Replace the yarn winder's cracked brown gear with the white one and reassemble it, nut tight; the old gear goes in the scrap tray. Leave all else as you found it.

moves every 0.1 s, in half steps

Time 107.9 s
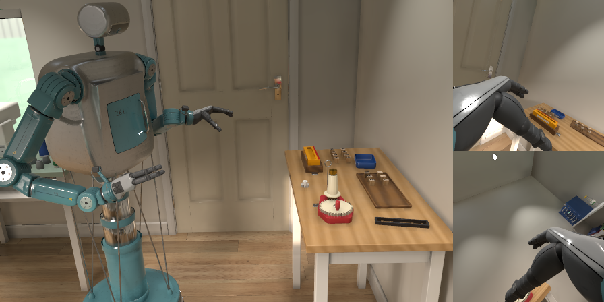C520 R438623554585487552544462419096t515488623i521606624m504606625e321621562 L494618670587542474458533415096t515512623i521394624m504394625e405633719

hold
R500504500 L500504500
R500516500e500510493 L500516500e489516492
R500530500e500522487 L500530500e484532488
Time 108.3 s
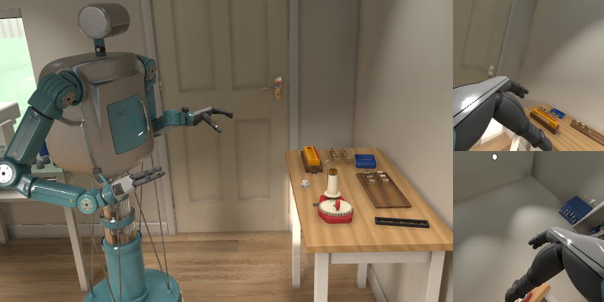C520 R438625554585487552544462419096t515488623i521606624m504606625e322622561 L494621670587542474458533415096t515512623i521394624m504394625e404634718

R501544498e501532486 L501542498e484542488
R501552498e504536488 L501552498e484542491
R500554500e504538488 L500556500e485542494
R500548500e502536491 L500548500e489542494
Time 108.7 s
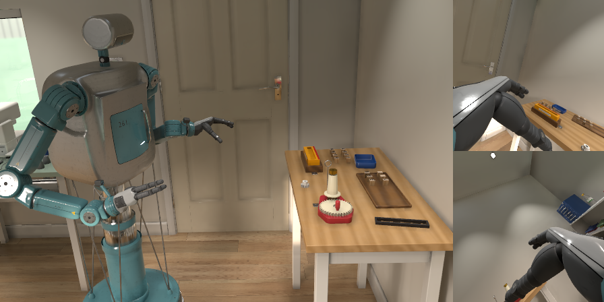C520 R438635553585487552544462419096t515488623i521606624m504606625e322630558 L494631670587542474458533415096t515512623i521394624m504394625e401643716

R502542501e500536493 L500542500e492540494
R500542500502500501500e500534493 L500542500e492540494
R500544500e500534493 L500542500e494540495
R500544500500500500500e503536492 L500542500e494538495
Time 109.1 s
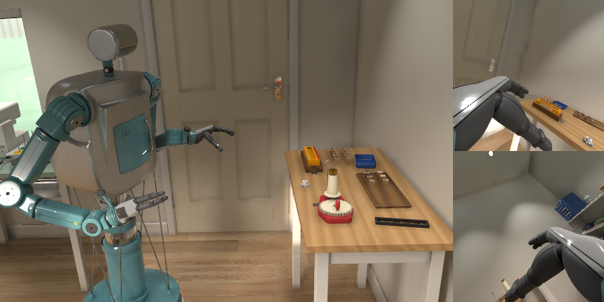C520 R438645553585487552544463418096t515488623i521606624m504606625e323637557 L494641670587542474458533415096t515512623i521394624m504394625e399652715

R500540500e502534494 L500540500e494538495
R500538500e502534491 L500540500e494538495
R500540500e502534491 L499540502e492538494
R500536500e502532491 L499536502e490538493
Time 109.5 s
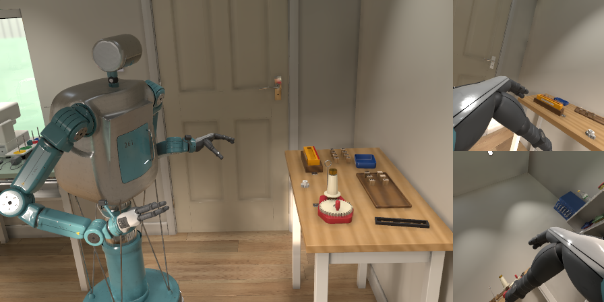C520 R438654554585487552544463418096t515488623i521606624m504606625e323645555 L494650670587542474458533415096t515512623i521394624m504394625e397660714

R500524500e499526492 L500524500e493536490
Re499512492 L500510500e494520491
hold
R499500502498500499500
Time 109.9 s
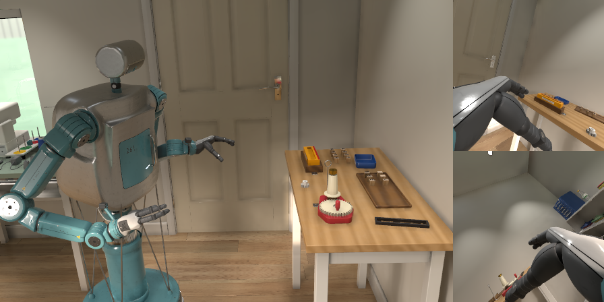C520 R438655554585487552544462419096t515488623i521606624m504606625e323648554 L494651670587542474458533415096t515512623i521394624m504394625e396665713

hold
R500502500
hold
R500500500
R503496502500500497500
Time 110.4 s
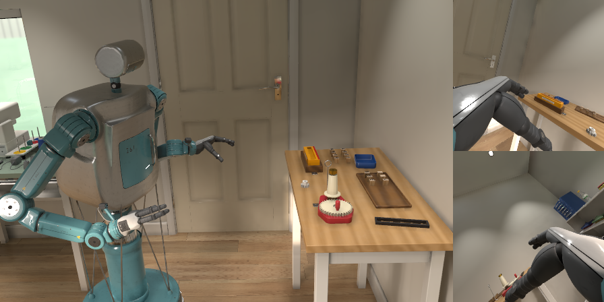C520 R438656554585487552544462419096t515488623i521606624m504606625e323648554 L494652670587542474458533415096t515512623i521394624m504394625e396664713

R509492504496500495500
R514486508494498491500
R517480510491498488500
R522474511489498484500
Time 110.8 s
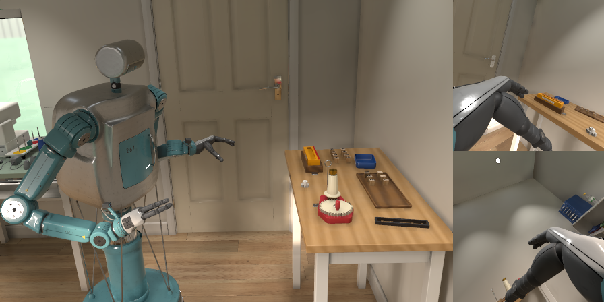C520 R441653555583484553542456421096t515488623i521606624m504606625e326650553 L494652670587542474458533415096t515512623i521394624m504394625e396664713

R525470516487498480500
R527464520485498476500
R529460524484498475500
R533454530480496473500e551524488
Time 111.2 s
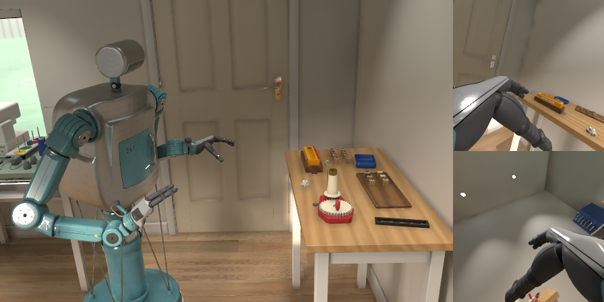C520 R447643560578476557533439428096t515488623i521606624m504606625e334655553 L494652670587542474458533415096t515512623i521394624m504394625e396664713

R535450534480496470500e559524485
R536446539478496466500e567524488
R534444548478494463500e574522491
R534440555474494461500e580518490
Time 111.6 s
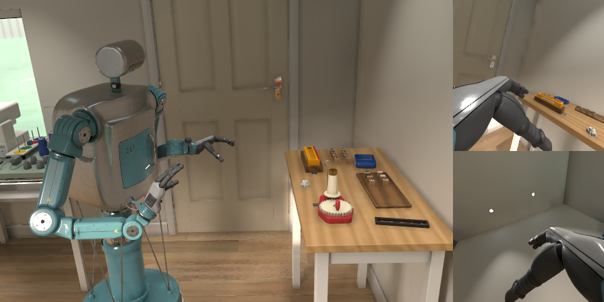C520 R455631570569467565518422441096t515488623i521606624m504606625e348660550 L494652670587542474458533415096t515512623i521394624m504394625e396664713

R530438560471494458500
R528436566471492456500
R523436575470490453500
R518436579469490452500e604494485
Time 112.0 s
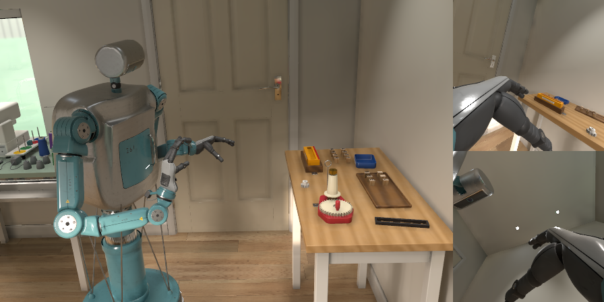C520 R460617585552461576491409460096t515488623i521606624m504606625e367663549 L494652670587542474458533415096t515512623i521394624m504394625e396664713

R512440584466490449500e606482482
R505444586464488445500e609474485
R500448590462486444500e611464489
R494456591462484444500e608454489
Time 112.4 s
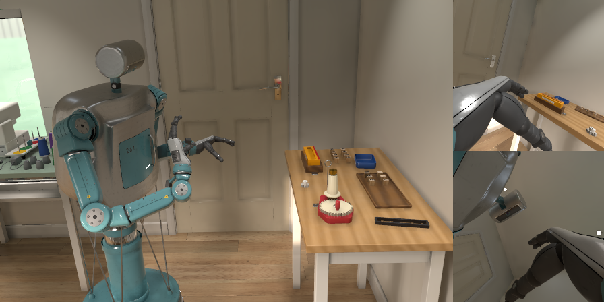C520 R460606605530467590457412482096t515488623i521606624m504606625e390658546 L494652670587542474458533415096t515512623i521394624m504394625e396664713

R488466589461484443500e607442491
R486476585457482440500e603432493
R485484579456482439500e598422496
R486496572456480439500e591414499
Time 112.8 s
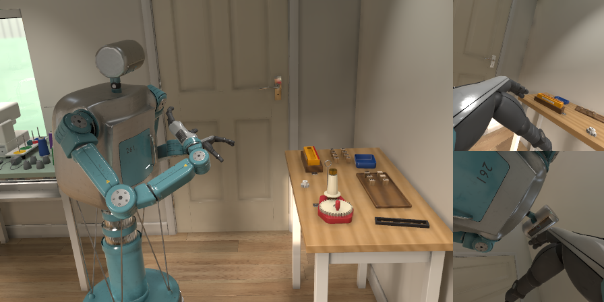C520 R457602621510486599427432497096t515488623i521606624m504606625e413644545 L494652670587542474459533415096t515512623i521394624m504394625e396664713

R486506562455480441500e583408503
R492512551453480442500e574402505
R496518539452480444500e564396508
R498528529451478443500e554394511
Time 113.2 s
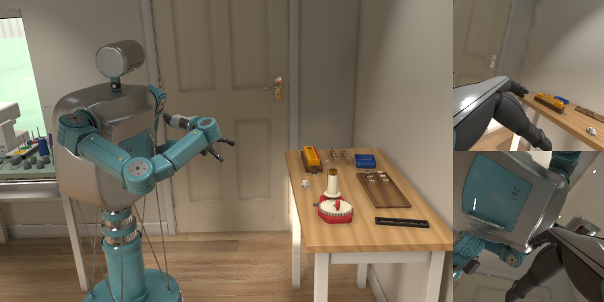C520 R454606632495519598405468501096t515488623i521606624m504606625e429624546 L494652670587542474459533415096t515512623i521394624m504394625e396664713

R500540517449474442500e545396516
R500552503447470440500e537394518
R504560485446466442500e527398520
R508560466445462446500e519400522
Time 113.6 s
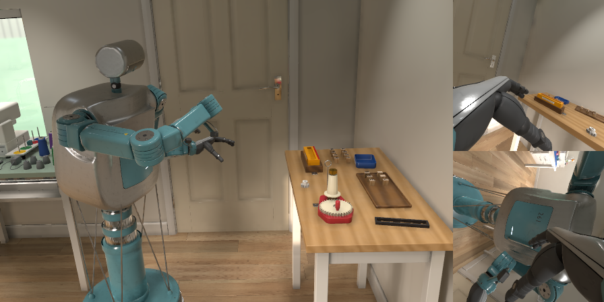C520 R454620631492562578403513480096t515488623i521606624m504606625e437602549 L494652670587542474458533415096t515512623i521394624m504394625e396664713

R514552451444462451500e512404524
R523538440444462458500e503410522
R529524432446464465500e499418524
R533512427448468469500e496426525
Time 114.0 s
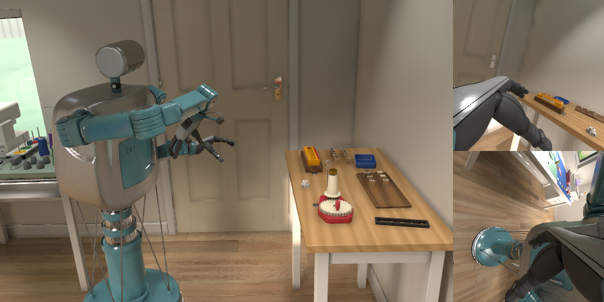C520 R459629619496586550417525450096t515488623i521606624m504606625e438583554 L494652670587542474458533415096t515512623i521394624m504394625e396664713

R533498427449474474500e490428523
R531488428453478480500e490434523
R528480433458480483500e490446523
R523476440461484486500e487452518
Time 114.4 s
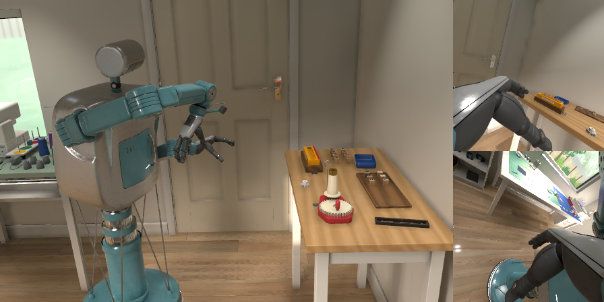C520 R466626600506599514433514428096t515488623i521606624m504606625e436569559 L494652670587542474458533415096t515512623i521394624m504394625e396664713

R520474447466488489500e488458519
R518474456470490493500e490466517
R514476465476492495500e489470514
R508482473482494494500
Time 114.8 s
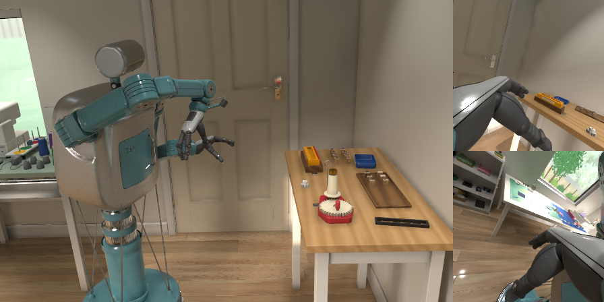C520 R469622591510599497438504422096t515488623i521606624m504606625e434562563 L494652670587542474458533415096t515512623i521394624m504394625e396664713

R506486482488496496500
R504492491
hold
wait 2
L501498498
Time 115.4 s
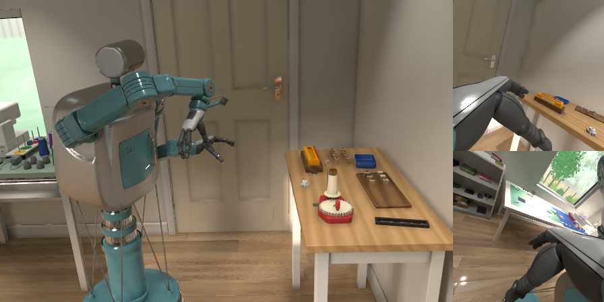C520 R470620589512599491439500421096t515488623i521606624m504606625e433560563 L494652670587542474458533415096t515512623i521394624m504394625e396664713

L504494495500502497500
L508488489500506493500
L513480482501510488500
L518472476501514486500
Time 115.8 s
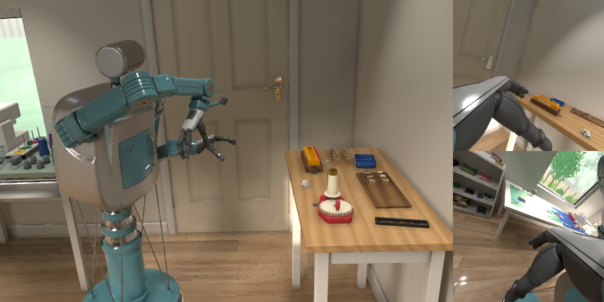C520 R470620589512599491439500421096t515488623i521606624m504606625e433560563 L496649668588538470457535417096t515512623i521394624m504394625e398665713

L521464468502518481500
L523456460504520478500
L522450454504524475500
L521442448504528471500
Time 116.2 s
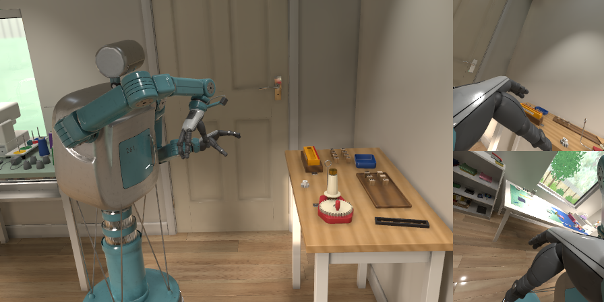C520 R470620589512599492439500421096t515488623i521606624m504606625e433560563 L500640659587525458451544424096t515512623i521394624m504394625e407666715

L519436442507532468500
L514430438508534466500
L509428434510536463500
L502426431513540460500e585484527
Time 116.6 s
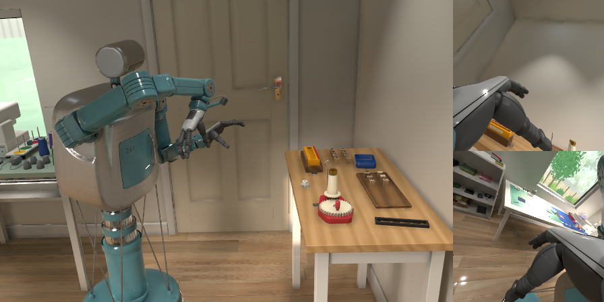C520 R470620589512599491439500421096t515488623i521606624m504606625e433560563 L503624645579507439448560440096t515512623i521394624m504394625e421666718

L495428431516542459500e591476529
L487430430520542457500e592470527
L482436431525542456500e591464526
L477444435530542457500e591454529
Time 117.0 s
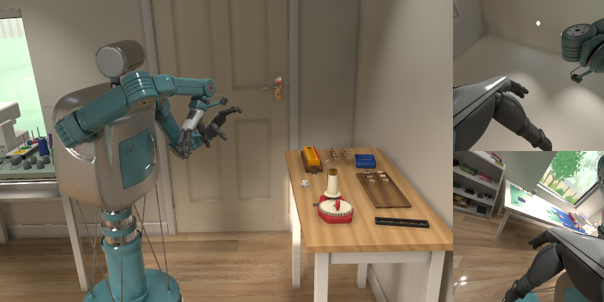C520 R470620589512599491439500421096t515488623i521606624m504606625e433560563 L500609630557496418456583466096t515512623i521394624m504394625e440660723

L473456442534542458500e590442530
L474466451540540457500e588432533
L478478459547538458500e581422536
L486488472550532460500e572414537
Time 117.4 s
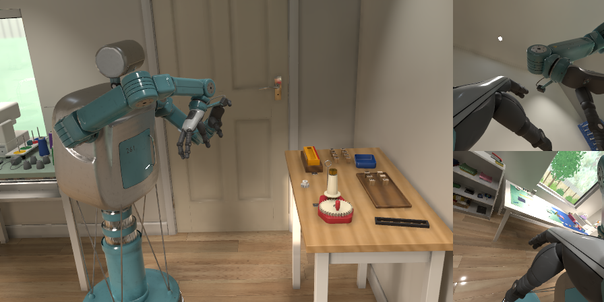C520 R470620589512599491439500421096t515488623i521606624m504606625e433560563 L493602618531508405480598502096t515512623i521394624m504394625e459647730

L497498488553526462500e561406539
L511504506559520465500e549400542
L526506525564512468500e535394544
L539504544562502471500
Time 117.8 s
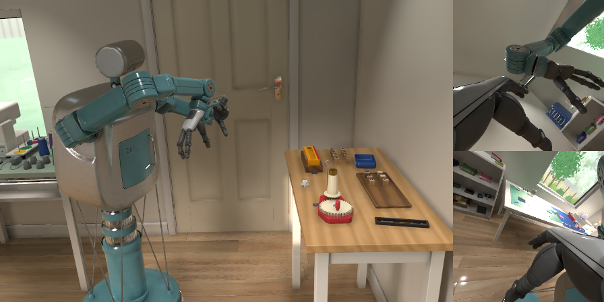C520 R470620589512599491439500421096t515488623i521606624m504606625e433560563 L495604619523541412509590544096t515512623i521394624m504394625e470625738

L554500561558490476500
L569494572550480480500e493406542
L578486566534470481500e488420536
L575484544512468481500e490446520
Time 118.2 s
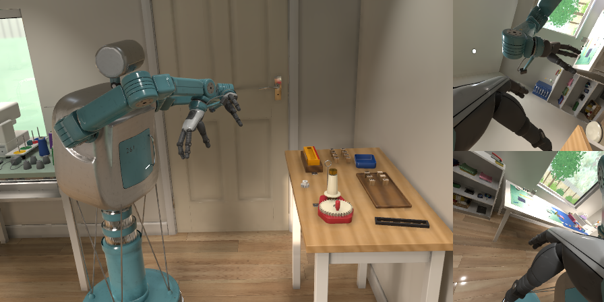C520 R470620589512599491439500421096t515488623i521606624m504606625e433560563 L507604632539563433514568572096t515512623i521394624m504394625e469606747

L550484513493478480500e496470509
L521486488481494478500e502484501
L490492473478508479500e508496493
L465500466478520479500e509498492
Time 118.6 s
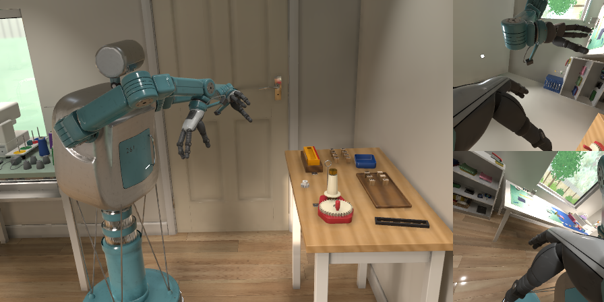C520 R470620589512599491439500421096t515488623i521606624m504606625e433560563 L516600632555549433518572567096t515512623i521394624m504394625e469602748

L445510464482532477500e510500490
L433516469490538473500e511496488
L424526475498544466500e510494493
L423532482502544457500e511498488
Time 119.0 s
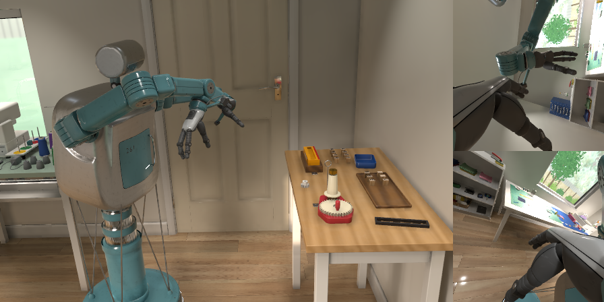C520 R470620589512599492439500421096t515488623i521606624m504606625e433560563 L502603625543533416549570552096t515512623i521394624m504394625e471601746

L430536490508544446500e511498488
L439540494509542434500
L451544498508540426500
L459546502507538418500
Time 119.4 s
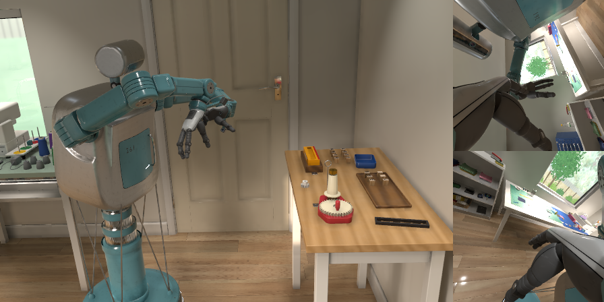C520 R470620589512599491439500421096t515488623i521606624m504606625e433560563 L488611624528520406587536534096t515512623i521394624m504394625e474601743

L465546504508540413500
L466548502508544413500
L464552501510550417500e526498469
L463556502515556424500
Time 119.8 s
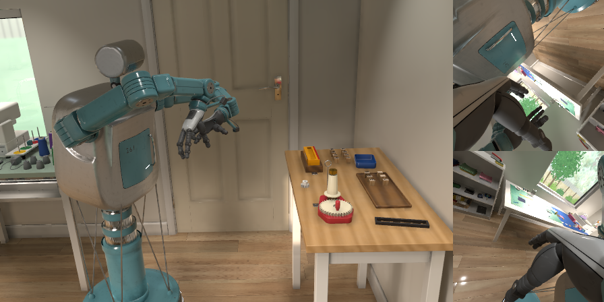C520 R470620589512599491439500421096t515488623i521606624m504606625e433560563 L479621624506513401597474503096t515512623i521394624m504394625e478600739

L461560508521558428500
L461566516529560432500
L469566524537558435500e532464447
L486562535543554437500e529452444
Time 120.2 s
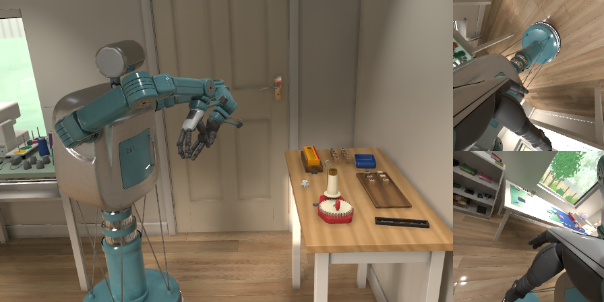C520 R470620589512599491439500421096t515488623i521606624m504606625e433560563 L470635628476536410563436457096t515512623i521394624m504394625e484596729

L504554541547550438500e526448445
L522544547547544438500e521446443
L541530546547536438500e516446449
L554512545544530438500e509440452
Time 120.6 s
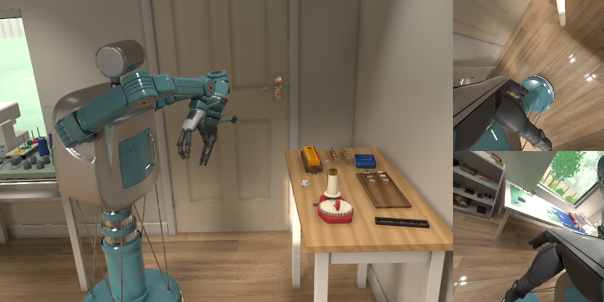C520 R471620589512599491439500421096t515488623i521606624m504606625e433560563 L475646639476574438512439422096t515512623i521394624m504394625e488585718

L560498540540526440500e504440455
L564484535538522443500e500446460
L562474531532518447500e496450462
L558468526527514450500e494458468
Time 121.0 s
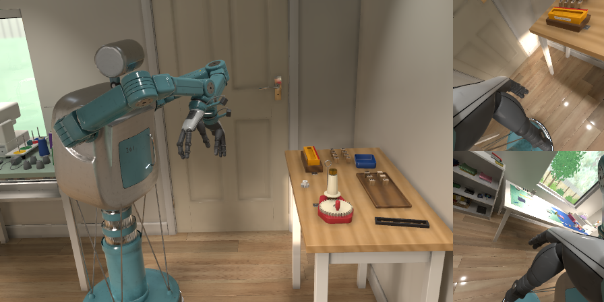C520 R470620589512599491439500421096t515488623i521606624m504606625e433560563 L487645647500592460480461410096t515512623i521394624m504394625e488573710

L553462520525510454500e493458472
L545460516521508458500e492464474
L539462512519508464500e493468480
L533466510514506471500e492474484
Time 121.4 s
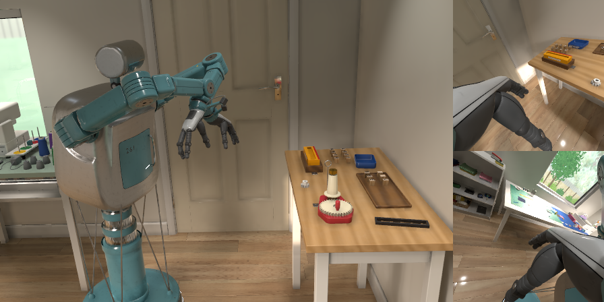C520 R470620589512599492439500421096t515488623i521606624m504606625e433560563 L499637651527593475463486408096t515512623i521394624m504394625e487565705

L525470506511504476500
L516476505508502483500
L510484503504502488500
L506492502
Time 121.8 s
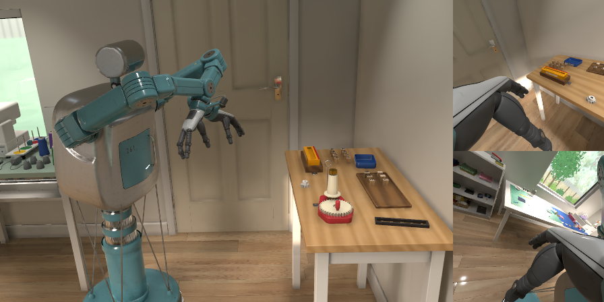C520 R470620589512599492439500421096t515488623i521606624m504606625e433560563 L505631653541589480459499409096t515512623i521394624m504394625e485562703

L502498501501500498500
hold
hold
hold
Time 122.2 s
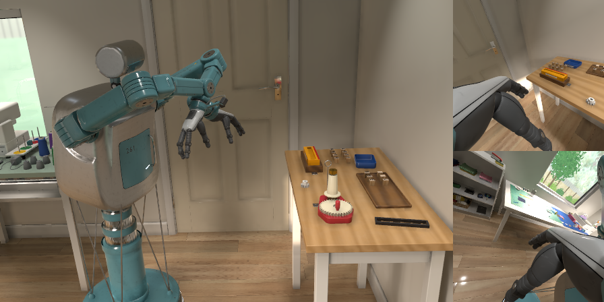C520 R470620589512599492439500421096t515488623i521606624m504606625e433560563 L505630653543588481459500409096t515512623i521394624m504394625e485562703

B502500501
B508499504
B517498510
B527498516
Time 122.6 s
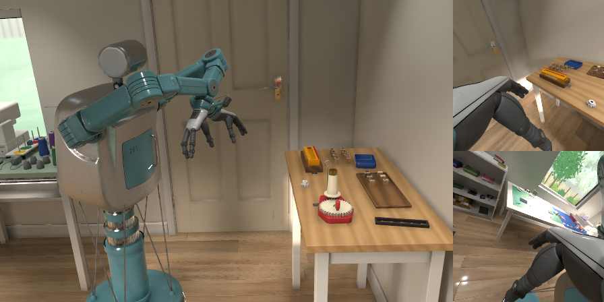C520 R474619588512599492440500420096t515488623i521606624m504606625e437560562 L508630653543588481461500408096t515512623i521394624m504394625e488562703

B537497520
B545497524
B552497529
B557496532
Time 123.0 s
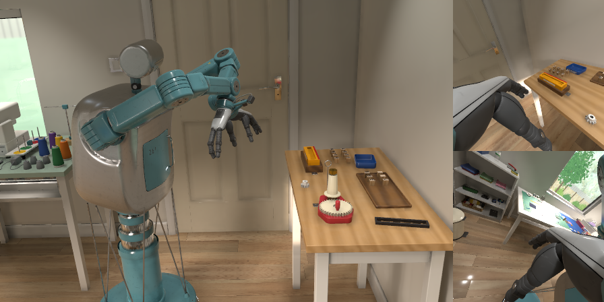C520 R495620587513599493446500416096t515488623i521606624m504606625e461560558 L524630654544588485467500405096t515512623i521394624m504394625e500562702

B561496534
B565496536
B567496537
B567496537
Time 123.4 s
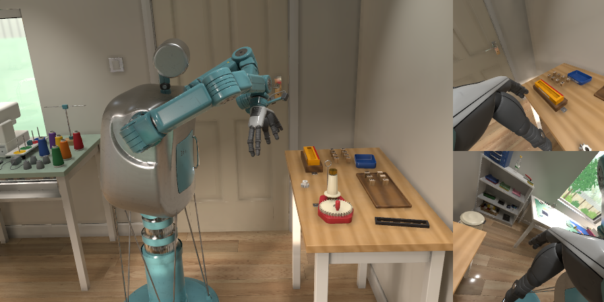C520 R531620588513599494457500410096t515488623i521606624m504606625e495560556 L551630659546588490479500402096t515512623i521394624m504394625e519562703

B565496536
R497500500498500499500 B562496535
B558496533
B553496530
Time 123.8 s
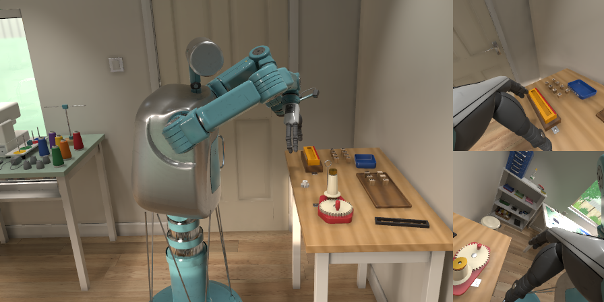C520 R560620593514599495467500406096t515488623i521606624m504606625e529560557 L573630665546588495490500401096t515512623i521394624m504394625e537562706

R500498500 B546497526
B538497522
B530498517
B521498512
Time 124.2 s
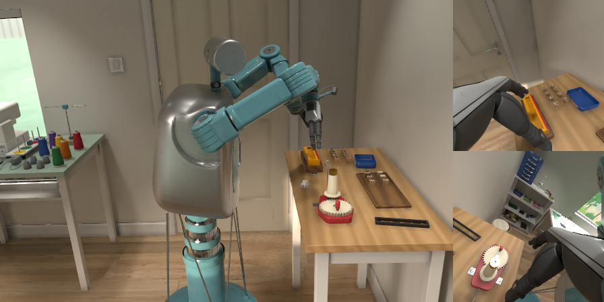C520 R578620597514599496473500404096t515488623i521606624m504606625e551560560 L586630670547588498496500400096t515512623i521394624m504394625e548562709

B512499506
hold
hold
hold
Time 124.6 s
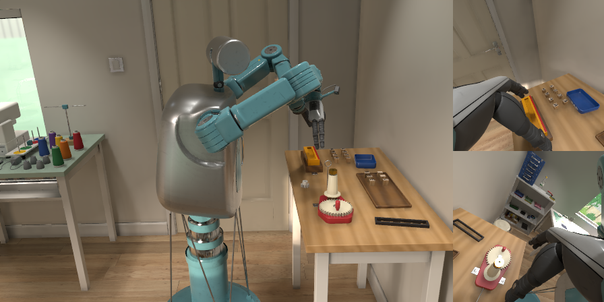C520 R579619598515599496474500403096t515488623i521606624m504606625e555560560 L587630671547588498497500400096t515512623i521394624m504394625e550562709

hold
hold
hold
L500500500
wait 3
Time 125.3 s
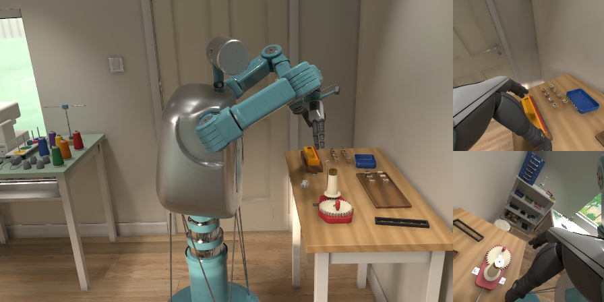C520 R579620598515599496474500403096t515488623i522605624m505606625e554560560 L587630671547588498497500400096t515512623i521394624m504394625e550562709

hold
hold
Ri501500500m501500500
Ri502500500
Ri502500500m502500500
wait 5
Li499500500m500505500
Li497500500m500529496
Li496500500m501553477
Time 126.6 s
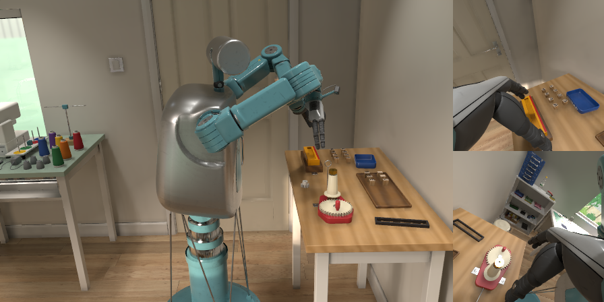C520 R579620598515599496474500403096t515488623i523606624m506606625e555560560 L587630671547588498497500400096t515512623i520394624m504404625e550562709

Li495500500m502552460
Lm502531456
Lm501511472
Lm500501489
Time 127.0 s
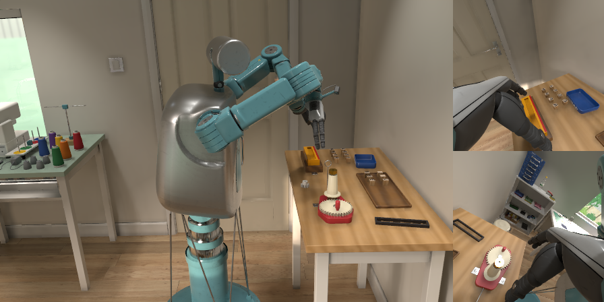C520 R579620598515599496474500403096t515488623i523606624m506606625e555560560 L587630671547588498497500400072t515512623i515395624m506456578e550562709

Lm500500496
hold
hold
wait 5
R503502500500524500500t500502501i501495501m500498500
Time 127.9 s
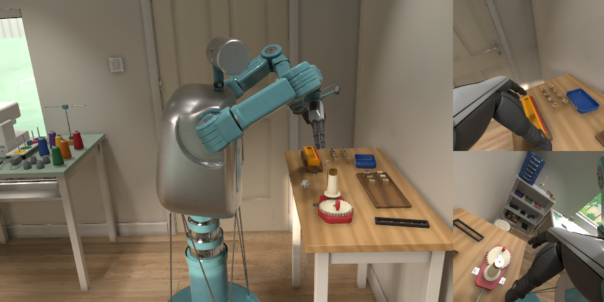C520 R579620598515599496474500403096t515488623i523606624m506606625e555560560 L587630671547588498497500400072t515512623i515395624m506456574e550562709

R506504499502550501500t500507501i501489501m500492500e502508517
R512510497502574504500t500512501i500486501m500488500e503512522
R521516496504590505500t500513501i500488500m500488500e508524516
R528524493507596508500i500489500m500488500
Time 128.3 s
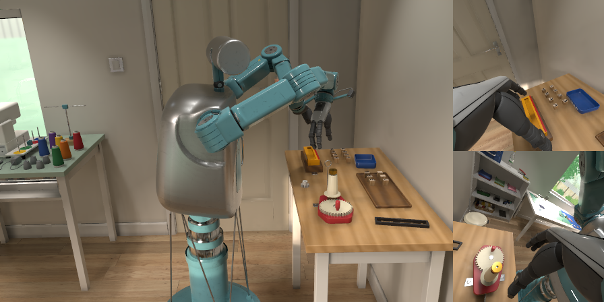C520 R582622597509599491430500428079t515499626i524591626m506595625e556563564 L587630671547588498497500400072t515512623i515395624m506456574e550562709

R531528488510596507500i500489500m500488500e526556479
R532532484512596504500t500503498i500489500m500488500e525554456
R531534486512596501500t500508499i500488500m500488500
R526532489510596500500t500510500i500495500m500489500
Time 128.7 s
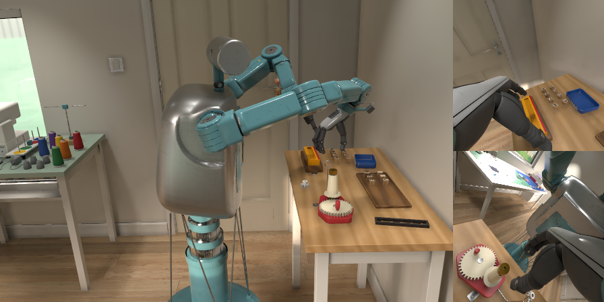C520 R588628594501600496400500491057t515506624i524577626m506580625e560574557 L587630670547588498497500400072t515512623i515395624m506456574e550562709

R519530492507598500500t500511500i500496500m500495500
R509524494503598500500t500511500m500496500
R504520498501598498500t500502500i500496500
R500512500501596498500t499500500i500499500
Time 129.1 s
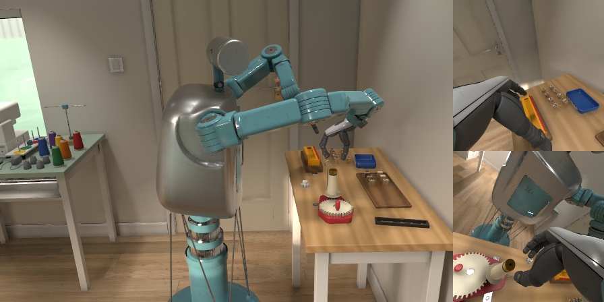C520 R590633593500600499415500552040t515518624i524573626m506573625e559575539 L587630670547588498497500400072t515512623i515395624m506456574e550562709

R498504499501594498500t500503500
R498500499500584500500t500506499i500498499m500498499
R498500499502570501500t500502500i500501500m501500500
R499500502503544500500t500501500i500501500
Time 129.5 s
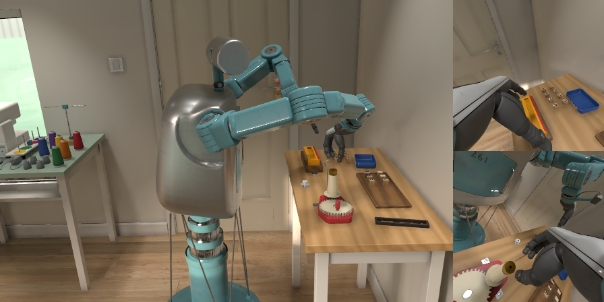C520 R590635593500600499464500593035t515521624i524571625m506571625e552569524 L587630670547588498497500400072t515512623i515395624m506456574e550562709

R500500500501522498500m500501500
R500500500500508500500t500501500
hold
hold
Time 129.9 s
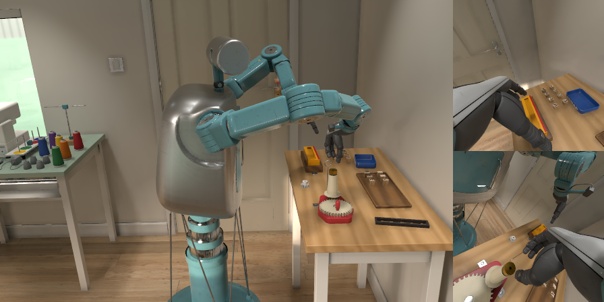C520 R590635593500600500479500598036t515521624i524572625m506572625e551568522 L587630671547588498497500400072t515512623i515395624m506456574e550562709

hold
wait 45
R496510495
R496522489
R494530485
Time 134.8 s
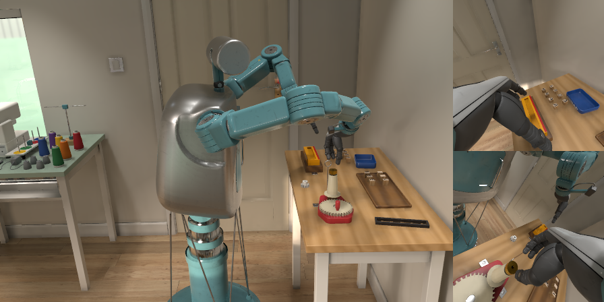C520 R590637592500600500479500598036t515521624i524572625m506572625e551569521 L587630671547588498497500400072t515512623i515395624m506456574e550562709

R494532488
R496530492
R498528496t500503500i500497500m500498500
R498524499t500508500i500491500m500492500
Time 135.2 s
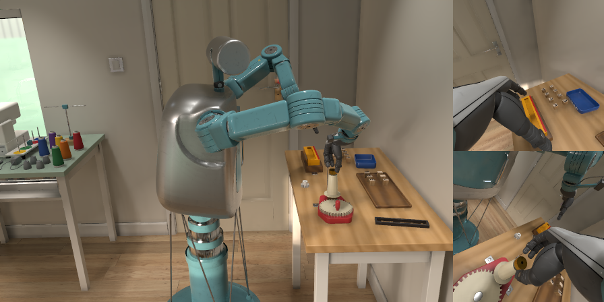C520 R589643590500600500479500598035t515521624i524572625m506572625e551572519 L587630671547588498497500400072t515512623i515395624m506456574e550562709

R500520500t500512500i500489500m500489500
R500514500t500504500i500498500m500499500
Rt501509497i499496498m500498498
Rt502519493i498492496m500493496
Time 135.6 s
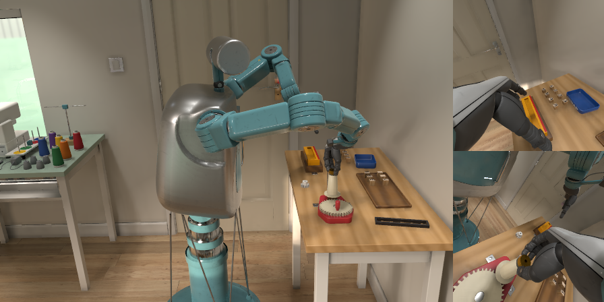C520 R589646591500600500479500598023t515528625i524566626m506566625e552573519 L587630671547588498497500400072t515512623i515395624m506456574e550562709

Rt503524490i498488495m499489495
Rt502522492i498488496
Rt502523492i498486496m500488496
Rm500488496
hold
Rt502523491
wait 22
R500500500498496499500
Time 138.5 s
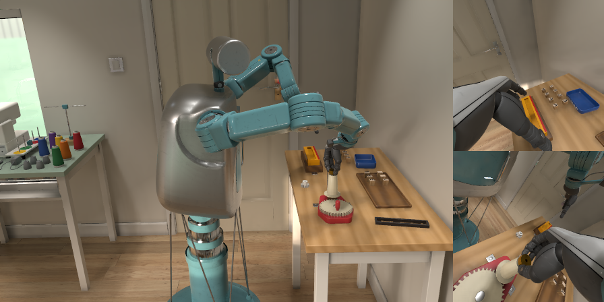C520 R589646590500600500479500598019t515531623i524565625m506565624e552573519 L587630671547588498497500400072t515512623i515395624m506456574e550562709

R500498500498470499500
R502498501500442500500
R502500501500428500500
R500500500500422500500
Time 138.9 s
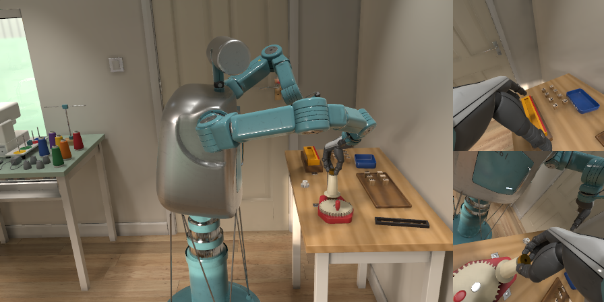C520 R589646591500600500453500588018t519531623i524566625m505564624e556578526 L587630671547588498497500400072t515512623i515395624m506456574e550562709

R498500499500420500500t495523491i498485495m501492496
R498500499500420500500
R498498499500422500500
R497498500500426500500
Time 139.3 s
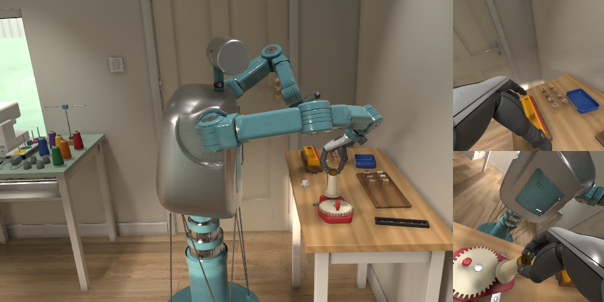C520 R589646591500600501412500548019t516532623i524565625m506565624e561583540 L587630670547588498497500400072t515512623i515395624m506456574e550562709

R499500502498452499500i498487496m500488496
hold
hold
hold
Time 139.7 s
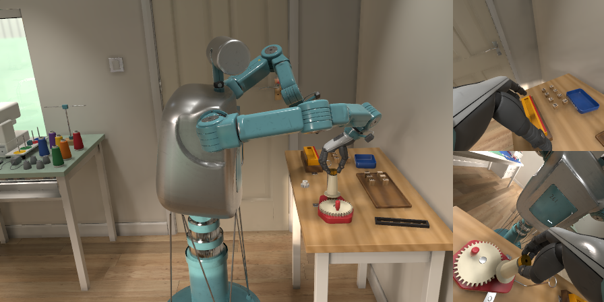C520 R589646591500600500402500522019t514531623i524564625m507566625e562584545 L587630670547588498497500400072t515512623i515395624m506456574e550562709

hold
R500500500500466500500t502521493i498489497m499490497
R500500500500430500500t501518494i498491497m499492497
R499500502500408500500t502515495i498492498m500493497e500494563
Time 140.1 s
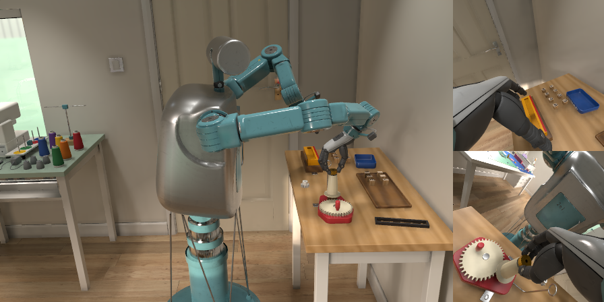C520 R589646591500600500400500506019t513531623i524564625m506566625e563584551 L587630670547588498497500400072t515512623i515395624m506456574e550562709

R497500500500400500500t502514496i498493498
R497500500498396499500t501513496i499494498m500494498
R498500499498394499500t501512496m500495498
R498500499500394500500t501512497i499495499
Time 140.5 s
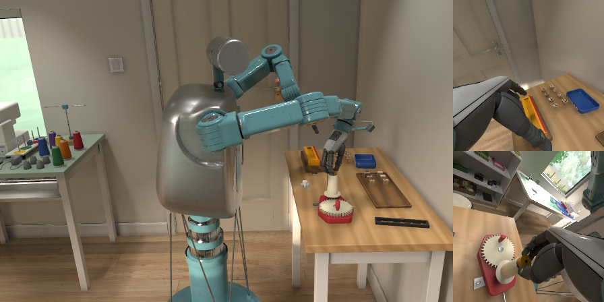C520 R589646591500600500428500430020t514530624i524564625m506565624e562581559 L587630671547588498497500400072t515512623i515395624m506456574e550562709

R500500497500394500500t501512497m500496499
R500500497500394500500i499496499e492462484
R500500497500394500500t501512497
R500500497500394500500
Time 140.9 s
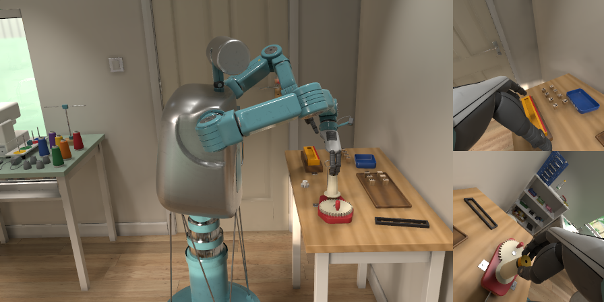C520 R589646591500600500497500400020t514529624i524564625m506565624e560574557 L587630671547588498497500400072t515512623i515395624m506456574e550562709

R501500496500394500500m500497499
R501500496501394498500e486466445
R501500496501396498500t501512497
R501500496500396500500
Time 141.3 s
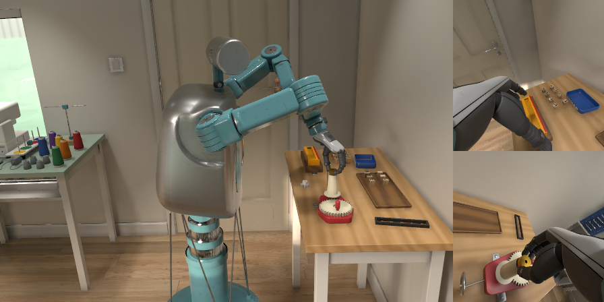C520 R589646591500600500568500427021t515529624i524564625m506564624e558567546 L587630671547588498497500400072t515512623i515395624m506456574e550562709

R501500496502394501500
R501500496502394501500e472492404
R501502496502394501500
R502502497502394501500e464504408
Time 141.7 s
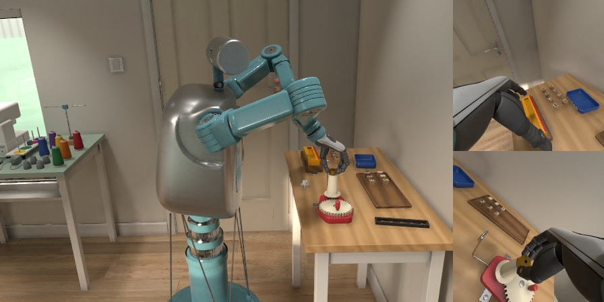C520 R589646591499600499600501495020t516529624i524564625m506564624e552566527 L587630671547588498497500400072t515512623i515395624m506456574e550562709

R502500497503396500500t499509498i499497500m500498500
R500500497503402500500t500503499i500499500m500499500
R501502498502416501500t500499500i500500499m500501500
R501500498503448500500t500498500i500501499e485492484
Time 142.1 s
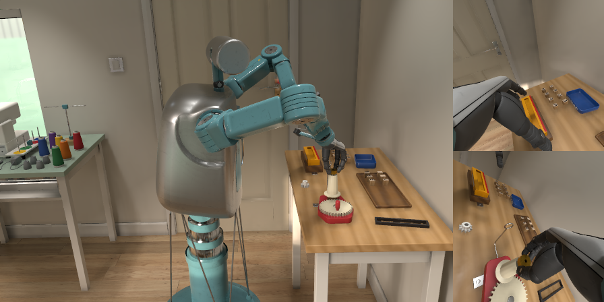C520 R589646591500600499580501560022t516528624i524565625m506565625e546566515 L587630670547588498497500400072t515512623i515395624m506456574e550562709

Rt499498500i500501500m500502500
Rt499498500i500502500m500503500
R500500500t499497500i500503500m500503500
Ri500502500
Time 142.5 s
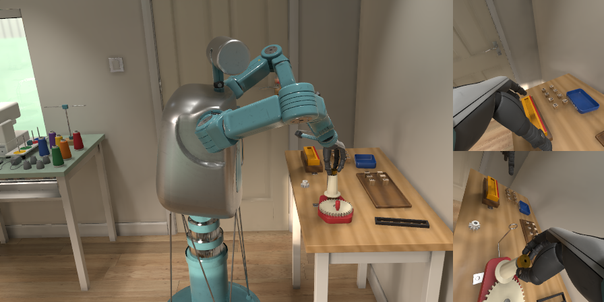C520 R589646591500600500574500567029t516525624i524568625m506568625e545566514 L587630671547588498497500400072t515512623i515395624m506456574e550562709

Rm500502500
R499502502499526502500t500499500i500501500e508520496
R500500500499562502500i500501500
R500500500500592500500i500502500m500501500
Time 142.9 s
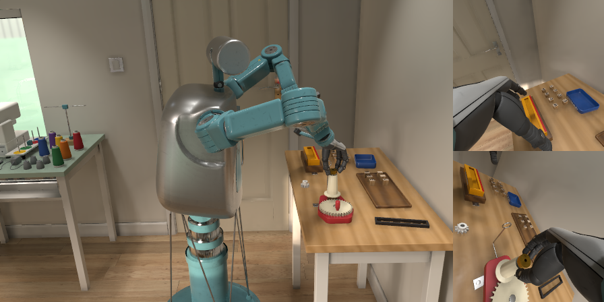C520 R589646591499600500591501542031t515524624i524570625m506570625e547568514 L587630670547588498497500400072t515512623i515395624m506456574e550562709

R499498502500606497500
R500498503500612497500
R502500501500614500500e537494600
R500500500500614500500
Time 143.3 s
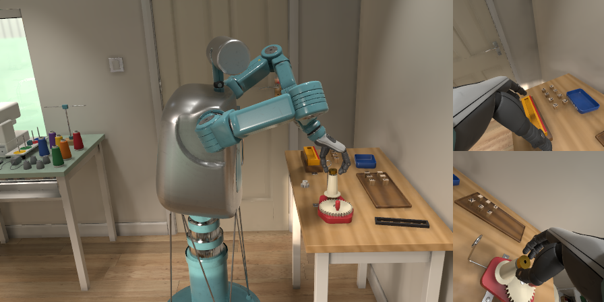C520 R589646591500600501593500463032t515523624i524571625m506570625e555568531 L587630671547588498497500400072t515512623i515395624m506456574e550562709

R497500500497614500500
R497500500497614500500
R499500502499614502500e514514581
R499500502500614500500
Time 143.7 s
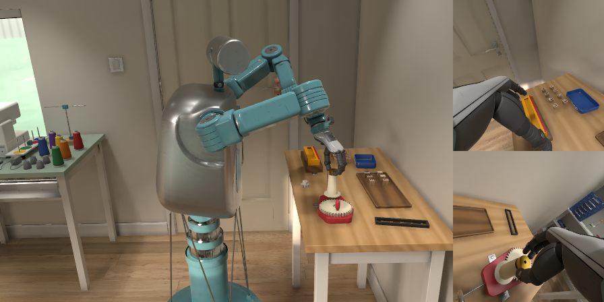C520 R589646591500600500544500410032t515523624i524571625m506570625e559571549 L587630671547588498497500400072t515512623i515395624m506456574e550562709

R499500502498612499500
R500502500498612499500
R503502500500612500500
R500500500500612500500
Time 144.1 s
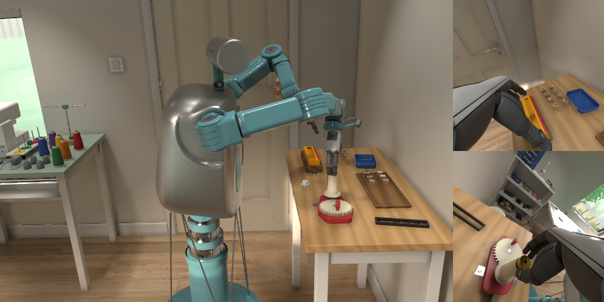C520 R589646591500600500463500407032t515523624i524571625m506570625e561578558 L587630671547588498497500400072t515512623i515395624m506456574e550562709

R500500500500612500500
R500500500500612500500e506522489
R501500498500614500500
R501500498500614500500
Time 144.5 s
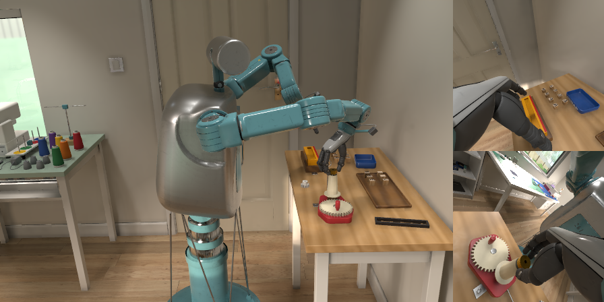C520 R589646591500600500406500465032t515523624i524571625m506570625e563584556 L587630671547588498497500400072t515512623i515395624m506456574e550562709

R501500498500612500500
R500500500500612500500
R500500500500614500500
R501498498500614500500
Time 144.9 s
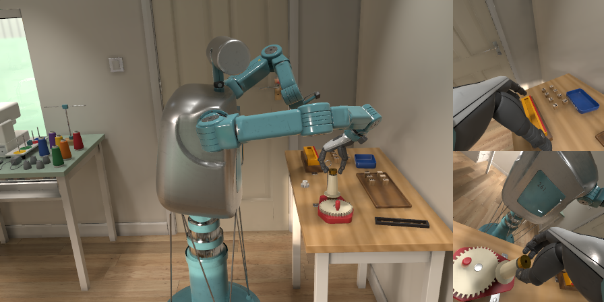C520 R589646591500600500416500555032t515523624i524571625m506570625e561584538 L587630671547588498497500400072t515512623i515395624m506456574e550562709

R501498498500612500500t500501500
R498500499500606500500t500505500i500496500m500496500
R497500500500596500500
R497500500503566500500
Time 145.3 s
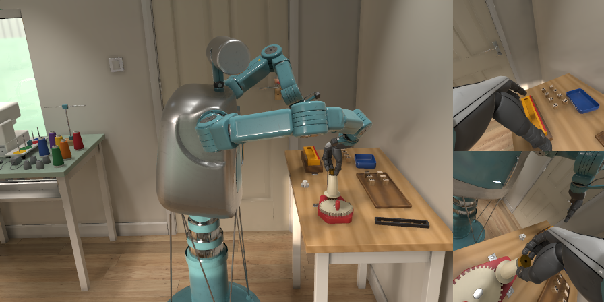C520 R589646591500600499469501595026t515527624i524568625m506567625e553578520 L587630670547588498497500400072t515512623i515395624m506456574e550562709

R500500500503528500500t500504500i500497500m500496500
R500500500t500499500i500497501m500496501
Ri500497501m500501501
Ri500495500m500502500
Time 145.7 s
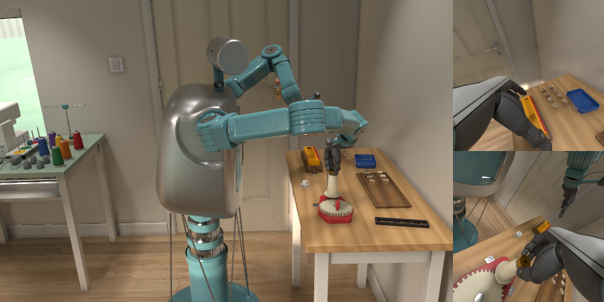C520 R589646591500600500481500598025t515526624i524565626m506566626e552577517 L587630671547588498497500400072t515512623i515395624m506456574e550562709

Rt500501500i499498500m500498500
Rt500507499i499496499m500495499
Rt501509498i499495498m500494498
Rt500507498i499496498m500496498
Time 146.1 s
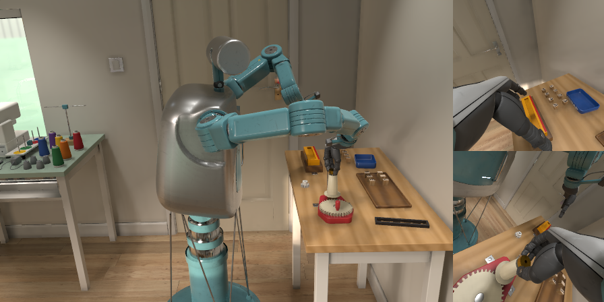C520 R589646591500600500480500598022t515528624i524564626m506565626e552577517 L587630671547588498497500400072t515512623i515395624m506456574e550562709

R501500498498476499500t500507498i499496498m500496498
R501500498498442499500t500508498i499495499m500495498
R500500500500412500500
R500500500500394500500t500509498i499493498m500494498
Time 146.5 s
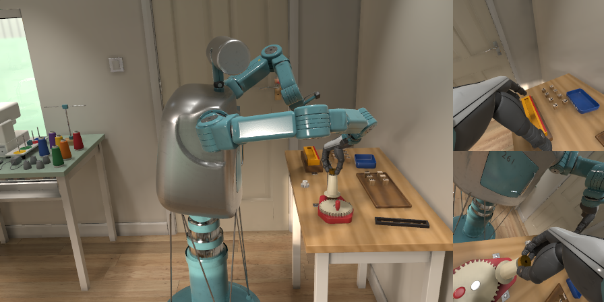C520 R589646591500600500438500579021t516528624i524564626m506565625e556581524 L587630671547588498497500400072t515512623i515395624m506456574e550562709

R500500500500388500500t500510498
R500500500500386500500t500511497i499493498m500493498
R500500500500386500500t500512497e517506603
R500500500498386499500
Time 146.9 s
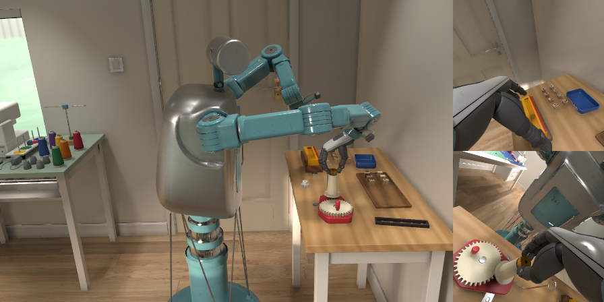C520 R589646591500600501402500517021t515528624i524564625m507564625e562586545 L587630670547588498497500400072t515512623i515395624m506456574e550562709

R500500500498386499500
R500500500498386499500
R500500500498386499500
R500500500498386499500e490460523
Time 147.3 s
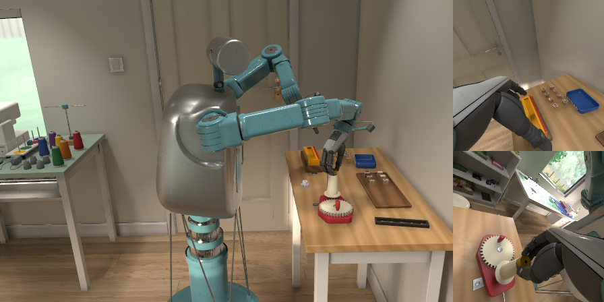C520 R589646591500600500421500439021t515528624i524564625m507564625e563584557 L587630671547588498497500400072t515512623i515395624m506456574e550562709

R500500500500386500500e489448512
R498500499500386500500
R498500499500388500500
R500500497500388500500e491458466
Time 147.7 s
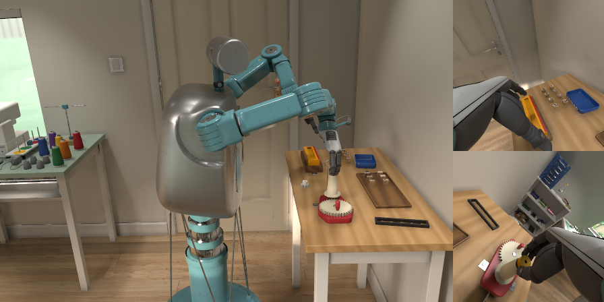C520 R589646591500600500492500400021t516528624i524563625m507564625e561574557 L587630671547588498497500400072t515512623i515395624m506456574e550562709

R500500497500388500500
R500500497500388500500e489474434
R500500497502386501500
R500500497502386501500
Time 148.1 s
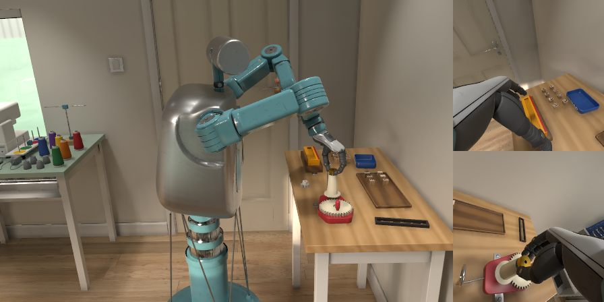C520 R589646591500600500576500435021t516528624i524563625m507564625e558568545 L587630671547588498497500400072t515512623i515395624m506456574e550562709

R500500497502388501500
R500502497502388501500e471498403
R500502497502388501500
R500500497502388501500i500495499
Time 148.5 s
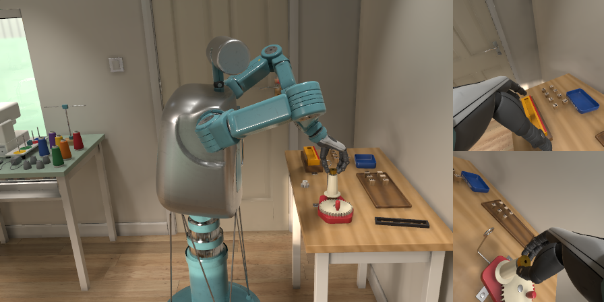C520 R589646591500600499600500502021t516528624i524564625m507564625e552567525 L587630671547588498497500400072t515512623i515395624m506456574e550562709

R500502497502394501500t500506499i500497500m500497499e462508421
R500502497502404501500t500499500i500499500m500499500
R501500498502430501500t500498500i499500500m500501500
R502500497503466500500t500497500i499501499
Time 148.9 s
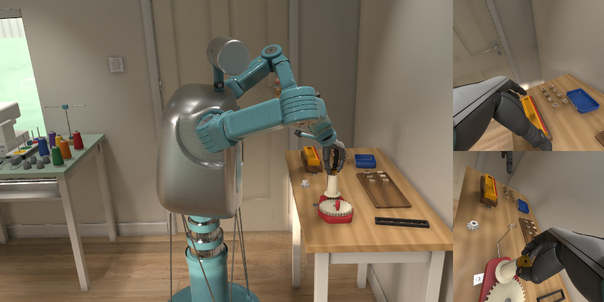C520 R589646591500600499577501564024t516527624i524565626m507565626e546568513 L587630671547588498497500400072t515512623i515395624m506456574e550562709

Rt500498500i499502499m500502499
R501500498t500497500i500503500m500503500
Rt499497500i500504500m500505500
Rt499498500
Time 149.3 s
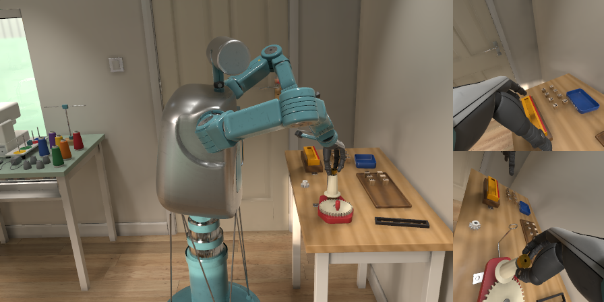C520 R589646591500600500574500567030t516524624i524569626m507569625e545568512 L587630671547588498497500400072t515512623i515395624m506456574e550562709

R500500500499512502500
R499502502499544502500e514520508
R499502502500578500500
R501500498501600498500
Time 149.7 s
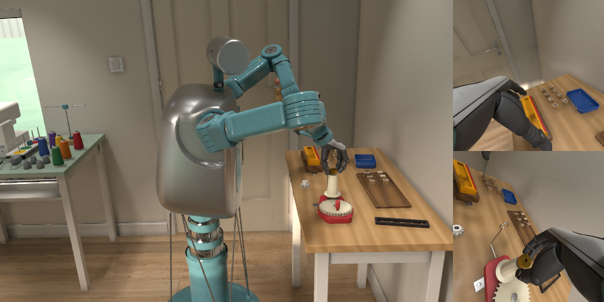C520 R588646591499600499591501542033t515523624i524571625m507571625e548571515 L587630670547588498497500400072t515512623i515395624m506456574e550562709

R502498501501610498500e538490579
R500498503498614499500
R500500500498614499500
R500500500498614499500
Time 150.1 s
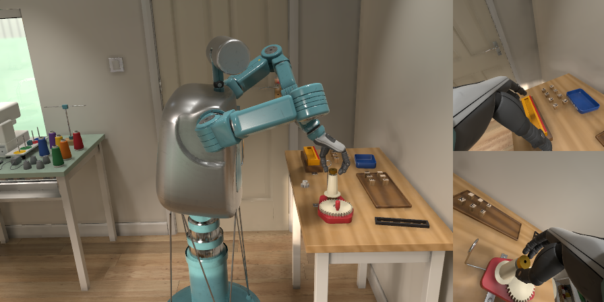C520 R589646591500600501589500454033t515523624i524571625m507571625e556570532 L587630671547588498497500400072t515512623i515395624m506456574e550562709

R500500500499614502500e523508595
R499500502499614502500e515506589
R497500500498614499500
R499502502498614499500
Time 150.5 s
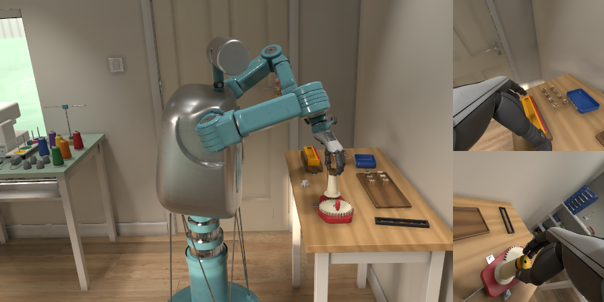C520 R589646591500600500524500403033t515523624i524571625m507571625e560573550 L587630671547588498497500400072t515512623i515395624m506456574e550562709

R500500500500612500500
R500500500500612500500e506526539
R500500500500612500500
R502500501500612500500
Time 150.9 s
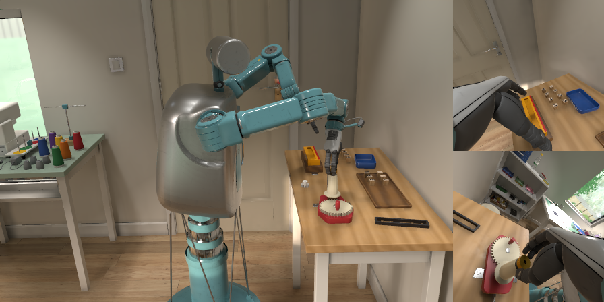C520 R588646591500600500445500417033t515523624i524571625m507571625e562579558 L587630671547588498497500400072t515512623i515395624m506456574e550562709

R501502498500612500500
R501500498500614500500
R500498500500614500500
R500500500500612500500e501502443
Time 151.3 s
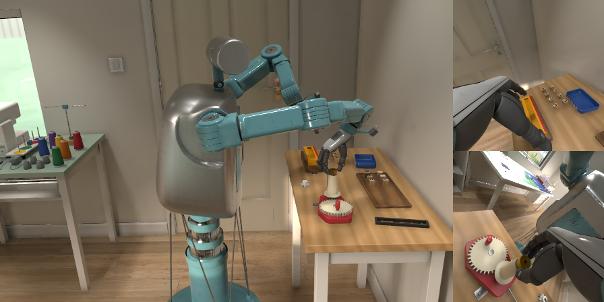C520 R589646591500600500401500485033t515523624i524571625m507571625e563585554 L587630671547588498497500400072t515512623i515395624m506456574e550562709

R501500498500612500500
R501500498500612500500
R501500498500614500500
R500500500500614500500
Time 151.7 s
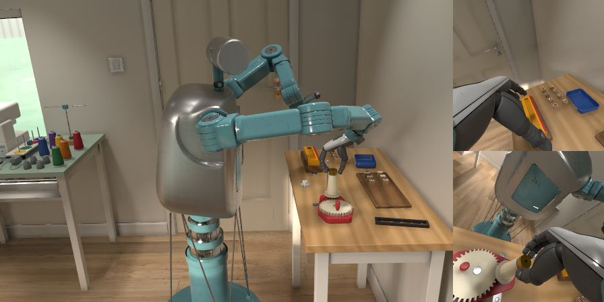C520 R589646591500600500422500563033t515523624i524571625m507571625e560583536 L587630670547588498497500400072t515512623i515395624m506456574e550562709

R498498499500610500500t500504500i500496500m500496500
R498498499500602500500t500506500i500495500m500495500e459462419
R498500499500584500500i500495500m500495500
R500500500503546500500t500505500i500495500m500494500
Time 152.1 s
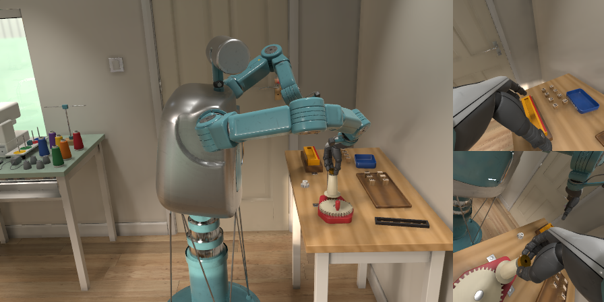C520 R589646591500600500478500598024t515528624i524566626m507567626e552576519 L587630670547588498497500400072t515512623i515395624m506456574e550562709

R500500500t500499500i500495500m500494500
Rt500503499i500498499m499498499
Rt501509498i499497499m499497498
Rt501515496i499496498m499496497
Ri499495498
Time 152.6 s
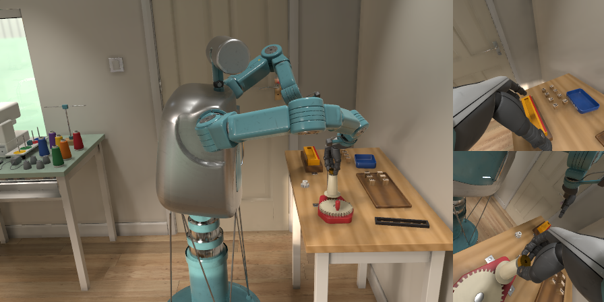C520 R589646591500600501480499598022t515528624i524565625m506565625e551575518 L587630671547588498497500400072t515512623i515395624m506456574e550562709

Ri499493498m500493497
R499500502498478499500m500493498
R500500500498442499500
R502500501500412500500
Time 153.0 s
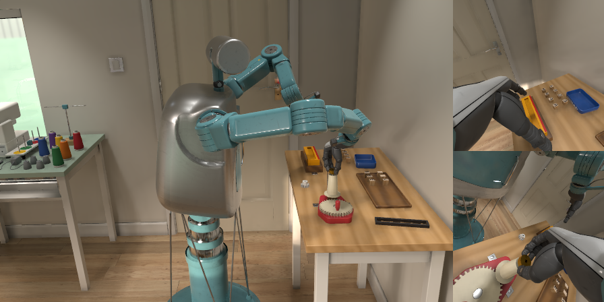C520 R589646591501600500462500592020t515530624i524565625m506565625e554578521 L587630670547588498497500400072t515512623i515395624m506456574e550562709

R500500500500394500500
R499500502500388500500
R499500502500386500500
R498500499498386499500e519506602
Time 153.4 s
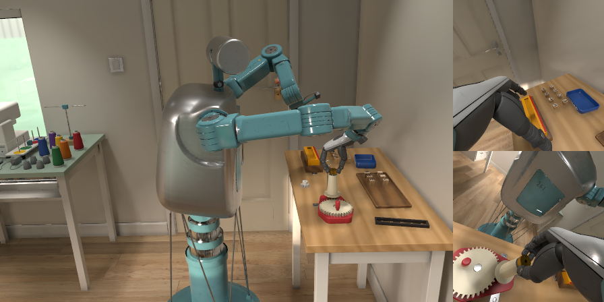C520 R589646591500600501407500537020t516529624i524564625m506564625e561585540 L587630671547588498497500400072t515512623i515395624m506456574e550562709

R498500499498386499500
R498500499498386499500
R498500499498386499500
R498500499498386499500
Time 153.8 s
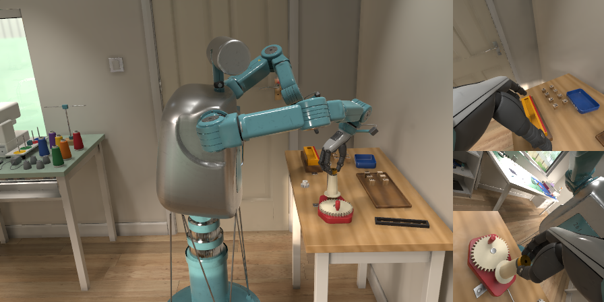C520 R589646591500600501410500457020t516529624i524564625m506564625e563584556 L587630671547588498497500400072t515512623i515395624m506456574e550562709

R498500499498386499500e495470524
R500500497498386499500
R500500497498386499500
R500500497500386500500
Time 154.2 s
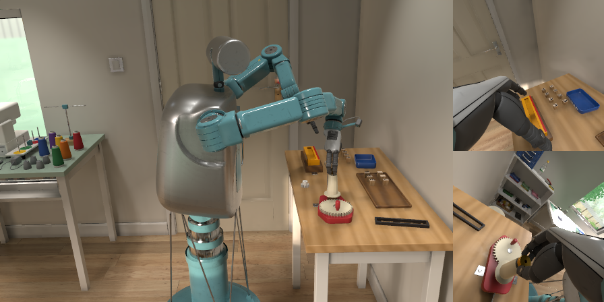C520 R589646591500600500472500404020t516529624i524564625m506564625e561577558 L587630671547588498497500400072t515512623i515395624m506456574e550562709

R500500497500386500500
R500500497500388500500e490462453
R501500496500388500500
R501500496502386501500
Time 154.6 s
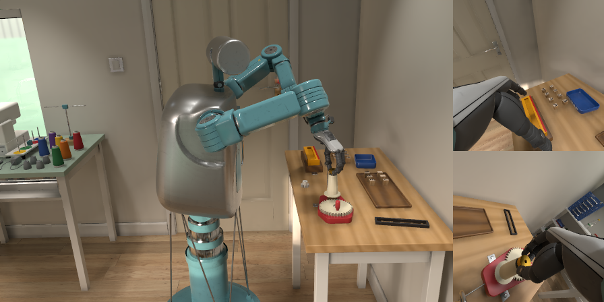C520 R589645591500600499552499414020t516529624i524564625m506563625e559570548 L587630671547588498497500400072t515512623i515395624m506456574e550562709

R501500496502386501500e479474419
R502500497503386500500t498513497m500496499
R501500498503386500500
R500502497502388501500
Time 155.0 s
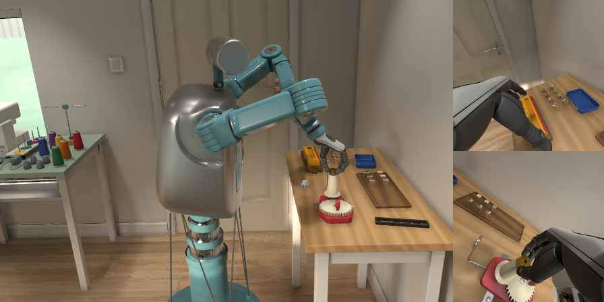C520 R589645591500600500598500481020t515528624i524564625m506563625e554567530 L587630671547588498497500400072t515512623i515395624m506456574e550562709

R500502497502388501500i499495499m500496498e459506404
R500502497502392501500t500506498i499498499m500498499
R500502497502402501500t500499500i500499500m500499500
R501500498503430500500t500498500i500501500m500501500
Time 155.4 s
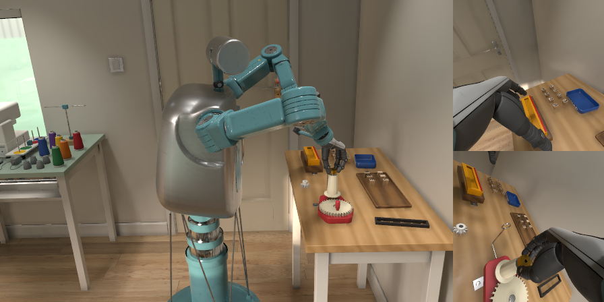C520 R588645591500600499588501548021t516529624i524565625m506564625e547568514 L587630671547588498497500400072t515512623i515395624m506456574e550562709

R501500498503466500500t499498500i500501500m500501500
Rt500498500i500502500m500503500
R500500500502500501500t500497500i500503500m500504500
Rt500496500i500504500m500505500
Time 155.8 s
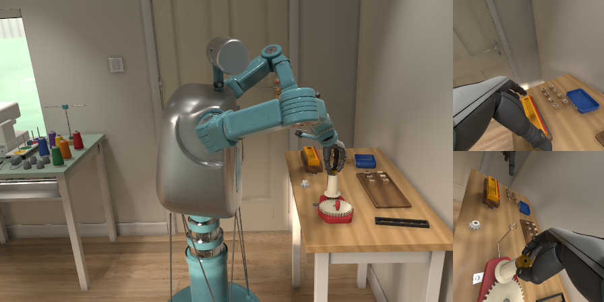C520 R589645591500600500574500567027t516525624i524568625m506567625e545568512 L587630671547588498497500400072t515512623i515395624m506456574e550562709

hold
hold
hold
R500500500500510500500
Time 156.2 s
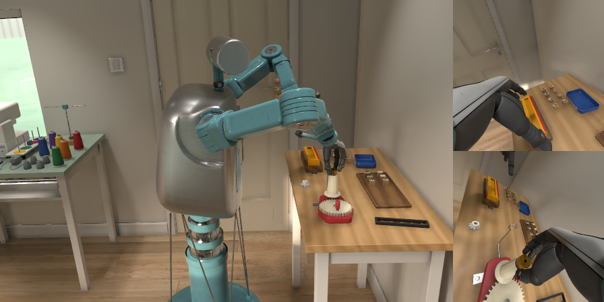C520 R589645591500600500574500567033t516523624i524571625m506571625e545568512 L587630671547588498497500400072t515512623i515395624m506456574e550562709

R498502499499544502500e512520507
R499502502500578500500
R502498501501600498500
R502496501500610497500e539486582
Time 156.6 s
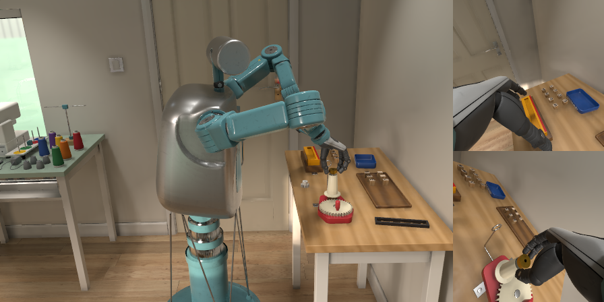C520 R589645591500600500599500514033t516522624i524571625m506571625e550571517 L587630670547588498497500400072t515512623i515395624m506456574e550562709

R500500500498614499500
R500500500498614499500
R500500500500614500500
R499500502499614502500e523508595
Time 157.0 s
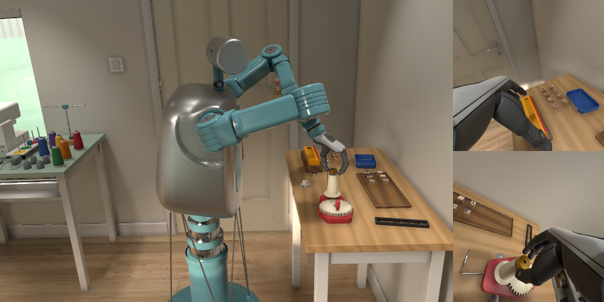C520 R589645591500600501583500445033t516522624i524571625m506571625e558571537 L587630671547588498497500400072t515512623i515395624m506456574e550562709

R499500502499614502500e516506592
R499500502498614499500
R500500500498614499500
R500500500500612500500e508528549
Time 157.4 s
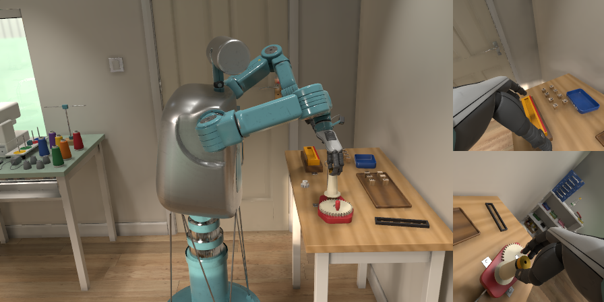C520 R589645591500600500504500400033t516522624i524571625m506571625e561574553 L587630671547588498497500400072t515512623i515395624m506456574e550562709

R499500502500612500500
R502500501500612500500
R503500500500612500500
R500500500500612500500e506524499
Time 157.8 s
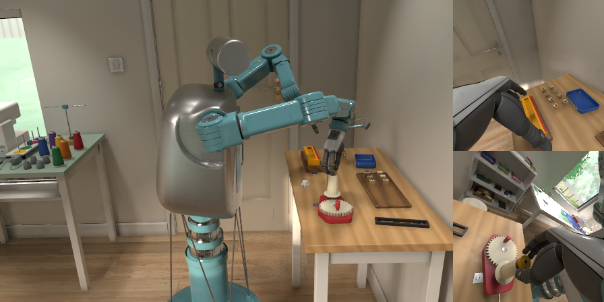C520 R589645591500600500436500423033t516522624i524571625m506571625e562581558 L587630671547588498497500400072t515512623i515395624m506456574e550562709

R500500500500612500500
R501500498500614500500
R501502498500614500500
R501500498500612500500
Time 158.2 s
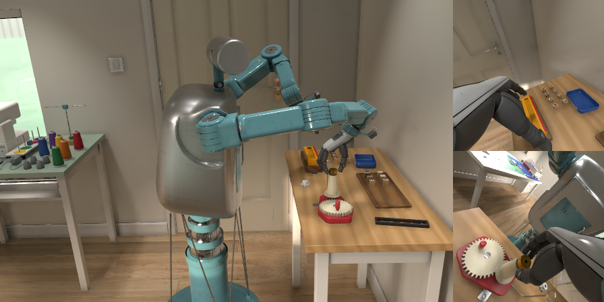C520 R589646591500600500400500495033t516522624i524571625m506571625e563584550 L587630671547588498497500400072t515512623i515395624m506456574e550562709

R498498499500612500500
R498498499500614500500e480480400
R500500500500614500500
R500500500500610500500t500505500i500496500m500496500
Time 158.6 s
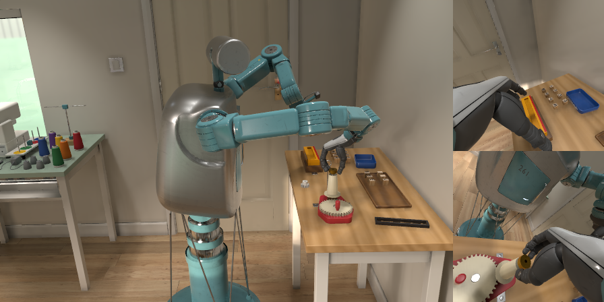C520 R589646591500600499437501578033t516523624i524571625m506571625e558581530 L587630670547588498497500400072t515512623i515395624m506456574e550562709

R498500499500602500500t500506500i500495500m500495500
R498498499503582500500i500495500m500495500
R498500499503546500500t499505500i500495500m500495500
R500500500t499500500i500495500m500499500
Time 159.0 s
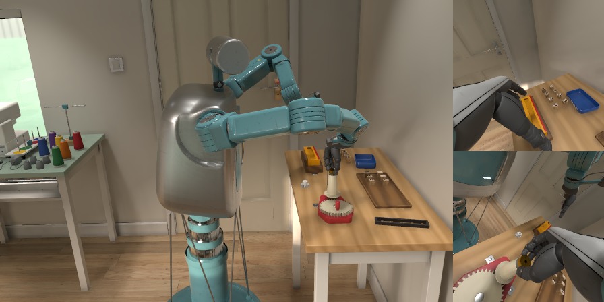C520 R589645591500600500481500598023t515528625i524565626m506566626e552576518 L587630670547588498497500400072t515512623i515395624m506456574e550562709

Rt500501499i499499499m500498499
Rt501507498i499498499m500497498
Rt501511497i499497498m500495498
Rt501509498i499496499
hold
R500500500500478500500
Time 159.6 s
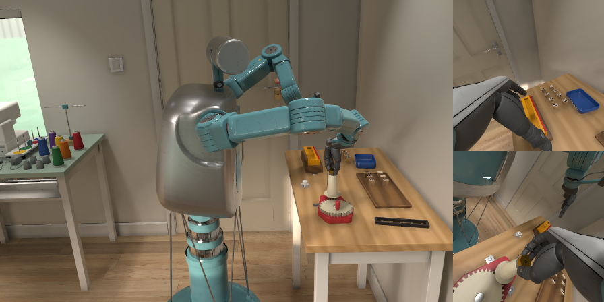C520 R589645591500600500480500598021t515529624i524565625m506565625e552576518 L587630671547588498497500400072t515512623i515395624m506456574e550562709

R500500500498442499500
R500500500498412499500
R500500500500394500500
R500500500500388500500t500509498i500494499e536520602
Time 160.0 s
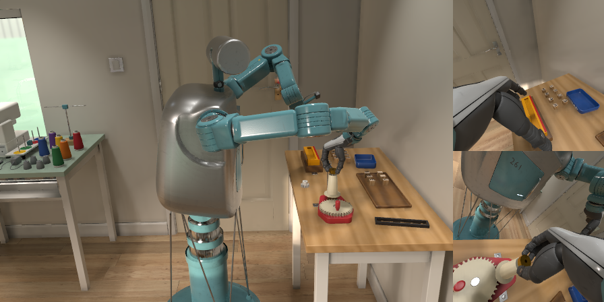C520 R589645591500600500430500572021t516529624i524565625m506565625e558582529 L587630671547588498497500400072t515512623i515395624m506456574e550562709

R500500500500386500500t500510497m500495498
R498500499500386500500t500512497i499493498m500494498
R498500499500386500500
R498500499498386499500
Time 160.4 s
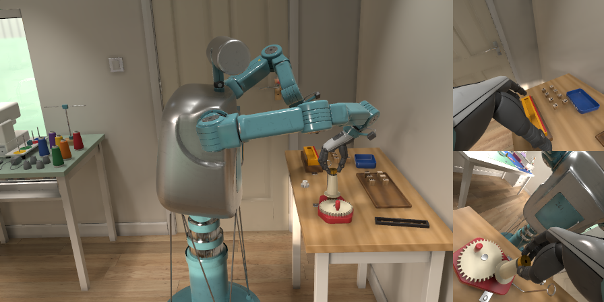C520 R589645591500600501400500497020t515529624i524564625m506564625e563585550 L587630671547588498497500400072t515512623i515395624m506456574e550562709

R498500499498386499500i499495499
R498500499498386499500
R498500499498388499500e494470521
R498500499500388500500
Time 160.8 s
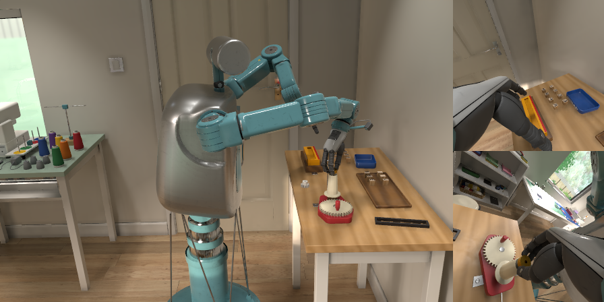C520 R589645591500600500435500424021t515528624i524564625m506564625e562581558 L587630671547588498497500400072t515512623i515395624m506456574e550562709

R498500499500386500500
R500500497500386500500
R500500497500386500500e490460463
R500500497502386501500
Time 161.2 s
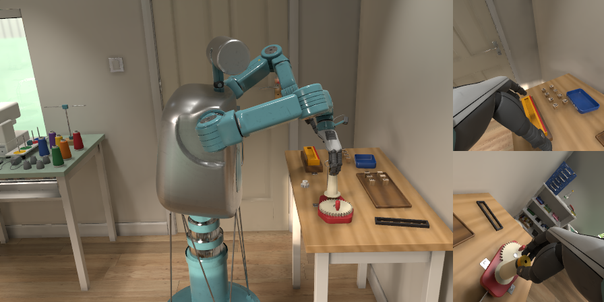C520 R589645591500600499513499401021t516528624i524564625m506564625e560574554 L587630671547588498497500400072t515512623i515395624m506456574e550562709

R500500497502386501500
R500502497502386501500
R501502496503388500500e478474416
R501500496503388500500
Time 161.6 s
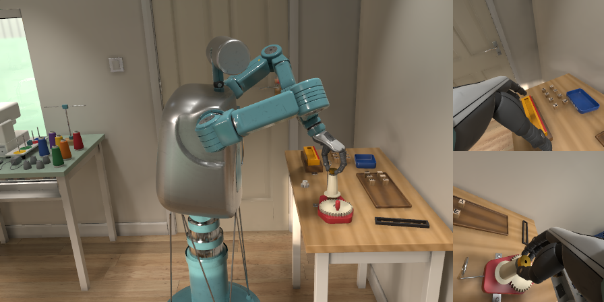C520 R589645591500600500582500443020t515528624i524564625m506564625e557568540 L587630671547588498497500400072t515512623i515395624m506456574e550562709

R500498497502386501500
R500498497502386501500
R500498497502386501500e457506398
R500496497502392501500
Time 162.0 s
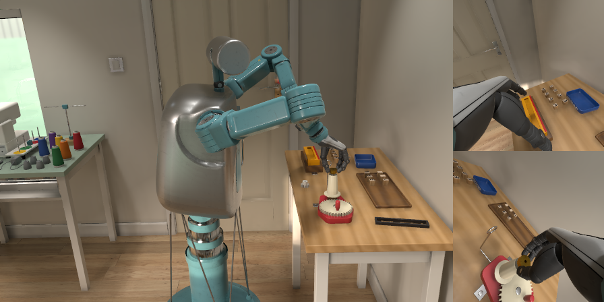C520 R589645591500600499599500512020t516528624i524564625m506564625e550568520 L587630671547588498497500400072t515512623i515395624m506456574e550562709

R500496497503402502500
R501496498504430501500e477494468
R501496498504466498500
R500496500503492500500
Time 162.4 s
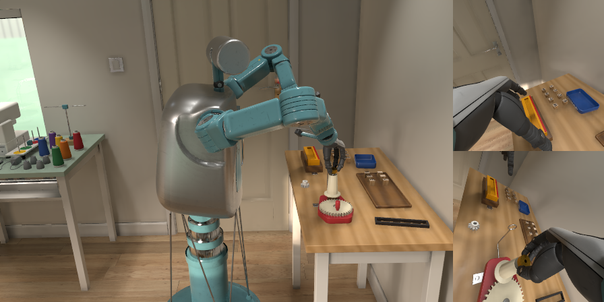C520 R589645591500600499575501566020t516529624i524565626m506564625e545568513 L587630670547588498497500400072t515512623i515395624m506456574e550562709

hold
Rt499510497m500496498
Rt499508498i499496499m500497499
Rt499509498i499495499
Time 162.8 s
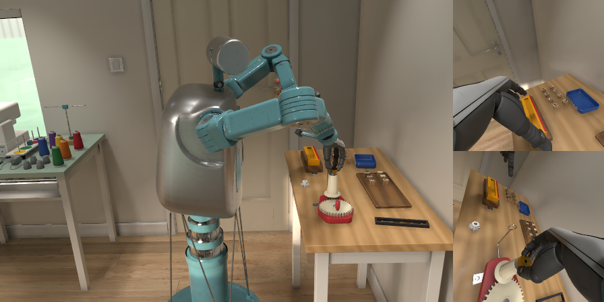C520 R589644591500600500574500567021t515529624i524564626m506565625e545568512 L587630671547588498497500400072t515512623i515395624m506456574e550562709

Rt500508498i499496499
hold
hold
hold
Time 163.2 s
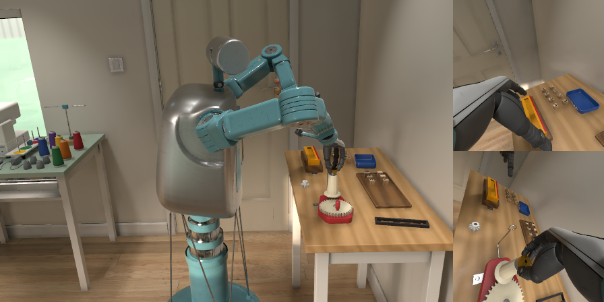C520 R589644591500600500574500567021t515529624i524565626m506565625e545568512 L587630671547588498497500400072t515512623i515395624m506456574e550562709

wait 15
Rt502508498
hold
hold
hold
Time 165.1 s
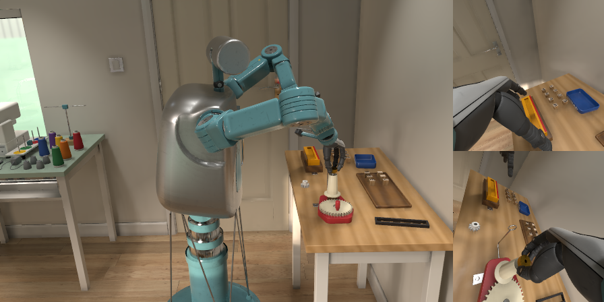C520 R589644591500600500574500567021t516529624i524565626m506565625e545568512 L587630671547588498497500400072t515512623i515395624m506456574e550562709

hold
hold
R501480498 L499502482500506500500t500499500i500505501
R504460495500502500500 L498506459500514500500t500494502i500512502
R513446482500508500500 L498510433500522500500t500489501i500516501
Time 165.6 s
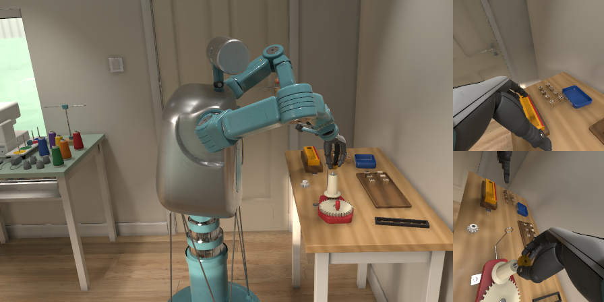C520 R589639590500600500575500566021t516529624i524565626m506565625e544565512 L587631665547588495490500400064t515509624i515403625m506456574e552562706

R525440466500514500500 L495514414500528500500t500485501i500514501
R541438448500522500500t500509498i500494498 L496516399498532499500i500512500
R553442432500528500500t500510497m500495498 L496516392498536499500t500490500i500505500
R561456423500532500500t500512497i499493498 L496516392500536500500t500489500i500504500e522500424
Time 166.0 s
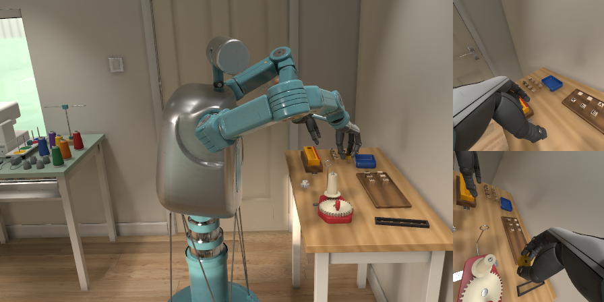C520 R599626578500600500585500552020t515529624i525564625m506565625e538562507 L586635643544588484467500406042t515494625i515417626m506456574e558563692

R566474419500534500500i499494498 L496516392498536499500t500498500i500501500
R567504418500534500500t501511497 L496516392498536499500t500498500i500506500m500500499
R563530420500534500500t502511497 L496516392498536499500i500502500m500501500
R557544428500530500500e512534491 L496516392500536500500t500497500i500502500
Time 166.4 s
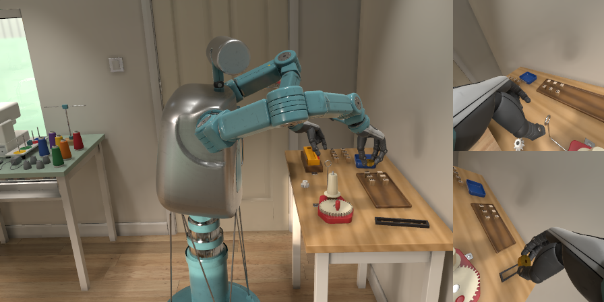C520 R611627563500600500595500532020t515529624i525564625m506565625e537565504 L585638622540588474446500416037t515490625i515421626m506456574e561565676

R550546437498526499500 L495516394500536500500t500497500m500500501
R538538453498520499500 L497514405498532499500t500496500
R524526471498514499500 L497512420498528499500t500498500i500504500m500499500e506524462
R512512487t501509498i498495499m500496499 L498506446498518499500t500493499i500509499m500500497e507524480
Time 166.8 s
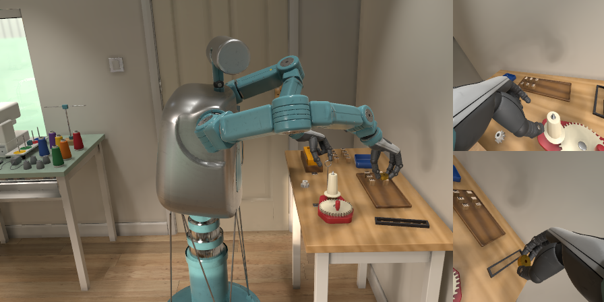C520 R619635552499600500598501517020t515529624i525564625m506565625e539570504 L584641601533588466428501431033t515487625i515421626m506456575e562569663

R504504495t501507498i499496499m500497499 L499504472497510500500t500499500i500499500m500500499e507520490
L500502487i500496500m500500501e508522503
L499500494500502500500e506516505
Lt500501500m500500501e503508502
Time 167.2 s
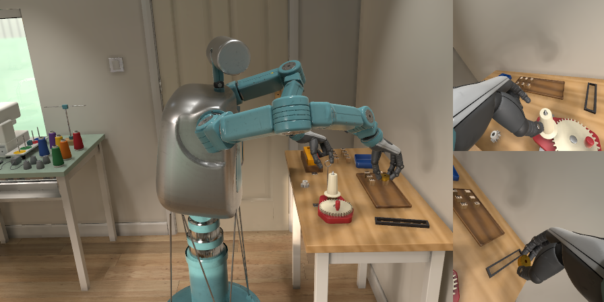C520 R619636552500600500599500517021t515529624i525564625m506565625e539570504 L583641597531588464425500434031t515485625i515421625m506456574e563573662

L500502500
hold
hold
L506512492e507524500
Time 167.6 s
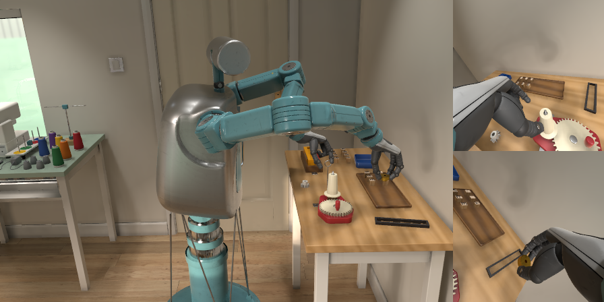C520 R619636552500600500599500517021t515529624i525564625m506565625e539571504 L583641597532588464425500434032t515486625i515421625m506456575e563574662

L514524485e511544496
L516530482e510552493
L515530484t500497500i500503500e509554494
L512530487498502499500t500495500i500505500e506554495
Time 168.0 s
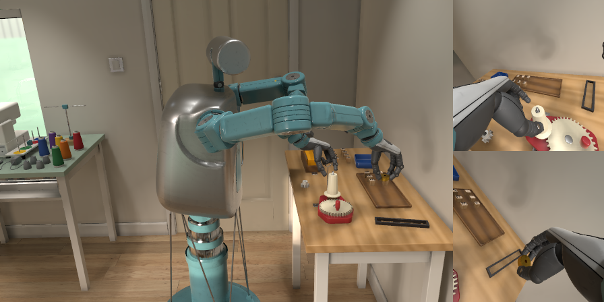C520 R619636552500600500599500517021t515529624i525564625m506565625e539570504 L586648593531588464425500434030t515484625i515422625m506456575e565584661

L510528490t500495500i500505500e506550499
L509524492t500495500i500505500e502542497
L506522492500500500500t500495500i500505500e501534496
L504514495t500496500i500505500e500520497
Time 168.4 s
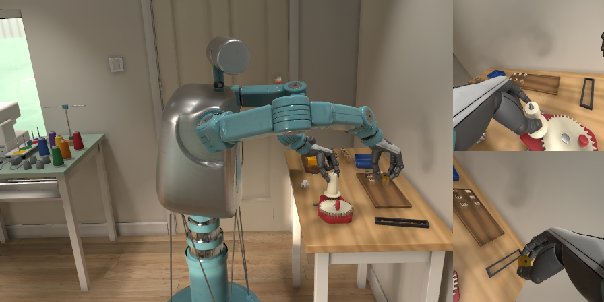C520 R619636552500600500599500517021t515529624i525564625m506565625e539570504 L588653591531588464424500435021t515478625i515428626m506456574e566593660

Rt502508499 Lt500496500i500505500
Lt500495500i500505500
Lt500495500i500505500
Lt500498500i499500500
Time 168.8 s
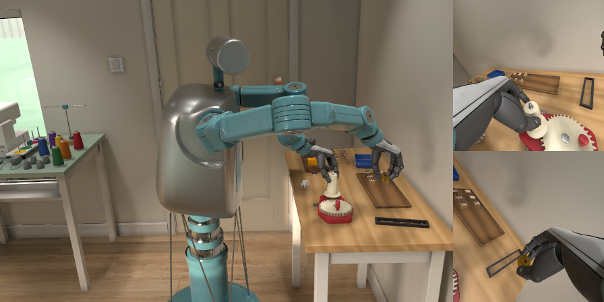C520 R619636552500600500599500517021t516529625i525564625m506565625e539570504 L588653591531588464424500435016t515475625i515432626m506456574e566594660

Lt500495499i500506499m500500499
Lt500491497i501511497m500500497
Lt501487496i502515496
Lm500500497
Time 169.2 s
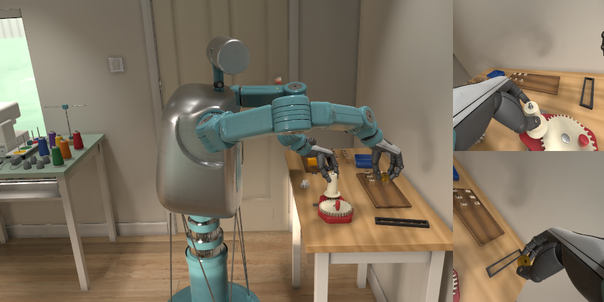C520 R619636552500600500599500517021t516529625i525564625m506565625e539570504 L588653591531588464424500435014t515474624i515433625m506456572e566594660

Lt501486497i502514496m500500497
L500496500m500500497
L498482499m500500497e500504503
L500462500e501504508
L500446500m500500497e501490508
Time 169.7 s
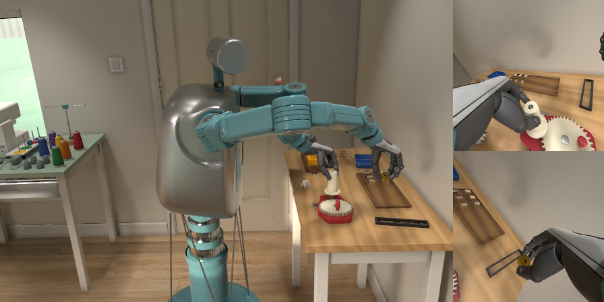C520 R619636552500600500599500517021t516529625i525564625m506565625e539570504 L588649591531588464424500435014t515473624i515433625m506456568e566594661

L500436500e499462504
L500432500m500500497e498450503
L500432500e495444504
L499432502e492440504
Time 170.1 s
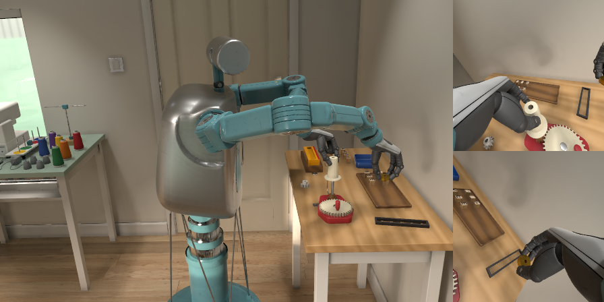C520 R619636552500600500599500517021t516529625i525564625m506565625e539570504 L588635591531588464424500435014t515474624i515433625m506456564e566585662

L501434506m500499498e488434506
L508444529500498500500e491448528
L516456555e495462556
L521470581500496500500e497478580
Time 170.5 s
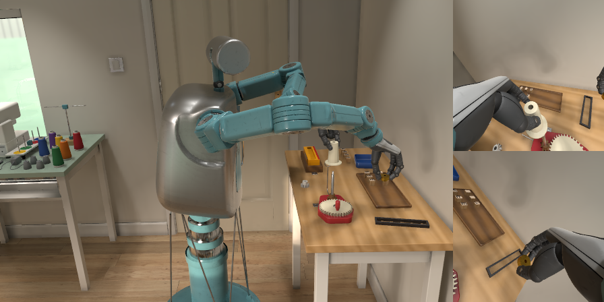C520 R619636552500600500599500517021t516529625i525564625m506565625e539570504 L590623597532588464425500434015t515474624i515433625m506455563e564574669

L525482596e495492599
L526494602500496500500
L526514602
L524542591502496501500
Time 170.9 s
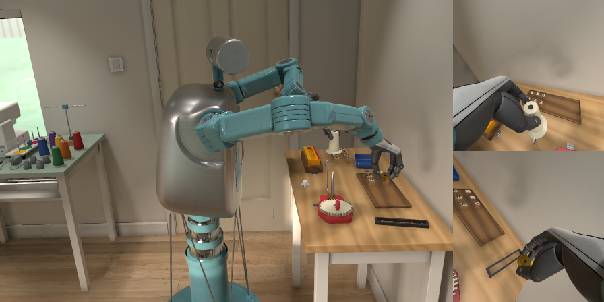C520 R619636552500600500599500517021t516529625i525564625m506565625e539570504 L595622618533587464426500432015t515474624i515433625m506455563e563574690

L521568576502496501500
L515586556
L510598543500498500500
L506604532500498500500
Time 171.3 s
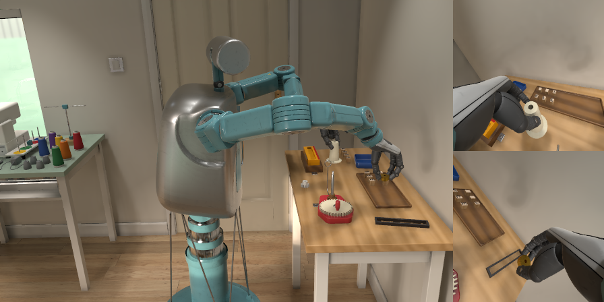C520 R619636552500600500599500517021t516529625i525564625m506565625e539570504 L599637630533588465428500431015t515474624i515433625m506455563e561584701

L505602524
L503590512
L502576504
L500552500
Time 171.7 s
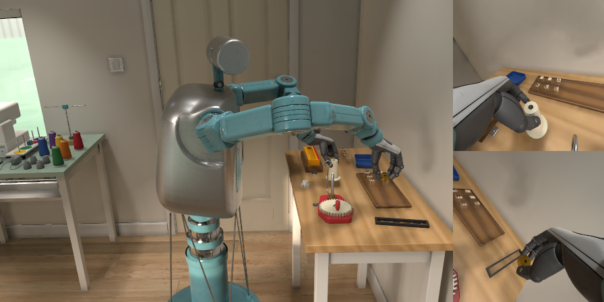C520 R619636552500600500599500517021t516529625i525564625m506565625e539570504 L600657635533588465428500431015t515474624i515433625m506455563e562595702

L498534499t500490498i501511498
L500522500t500497499i500504499
L500514500t500501500i500499500
L500508500t500501500i500499500
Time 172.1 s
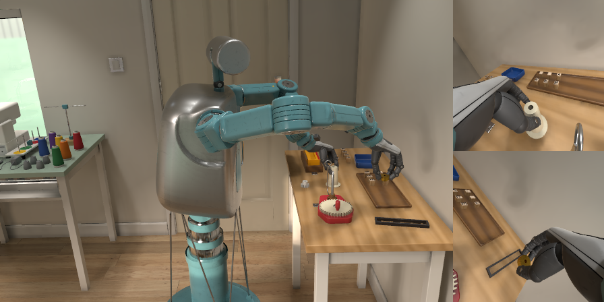C520 R619636552500600500599500517021t516529625i525564625m506565625e539570504 L600664635533588465428500431016t515475624i515432626m506455563e562599701

Lt500501500i500498500
Rt500508497 Lt500502500i500498500
Lt500506500i500494500m500500502
Lt500507500i500493500m500501506
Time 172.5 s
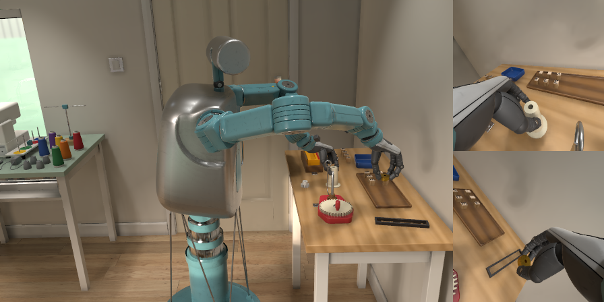C520 R619636552500600500599500517021t516529624i525564625m506565625e539570504 L600665634533588465428500431019t515477624i515430626m506455563e562599701

Lm500502507
Lm500501507
L500496500m500500506
L496484505
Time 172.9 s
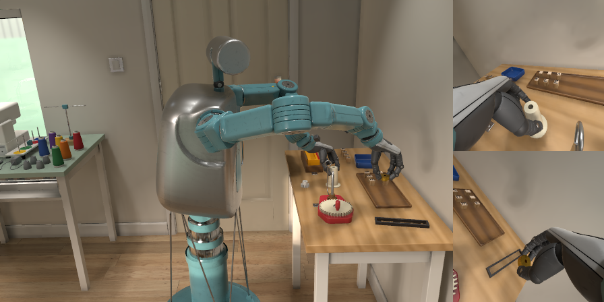C520 R619636552500600500599500517021t515529624i525564625m506565625e539570504 L600665634533588465428500430028t515483624i514423626m506457571e562599701

L491466508e497474510
L486444509e495460514
L482426504
L482414487500498500500
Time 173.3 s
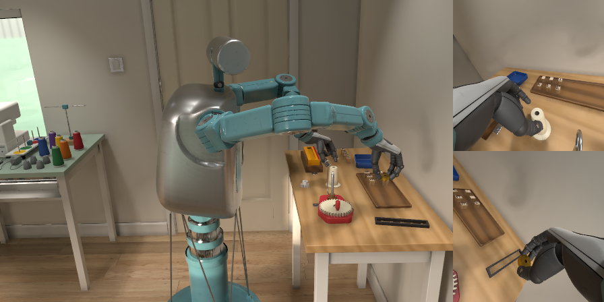C520 R619636552500600500599500517021t515529624i525564625m506565625e539570504 L597654636533588465428500430028t515483624i515423626m506457574e561592704

L482414464t500499500i500502500m500500501
L483430437500496500500t501495499i501506499m499500500
L481452418498494499500t500498500i500502500
L479474404498494499500e522472394
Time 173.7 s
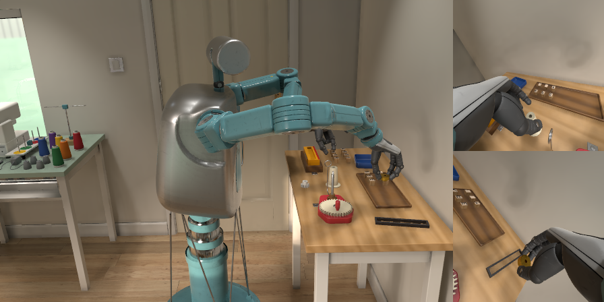C520 R619636552500600500599500517021t515529624i525564625m506565625e539570504 L594640627534587466430500429024t515480624i515427625m506457574e564584693

L479492399498494499500i500499500m500500501e515472384
L479506399500494497500e508488383
L478518403500494497500e503514392
L481540416498496499500e501548408
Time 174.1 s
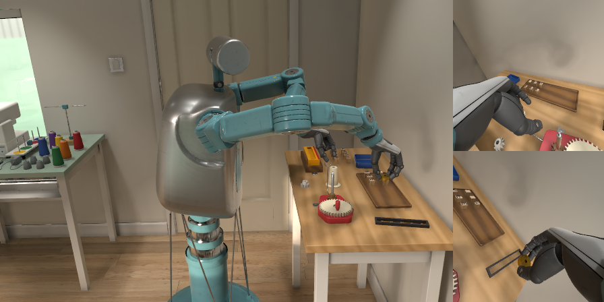C520 R619636552500600500599500517021t515529624i525564625m506565625e539570504 L589638606537587467433501426025t515481624i515426625m506457574e566582668

L486564429e500586430
L495582454498498499500e497610458
L501588476e492614481
L504578491e490594497
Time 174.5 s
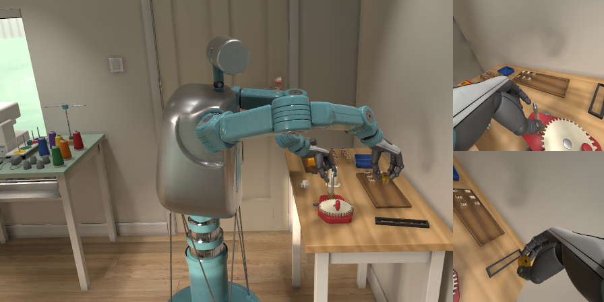C520 R619636552500600500599500517021t515529624i525564625m506565625e539570504 L587655592538586468435500424025t515481625i515426625m506457575e565603657

L504562495t500497500i500502500e489570502
L504544498t500494500i500504500e490554503
L504534498i500504500e489544504
Rt502508498i498495498 L503530500t500495500i500504500e492532501
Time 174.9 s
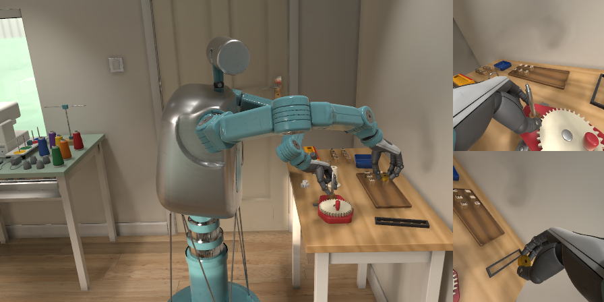C520 R619636552500600500599500517021t515529624i525564625m506565625e539570504 L588665592538586467435500424020t515477625i515428625m506457575e563615658

L501526498t500496500i500504500
L501516498t500496500i500504500
Lt500495500i500504500
Lt500496500i500504500
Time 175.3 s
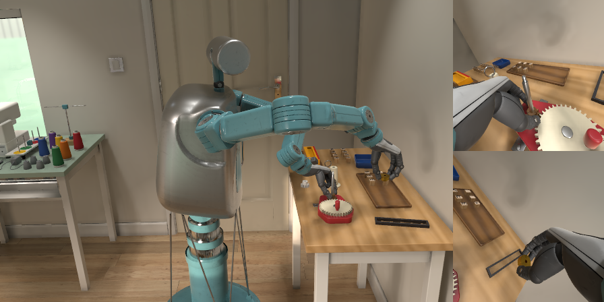C520 R619636552500600500599500517021t516529624i524565625m506565625e539570504 L588669591539586467435500424013t515472625i516432625m506457575e562618658

Lt500496500i500504500
Lt500495500i500505500
Lt499500500i500505500
Lt500497499i500503499m500500499
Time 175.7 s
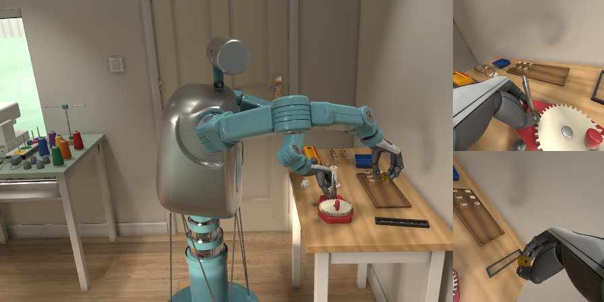C520 R619636552500600500599500517021t516529624i524565625m506565625e539570504 L588669591539586467435500424008t515469625i516437626m506457575e562618658

Rt500508498 L500502500t501492497i501507497m500500497
Lt501486495i501511496
Lt501486496m500500497
L500496500t501487496m500500497
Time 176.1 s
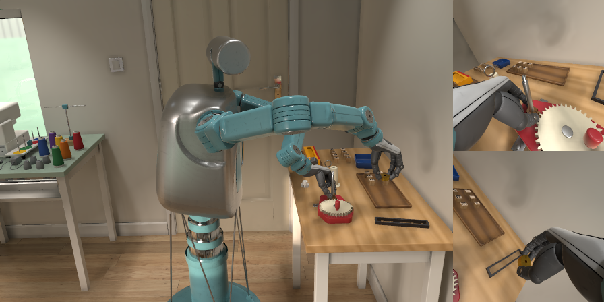C520 R619636552500600500599500517021t516529624i524565625m506565625e539570504 L588669591539586467435500424006t516467624i515437625m506456572e562618658

L500480500i502511497m500500497
L500462500m500500497
L500446500m500500497
L500436500
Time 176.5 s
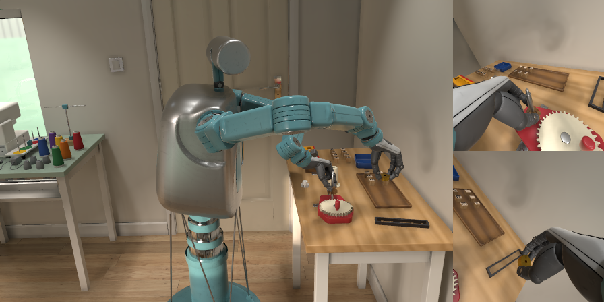C520 R619636552500600500599500517021t516529624i524565625m506565625e539570504 L588660591539586467435500424006t516467624i516437625m506456567e563614658

L500432500m500500497
L500432500
L500432500m500500497e508438499
L502432501e508420499
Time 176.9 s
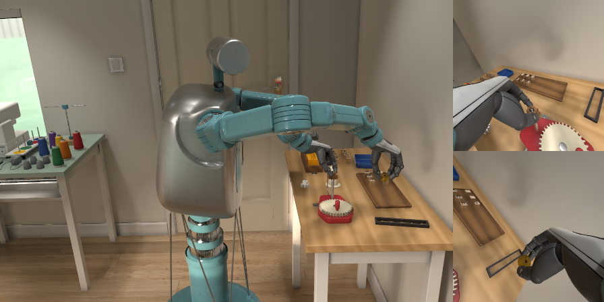C520 R619636552500600500599500517021t516529624i524565625m506565625e539570504 L588648591539586467435500424006t516467624i516437625m506456565e565605658

L502432504e506424502
L506432509500498500500m500499499e502430507
L517436528500496500500e501426526
L528438549500492500500e498416543
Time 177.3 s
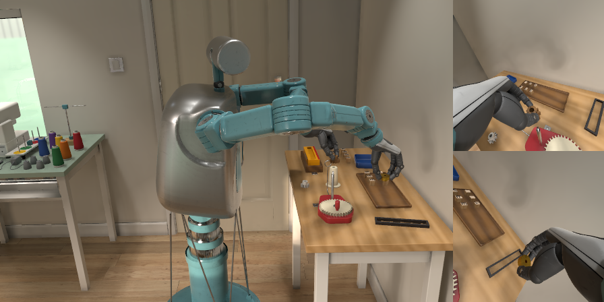C520 R619636552500600500599500517021t516529624i524565625m506565625e539570504 L590633594539586468436500423006t516467624i516437625m506455563e566588660

L538444566499490502500e491406558
L545448579499488502500e485410566
Re500500500 L549460587502488501500e483432570
L551478591502488501500e487466573
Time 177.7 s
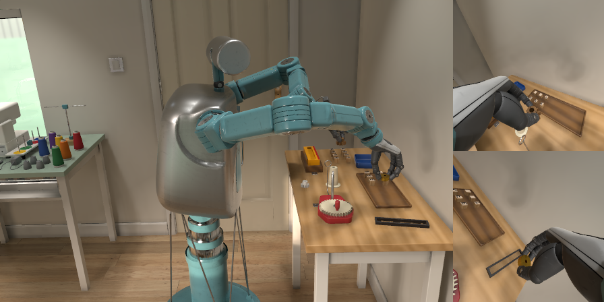C520 R619636552500600500599500517021t516529624i524565625m506565625e539570504 L601622612542586471443500418006t516467624i516437625m506455563e563571674

L554504591500486500500
L553526590500486500500
L552540587501488498500
L549548584501488498500
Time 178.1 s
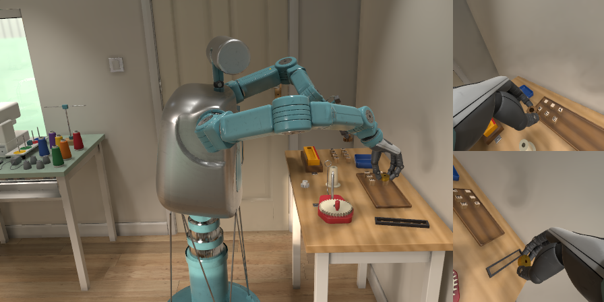C520 R619636552500600500599500517021t516529624i524565625m506565625e539570504 L612628631544586475451500413006t516467624i516437625m506455563e563573688

L546552585500486500500
L547552583500486500500
L547552583500488500500
L547552583500488500500
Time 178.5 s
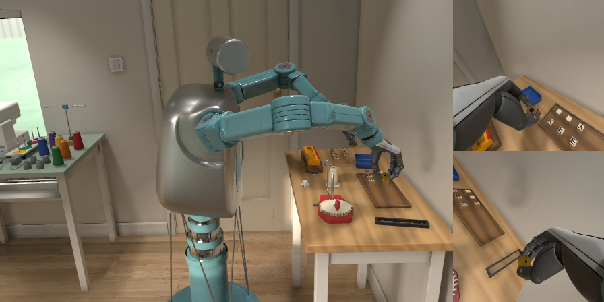C520 R619636552500600500599500517021t516529624i524565625m506565625e539570504 L622639649546586479460500408006t516467624i516437625m506455563e562580698

L549552584501488498500
Rt500507499i500495499 L549552584501488498500
L547552583500488500500
L547550583500488500500
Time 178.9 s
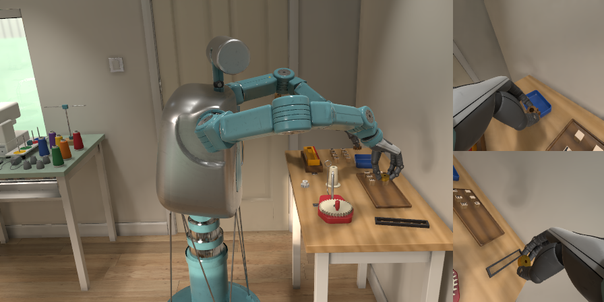C520 R619636552500600500599500517021t515528624i524564625m506565625e539570504 L632649665547586483467500406006t516467624i516437625m506455563e560587705

L547550580500488500500
L543548575501488498500t500489497i501512496
L536538562501490498500
L526528545500494500500
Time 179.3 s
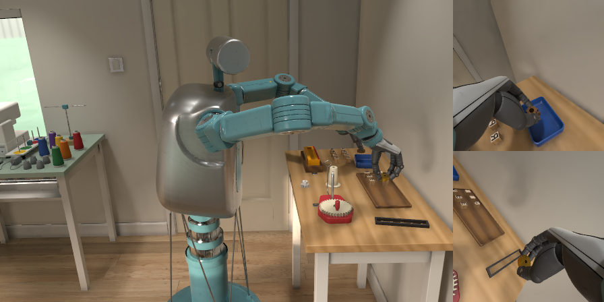C520 R619636552500600500599500517021t515528624i524564625m506565625e539570504 L642660682549587488475500403006t515468624i515437625m506455563e560593707

L515516526500496500500
L506506512
hold
hold
hold
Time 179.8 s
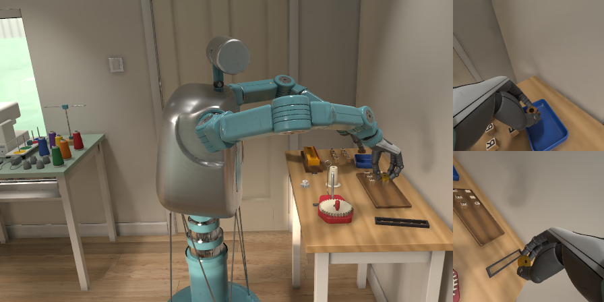C520 R619636552500600500599500517021t515528624i524564625m506565625e539570504 L643661685549586488477500403006t515468624i515437625m506455563e560595707

L510512497
L518526499
L518540499
L516546499
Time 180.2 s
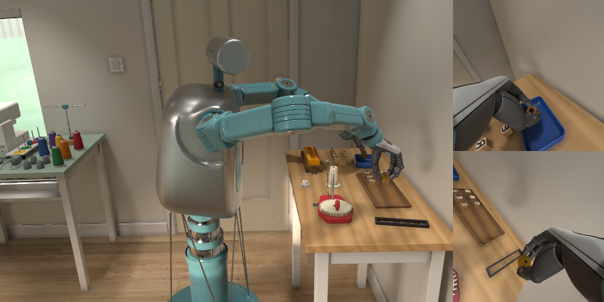C520 R619636552500600500599500517021t515528624i524564625m506565625e539570504 L646667684549587488476500403006t515468624i515437625m506455563e561598703

L508540499
L503530500t501491498i501508498
Rt501508498i499496499 L499520502t500497499i500503499
L500514500t500501500i500499500
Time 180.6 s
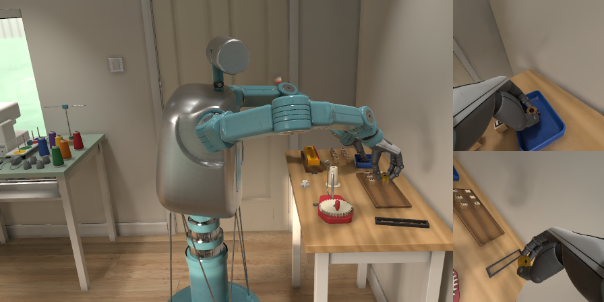C520 R619636552500600500599500517021t515529624i524564625m506565625e539570504 L647673684549586488477500403007t515468624i515437625m506455563e562603701

Lt500501500i500499500
L500502500t500502500i500498500
Lt500502500i500498500
Lt500507500i500495500m500500502
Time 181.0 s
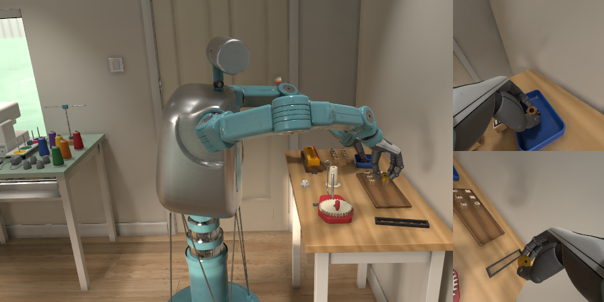C520 R619636552500600500599500517021t515529624i524564625m506565625e539570504 L647674684549586488477500403011t515471624i515434625m506455563e562603700

Lt500507500i500495500m500500504
Lm500500506
Li500498500m500500506
L498498499
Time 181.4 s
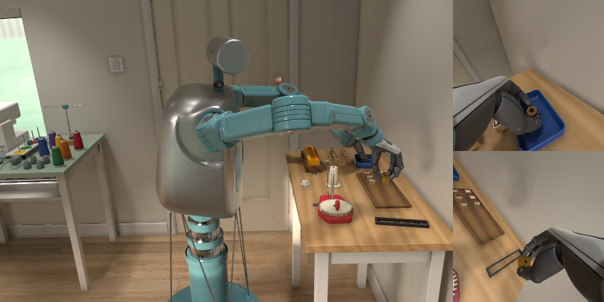C520 R619636552500600500599500517021t515529624i524564625m506565625e539570504 L647674684549586488477500403020t514477624i515429625m506456570e562603700

L492484501
L485466504m500500502
L470444503m500500502
L455434496m500500502
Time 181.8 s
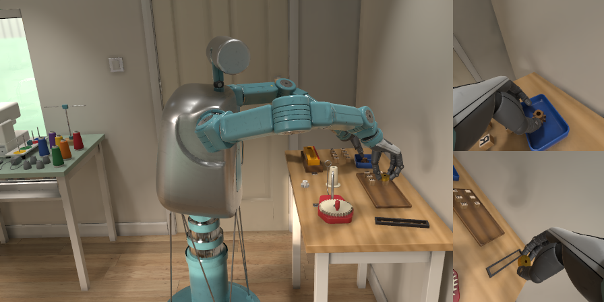C520 R619636552500600500599500517021t515529624i524564625m506565625e539570504 L642665685549586488477500403020t514477624i515429625m506456572e560598705

L436448479m500500502
Rt502508498 L417472460499502502500t501504500i500497500
L410492447500504503500
L409500441m500501501
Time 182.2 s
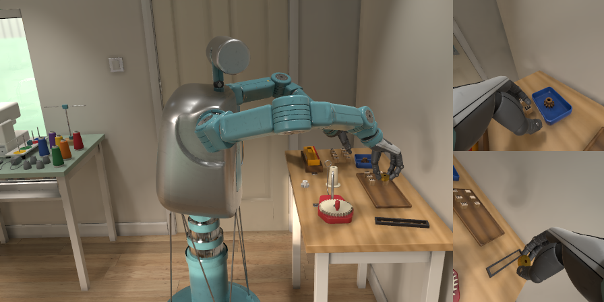C520 R619636552500600500599500517021t516529624i524564625m506565625e539570504 L625660676549586487475500403024t515480624i515426625m506456574e557593712

L410506440500502503500t500501500
L409508439
L409508439500502503500e515502474
L409508439
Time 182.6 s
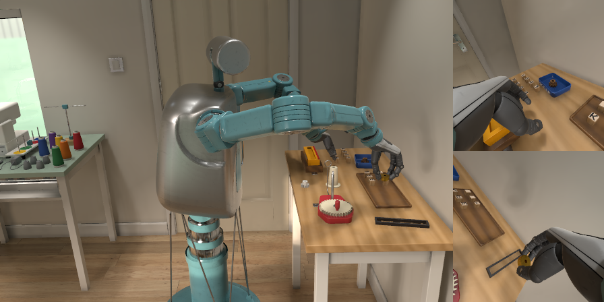C520 R619636552500600500599500517021t516529624i524564625m506565625e539570504 L606661664548587487474500404025t515481624i515426625m506457574e558593709

L410506440500502503500
L409506439500504503500e525492444
L410506437500504503500e529472424
L410506437500502503500e529460404
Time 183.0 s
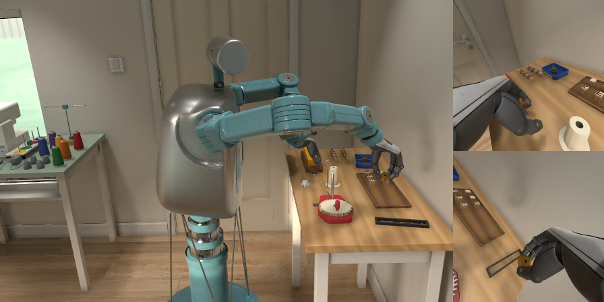C520 R619636552500600500599500517021t516529624i524564625m506565625e539570504 L587662651547587486471500404025t515481624i515426625m506457574e563591698

L410506440500502503500e524466395
L412506444e517490400
L423506449500502503500e510516417
L437506457e506512429
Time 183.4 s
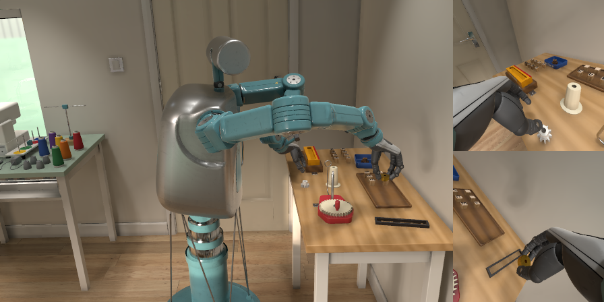C520 R619636552500600500599500517021t516529624i524564625m506565625e539570504 L571663641546588486470500405025t515481624i515426625m506457574e567589678

L457504470e502496447
L476502485e499490464
L489500494e497492480
L495500496e499498492
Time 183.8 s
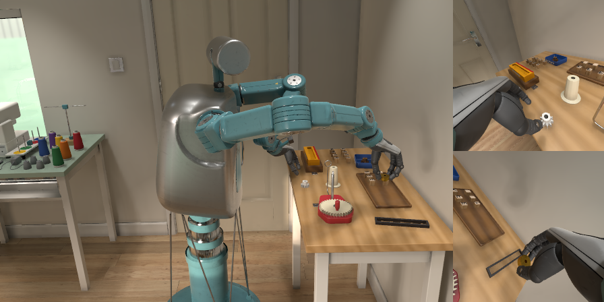C520 R619636552500600500599500517021t516529624i524564625m506565625e539570504 L564663637545588486470500405025t515481624i515426625m506457574e567588670

hold
hold
hold
L510512497
L518524493
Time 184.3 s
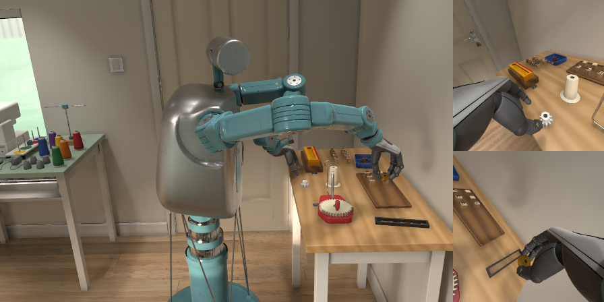C520 R619636552500600500599500517021t516529624i524564625m506565625e539570504 L565664636545588486470500405025t515481624i515426625m506457574e567588669

L522530491500498500500
L522530491500498500500t500497500i500502500
L518528493t500495500i500504500
L514526495t500495500i500504500
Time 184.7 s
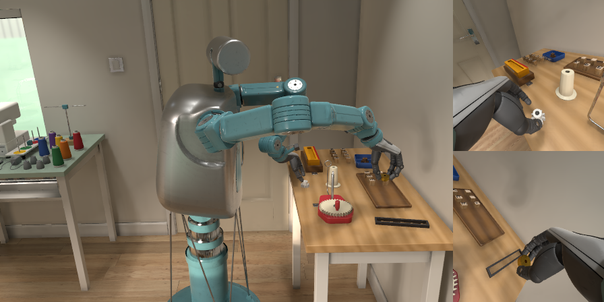C520 R619636552500600500599500517021t516529624i524564625m506565625e539570504 L569670635545588486471500404023t515480624i515427625m506457574e567592668

L512526497t500495500i500504500
L510524497t500496500i500504500
Lt500496500i500504500
Lt500496500i500504500
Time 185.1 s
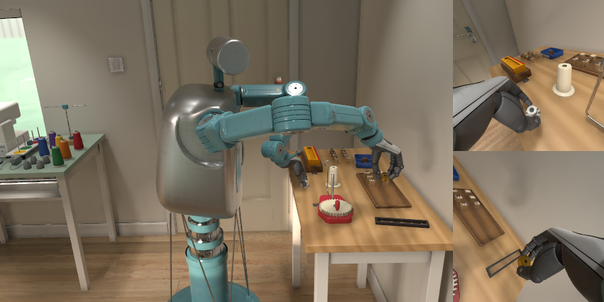C520 R619636552500600500599500517021t516529624i524564625m506565625e539570504 L571675634545588486471500404014t515473624i515432625m506457574e567595667

L500500500t500496500i500504500
Lt500496500i500504500
Lt500496500i500504500
Lt500499500i500502500
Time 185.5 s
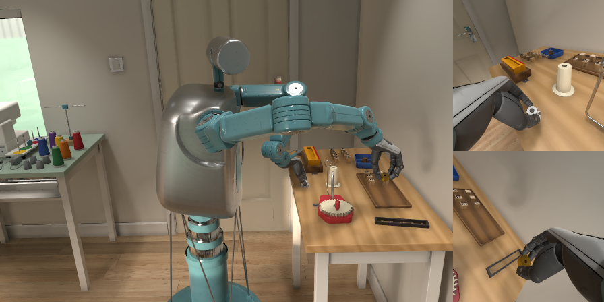C520 R619636552500600500599500517021t516529624i524564625m506565625e539570504 L571675634545588486471500404008t516469625i516436626m506457574e567595667

Lt500496499i500504499
Lt500491497i501509497m500500497
Lt501487496i502512496
Lt501488496m500500497
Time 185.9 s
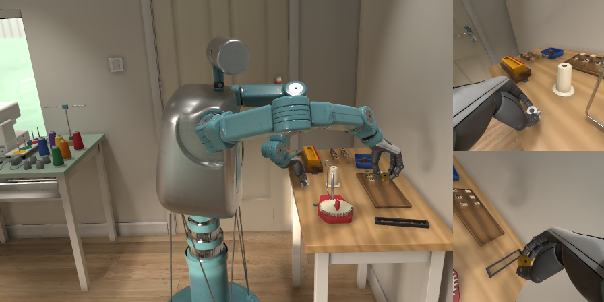C520 R619636552500600500599500517021t516529624i524564625m506565625e539570504 L571675634545588486471500404006t515468624i516437625m506457572e567595667

L500498500t501488496i502512496m500500497
L500484500m500500497
L500464500m500500497
L502442494500502500500
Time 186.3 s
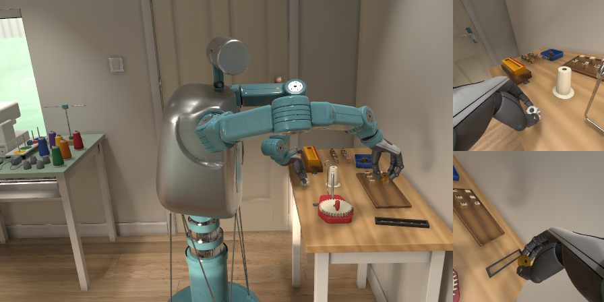C520 R619636552500600500599500517021t516529624i524564625m506565625e539570504 L571671634545588486471500404006t515468624i516438625m506457568e567592668

L505428486500506500500m500500497
Rt500508498i499496499 L515422466500514500500
L524426448500520500500m500500497
L529434432500526500500
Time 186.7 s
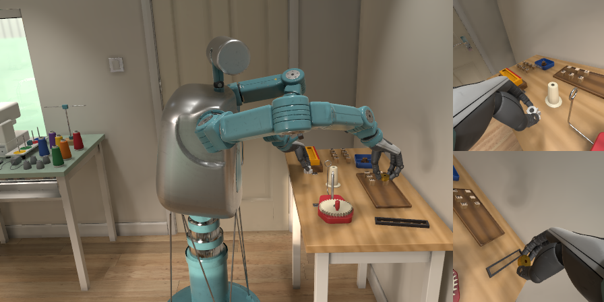C520 R619636552500600500599500517021t515529624i524564625m506565625e539570504 L574656627544588482462500407006t515468624i516438625m507457565e566581669

L532442424500530500500
L535446421500532500500t502488497m500499498
L536448419500532500500
L536454419498532499500
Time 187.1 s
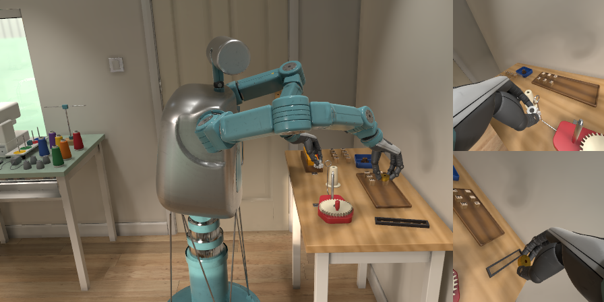C520 R619636552500600500599500517021t515529624i524564625m506565625e539570504 L580645612539589474445500417006t515468624i516438625m507456563e564573664

L534464418498534499500e499506484
L531478428498530499500e509536492
L526490442500524500500e512548494
L518496463500516500500e510542497
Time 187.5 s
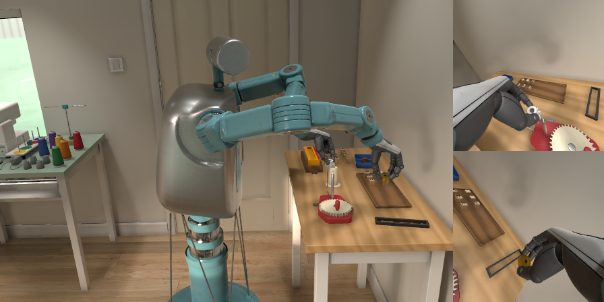C520 R619636552500600500599500517021t515529624i524564625m506565625e539570504 L587638595531589466427500432006t516468624i516438625m507456563e564578662

L510500480498508499500e506528499
L504500491498504499500e503516500
L501502496e503516502
hold
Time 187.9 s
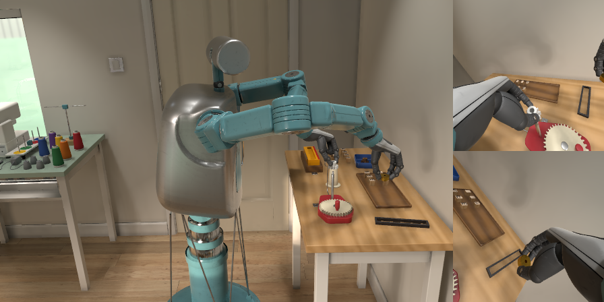C520 R619636552500600500599500517021t515529624i524564625m506565625e539570504 L588638592530588464424500435006t516468624i516438625m507456563e565583662

L500500500498500499500
hold
hold
L500506500500488500500e501520486
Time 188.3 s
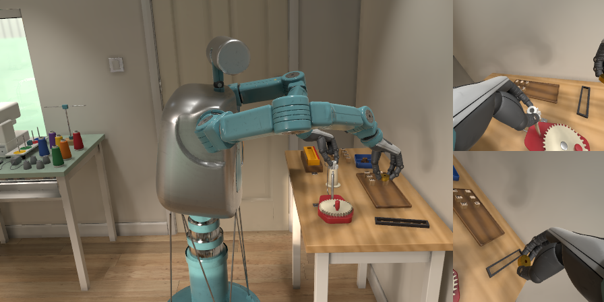C520 R619636552500600500599500517021t515529624i524564625m506565625e539570504 L588638591531588464424500435006t516468624i516438625m507456563e565583662

L498510499500476500500e500538473
L497514498500476500500e499534472
L498516499500484500500
L500518500500492500500
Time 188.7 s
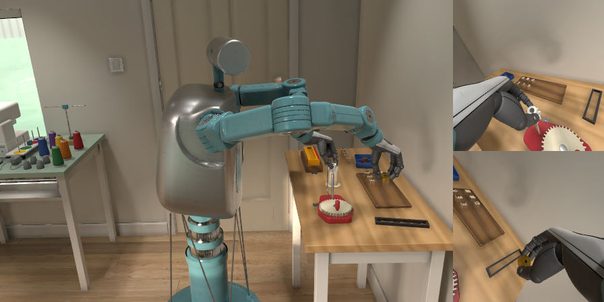C520 R619636552500600500599500517021t515529624i524564625m506565625e539570504 L588641591535588469434500425006t516468624i516438625m507456563e565589657

L500520500
L500520500e500518497
L500520500e502526501
L500522500e500530500
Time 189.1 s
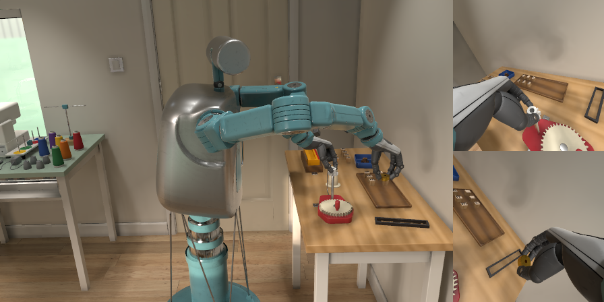C520 R619636552500600500599500517021t515529624i524564625m506565625e539570504 L588644591536588469435500424006t516468624i516438625m507456563e565593656

L500528500e500530500
L500540500e498538499
L500556500e497556500
L500564500e494564501
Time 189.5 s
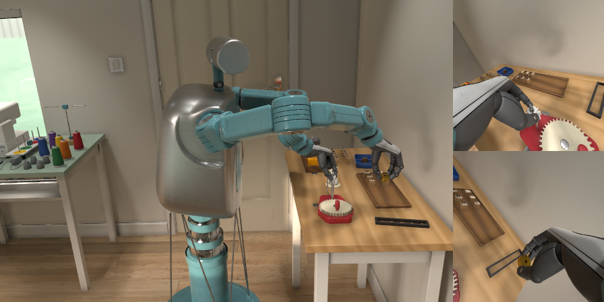C520 R619636552500600500599500517021t515529624i524564625m506565625e539570504 L588652591536588469435500424006t516468624i516438625m507456563e565602656

L500564500e492566501
L500554500e490552500
L500540500e490542503
L500528500e492532501
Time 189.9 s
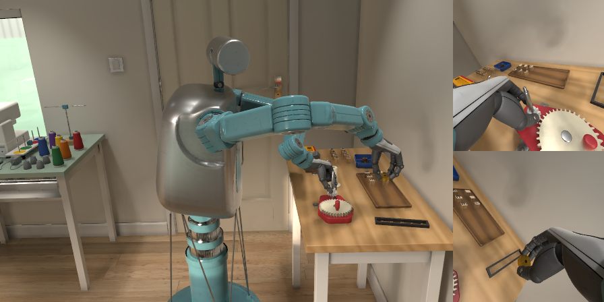C520 R619636552500600500599500517021t515529624i524564625m506565625e539570504 L588665591536588469435500424006t516468624i516438625m507456563e563613657

L500522500e493526502
L500518500e494518501
L500516500
L500510500
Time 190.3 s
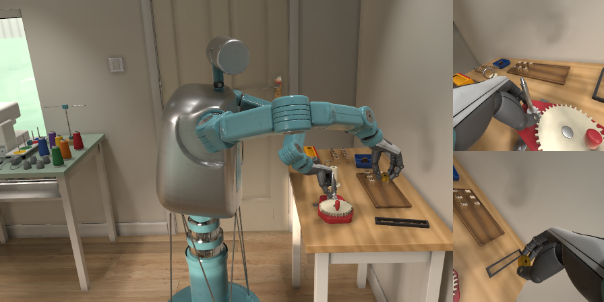C520 R619636552500600500599500517021t515529624i524564625m506565625e539570504 L588669591536588469435500424006t516468624i516438625m507456563e562617657

hold
hold
Lt501494498i500506498
L500500500502498501500t499500500i500501500
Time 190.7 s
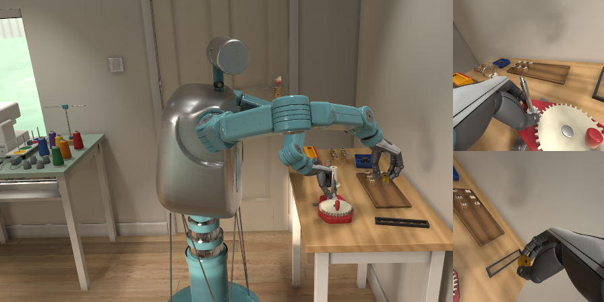C520 R619636552500600500599500517021t515529624i524564625m506565625e539570504 L588670591536588469435500424007t516468624i515437625m507456563e562618657

Lt500501500i500499500
Lt500501500i501498500
L500502500t500502500i500498500
L500498500t500503500i500498500
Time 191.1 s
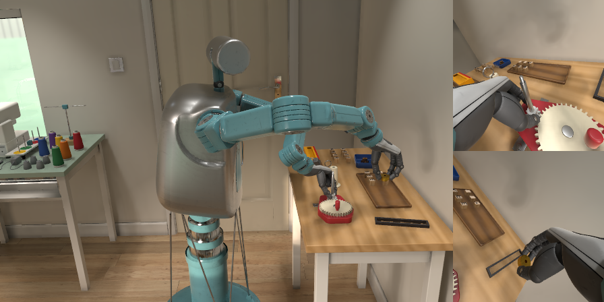C520 R619636552500600500599500517021t515529624i524564625m506565625e539570504 L588670591536588470436500424010t516471624i516435625m507456563e562618657

L499484502t500510500i500492500m500501504
L498466503498502499500i500492500m500501506
L495442504t500507500m500499507
L494422505i499497500m500500506
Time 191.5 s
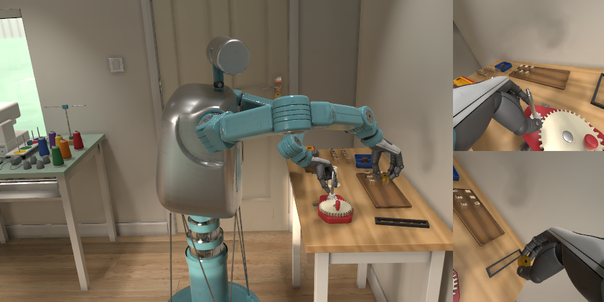C520 R619636552500600500599500517021t515529624i524564625m506565625e539570504 L587660592536588469435500424023t515480624i516427625m507456569e563614658

L494410511m500500505e516436509
L496408522t500502500i500498500m500501504e517418518
L503424550502502501500t500506500i500494500e516408545
L509448574502504501500t500505500e512406574
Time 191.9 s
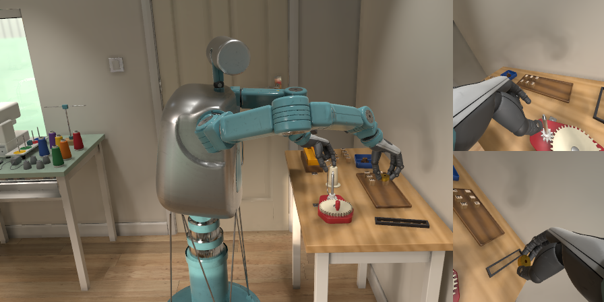C520 R619636552500600500599500517021t515529624i524564625m506565625e539570504 L587645597536588469434500425027t515482624i515424625m507457574e567598663

L515470594500506500500e502412594
L517484600500506500500e493436602
L519498602502506501500e485450604
L518510599502504501500e480470603
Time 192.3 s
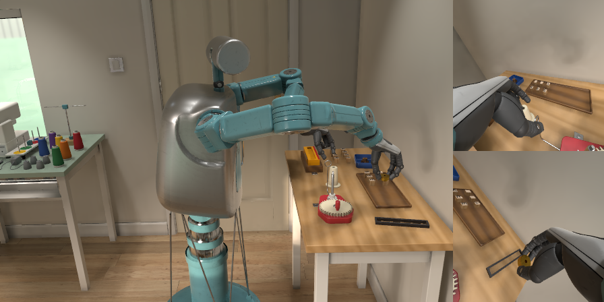C520 R619636552500600500599500517021t515529624i524564625m506565625e539570504 L591641620534588467431500428031t515485624i515421625m507457574e566584684

L517526593500504500500
L516542585500504500500
L512548567502504501500
L510544547
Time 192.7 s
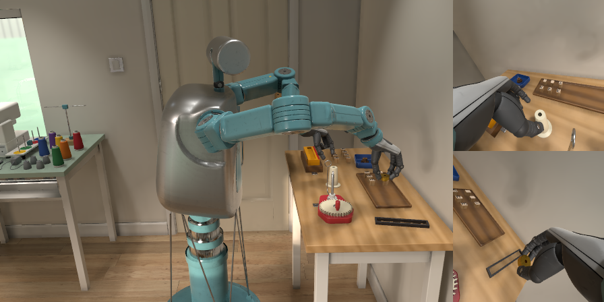C520 R619636552500600500599500517021t515529624i524564625m506565625e539570504 L594649637533588466429500430032t515485624i515421625m507457574e561585702

L504532528500502500500
L502518514
L502508507
Rt502508498 L502504504
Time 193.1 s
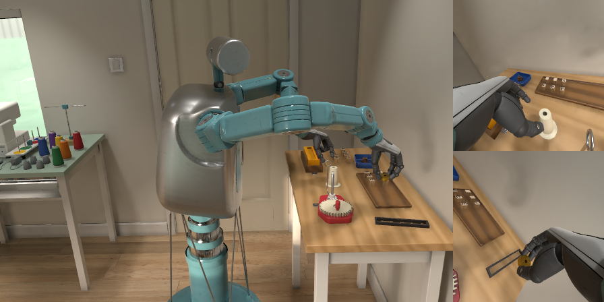C520 R619636552500600500599500517021t515529624i524564625m506565625e539570504 L595653640533588466428500431032t515485624i515421625m507457574e560588706

hold
hold
hold
L506512492
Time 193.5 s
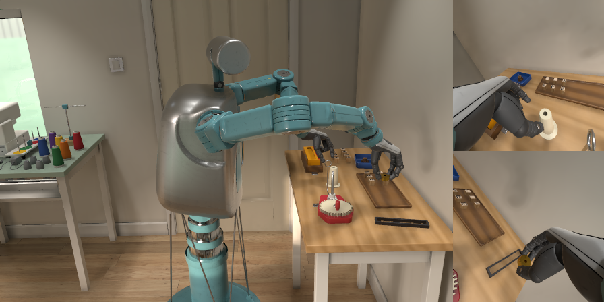C520 R619636552500600500599500517021t516529624i524565625m506565625e539570504 L595653640533588466428500430032t515485624i515421625m507457574e560588706

L512524487
L515530484
L514530485t500496500i500502500
L511530488t500494500i500505500
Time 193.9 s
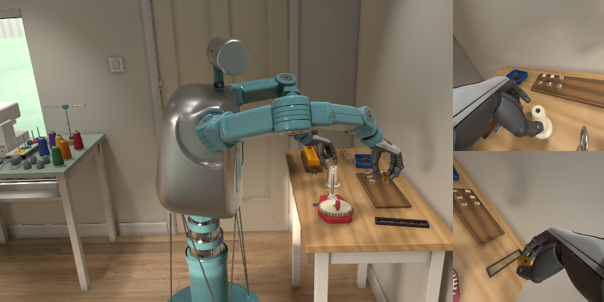C520 R619636552500600500599500517021t516529624i524565625m506565625e539570504 L598660636533588466428500430029t515483624i515422625m507457574e562592703

L510528490t500494500
L509526492t500495500i500504500
L508522493t500496500i500504500
Lt500496500i500504500
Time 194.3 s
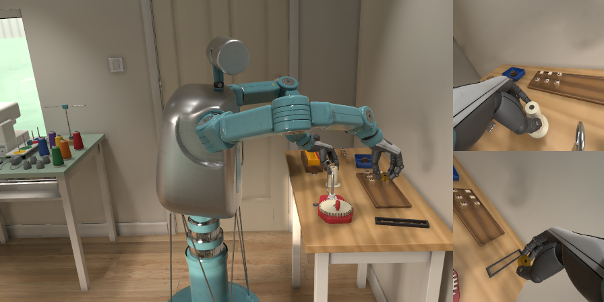C520 R619636552500600500599500517021t516529624i524565625m506565625e539570504 L600665635533588466428500430020t515477624i515427625m507457574e563595700

L501504498t500496500i500504500
L500500500t500496500i500504500
Lt500496500i500504500
Rt500508498 Lt500499500i500504500
Lt500497499
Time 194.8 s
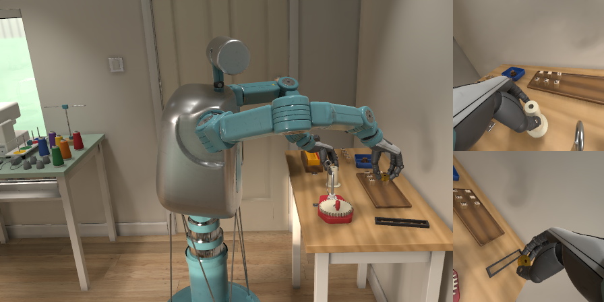C520 R619636552500600500599500517021t516529624i524565625m506565625e539570504 L600665635533588466428500430015t516474625i515431625m507457574e563596700

Lt500491498i501508498m500500497
Lt501487497i502511497
Lm500500497
Lt501486497i501512497m500500497
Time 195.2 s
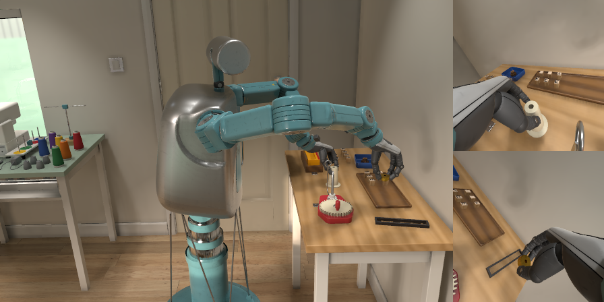C520 R619636552500600500599500517021t516529624i524565625m506565625e539570504 L600665635533588466428500430014t515473624i516432625m507457571e563596700

L500496500m500500497
L500480500m500500497
L500460500m500500497
L500434497
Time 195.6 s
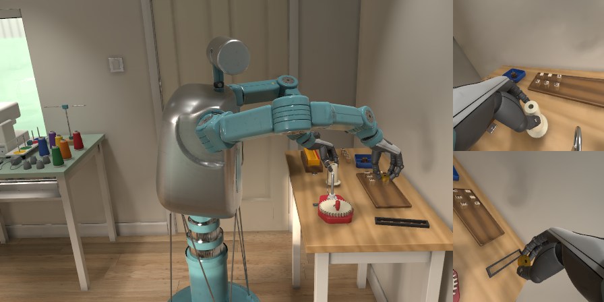C520 R619636552500600500599500517021t516529624i524565625m506565625e539570504 L600661635533588466428500430013t515473624i515432625m507457567e563593700

L497412490m500500497e495442504
L494400481
L491398468
L488400456500502500500m500499498
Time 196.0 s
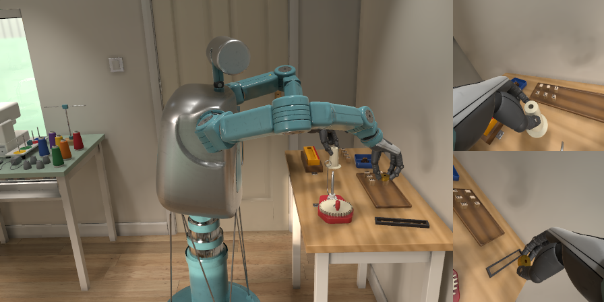C520 R619636552500600500599500517021t516529624i524565625m506565625e539570504 L599643632533588466428500430013t515473624i515432625m507457565e562581699

L488408443
L482432424500504500500
L477458408
L474486398500504500500
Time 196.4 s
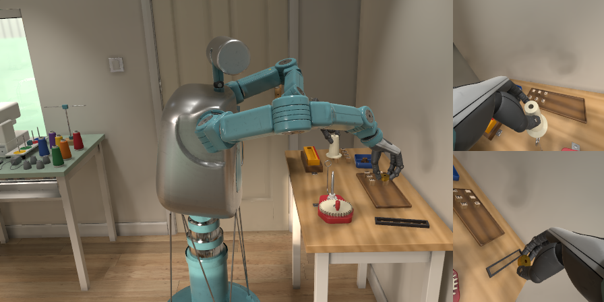C520 R619636552500600500599500517021t516529624i524565625m506565625e539570504 L595626618532588465427500432014t515473624i515432625m507456563e563573686

L474506395500504500500
L475514406500504500500
L481512423500504500500
L488508449
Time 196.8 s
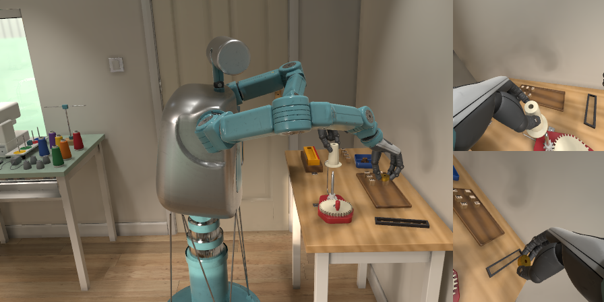C520 R619636552500600500599500517021t516529624i524565625m506565625e539570504 L590627597531588465425500434014t515473624i515432625m507456563e564574666

L492504471
L497502488
L499500494
hold
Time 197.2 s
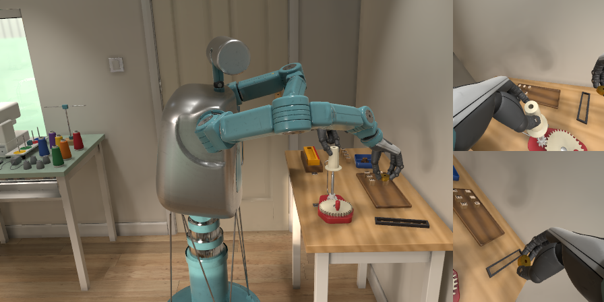C520 R619636552500600500599500517021t516529624i524565625m506565625e539570504 L588628592531588465425500434014t515473624i515432625m507456563e564575662

hold
hold
L500510500
L499520502
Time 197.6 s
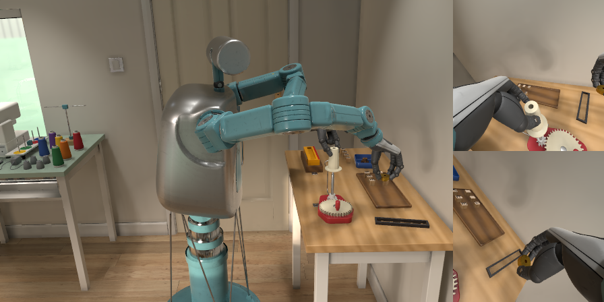C520 R619636552500600500599500517021t516529624i524565625m506565625e539570504 L588629591531588465424500434014t515473624i515432625m507456563e564575662

L499522502
L500520500
L500520500e506524502
L500520500e508532503
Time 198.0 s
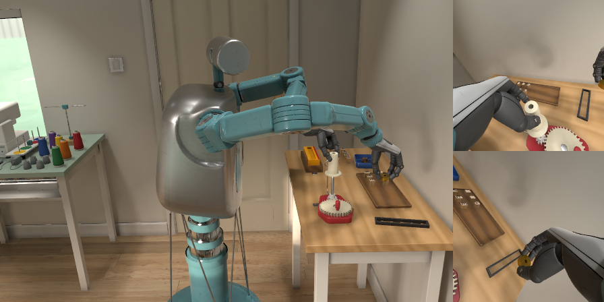C520 R619636552500600500599500517021t516529624i524565625m506565625e539570504 L588633592531588465424500435014t515473624i515432625m507456563e565579662

L500520500e506530502
L500520500e506532502
L500530500e506542502
L500544500e506556502
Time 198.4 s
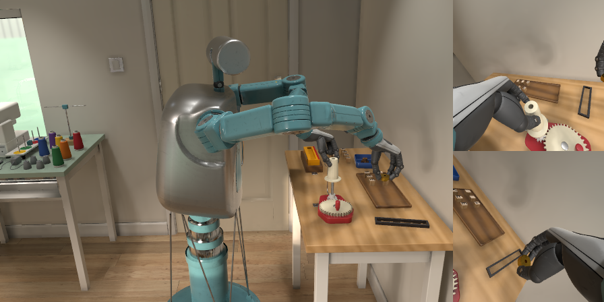C520 R619636552500600500599500517021t516529624i524565625m506565625e539570504 L588639592531588465424500435014t515473624i515432625m507456563e566586662

L500554500e504560501
L500558500e503552500
L500550500e500540500
L500536500e499532502
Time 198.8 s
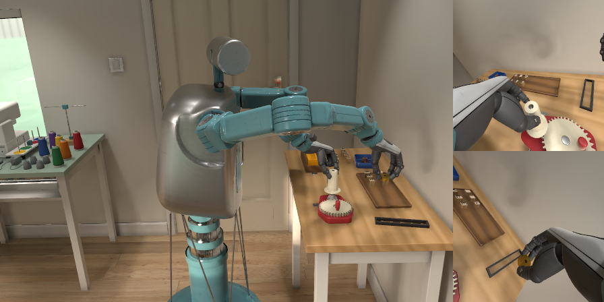C520 R619636552500600500599500517021t516529624i524565625m506565625e539570504 L588650591531588465424500435014t515473625i515432625m507456563e566597662

L500524500e499528502
L502518501e499524504
Le499514502
hold
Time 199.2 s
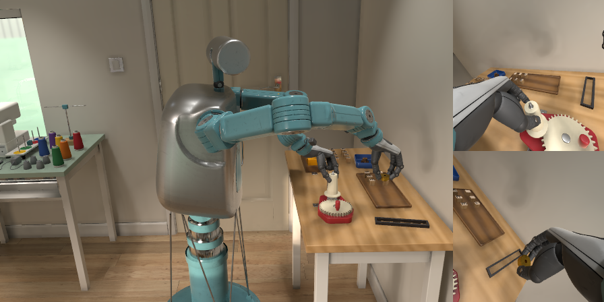C520 R619636552500600500599500517021t516529624i524565625m506565625e539570504 L588653592531588465424500435014t515473625i515432625m507456563e566602662

L500502500
hold
Lt500490497i502509498m500499500
Lt500497499i501503499m500499500
Lt500501500i500499500m500501500
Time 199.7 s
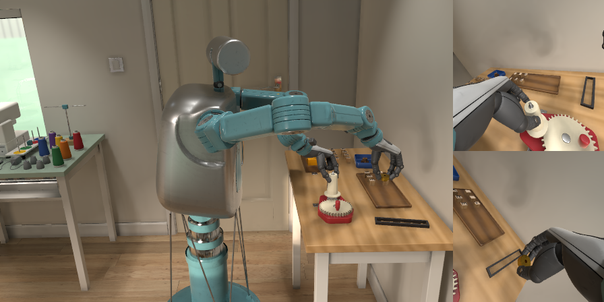C520 R619636552500600500599500517021t516529624i524565625m506565625e539570504 L588653592531588465424500434015t515474624i515431625m507455563e566602662

L500502500500498500500t500501500i499499500m500501500
Lt500502500i499498500
Lt500502500i500498500
L500498500t500507500i500494500m500500502
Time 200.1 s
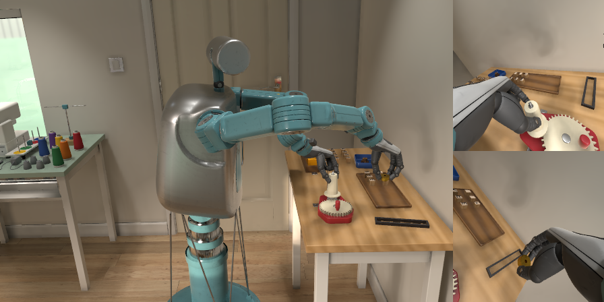C520 R619636552500600500599500517021t516529624i524565625m506565625e539570504 L588654592531588465425500434019t515476624i515429625m507456563e566602662

L496482505500502500500t500511500i500490500m500501506e502476504
R498500503 L492462511t500509500i500493500m500501507e504450511
R488502516500494500500 L488444529500500500500m500500506e505426524
R476504532500486500500 L491434548500494500500m500499505e501414536
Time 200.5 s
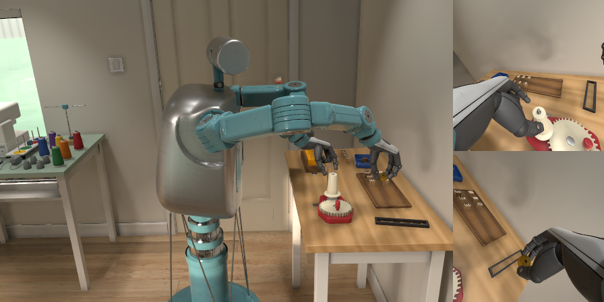C520 R618636554500600500598500520021t516529624i524565625m506565625e539570504 L586645596531588465425500434032t515486625i515421625m507457571e567593664

R459504552500478500500 L503450575500488500500e498428556
R447506568500472500500 L513474595500482500500m499500503e498462576
R437510580500466500500 L521492606500480500500e495478584
R433510585500464500500 L524498608502480501500m500500501e487466583
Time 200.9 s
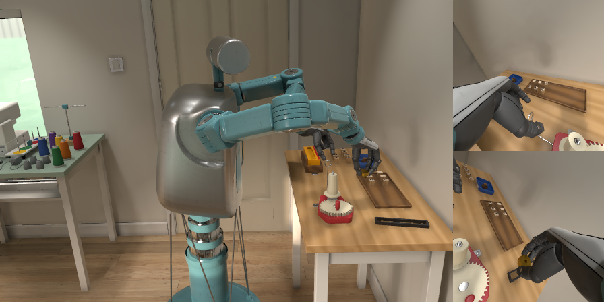C520 R608638566500600500593500537021t516529624i524565625m506565625e539569504 L589640613535588468432500426032t515486625i515421625m506457574e566583679

R429510587502464501500 L522498607502480501500e483472582
R431510585502464501500t500508498 L522498607500478500500e480486583
R441510575500468500500t500509498 L524500608500478500500
R450508563500474500500t500508498 L522500607502480501500
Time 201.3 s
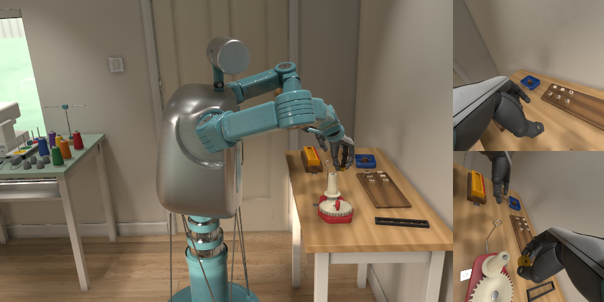C520 R593640586501600500579500561021t515529624i524565625m506565625e542568508 L595639639540588474446500416032t515486624i515421625m506456574e562579697

R466504542502482501500 L521498598502482501500
R481502526502490501500 L518498589500482500500
R492502511 L515500566500486500500
R496502505500498500500 L511500546500490500500
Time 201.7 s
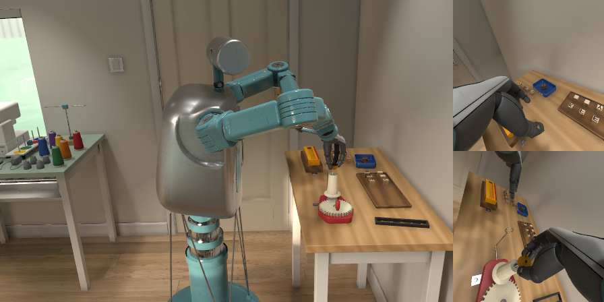C520 R589641591500600500575500566021t515529624i524565625m506565625e544568511 L599639656542588478456499410033t515486624i515421625m506456574e556580711

L506500522
hold
L500500500
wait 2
R500508500
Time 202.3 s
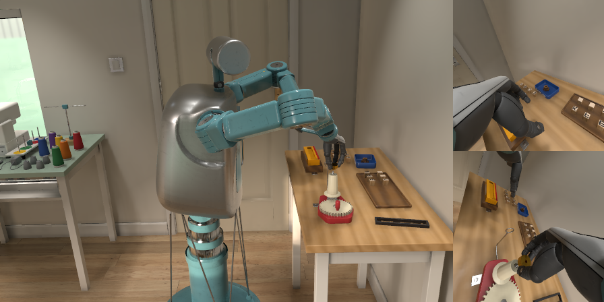C520 R589641591500600500574500567021t515529624i524565625m506565625e544568511 L599639658542588479457499410033t515486624i515421625m506456574e555580713

R500516500
R497518500
R499514502
R500512500
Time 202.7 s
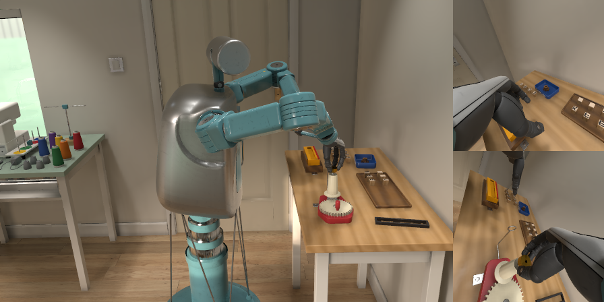C520 R589644591500600500574500567021t515529624i524565625m506565625e545570511 L599639658542588479457499410033t515486624i515421625m506456574e555580713

R501512498
R500508500
Rt501509498
Rt502510497i499495499m500496499
Rt502512497m500495499
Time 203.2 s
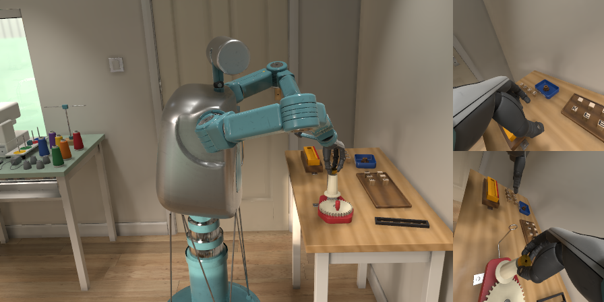C520 R588645591500600500574500567021t515529624i524564625m506565625e546571511 L599639658542588479457499410033t515486624i515421625m506456574e555580713

R501504498499506502500i499494499
R501504498499536502500
R500504500499570502500i499494498
R500504500500596500500m500495498e530492553
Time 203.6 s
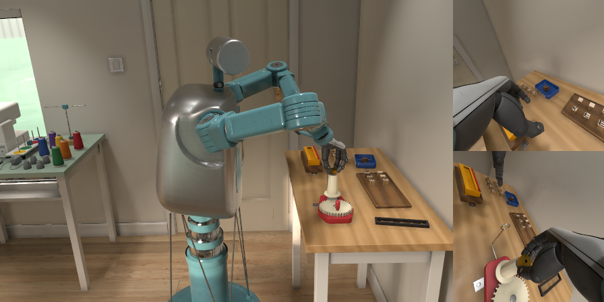C520 R588645591499600500592501538020t515529624i524564625m506564625e547571514 L599639658542588479457499410033t515486624i515421625m506456574e555580713

R501504498498608499500
R503502500498612499500
R503504500498614499500
R501502498498614499500e531502601
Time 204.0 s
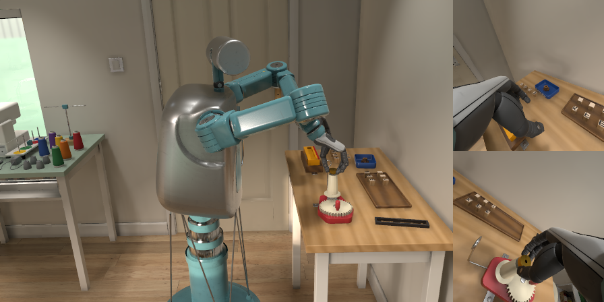C520 R589645591500600501591500460020t515529624i524564625m506564625e556570531 L599639658542588479457499410033t515486625i515421625m506456574e555580713

R501502498498614499500
R501502498497612500500
R501502498497612500500
R500502497498612499500e511522566
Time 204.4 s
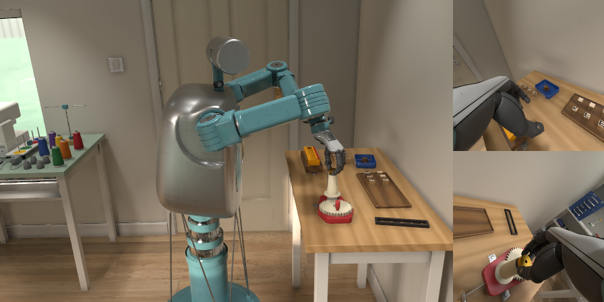C520 R589646591500600500533500406020t515529624i524563625m506564625e560574548 L599639658542588479457499410033t515486624i515421625m506456574e555580713

R500502497498614499500e504512558
R500502497500614500500
R500502497500612500500
R500502497499612502500
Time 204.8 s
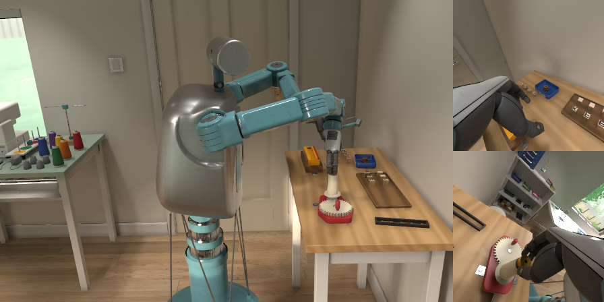C520 R589646591501600501454501411020t515529624i524563625m506564625e562578557 L599639658542588479457499410033t515486624i515421625m506456574e555580713

R500502497499612502500
R500502497500612500500
R500502497500612500500t503513496i499496499m500496499e504518471
R498502499499612502500
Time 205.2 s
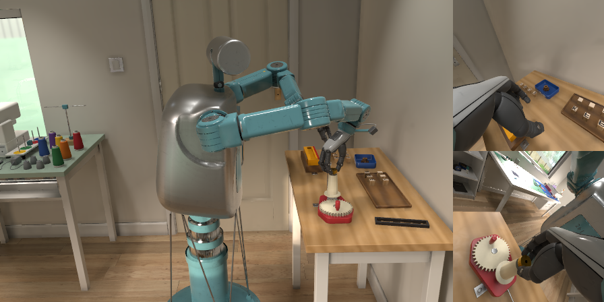C520 R589646591501600500404501473020t515529624i524564625m506564625e563584555 L599639658542588479457499410033t515486624i515421625m506456574e555580713

R498502499499612502500
R500502497502614501500
R498502499502614501500
R498502499500612500500
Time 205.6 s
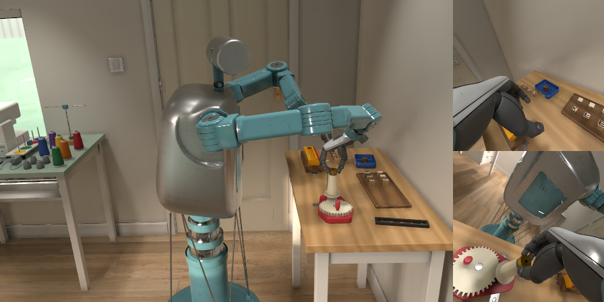C520 R589646591500600500410501543020t515529624i524564625m506564625e561584539 L599639658542588479457499410033t515486624i515421625m506456574e555580713

R498502499500610500500t503509498i499496499m500496499
R498502499502604501500t501503500i500499500m500499500
R498502499502590501500t500499500i500501500m500501500
R498502499502554501500t500499500i500501500m500501500
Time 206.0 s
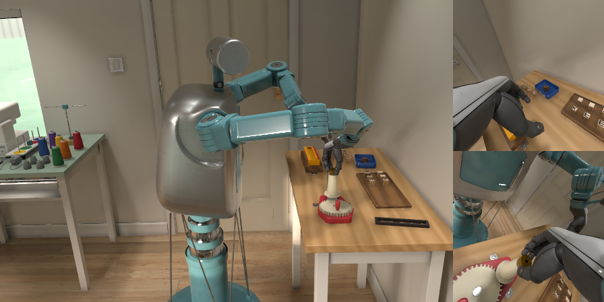C520 R589646591500600499462501593022t515528624i524565625m506566626e554580521 L599639658542588479457499410033t515486624i515421625m506456574e555580713

R500500500503520500500t500498500i500502500m500502500
Rt500498500i500503500m500502500
R500500500500500500500t500496500i500504500m500504500
Rt500497500
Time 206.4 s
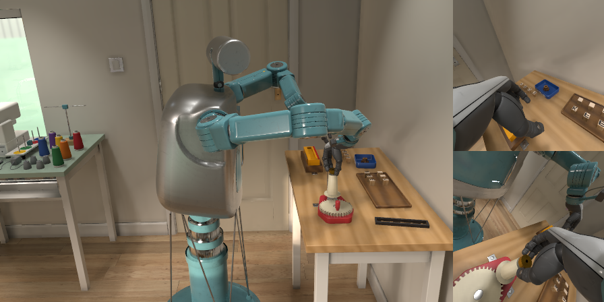C520 R589646591500600500471500596029t514525624i524569625m506569626e553579518 L599639658542588479457499410033t515486624i515421625m506456574e555580713

Ri500502500
hold
Ri499501500
R500498500500474500500t501499500
R500500500500440500500
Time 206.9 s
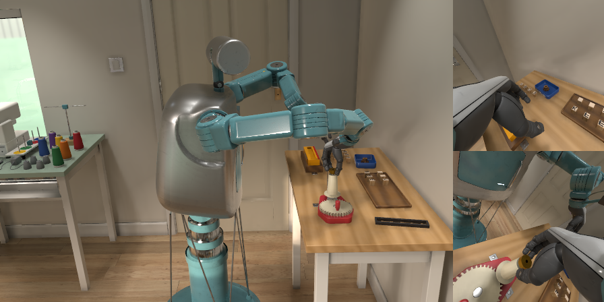C520 R589646591500600500464500593032t515524624i524570625m506571626e554580520 L599639658542588479457499410033t515486624i515421625m506456574e555580713

R500502503500412500500
R500500503500396500500
R500500500500390500500
R500500500500388500500
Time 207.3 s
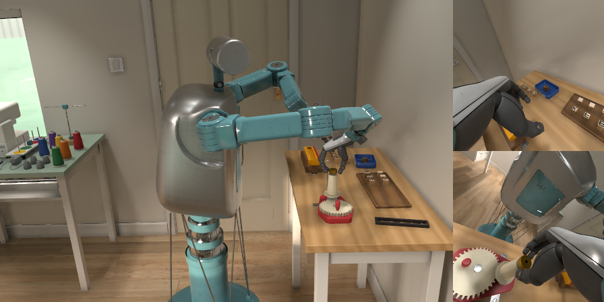C520 R589646591500600500412500547033t515523624i523570625m506571626e561585537 L599639658542588479457499410033t515486624i515421625m506456574e555580713

R500500500498388499500e513498600
R499500502498388499500
R500498500498388499500
R500500500498388499500
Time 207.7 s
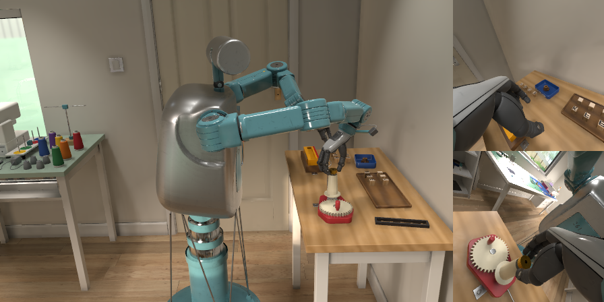C520 R589646591500600501405500467033t515523624i523570625m506571626e563585555 L599639658542588479457499410033t515486624i515421625m506456574e555580713

R500500500498388499500e493468532
R500500500500390500500e490454517
R500500500500390500500
R500500500500390500500
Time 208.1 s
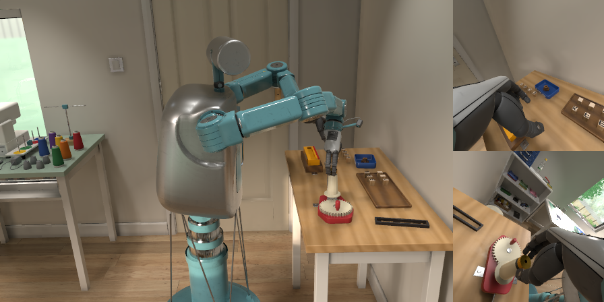C520 R589646591500600500469500405033t515523624i523570625m506571626e561578559 L599639658542588479457499410033t515486624i515421625m506456574e555580713

R501500498500390500500
R501500498500390500500
R500500500500390500500
R500500500502390501500
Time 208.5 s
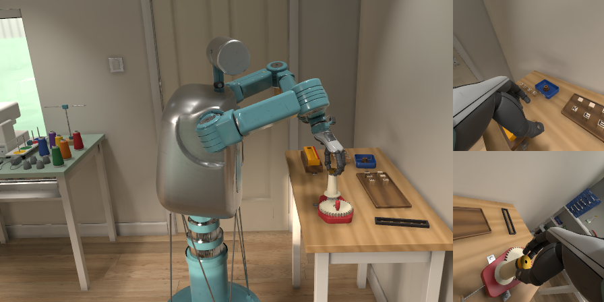C520 R589646591500600500548500412033t515523624i523570625m506571626e559571551 L599639658542588479457499410033t515486624i515421625m506456574e555580713

R498500499502390501500
R498500499500390500500
R500500500500390500500
R500500500502388501500
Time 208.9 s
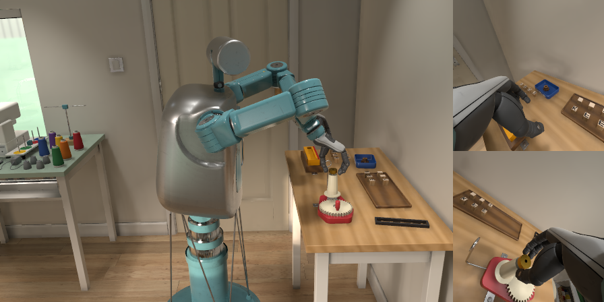C520 R589646591500600500594500465033t515523624i523570625m506571626e555567534 L599639658542588479457499410033t515486624i515421625m506456574e555580713

R501500498502388501500e463504400
R501500498500390500500m500498499
R500500500500398500500t500504500i500496500m500494499
R501500498502408501500
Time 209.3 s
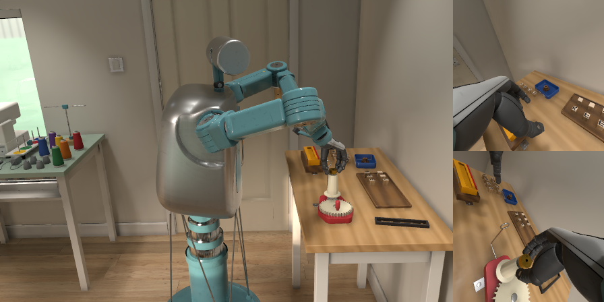C520 R588646591500600499586501550028t515525624i523568625m506567625e548569516 L599639658542588479457499410033t515486624i515421625m506456574e555580713

R504498498502436501500t500504500i500496500m500495500e482496477
R504498501503470500500t500503500m500501500
Rt500503500i500501500
Rt499500500i500499500m500499500
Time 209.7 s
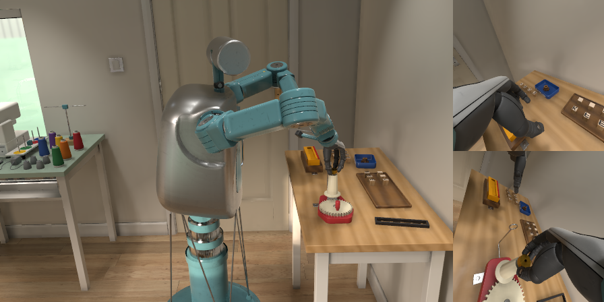C520 R589646591500600500574500567025t515527624i524567625m506567625e545568512 L599639658542588479457499410033t515486624i515421625m506456574e555580713

R500500500t500505499i500497499m500495499
Rt501508498i500495499m500494499
Rt501505499i500498499m500497499
R498500499499524502500t501506499i500498500m500497499e506512499
R498500499499558502500t501507498i499497499
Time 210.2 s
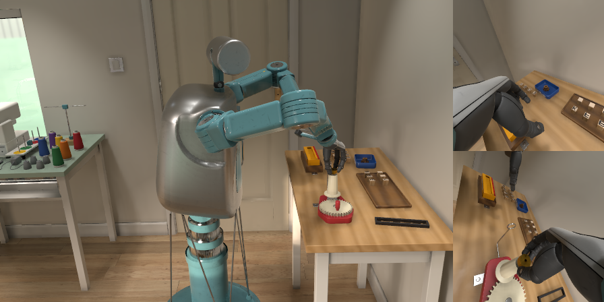C520 R589646591499600500578501563022t515528624i524566625m506564625e546569512 L599639658542588479457499410033t515486624i515421625m506456574e555580713

R500500500498588499500t501508498i499496499m500496498
R500500503498604499500t501508498i499495499m500495498
R502500501500610497500t501509498i499494499m500495498
R502500501500612497500t502510497
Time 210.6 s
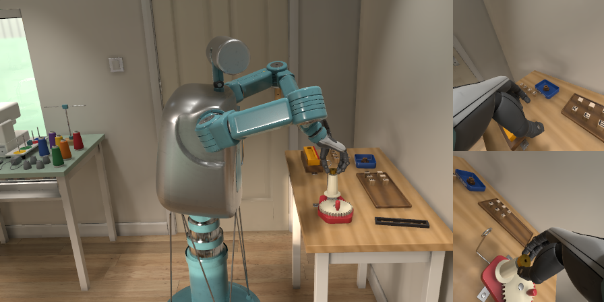C520 R589646591500600500599500487021t514528624i524565625m506563625e553570524 L599639658542588479457499410033t515486624i515421625m506456574e555580713

R500500500498612499500t502511497
R500500500497612500500i499496499e529508594
R500500500497614500500e520504593
R503498500498614499500
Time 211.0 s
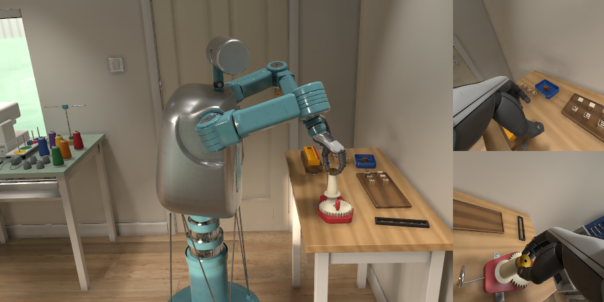C520 R589646591500600500566501425021t514528624i523565625m506563625e559571543 L599639658542588479457499410033t515486624i515421625m506456574e555580713

R503498500498612499500
R501500498500612500500e511530556
R501500498499612502500e506522549
R501498498499612502500t504512497
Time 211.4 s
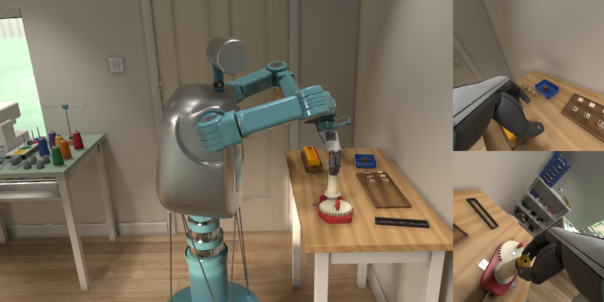C520 R589646591500600500481500402021t514528624i523565625m506563625e561576556 L599639658542588479457499410033t515486624i515421625m506456574e555580713

R501498498500614500500
R501500498500614500500
R501498498500612500500
R501498498499612502500
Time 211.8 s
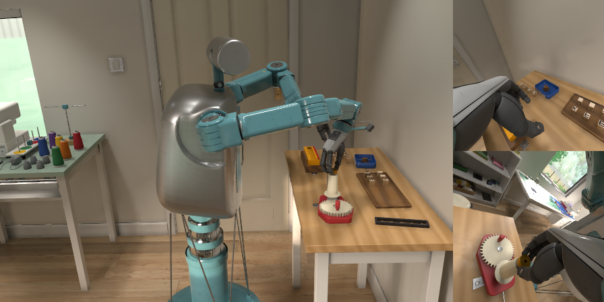C520 R589646591500600500415500447021t514528624i523565625m506563625e562583558 L599639658542588479457499410033t515486624i515421625m506456574e555580713

R502500497499612502500e502512464
R501498496500612500500
R500498497500614500500
R500500497502614501500
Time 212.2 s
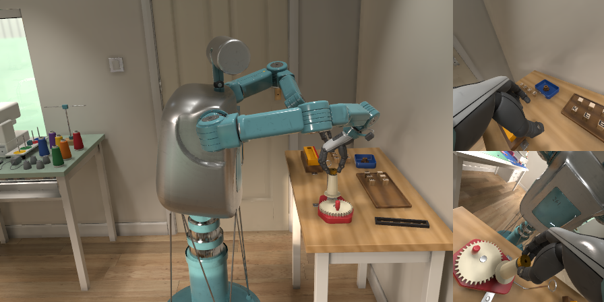C520 R589646591501600499401501515021t514528624i523565625m506563625e562585546 L599639658542588479457499410033t515486624i515421625m506456574e555580713

R500498497502612501500
R500498497500612500500t503511498m500496499e470474397
R500498497500608500500t502505499i500498499m500498499
R500498497502600501500t500499500i500499500m500499500
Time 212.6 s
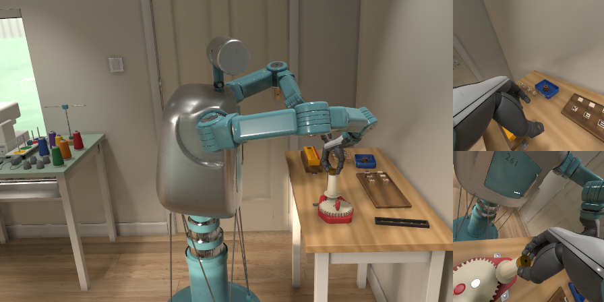C520 R589646591500600499450501587022t514528624i524565625m506564625e557580526 L599639658542588479457499410033t515486624i515421625m506456574e555580713

R498498499503570500500t500499500i500501500m500501500
R500498500503532500500t500498500i500502500m500501500
R503500500t500498500i500503500m500501499
Rt500497500i500504500m500503499
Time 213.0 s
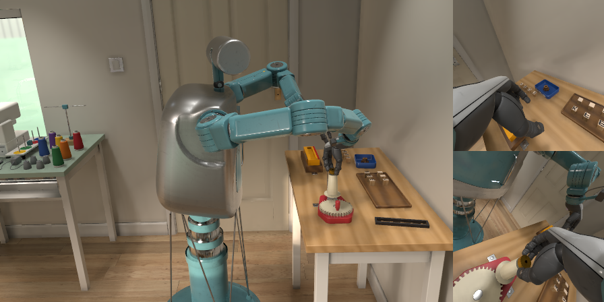C520 R589646591500600500470500596026t514525624i524567625m506566625e553577519 L599639658542588479457499410033t515486624i515421625m506456574e555580713

hold
R500500500500496500500m500503500
R500500500500468500500t501499500i500501500m500502501
R500500500500434500500i500501500m500502501
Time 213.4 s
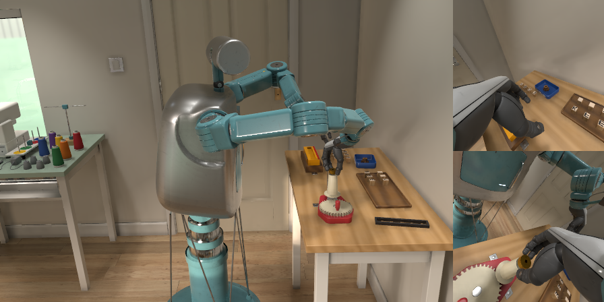C520 R589646591500600500456500590031t514524624i524570625m506570625e554579521 L599639658542588479457499410033t515486624i515421625m506456574e555580713

R500502500500408500500
R499500502500394500500
R499500502500388500500
R499500502500388500500e519510602
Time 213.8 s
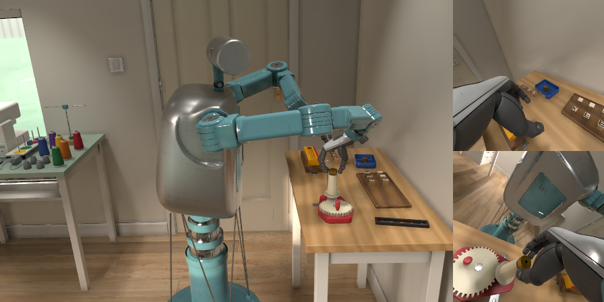C520 R589646591500600501406500534032t515523624i524570625m506571625e561585538 L599639658542588479457499410033t515486624i515421625m506456574e555580713

R500500500498388499500
R500500500498388499500
R500502500498388499500
R500502500498388499500
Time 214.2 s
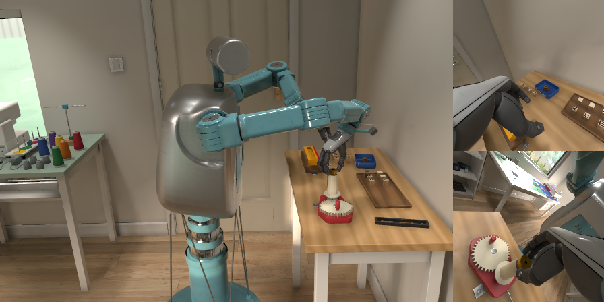C520 R589646591500600500411500454032t515523624i524570625m506571625e563585555 L599639658542588479457499410033t515486625i515421625m506456574e555580713

R500500500498388499500e494472528
R500498500500390500500
R500500500500390500500
R500500500500390500500
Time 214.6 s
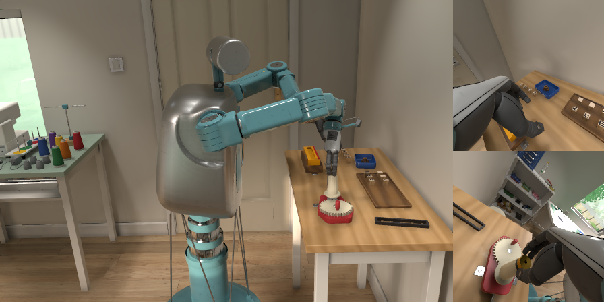C520 R589646591500600500473500404032t515523624i524570625m506571625e562579558 L599639658542588479457499410033t515486624i515421625m506456574e555580713

R500500500500390500500
R500500500500390500500e489458462
R501500498502390501500
R500500500502390501500
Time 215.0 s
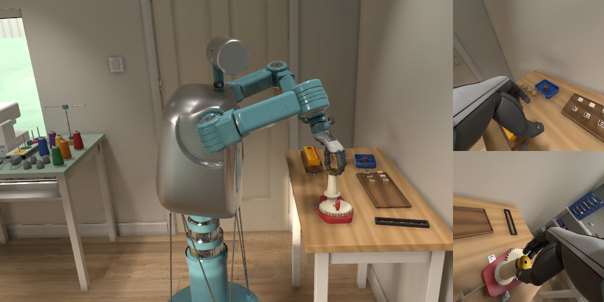C520 R589646591500600500543500409032t515523624i524570625m506571625e559571550 L599639658542588479457499410033t515486624i515421625m506456574e555580713

R500500500500390500500
R500500500500390500500
R498500499500390500500
R498500499502390501500e468498403
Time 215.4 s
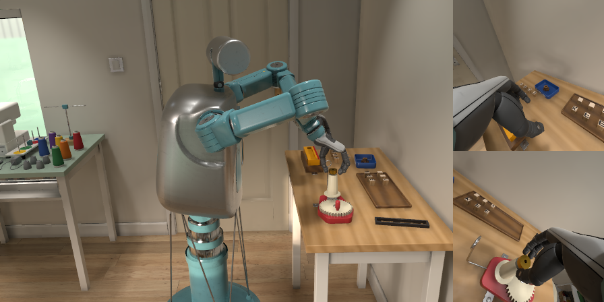C520 R589646591500600500598500479032t515523624i524570625m506571625e555568533 L599639658542588479457499410033t515486624i515421625m506456574e555580713

R500500500502388501500
R501500498500390500500t500502500i500499500m500498500
R501502498500398500500t500504500i500496500m500495500e465504434
R503500500502410501500t500504500m500495500
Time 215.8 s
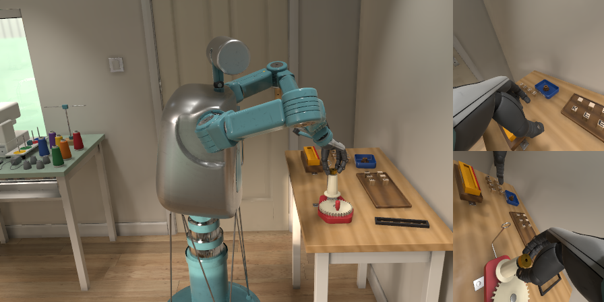C520 R588646591500600499585501553027t515526624i524568625m506567625e547569515 L599639658542588479457499410033t515486624i515421625m506456574e555580713

R503498500502444501500t500504500i500496500m500495500
R503498500503478500500t500503500i500496500m500500499
Rt500503500i500501500m500501500
R500500500500500500500i500499499m500497499
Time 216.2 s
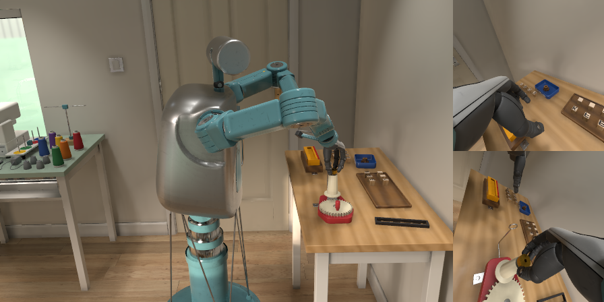C520 R589646591500600500574500567023t515528624i524567625m506565625e545568512 L599639658542588479457499410033t515486624i515421625m506456574e555580713

Rt501507498i499496499m500494499
Rt501509497i499494499m500494498
R499500502500504500500t501510497
R499502502499532502500t501511497i500494498m500494498e510520503
R500500500499568502500
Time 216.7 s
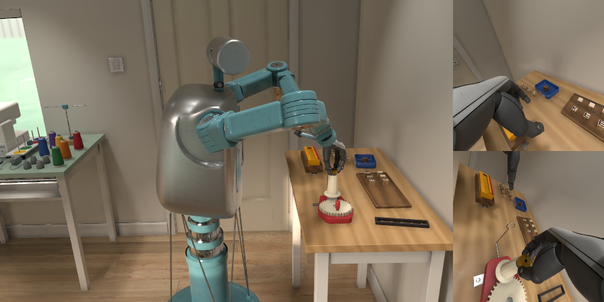C520 R589646591500600500580501560021t514529624i524565625m506564625e546570513 L599639658542588479457499410033t515486624i515421625m506456574e555580713

R500500500500594500500t502512497
R499500502500606497500
R500500500500612497500
R502500501498614499500t503512497e538494599
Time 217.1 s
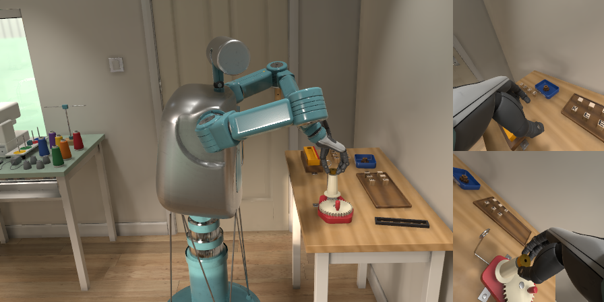C520 R589646591500600500600500491020t514529624i524565625m507563625e553571525 L599639658542588479457499410033t515486624i515421625m506456574e555580713

R502498501498614499500
R502498501498612499500
R502500501498612499500e518508589
R503500500498614499500
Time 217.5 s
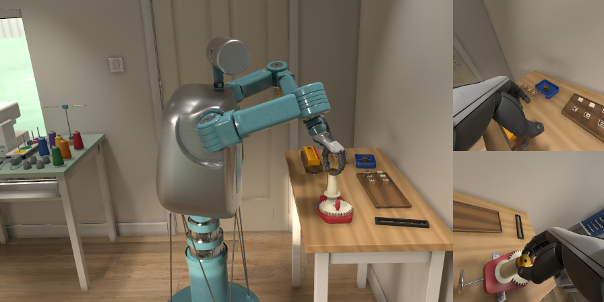C520 R588646591500600500554500416020t514529624i524565624m507563625e559572544 L599639658542588479457500410033t515486624i515421625m506456574e555580713

R503498500498614499500
R503498500500612500500e509526557
R503498500500612500500
R503498500500614500500t505513497i498495499e506528535
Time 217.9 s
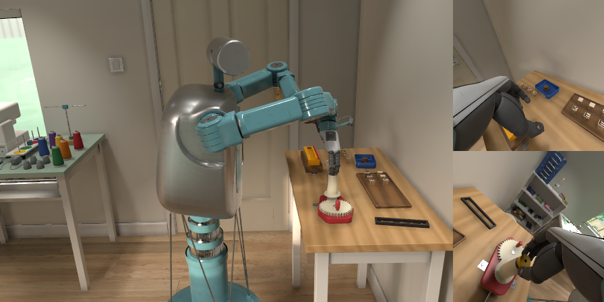C520 R588646591500600500475500403020t514529624i524565624m507563625e561577556 L599639658542588479457499410033t515486624i515421625m506456574e555580713

R502498497499614502500
R502500497498612499500
R502500497498612499500
R502498497500614500500
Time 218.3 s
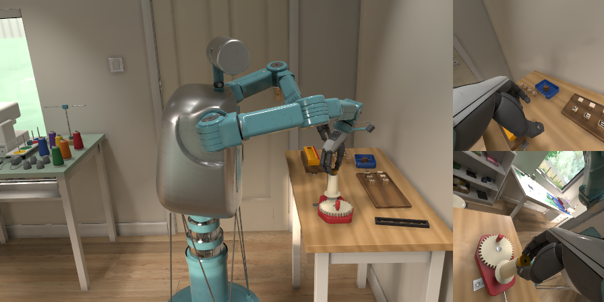C520 R589646591501600500412501452020t515529624i523565625m507563625e563584557 L599639658542588479457499410033t515486624i515421625m506456574e555580713

R501500496500614500500
R501500496500614500500e499502432
R501498496500612503500
R501498496500612503500
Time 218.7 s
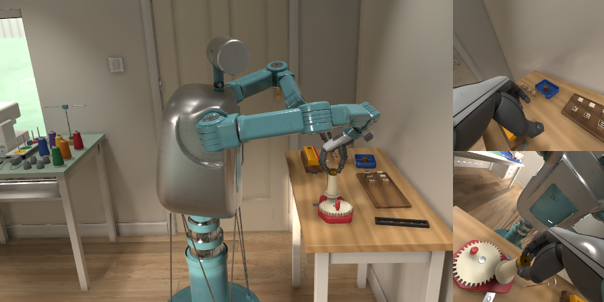C520 R589646591500600500405500531020t515529624i523565625m506563625e562585545 L599639658542588479457499410033t515486624i515421625m506456574e555580713

R501498496502614501500
R498498496500614500500t503510497i500496499m500496498e468472396
R498498496500606500500t501504499i500498499m500498499
R498498496502592501500t500499500i500501500m500501500
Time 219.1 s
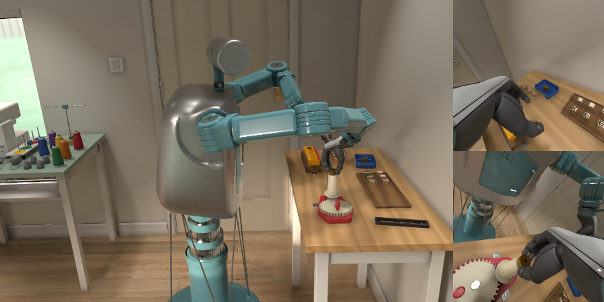C520 R589646591501600499447501585021t514528624i524565625m506564625e556580525 L599639658542588479457499410033t515486624i515421625m506456574e555580713

R497498498503558502500t501499500
R498498499502524501500t501498500i500502500m500501500
Rt501498500i500503500m500501500
Rt500496500i500504500m500503500
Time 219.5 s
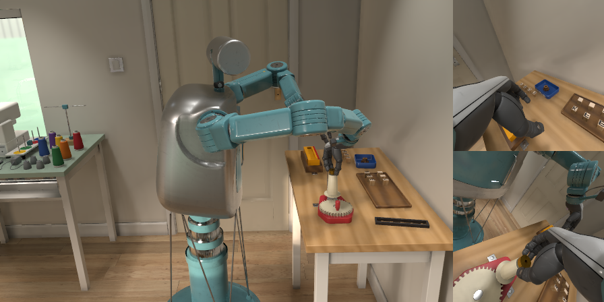C520 R589646591500600499471500596027t515526624i524568625m506566625e553578519 L599639658542588479457499410033t515486624i515421625m506456574e555580713

Rt500497500i500502500m500503500
R500500500501490498500m500504500
R500500500501458498500
R500500500500424500500i500501500
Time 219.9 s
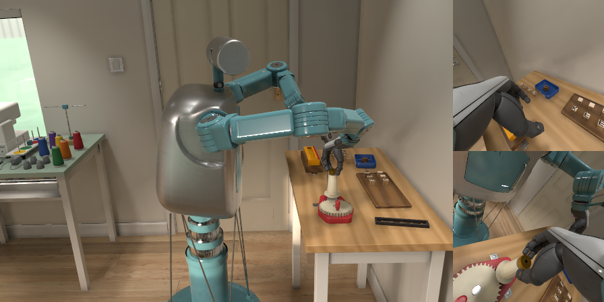C520 R589646591500600500459500591032t514523624i524569625m507570625e554579521 L599639658542588479457499410033t515486624i515421625m506456574e555580713

R502502501500402500500
R500502503500392500500
R499500502500388500500
R500500500498388499500e517506603
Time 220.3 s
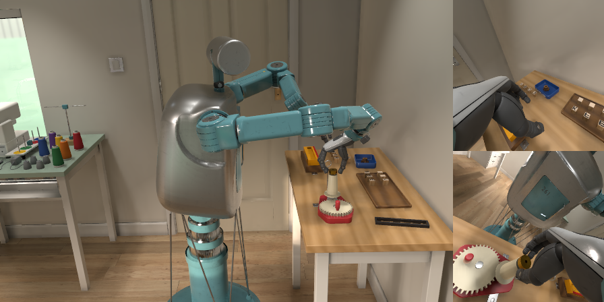C520 R589646591500600501404500528032t514523624i524570625m507571625e562585540 L599639658542588479457499410033t515486624i515421625m506456574e555580713

R500500500498388499500
R499500502498388499500
R500500500498388499500
R500500500498388499500
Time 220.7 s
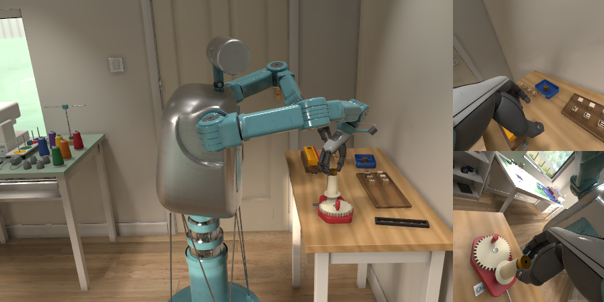C520 R589646591500600501414500449033t514523624i524570625m507571625e563585556 L599639658542588479457499410033t515486624i515421625m506456574e555580713

R500500500498388499500
R500500500498388499500e492464504
R500500500500390500500
R500500500500390500500
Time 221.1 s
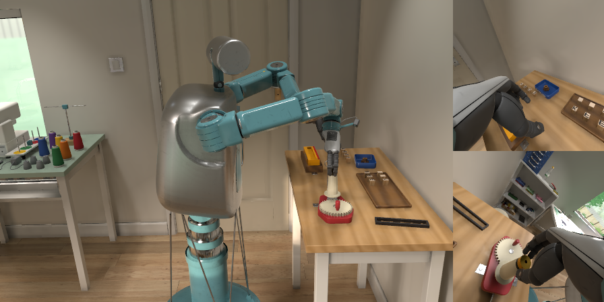C520 R589646591500600500479500402033t514523624i524570625m507571625e561578557 L599639658542588479457499410033t515486624i515421625m506456574e555580713

R501500498500390500500
R501500498500390500500
R498500499500390500500e487464448
R498500499500390500500
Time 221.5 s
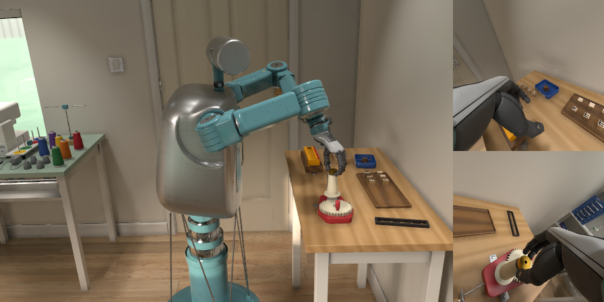C520 R589646591501600500557500418033t514523624i524570625m507571625e559571548 L599639658542588479457499410033t515486624i515421625m506456574e555580713

R500500500499390502500
R500500500499390502500
R500500500502390501500
R500500500502390501500e466500402
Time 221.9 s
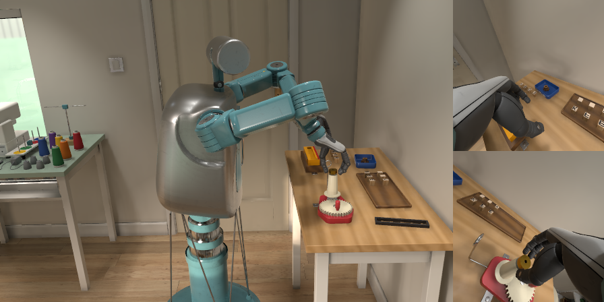C520 R589646591500600500599500485033t514523624i524570625m507571625e555568531 L599639658542588479457499410033t515486624i515421625m506456574e555580713

R500500500502390501500
R500500500502392501500t501504500i500498500m500496500e461508418
R501500498502400501500t501505500i500497500m500495500
R502498497501418498500i500497500m500495500
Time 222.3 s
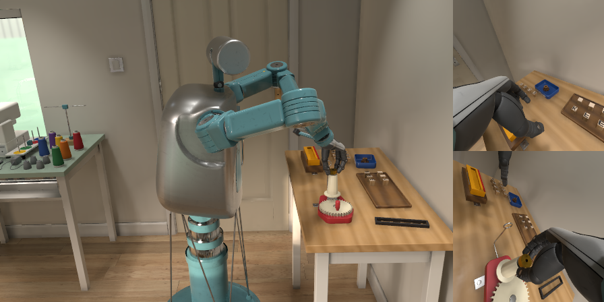C520 R588646591500600499582501557026t515527624i524568625m506567626e547569514 L599639658542588479457499410033t515486624i515421625m506456574e555580713

R504498498501454498500t500504501i500497501
Rt500503500i500496500m500500499
Rt500499500i500495500m500501500
Rt500503499i500499499m500498499
Rt500508498i499497499m500495499
Rt501510498i499496499m500495499
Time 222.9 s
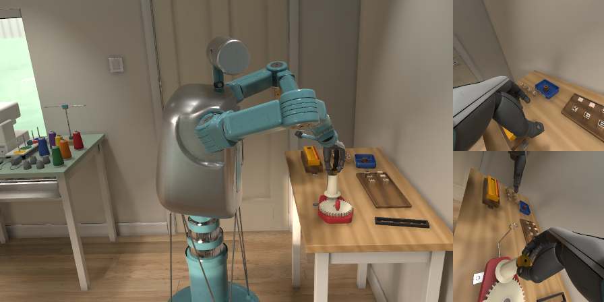C520 R589646591500600500574500567023t515528624i524566625m506565625e545569512 L599639658542588479457499410033t515486624i515421625m506456574e555580713

R500502500500510500500t501510498
R500502500499542502500e512518507
R500500500499576502500i499495499m500496499
R500502500500600500500t501510497m499495498
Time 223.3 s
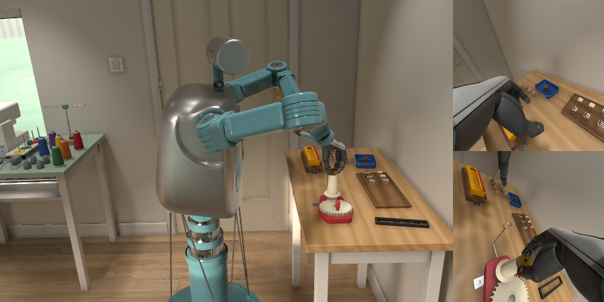C520 R589646591499600499590501543021t515530624i524566626m507565625e548571514 L599639658542588479457499410033t515486624i515421625m506456574e555580713

R502502501500610497500t501512497i499493498m499494498
R502500501500612497500t501513496e541494596
R503500500500612500500m500495498
R503500500500612500500
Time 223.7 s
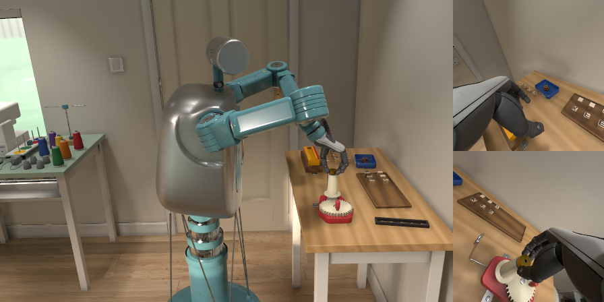C520 R589646591500600500597500475020t515529624i524565625m506564625e556571532 L599639658542588479457499410033t515486624i515421625m506456574e555580713

R501500498498612499500i499495499e523506592
R501500498497612500500e515504586
R501500498499614502500
R501500498500614500500
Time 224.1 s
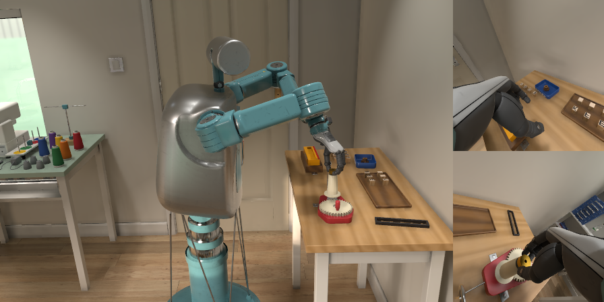C520 R589646591500600500548500412020t514528624i524565625m506563625e560573549 L599639658542588479457499410033t515486624i515421625m506456574e555580713

R501500498500612500500e508524553
R501500498500612500500
R501500498500612500500 L500500500
R501500498500612500500
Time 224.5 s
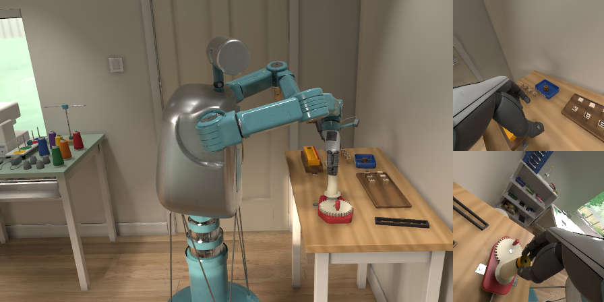C520 R589646591501600500459500409020t514528624i524564625m506563625e562580558 L599639658542588479457499410033t515486624i515421625m506456574e555580713

R501500498500612500500t504514497
R501500498502612501500
R501500498502614501500e502514467
R501500498502614501500
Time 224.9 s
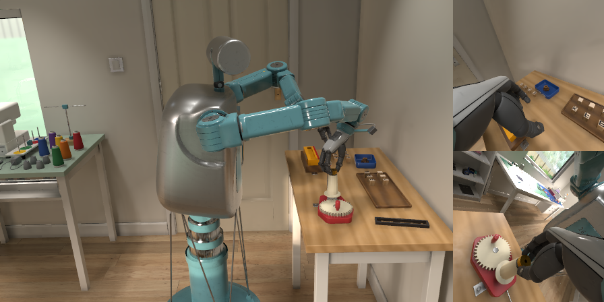C520 R589646591500600500410500457020t514529625i523565625m506563625e563585555 L599639658542588479457499410033t515486624i515421625m506456574e555580713

R500500497500614500500
R500500497502614501500
R501498498502614501500
R501498498503614500500
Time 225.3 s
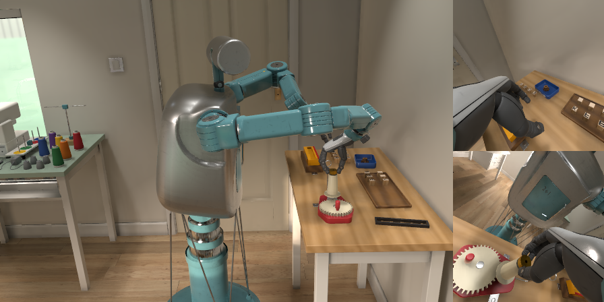C520 R589646591500600499407500537021t512529624i523564625m506564625e561584538 L599639658542588479457499410033t515486624i515421625m506456574e555580713

R500500497503610500500t505509498i500497499m500496499e466470399
R500498497503602500500t503501500i500499500m500499500
R500498500503586500500t502499500i500501500m500501500
R502500501503550500500t502498500i499502500
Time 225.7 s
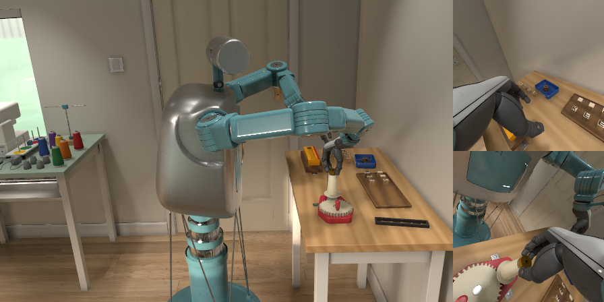C520 R588646591500600499463501593023t511527625i524565625m506566626e554578521 L599639658542588479457499410033t515486624i515421625m506456574e555580713

R503498500t501498500i500503500m500501499
Rt500498500i500503500m500502500
Rt501495500i500504500m500505500
Rt502496500
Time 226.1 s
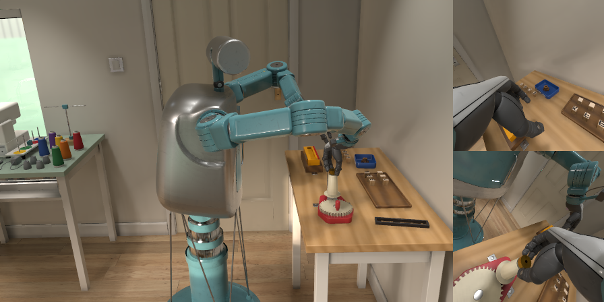C520 R589646591500600500471500596029t512525624i524568625m506568625e553577519 L599639658542588479457499410033t515486624i515421625m506456574e555580713

Rt502498500m500502500
R502500501500488500500t502500500i500501500
R500500500500446500500
R500502500500408500500t501505500i500497500m500497500
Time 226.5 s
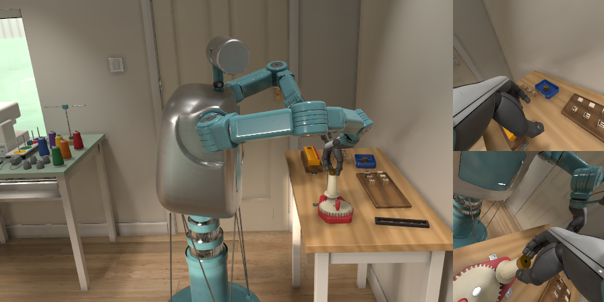C520 R589646591500600500463500593033t514523624i524570625m506571625e555579522 L599639658542588479457499410033t515486624i515421625m506456574e555580713

R502502501500390500500t500506500i500491500m500491500
R500500503500400500500i500491500m500490500
R499498502500442500500t500505500i500495500m500495500
Rt500503499i500499499m500500499
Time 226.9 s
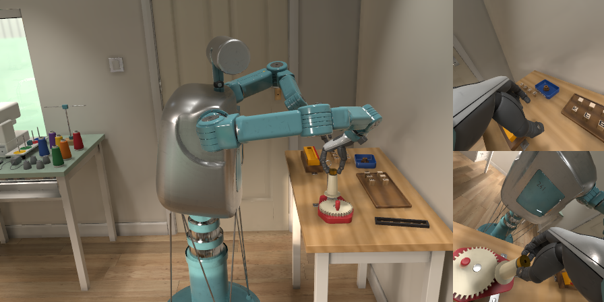C520 R589646591500600501411500547023t515526625i524564626m506564626e561585538 L599639658542588479457499410033t515486624i515421625m506456574e555580713

Rt501515496i499494498m500496498
R500502497497508500500t502525491i498488496m500490495
R500500500498530499500t503528489i498486495m499486494
R498500499500552500500i498486495
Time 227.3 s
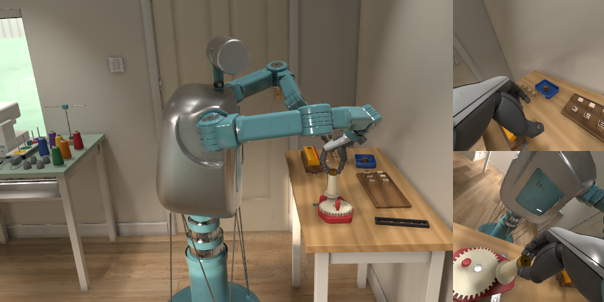C520 R589646591500600500412500548020t515529624i524564625m506564625e561584536 L599639658542588479457499410033t515486624i515421625m506456574e555580713

R498500499500562500500t504526490i498486495
R499498502500562500500t505520494i498490497m500489496
R500498503500562500500t507522493i498489497m500488495
R502500501500564500500t509525491i497489496m500487494e474476451
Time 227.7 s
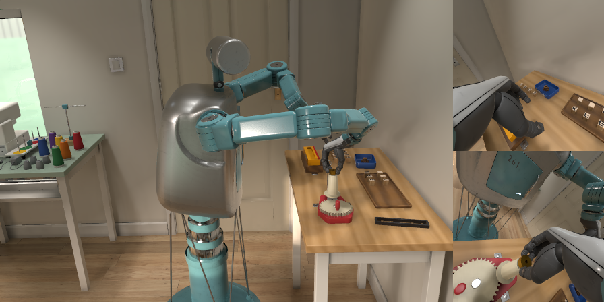C520 R589646591500600499441501581018t510530624i525562625m506564625e556582525 L599639658542588479457499410033t515486624i515421625m506456574e555580713

R502500501500564500500t510527490i497488496m500486494
R503498500501556498500t508518495i498492498m500490497
R503498500501532498500t502504499i500498499m500498499
Rt501499500i500501500m499500500
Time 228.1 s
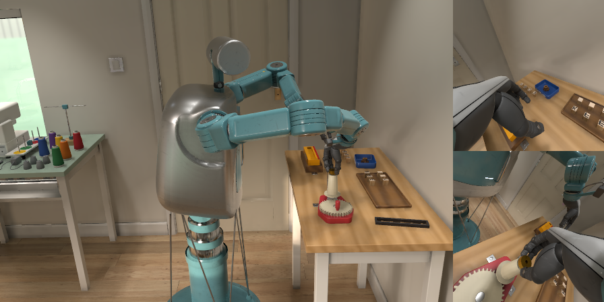C520 R588646591500600500479500598019t508530623i525562625m507566626e552577517 L599639658542588479457499410033t515486624i515421625m506456574e555580713

Rt502498500i500502500m499500499
Rt502498500i499502500m499501499
Rt501498500i500502500m500502500
Rt502494500i499507500m500507500
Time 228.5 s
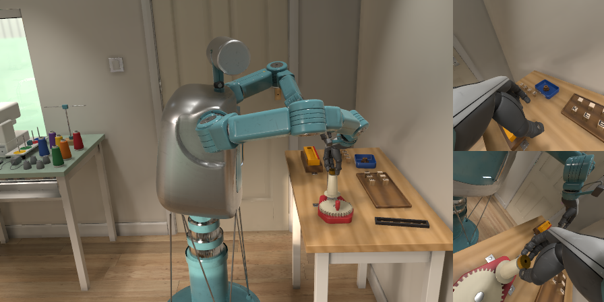C520 R589646591500600500480500598024t509527623i525565625m506567625e552577517 L599639658542588479457499410033t515486624i515421625m506456574e555580713

R500502500t503493501i499509500
Rt504495501i499506500
hold
Rt502500500
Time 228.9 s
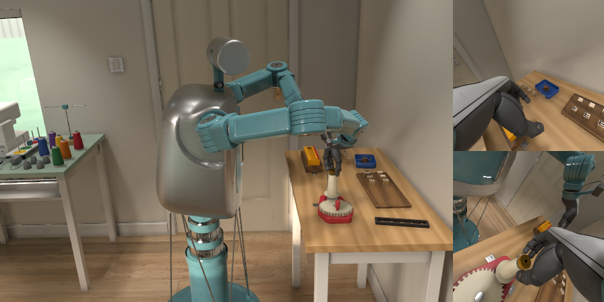C520 R589646591500600500480500598037t514521624i524573625m506573625e552577517 L599639658542588479457499410033t515486624i515421625m506456574e555580713

Rt502497500i500503500m500503500
Rt501491500i500508500m500509500
R500500500500498500500t501489500i499511500m500511500
hold
Ri500504500
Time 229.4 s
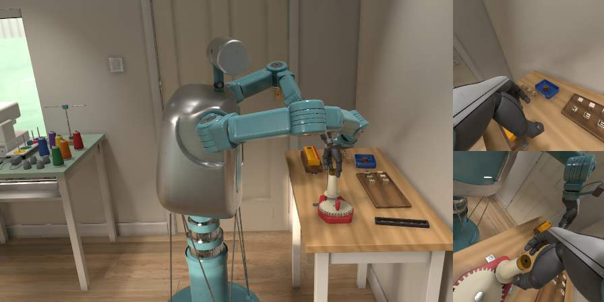C520 R589646591500600500479500598057t515511624i524583625m506583625e552577518 L599639658542588479457499410033t515486624i515421625m506456574e555580713

hold
R500494500
R500478500
R498458496500498500500
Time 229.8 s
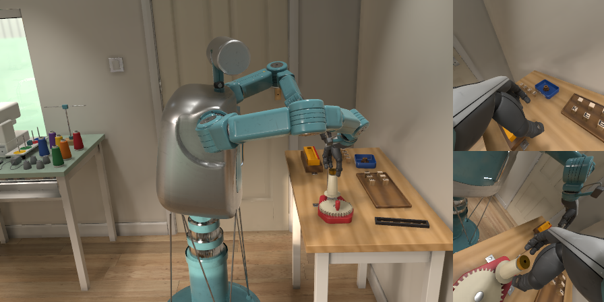C520 R589645591500600500479500598060t515510624i524584625m506584625e552576517 L599639658542588479457499410033t515486624i515421625m506456574e555580713

R492436487500492500500
R488424473502484501500
R481428456500474500500
R478440446500468500500
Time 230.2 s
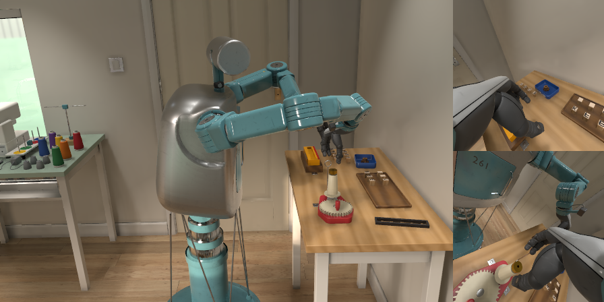C520 R587632587500600500471500596060t515510624i524584625m506584625e548571514 L599639658542588479457499410033t515486624i515421625m506456574e555580713

R480454453499470502500
R485466466499478502500
R492482481500488500500
R496494489
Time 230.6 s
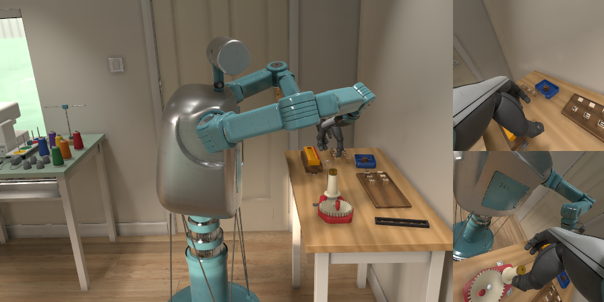C520 R583623578500600500454500589060t515510624i524584625m506584625e545570511 L599639658542588479457499410033t515486624i515421625m506456574e555580713

R498500496499498502500
R500500500
hold
hold
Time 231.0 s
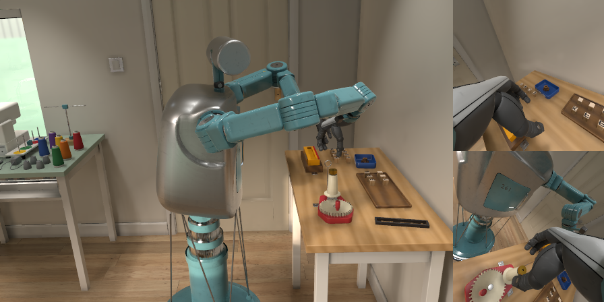C520 R583622577500600500452500588060t515510624i524584625m506584625e545570511 L599639658542588479457499410033t515486624i515421625m506456574e555580713

hold
hold
hold
hold
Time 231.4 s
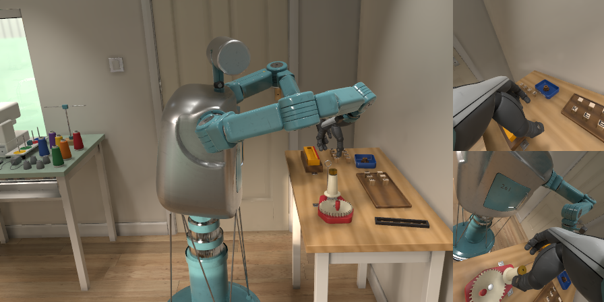C520 R583622577500600500452500588060t515510624i524584625m506584625e545570511 L599639658542588479457499410033t515486624i515421625m506456574e555580713

hold
hold
hold
hold
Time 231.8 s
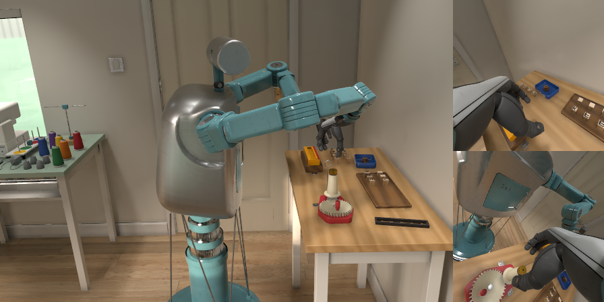C520 R583622577500600500452500588060t515510624i524584625m506584625e545570511 L599639658542588479457499410033t515486624i515421625m506456574e555580713

done
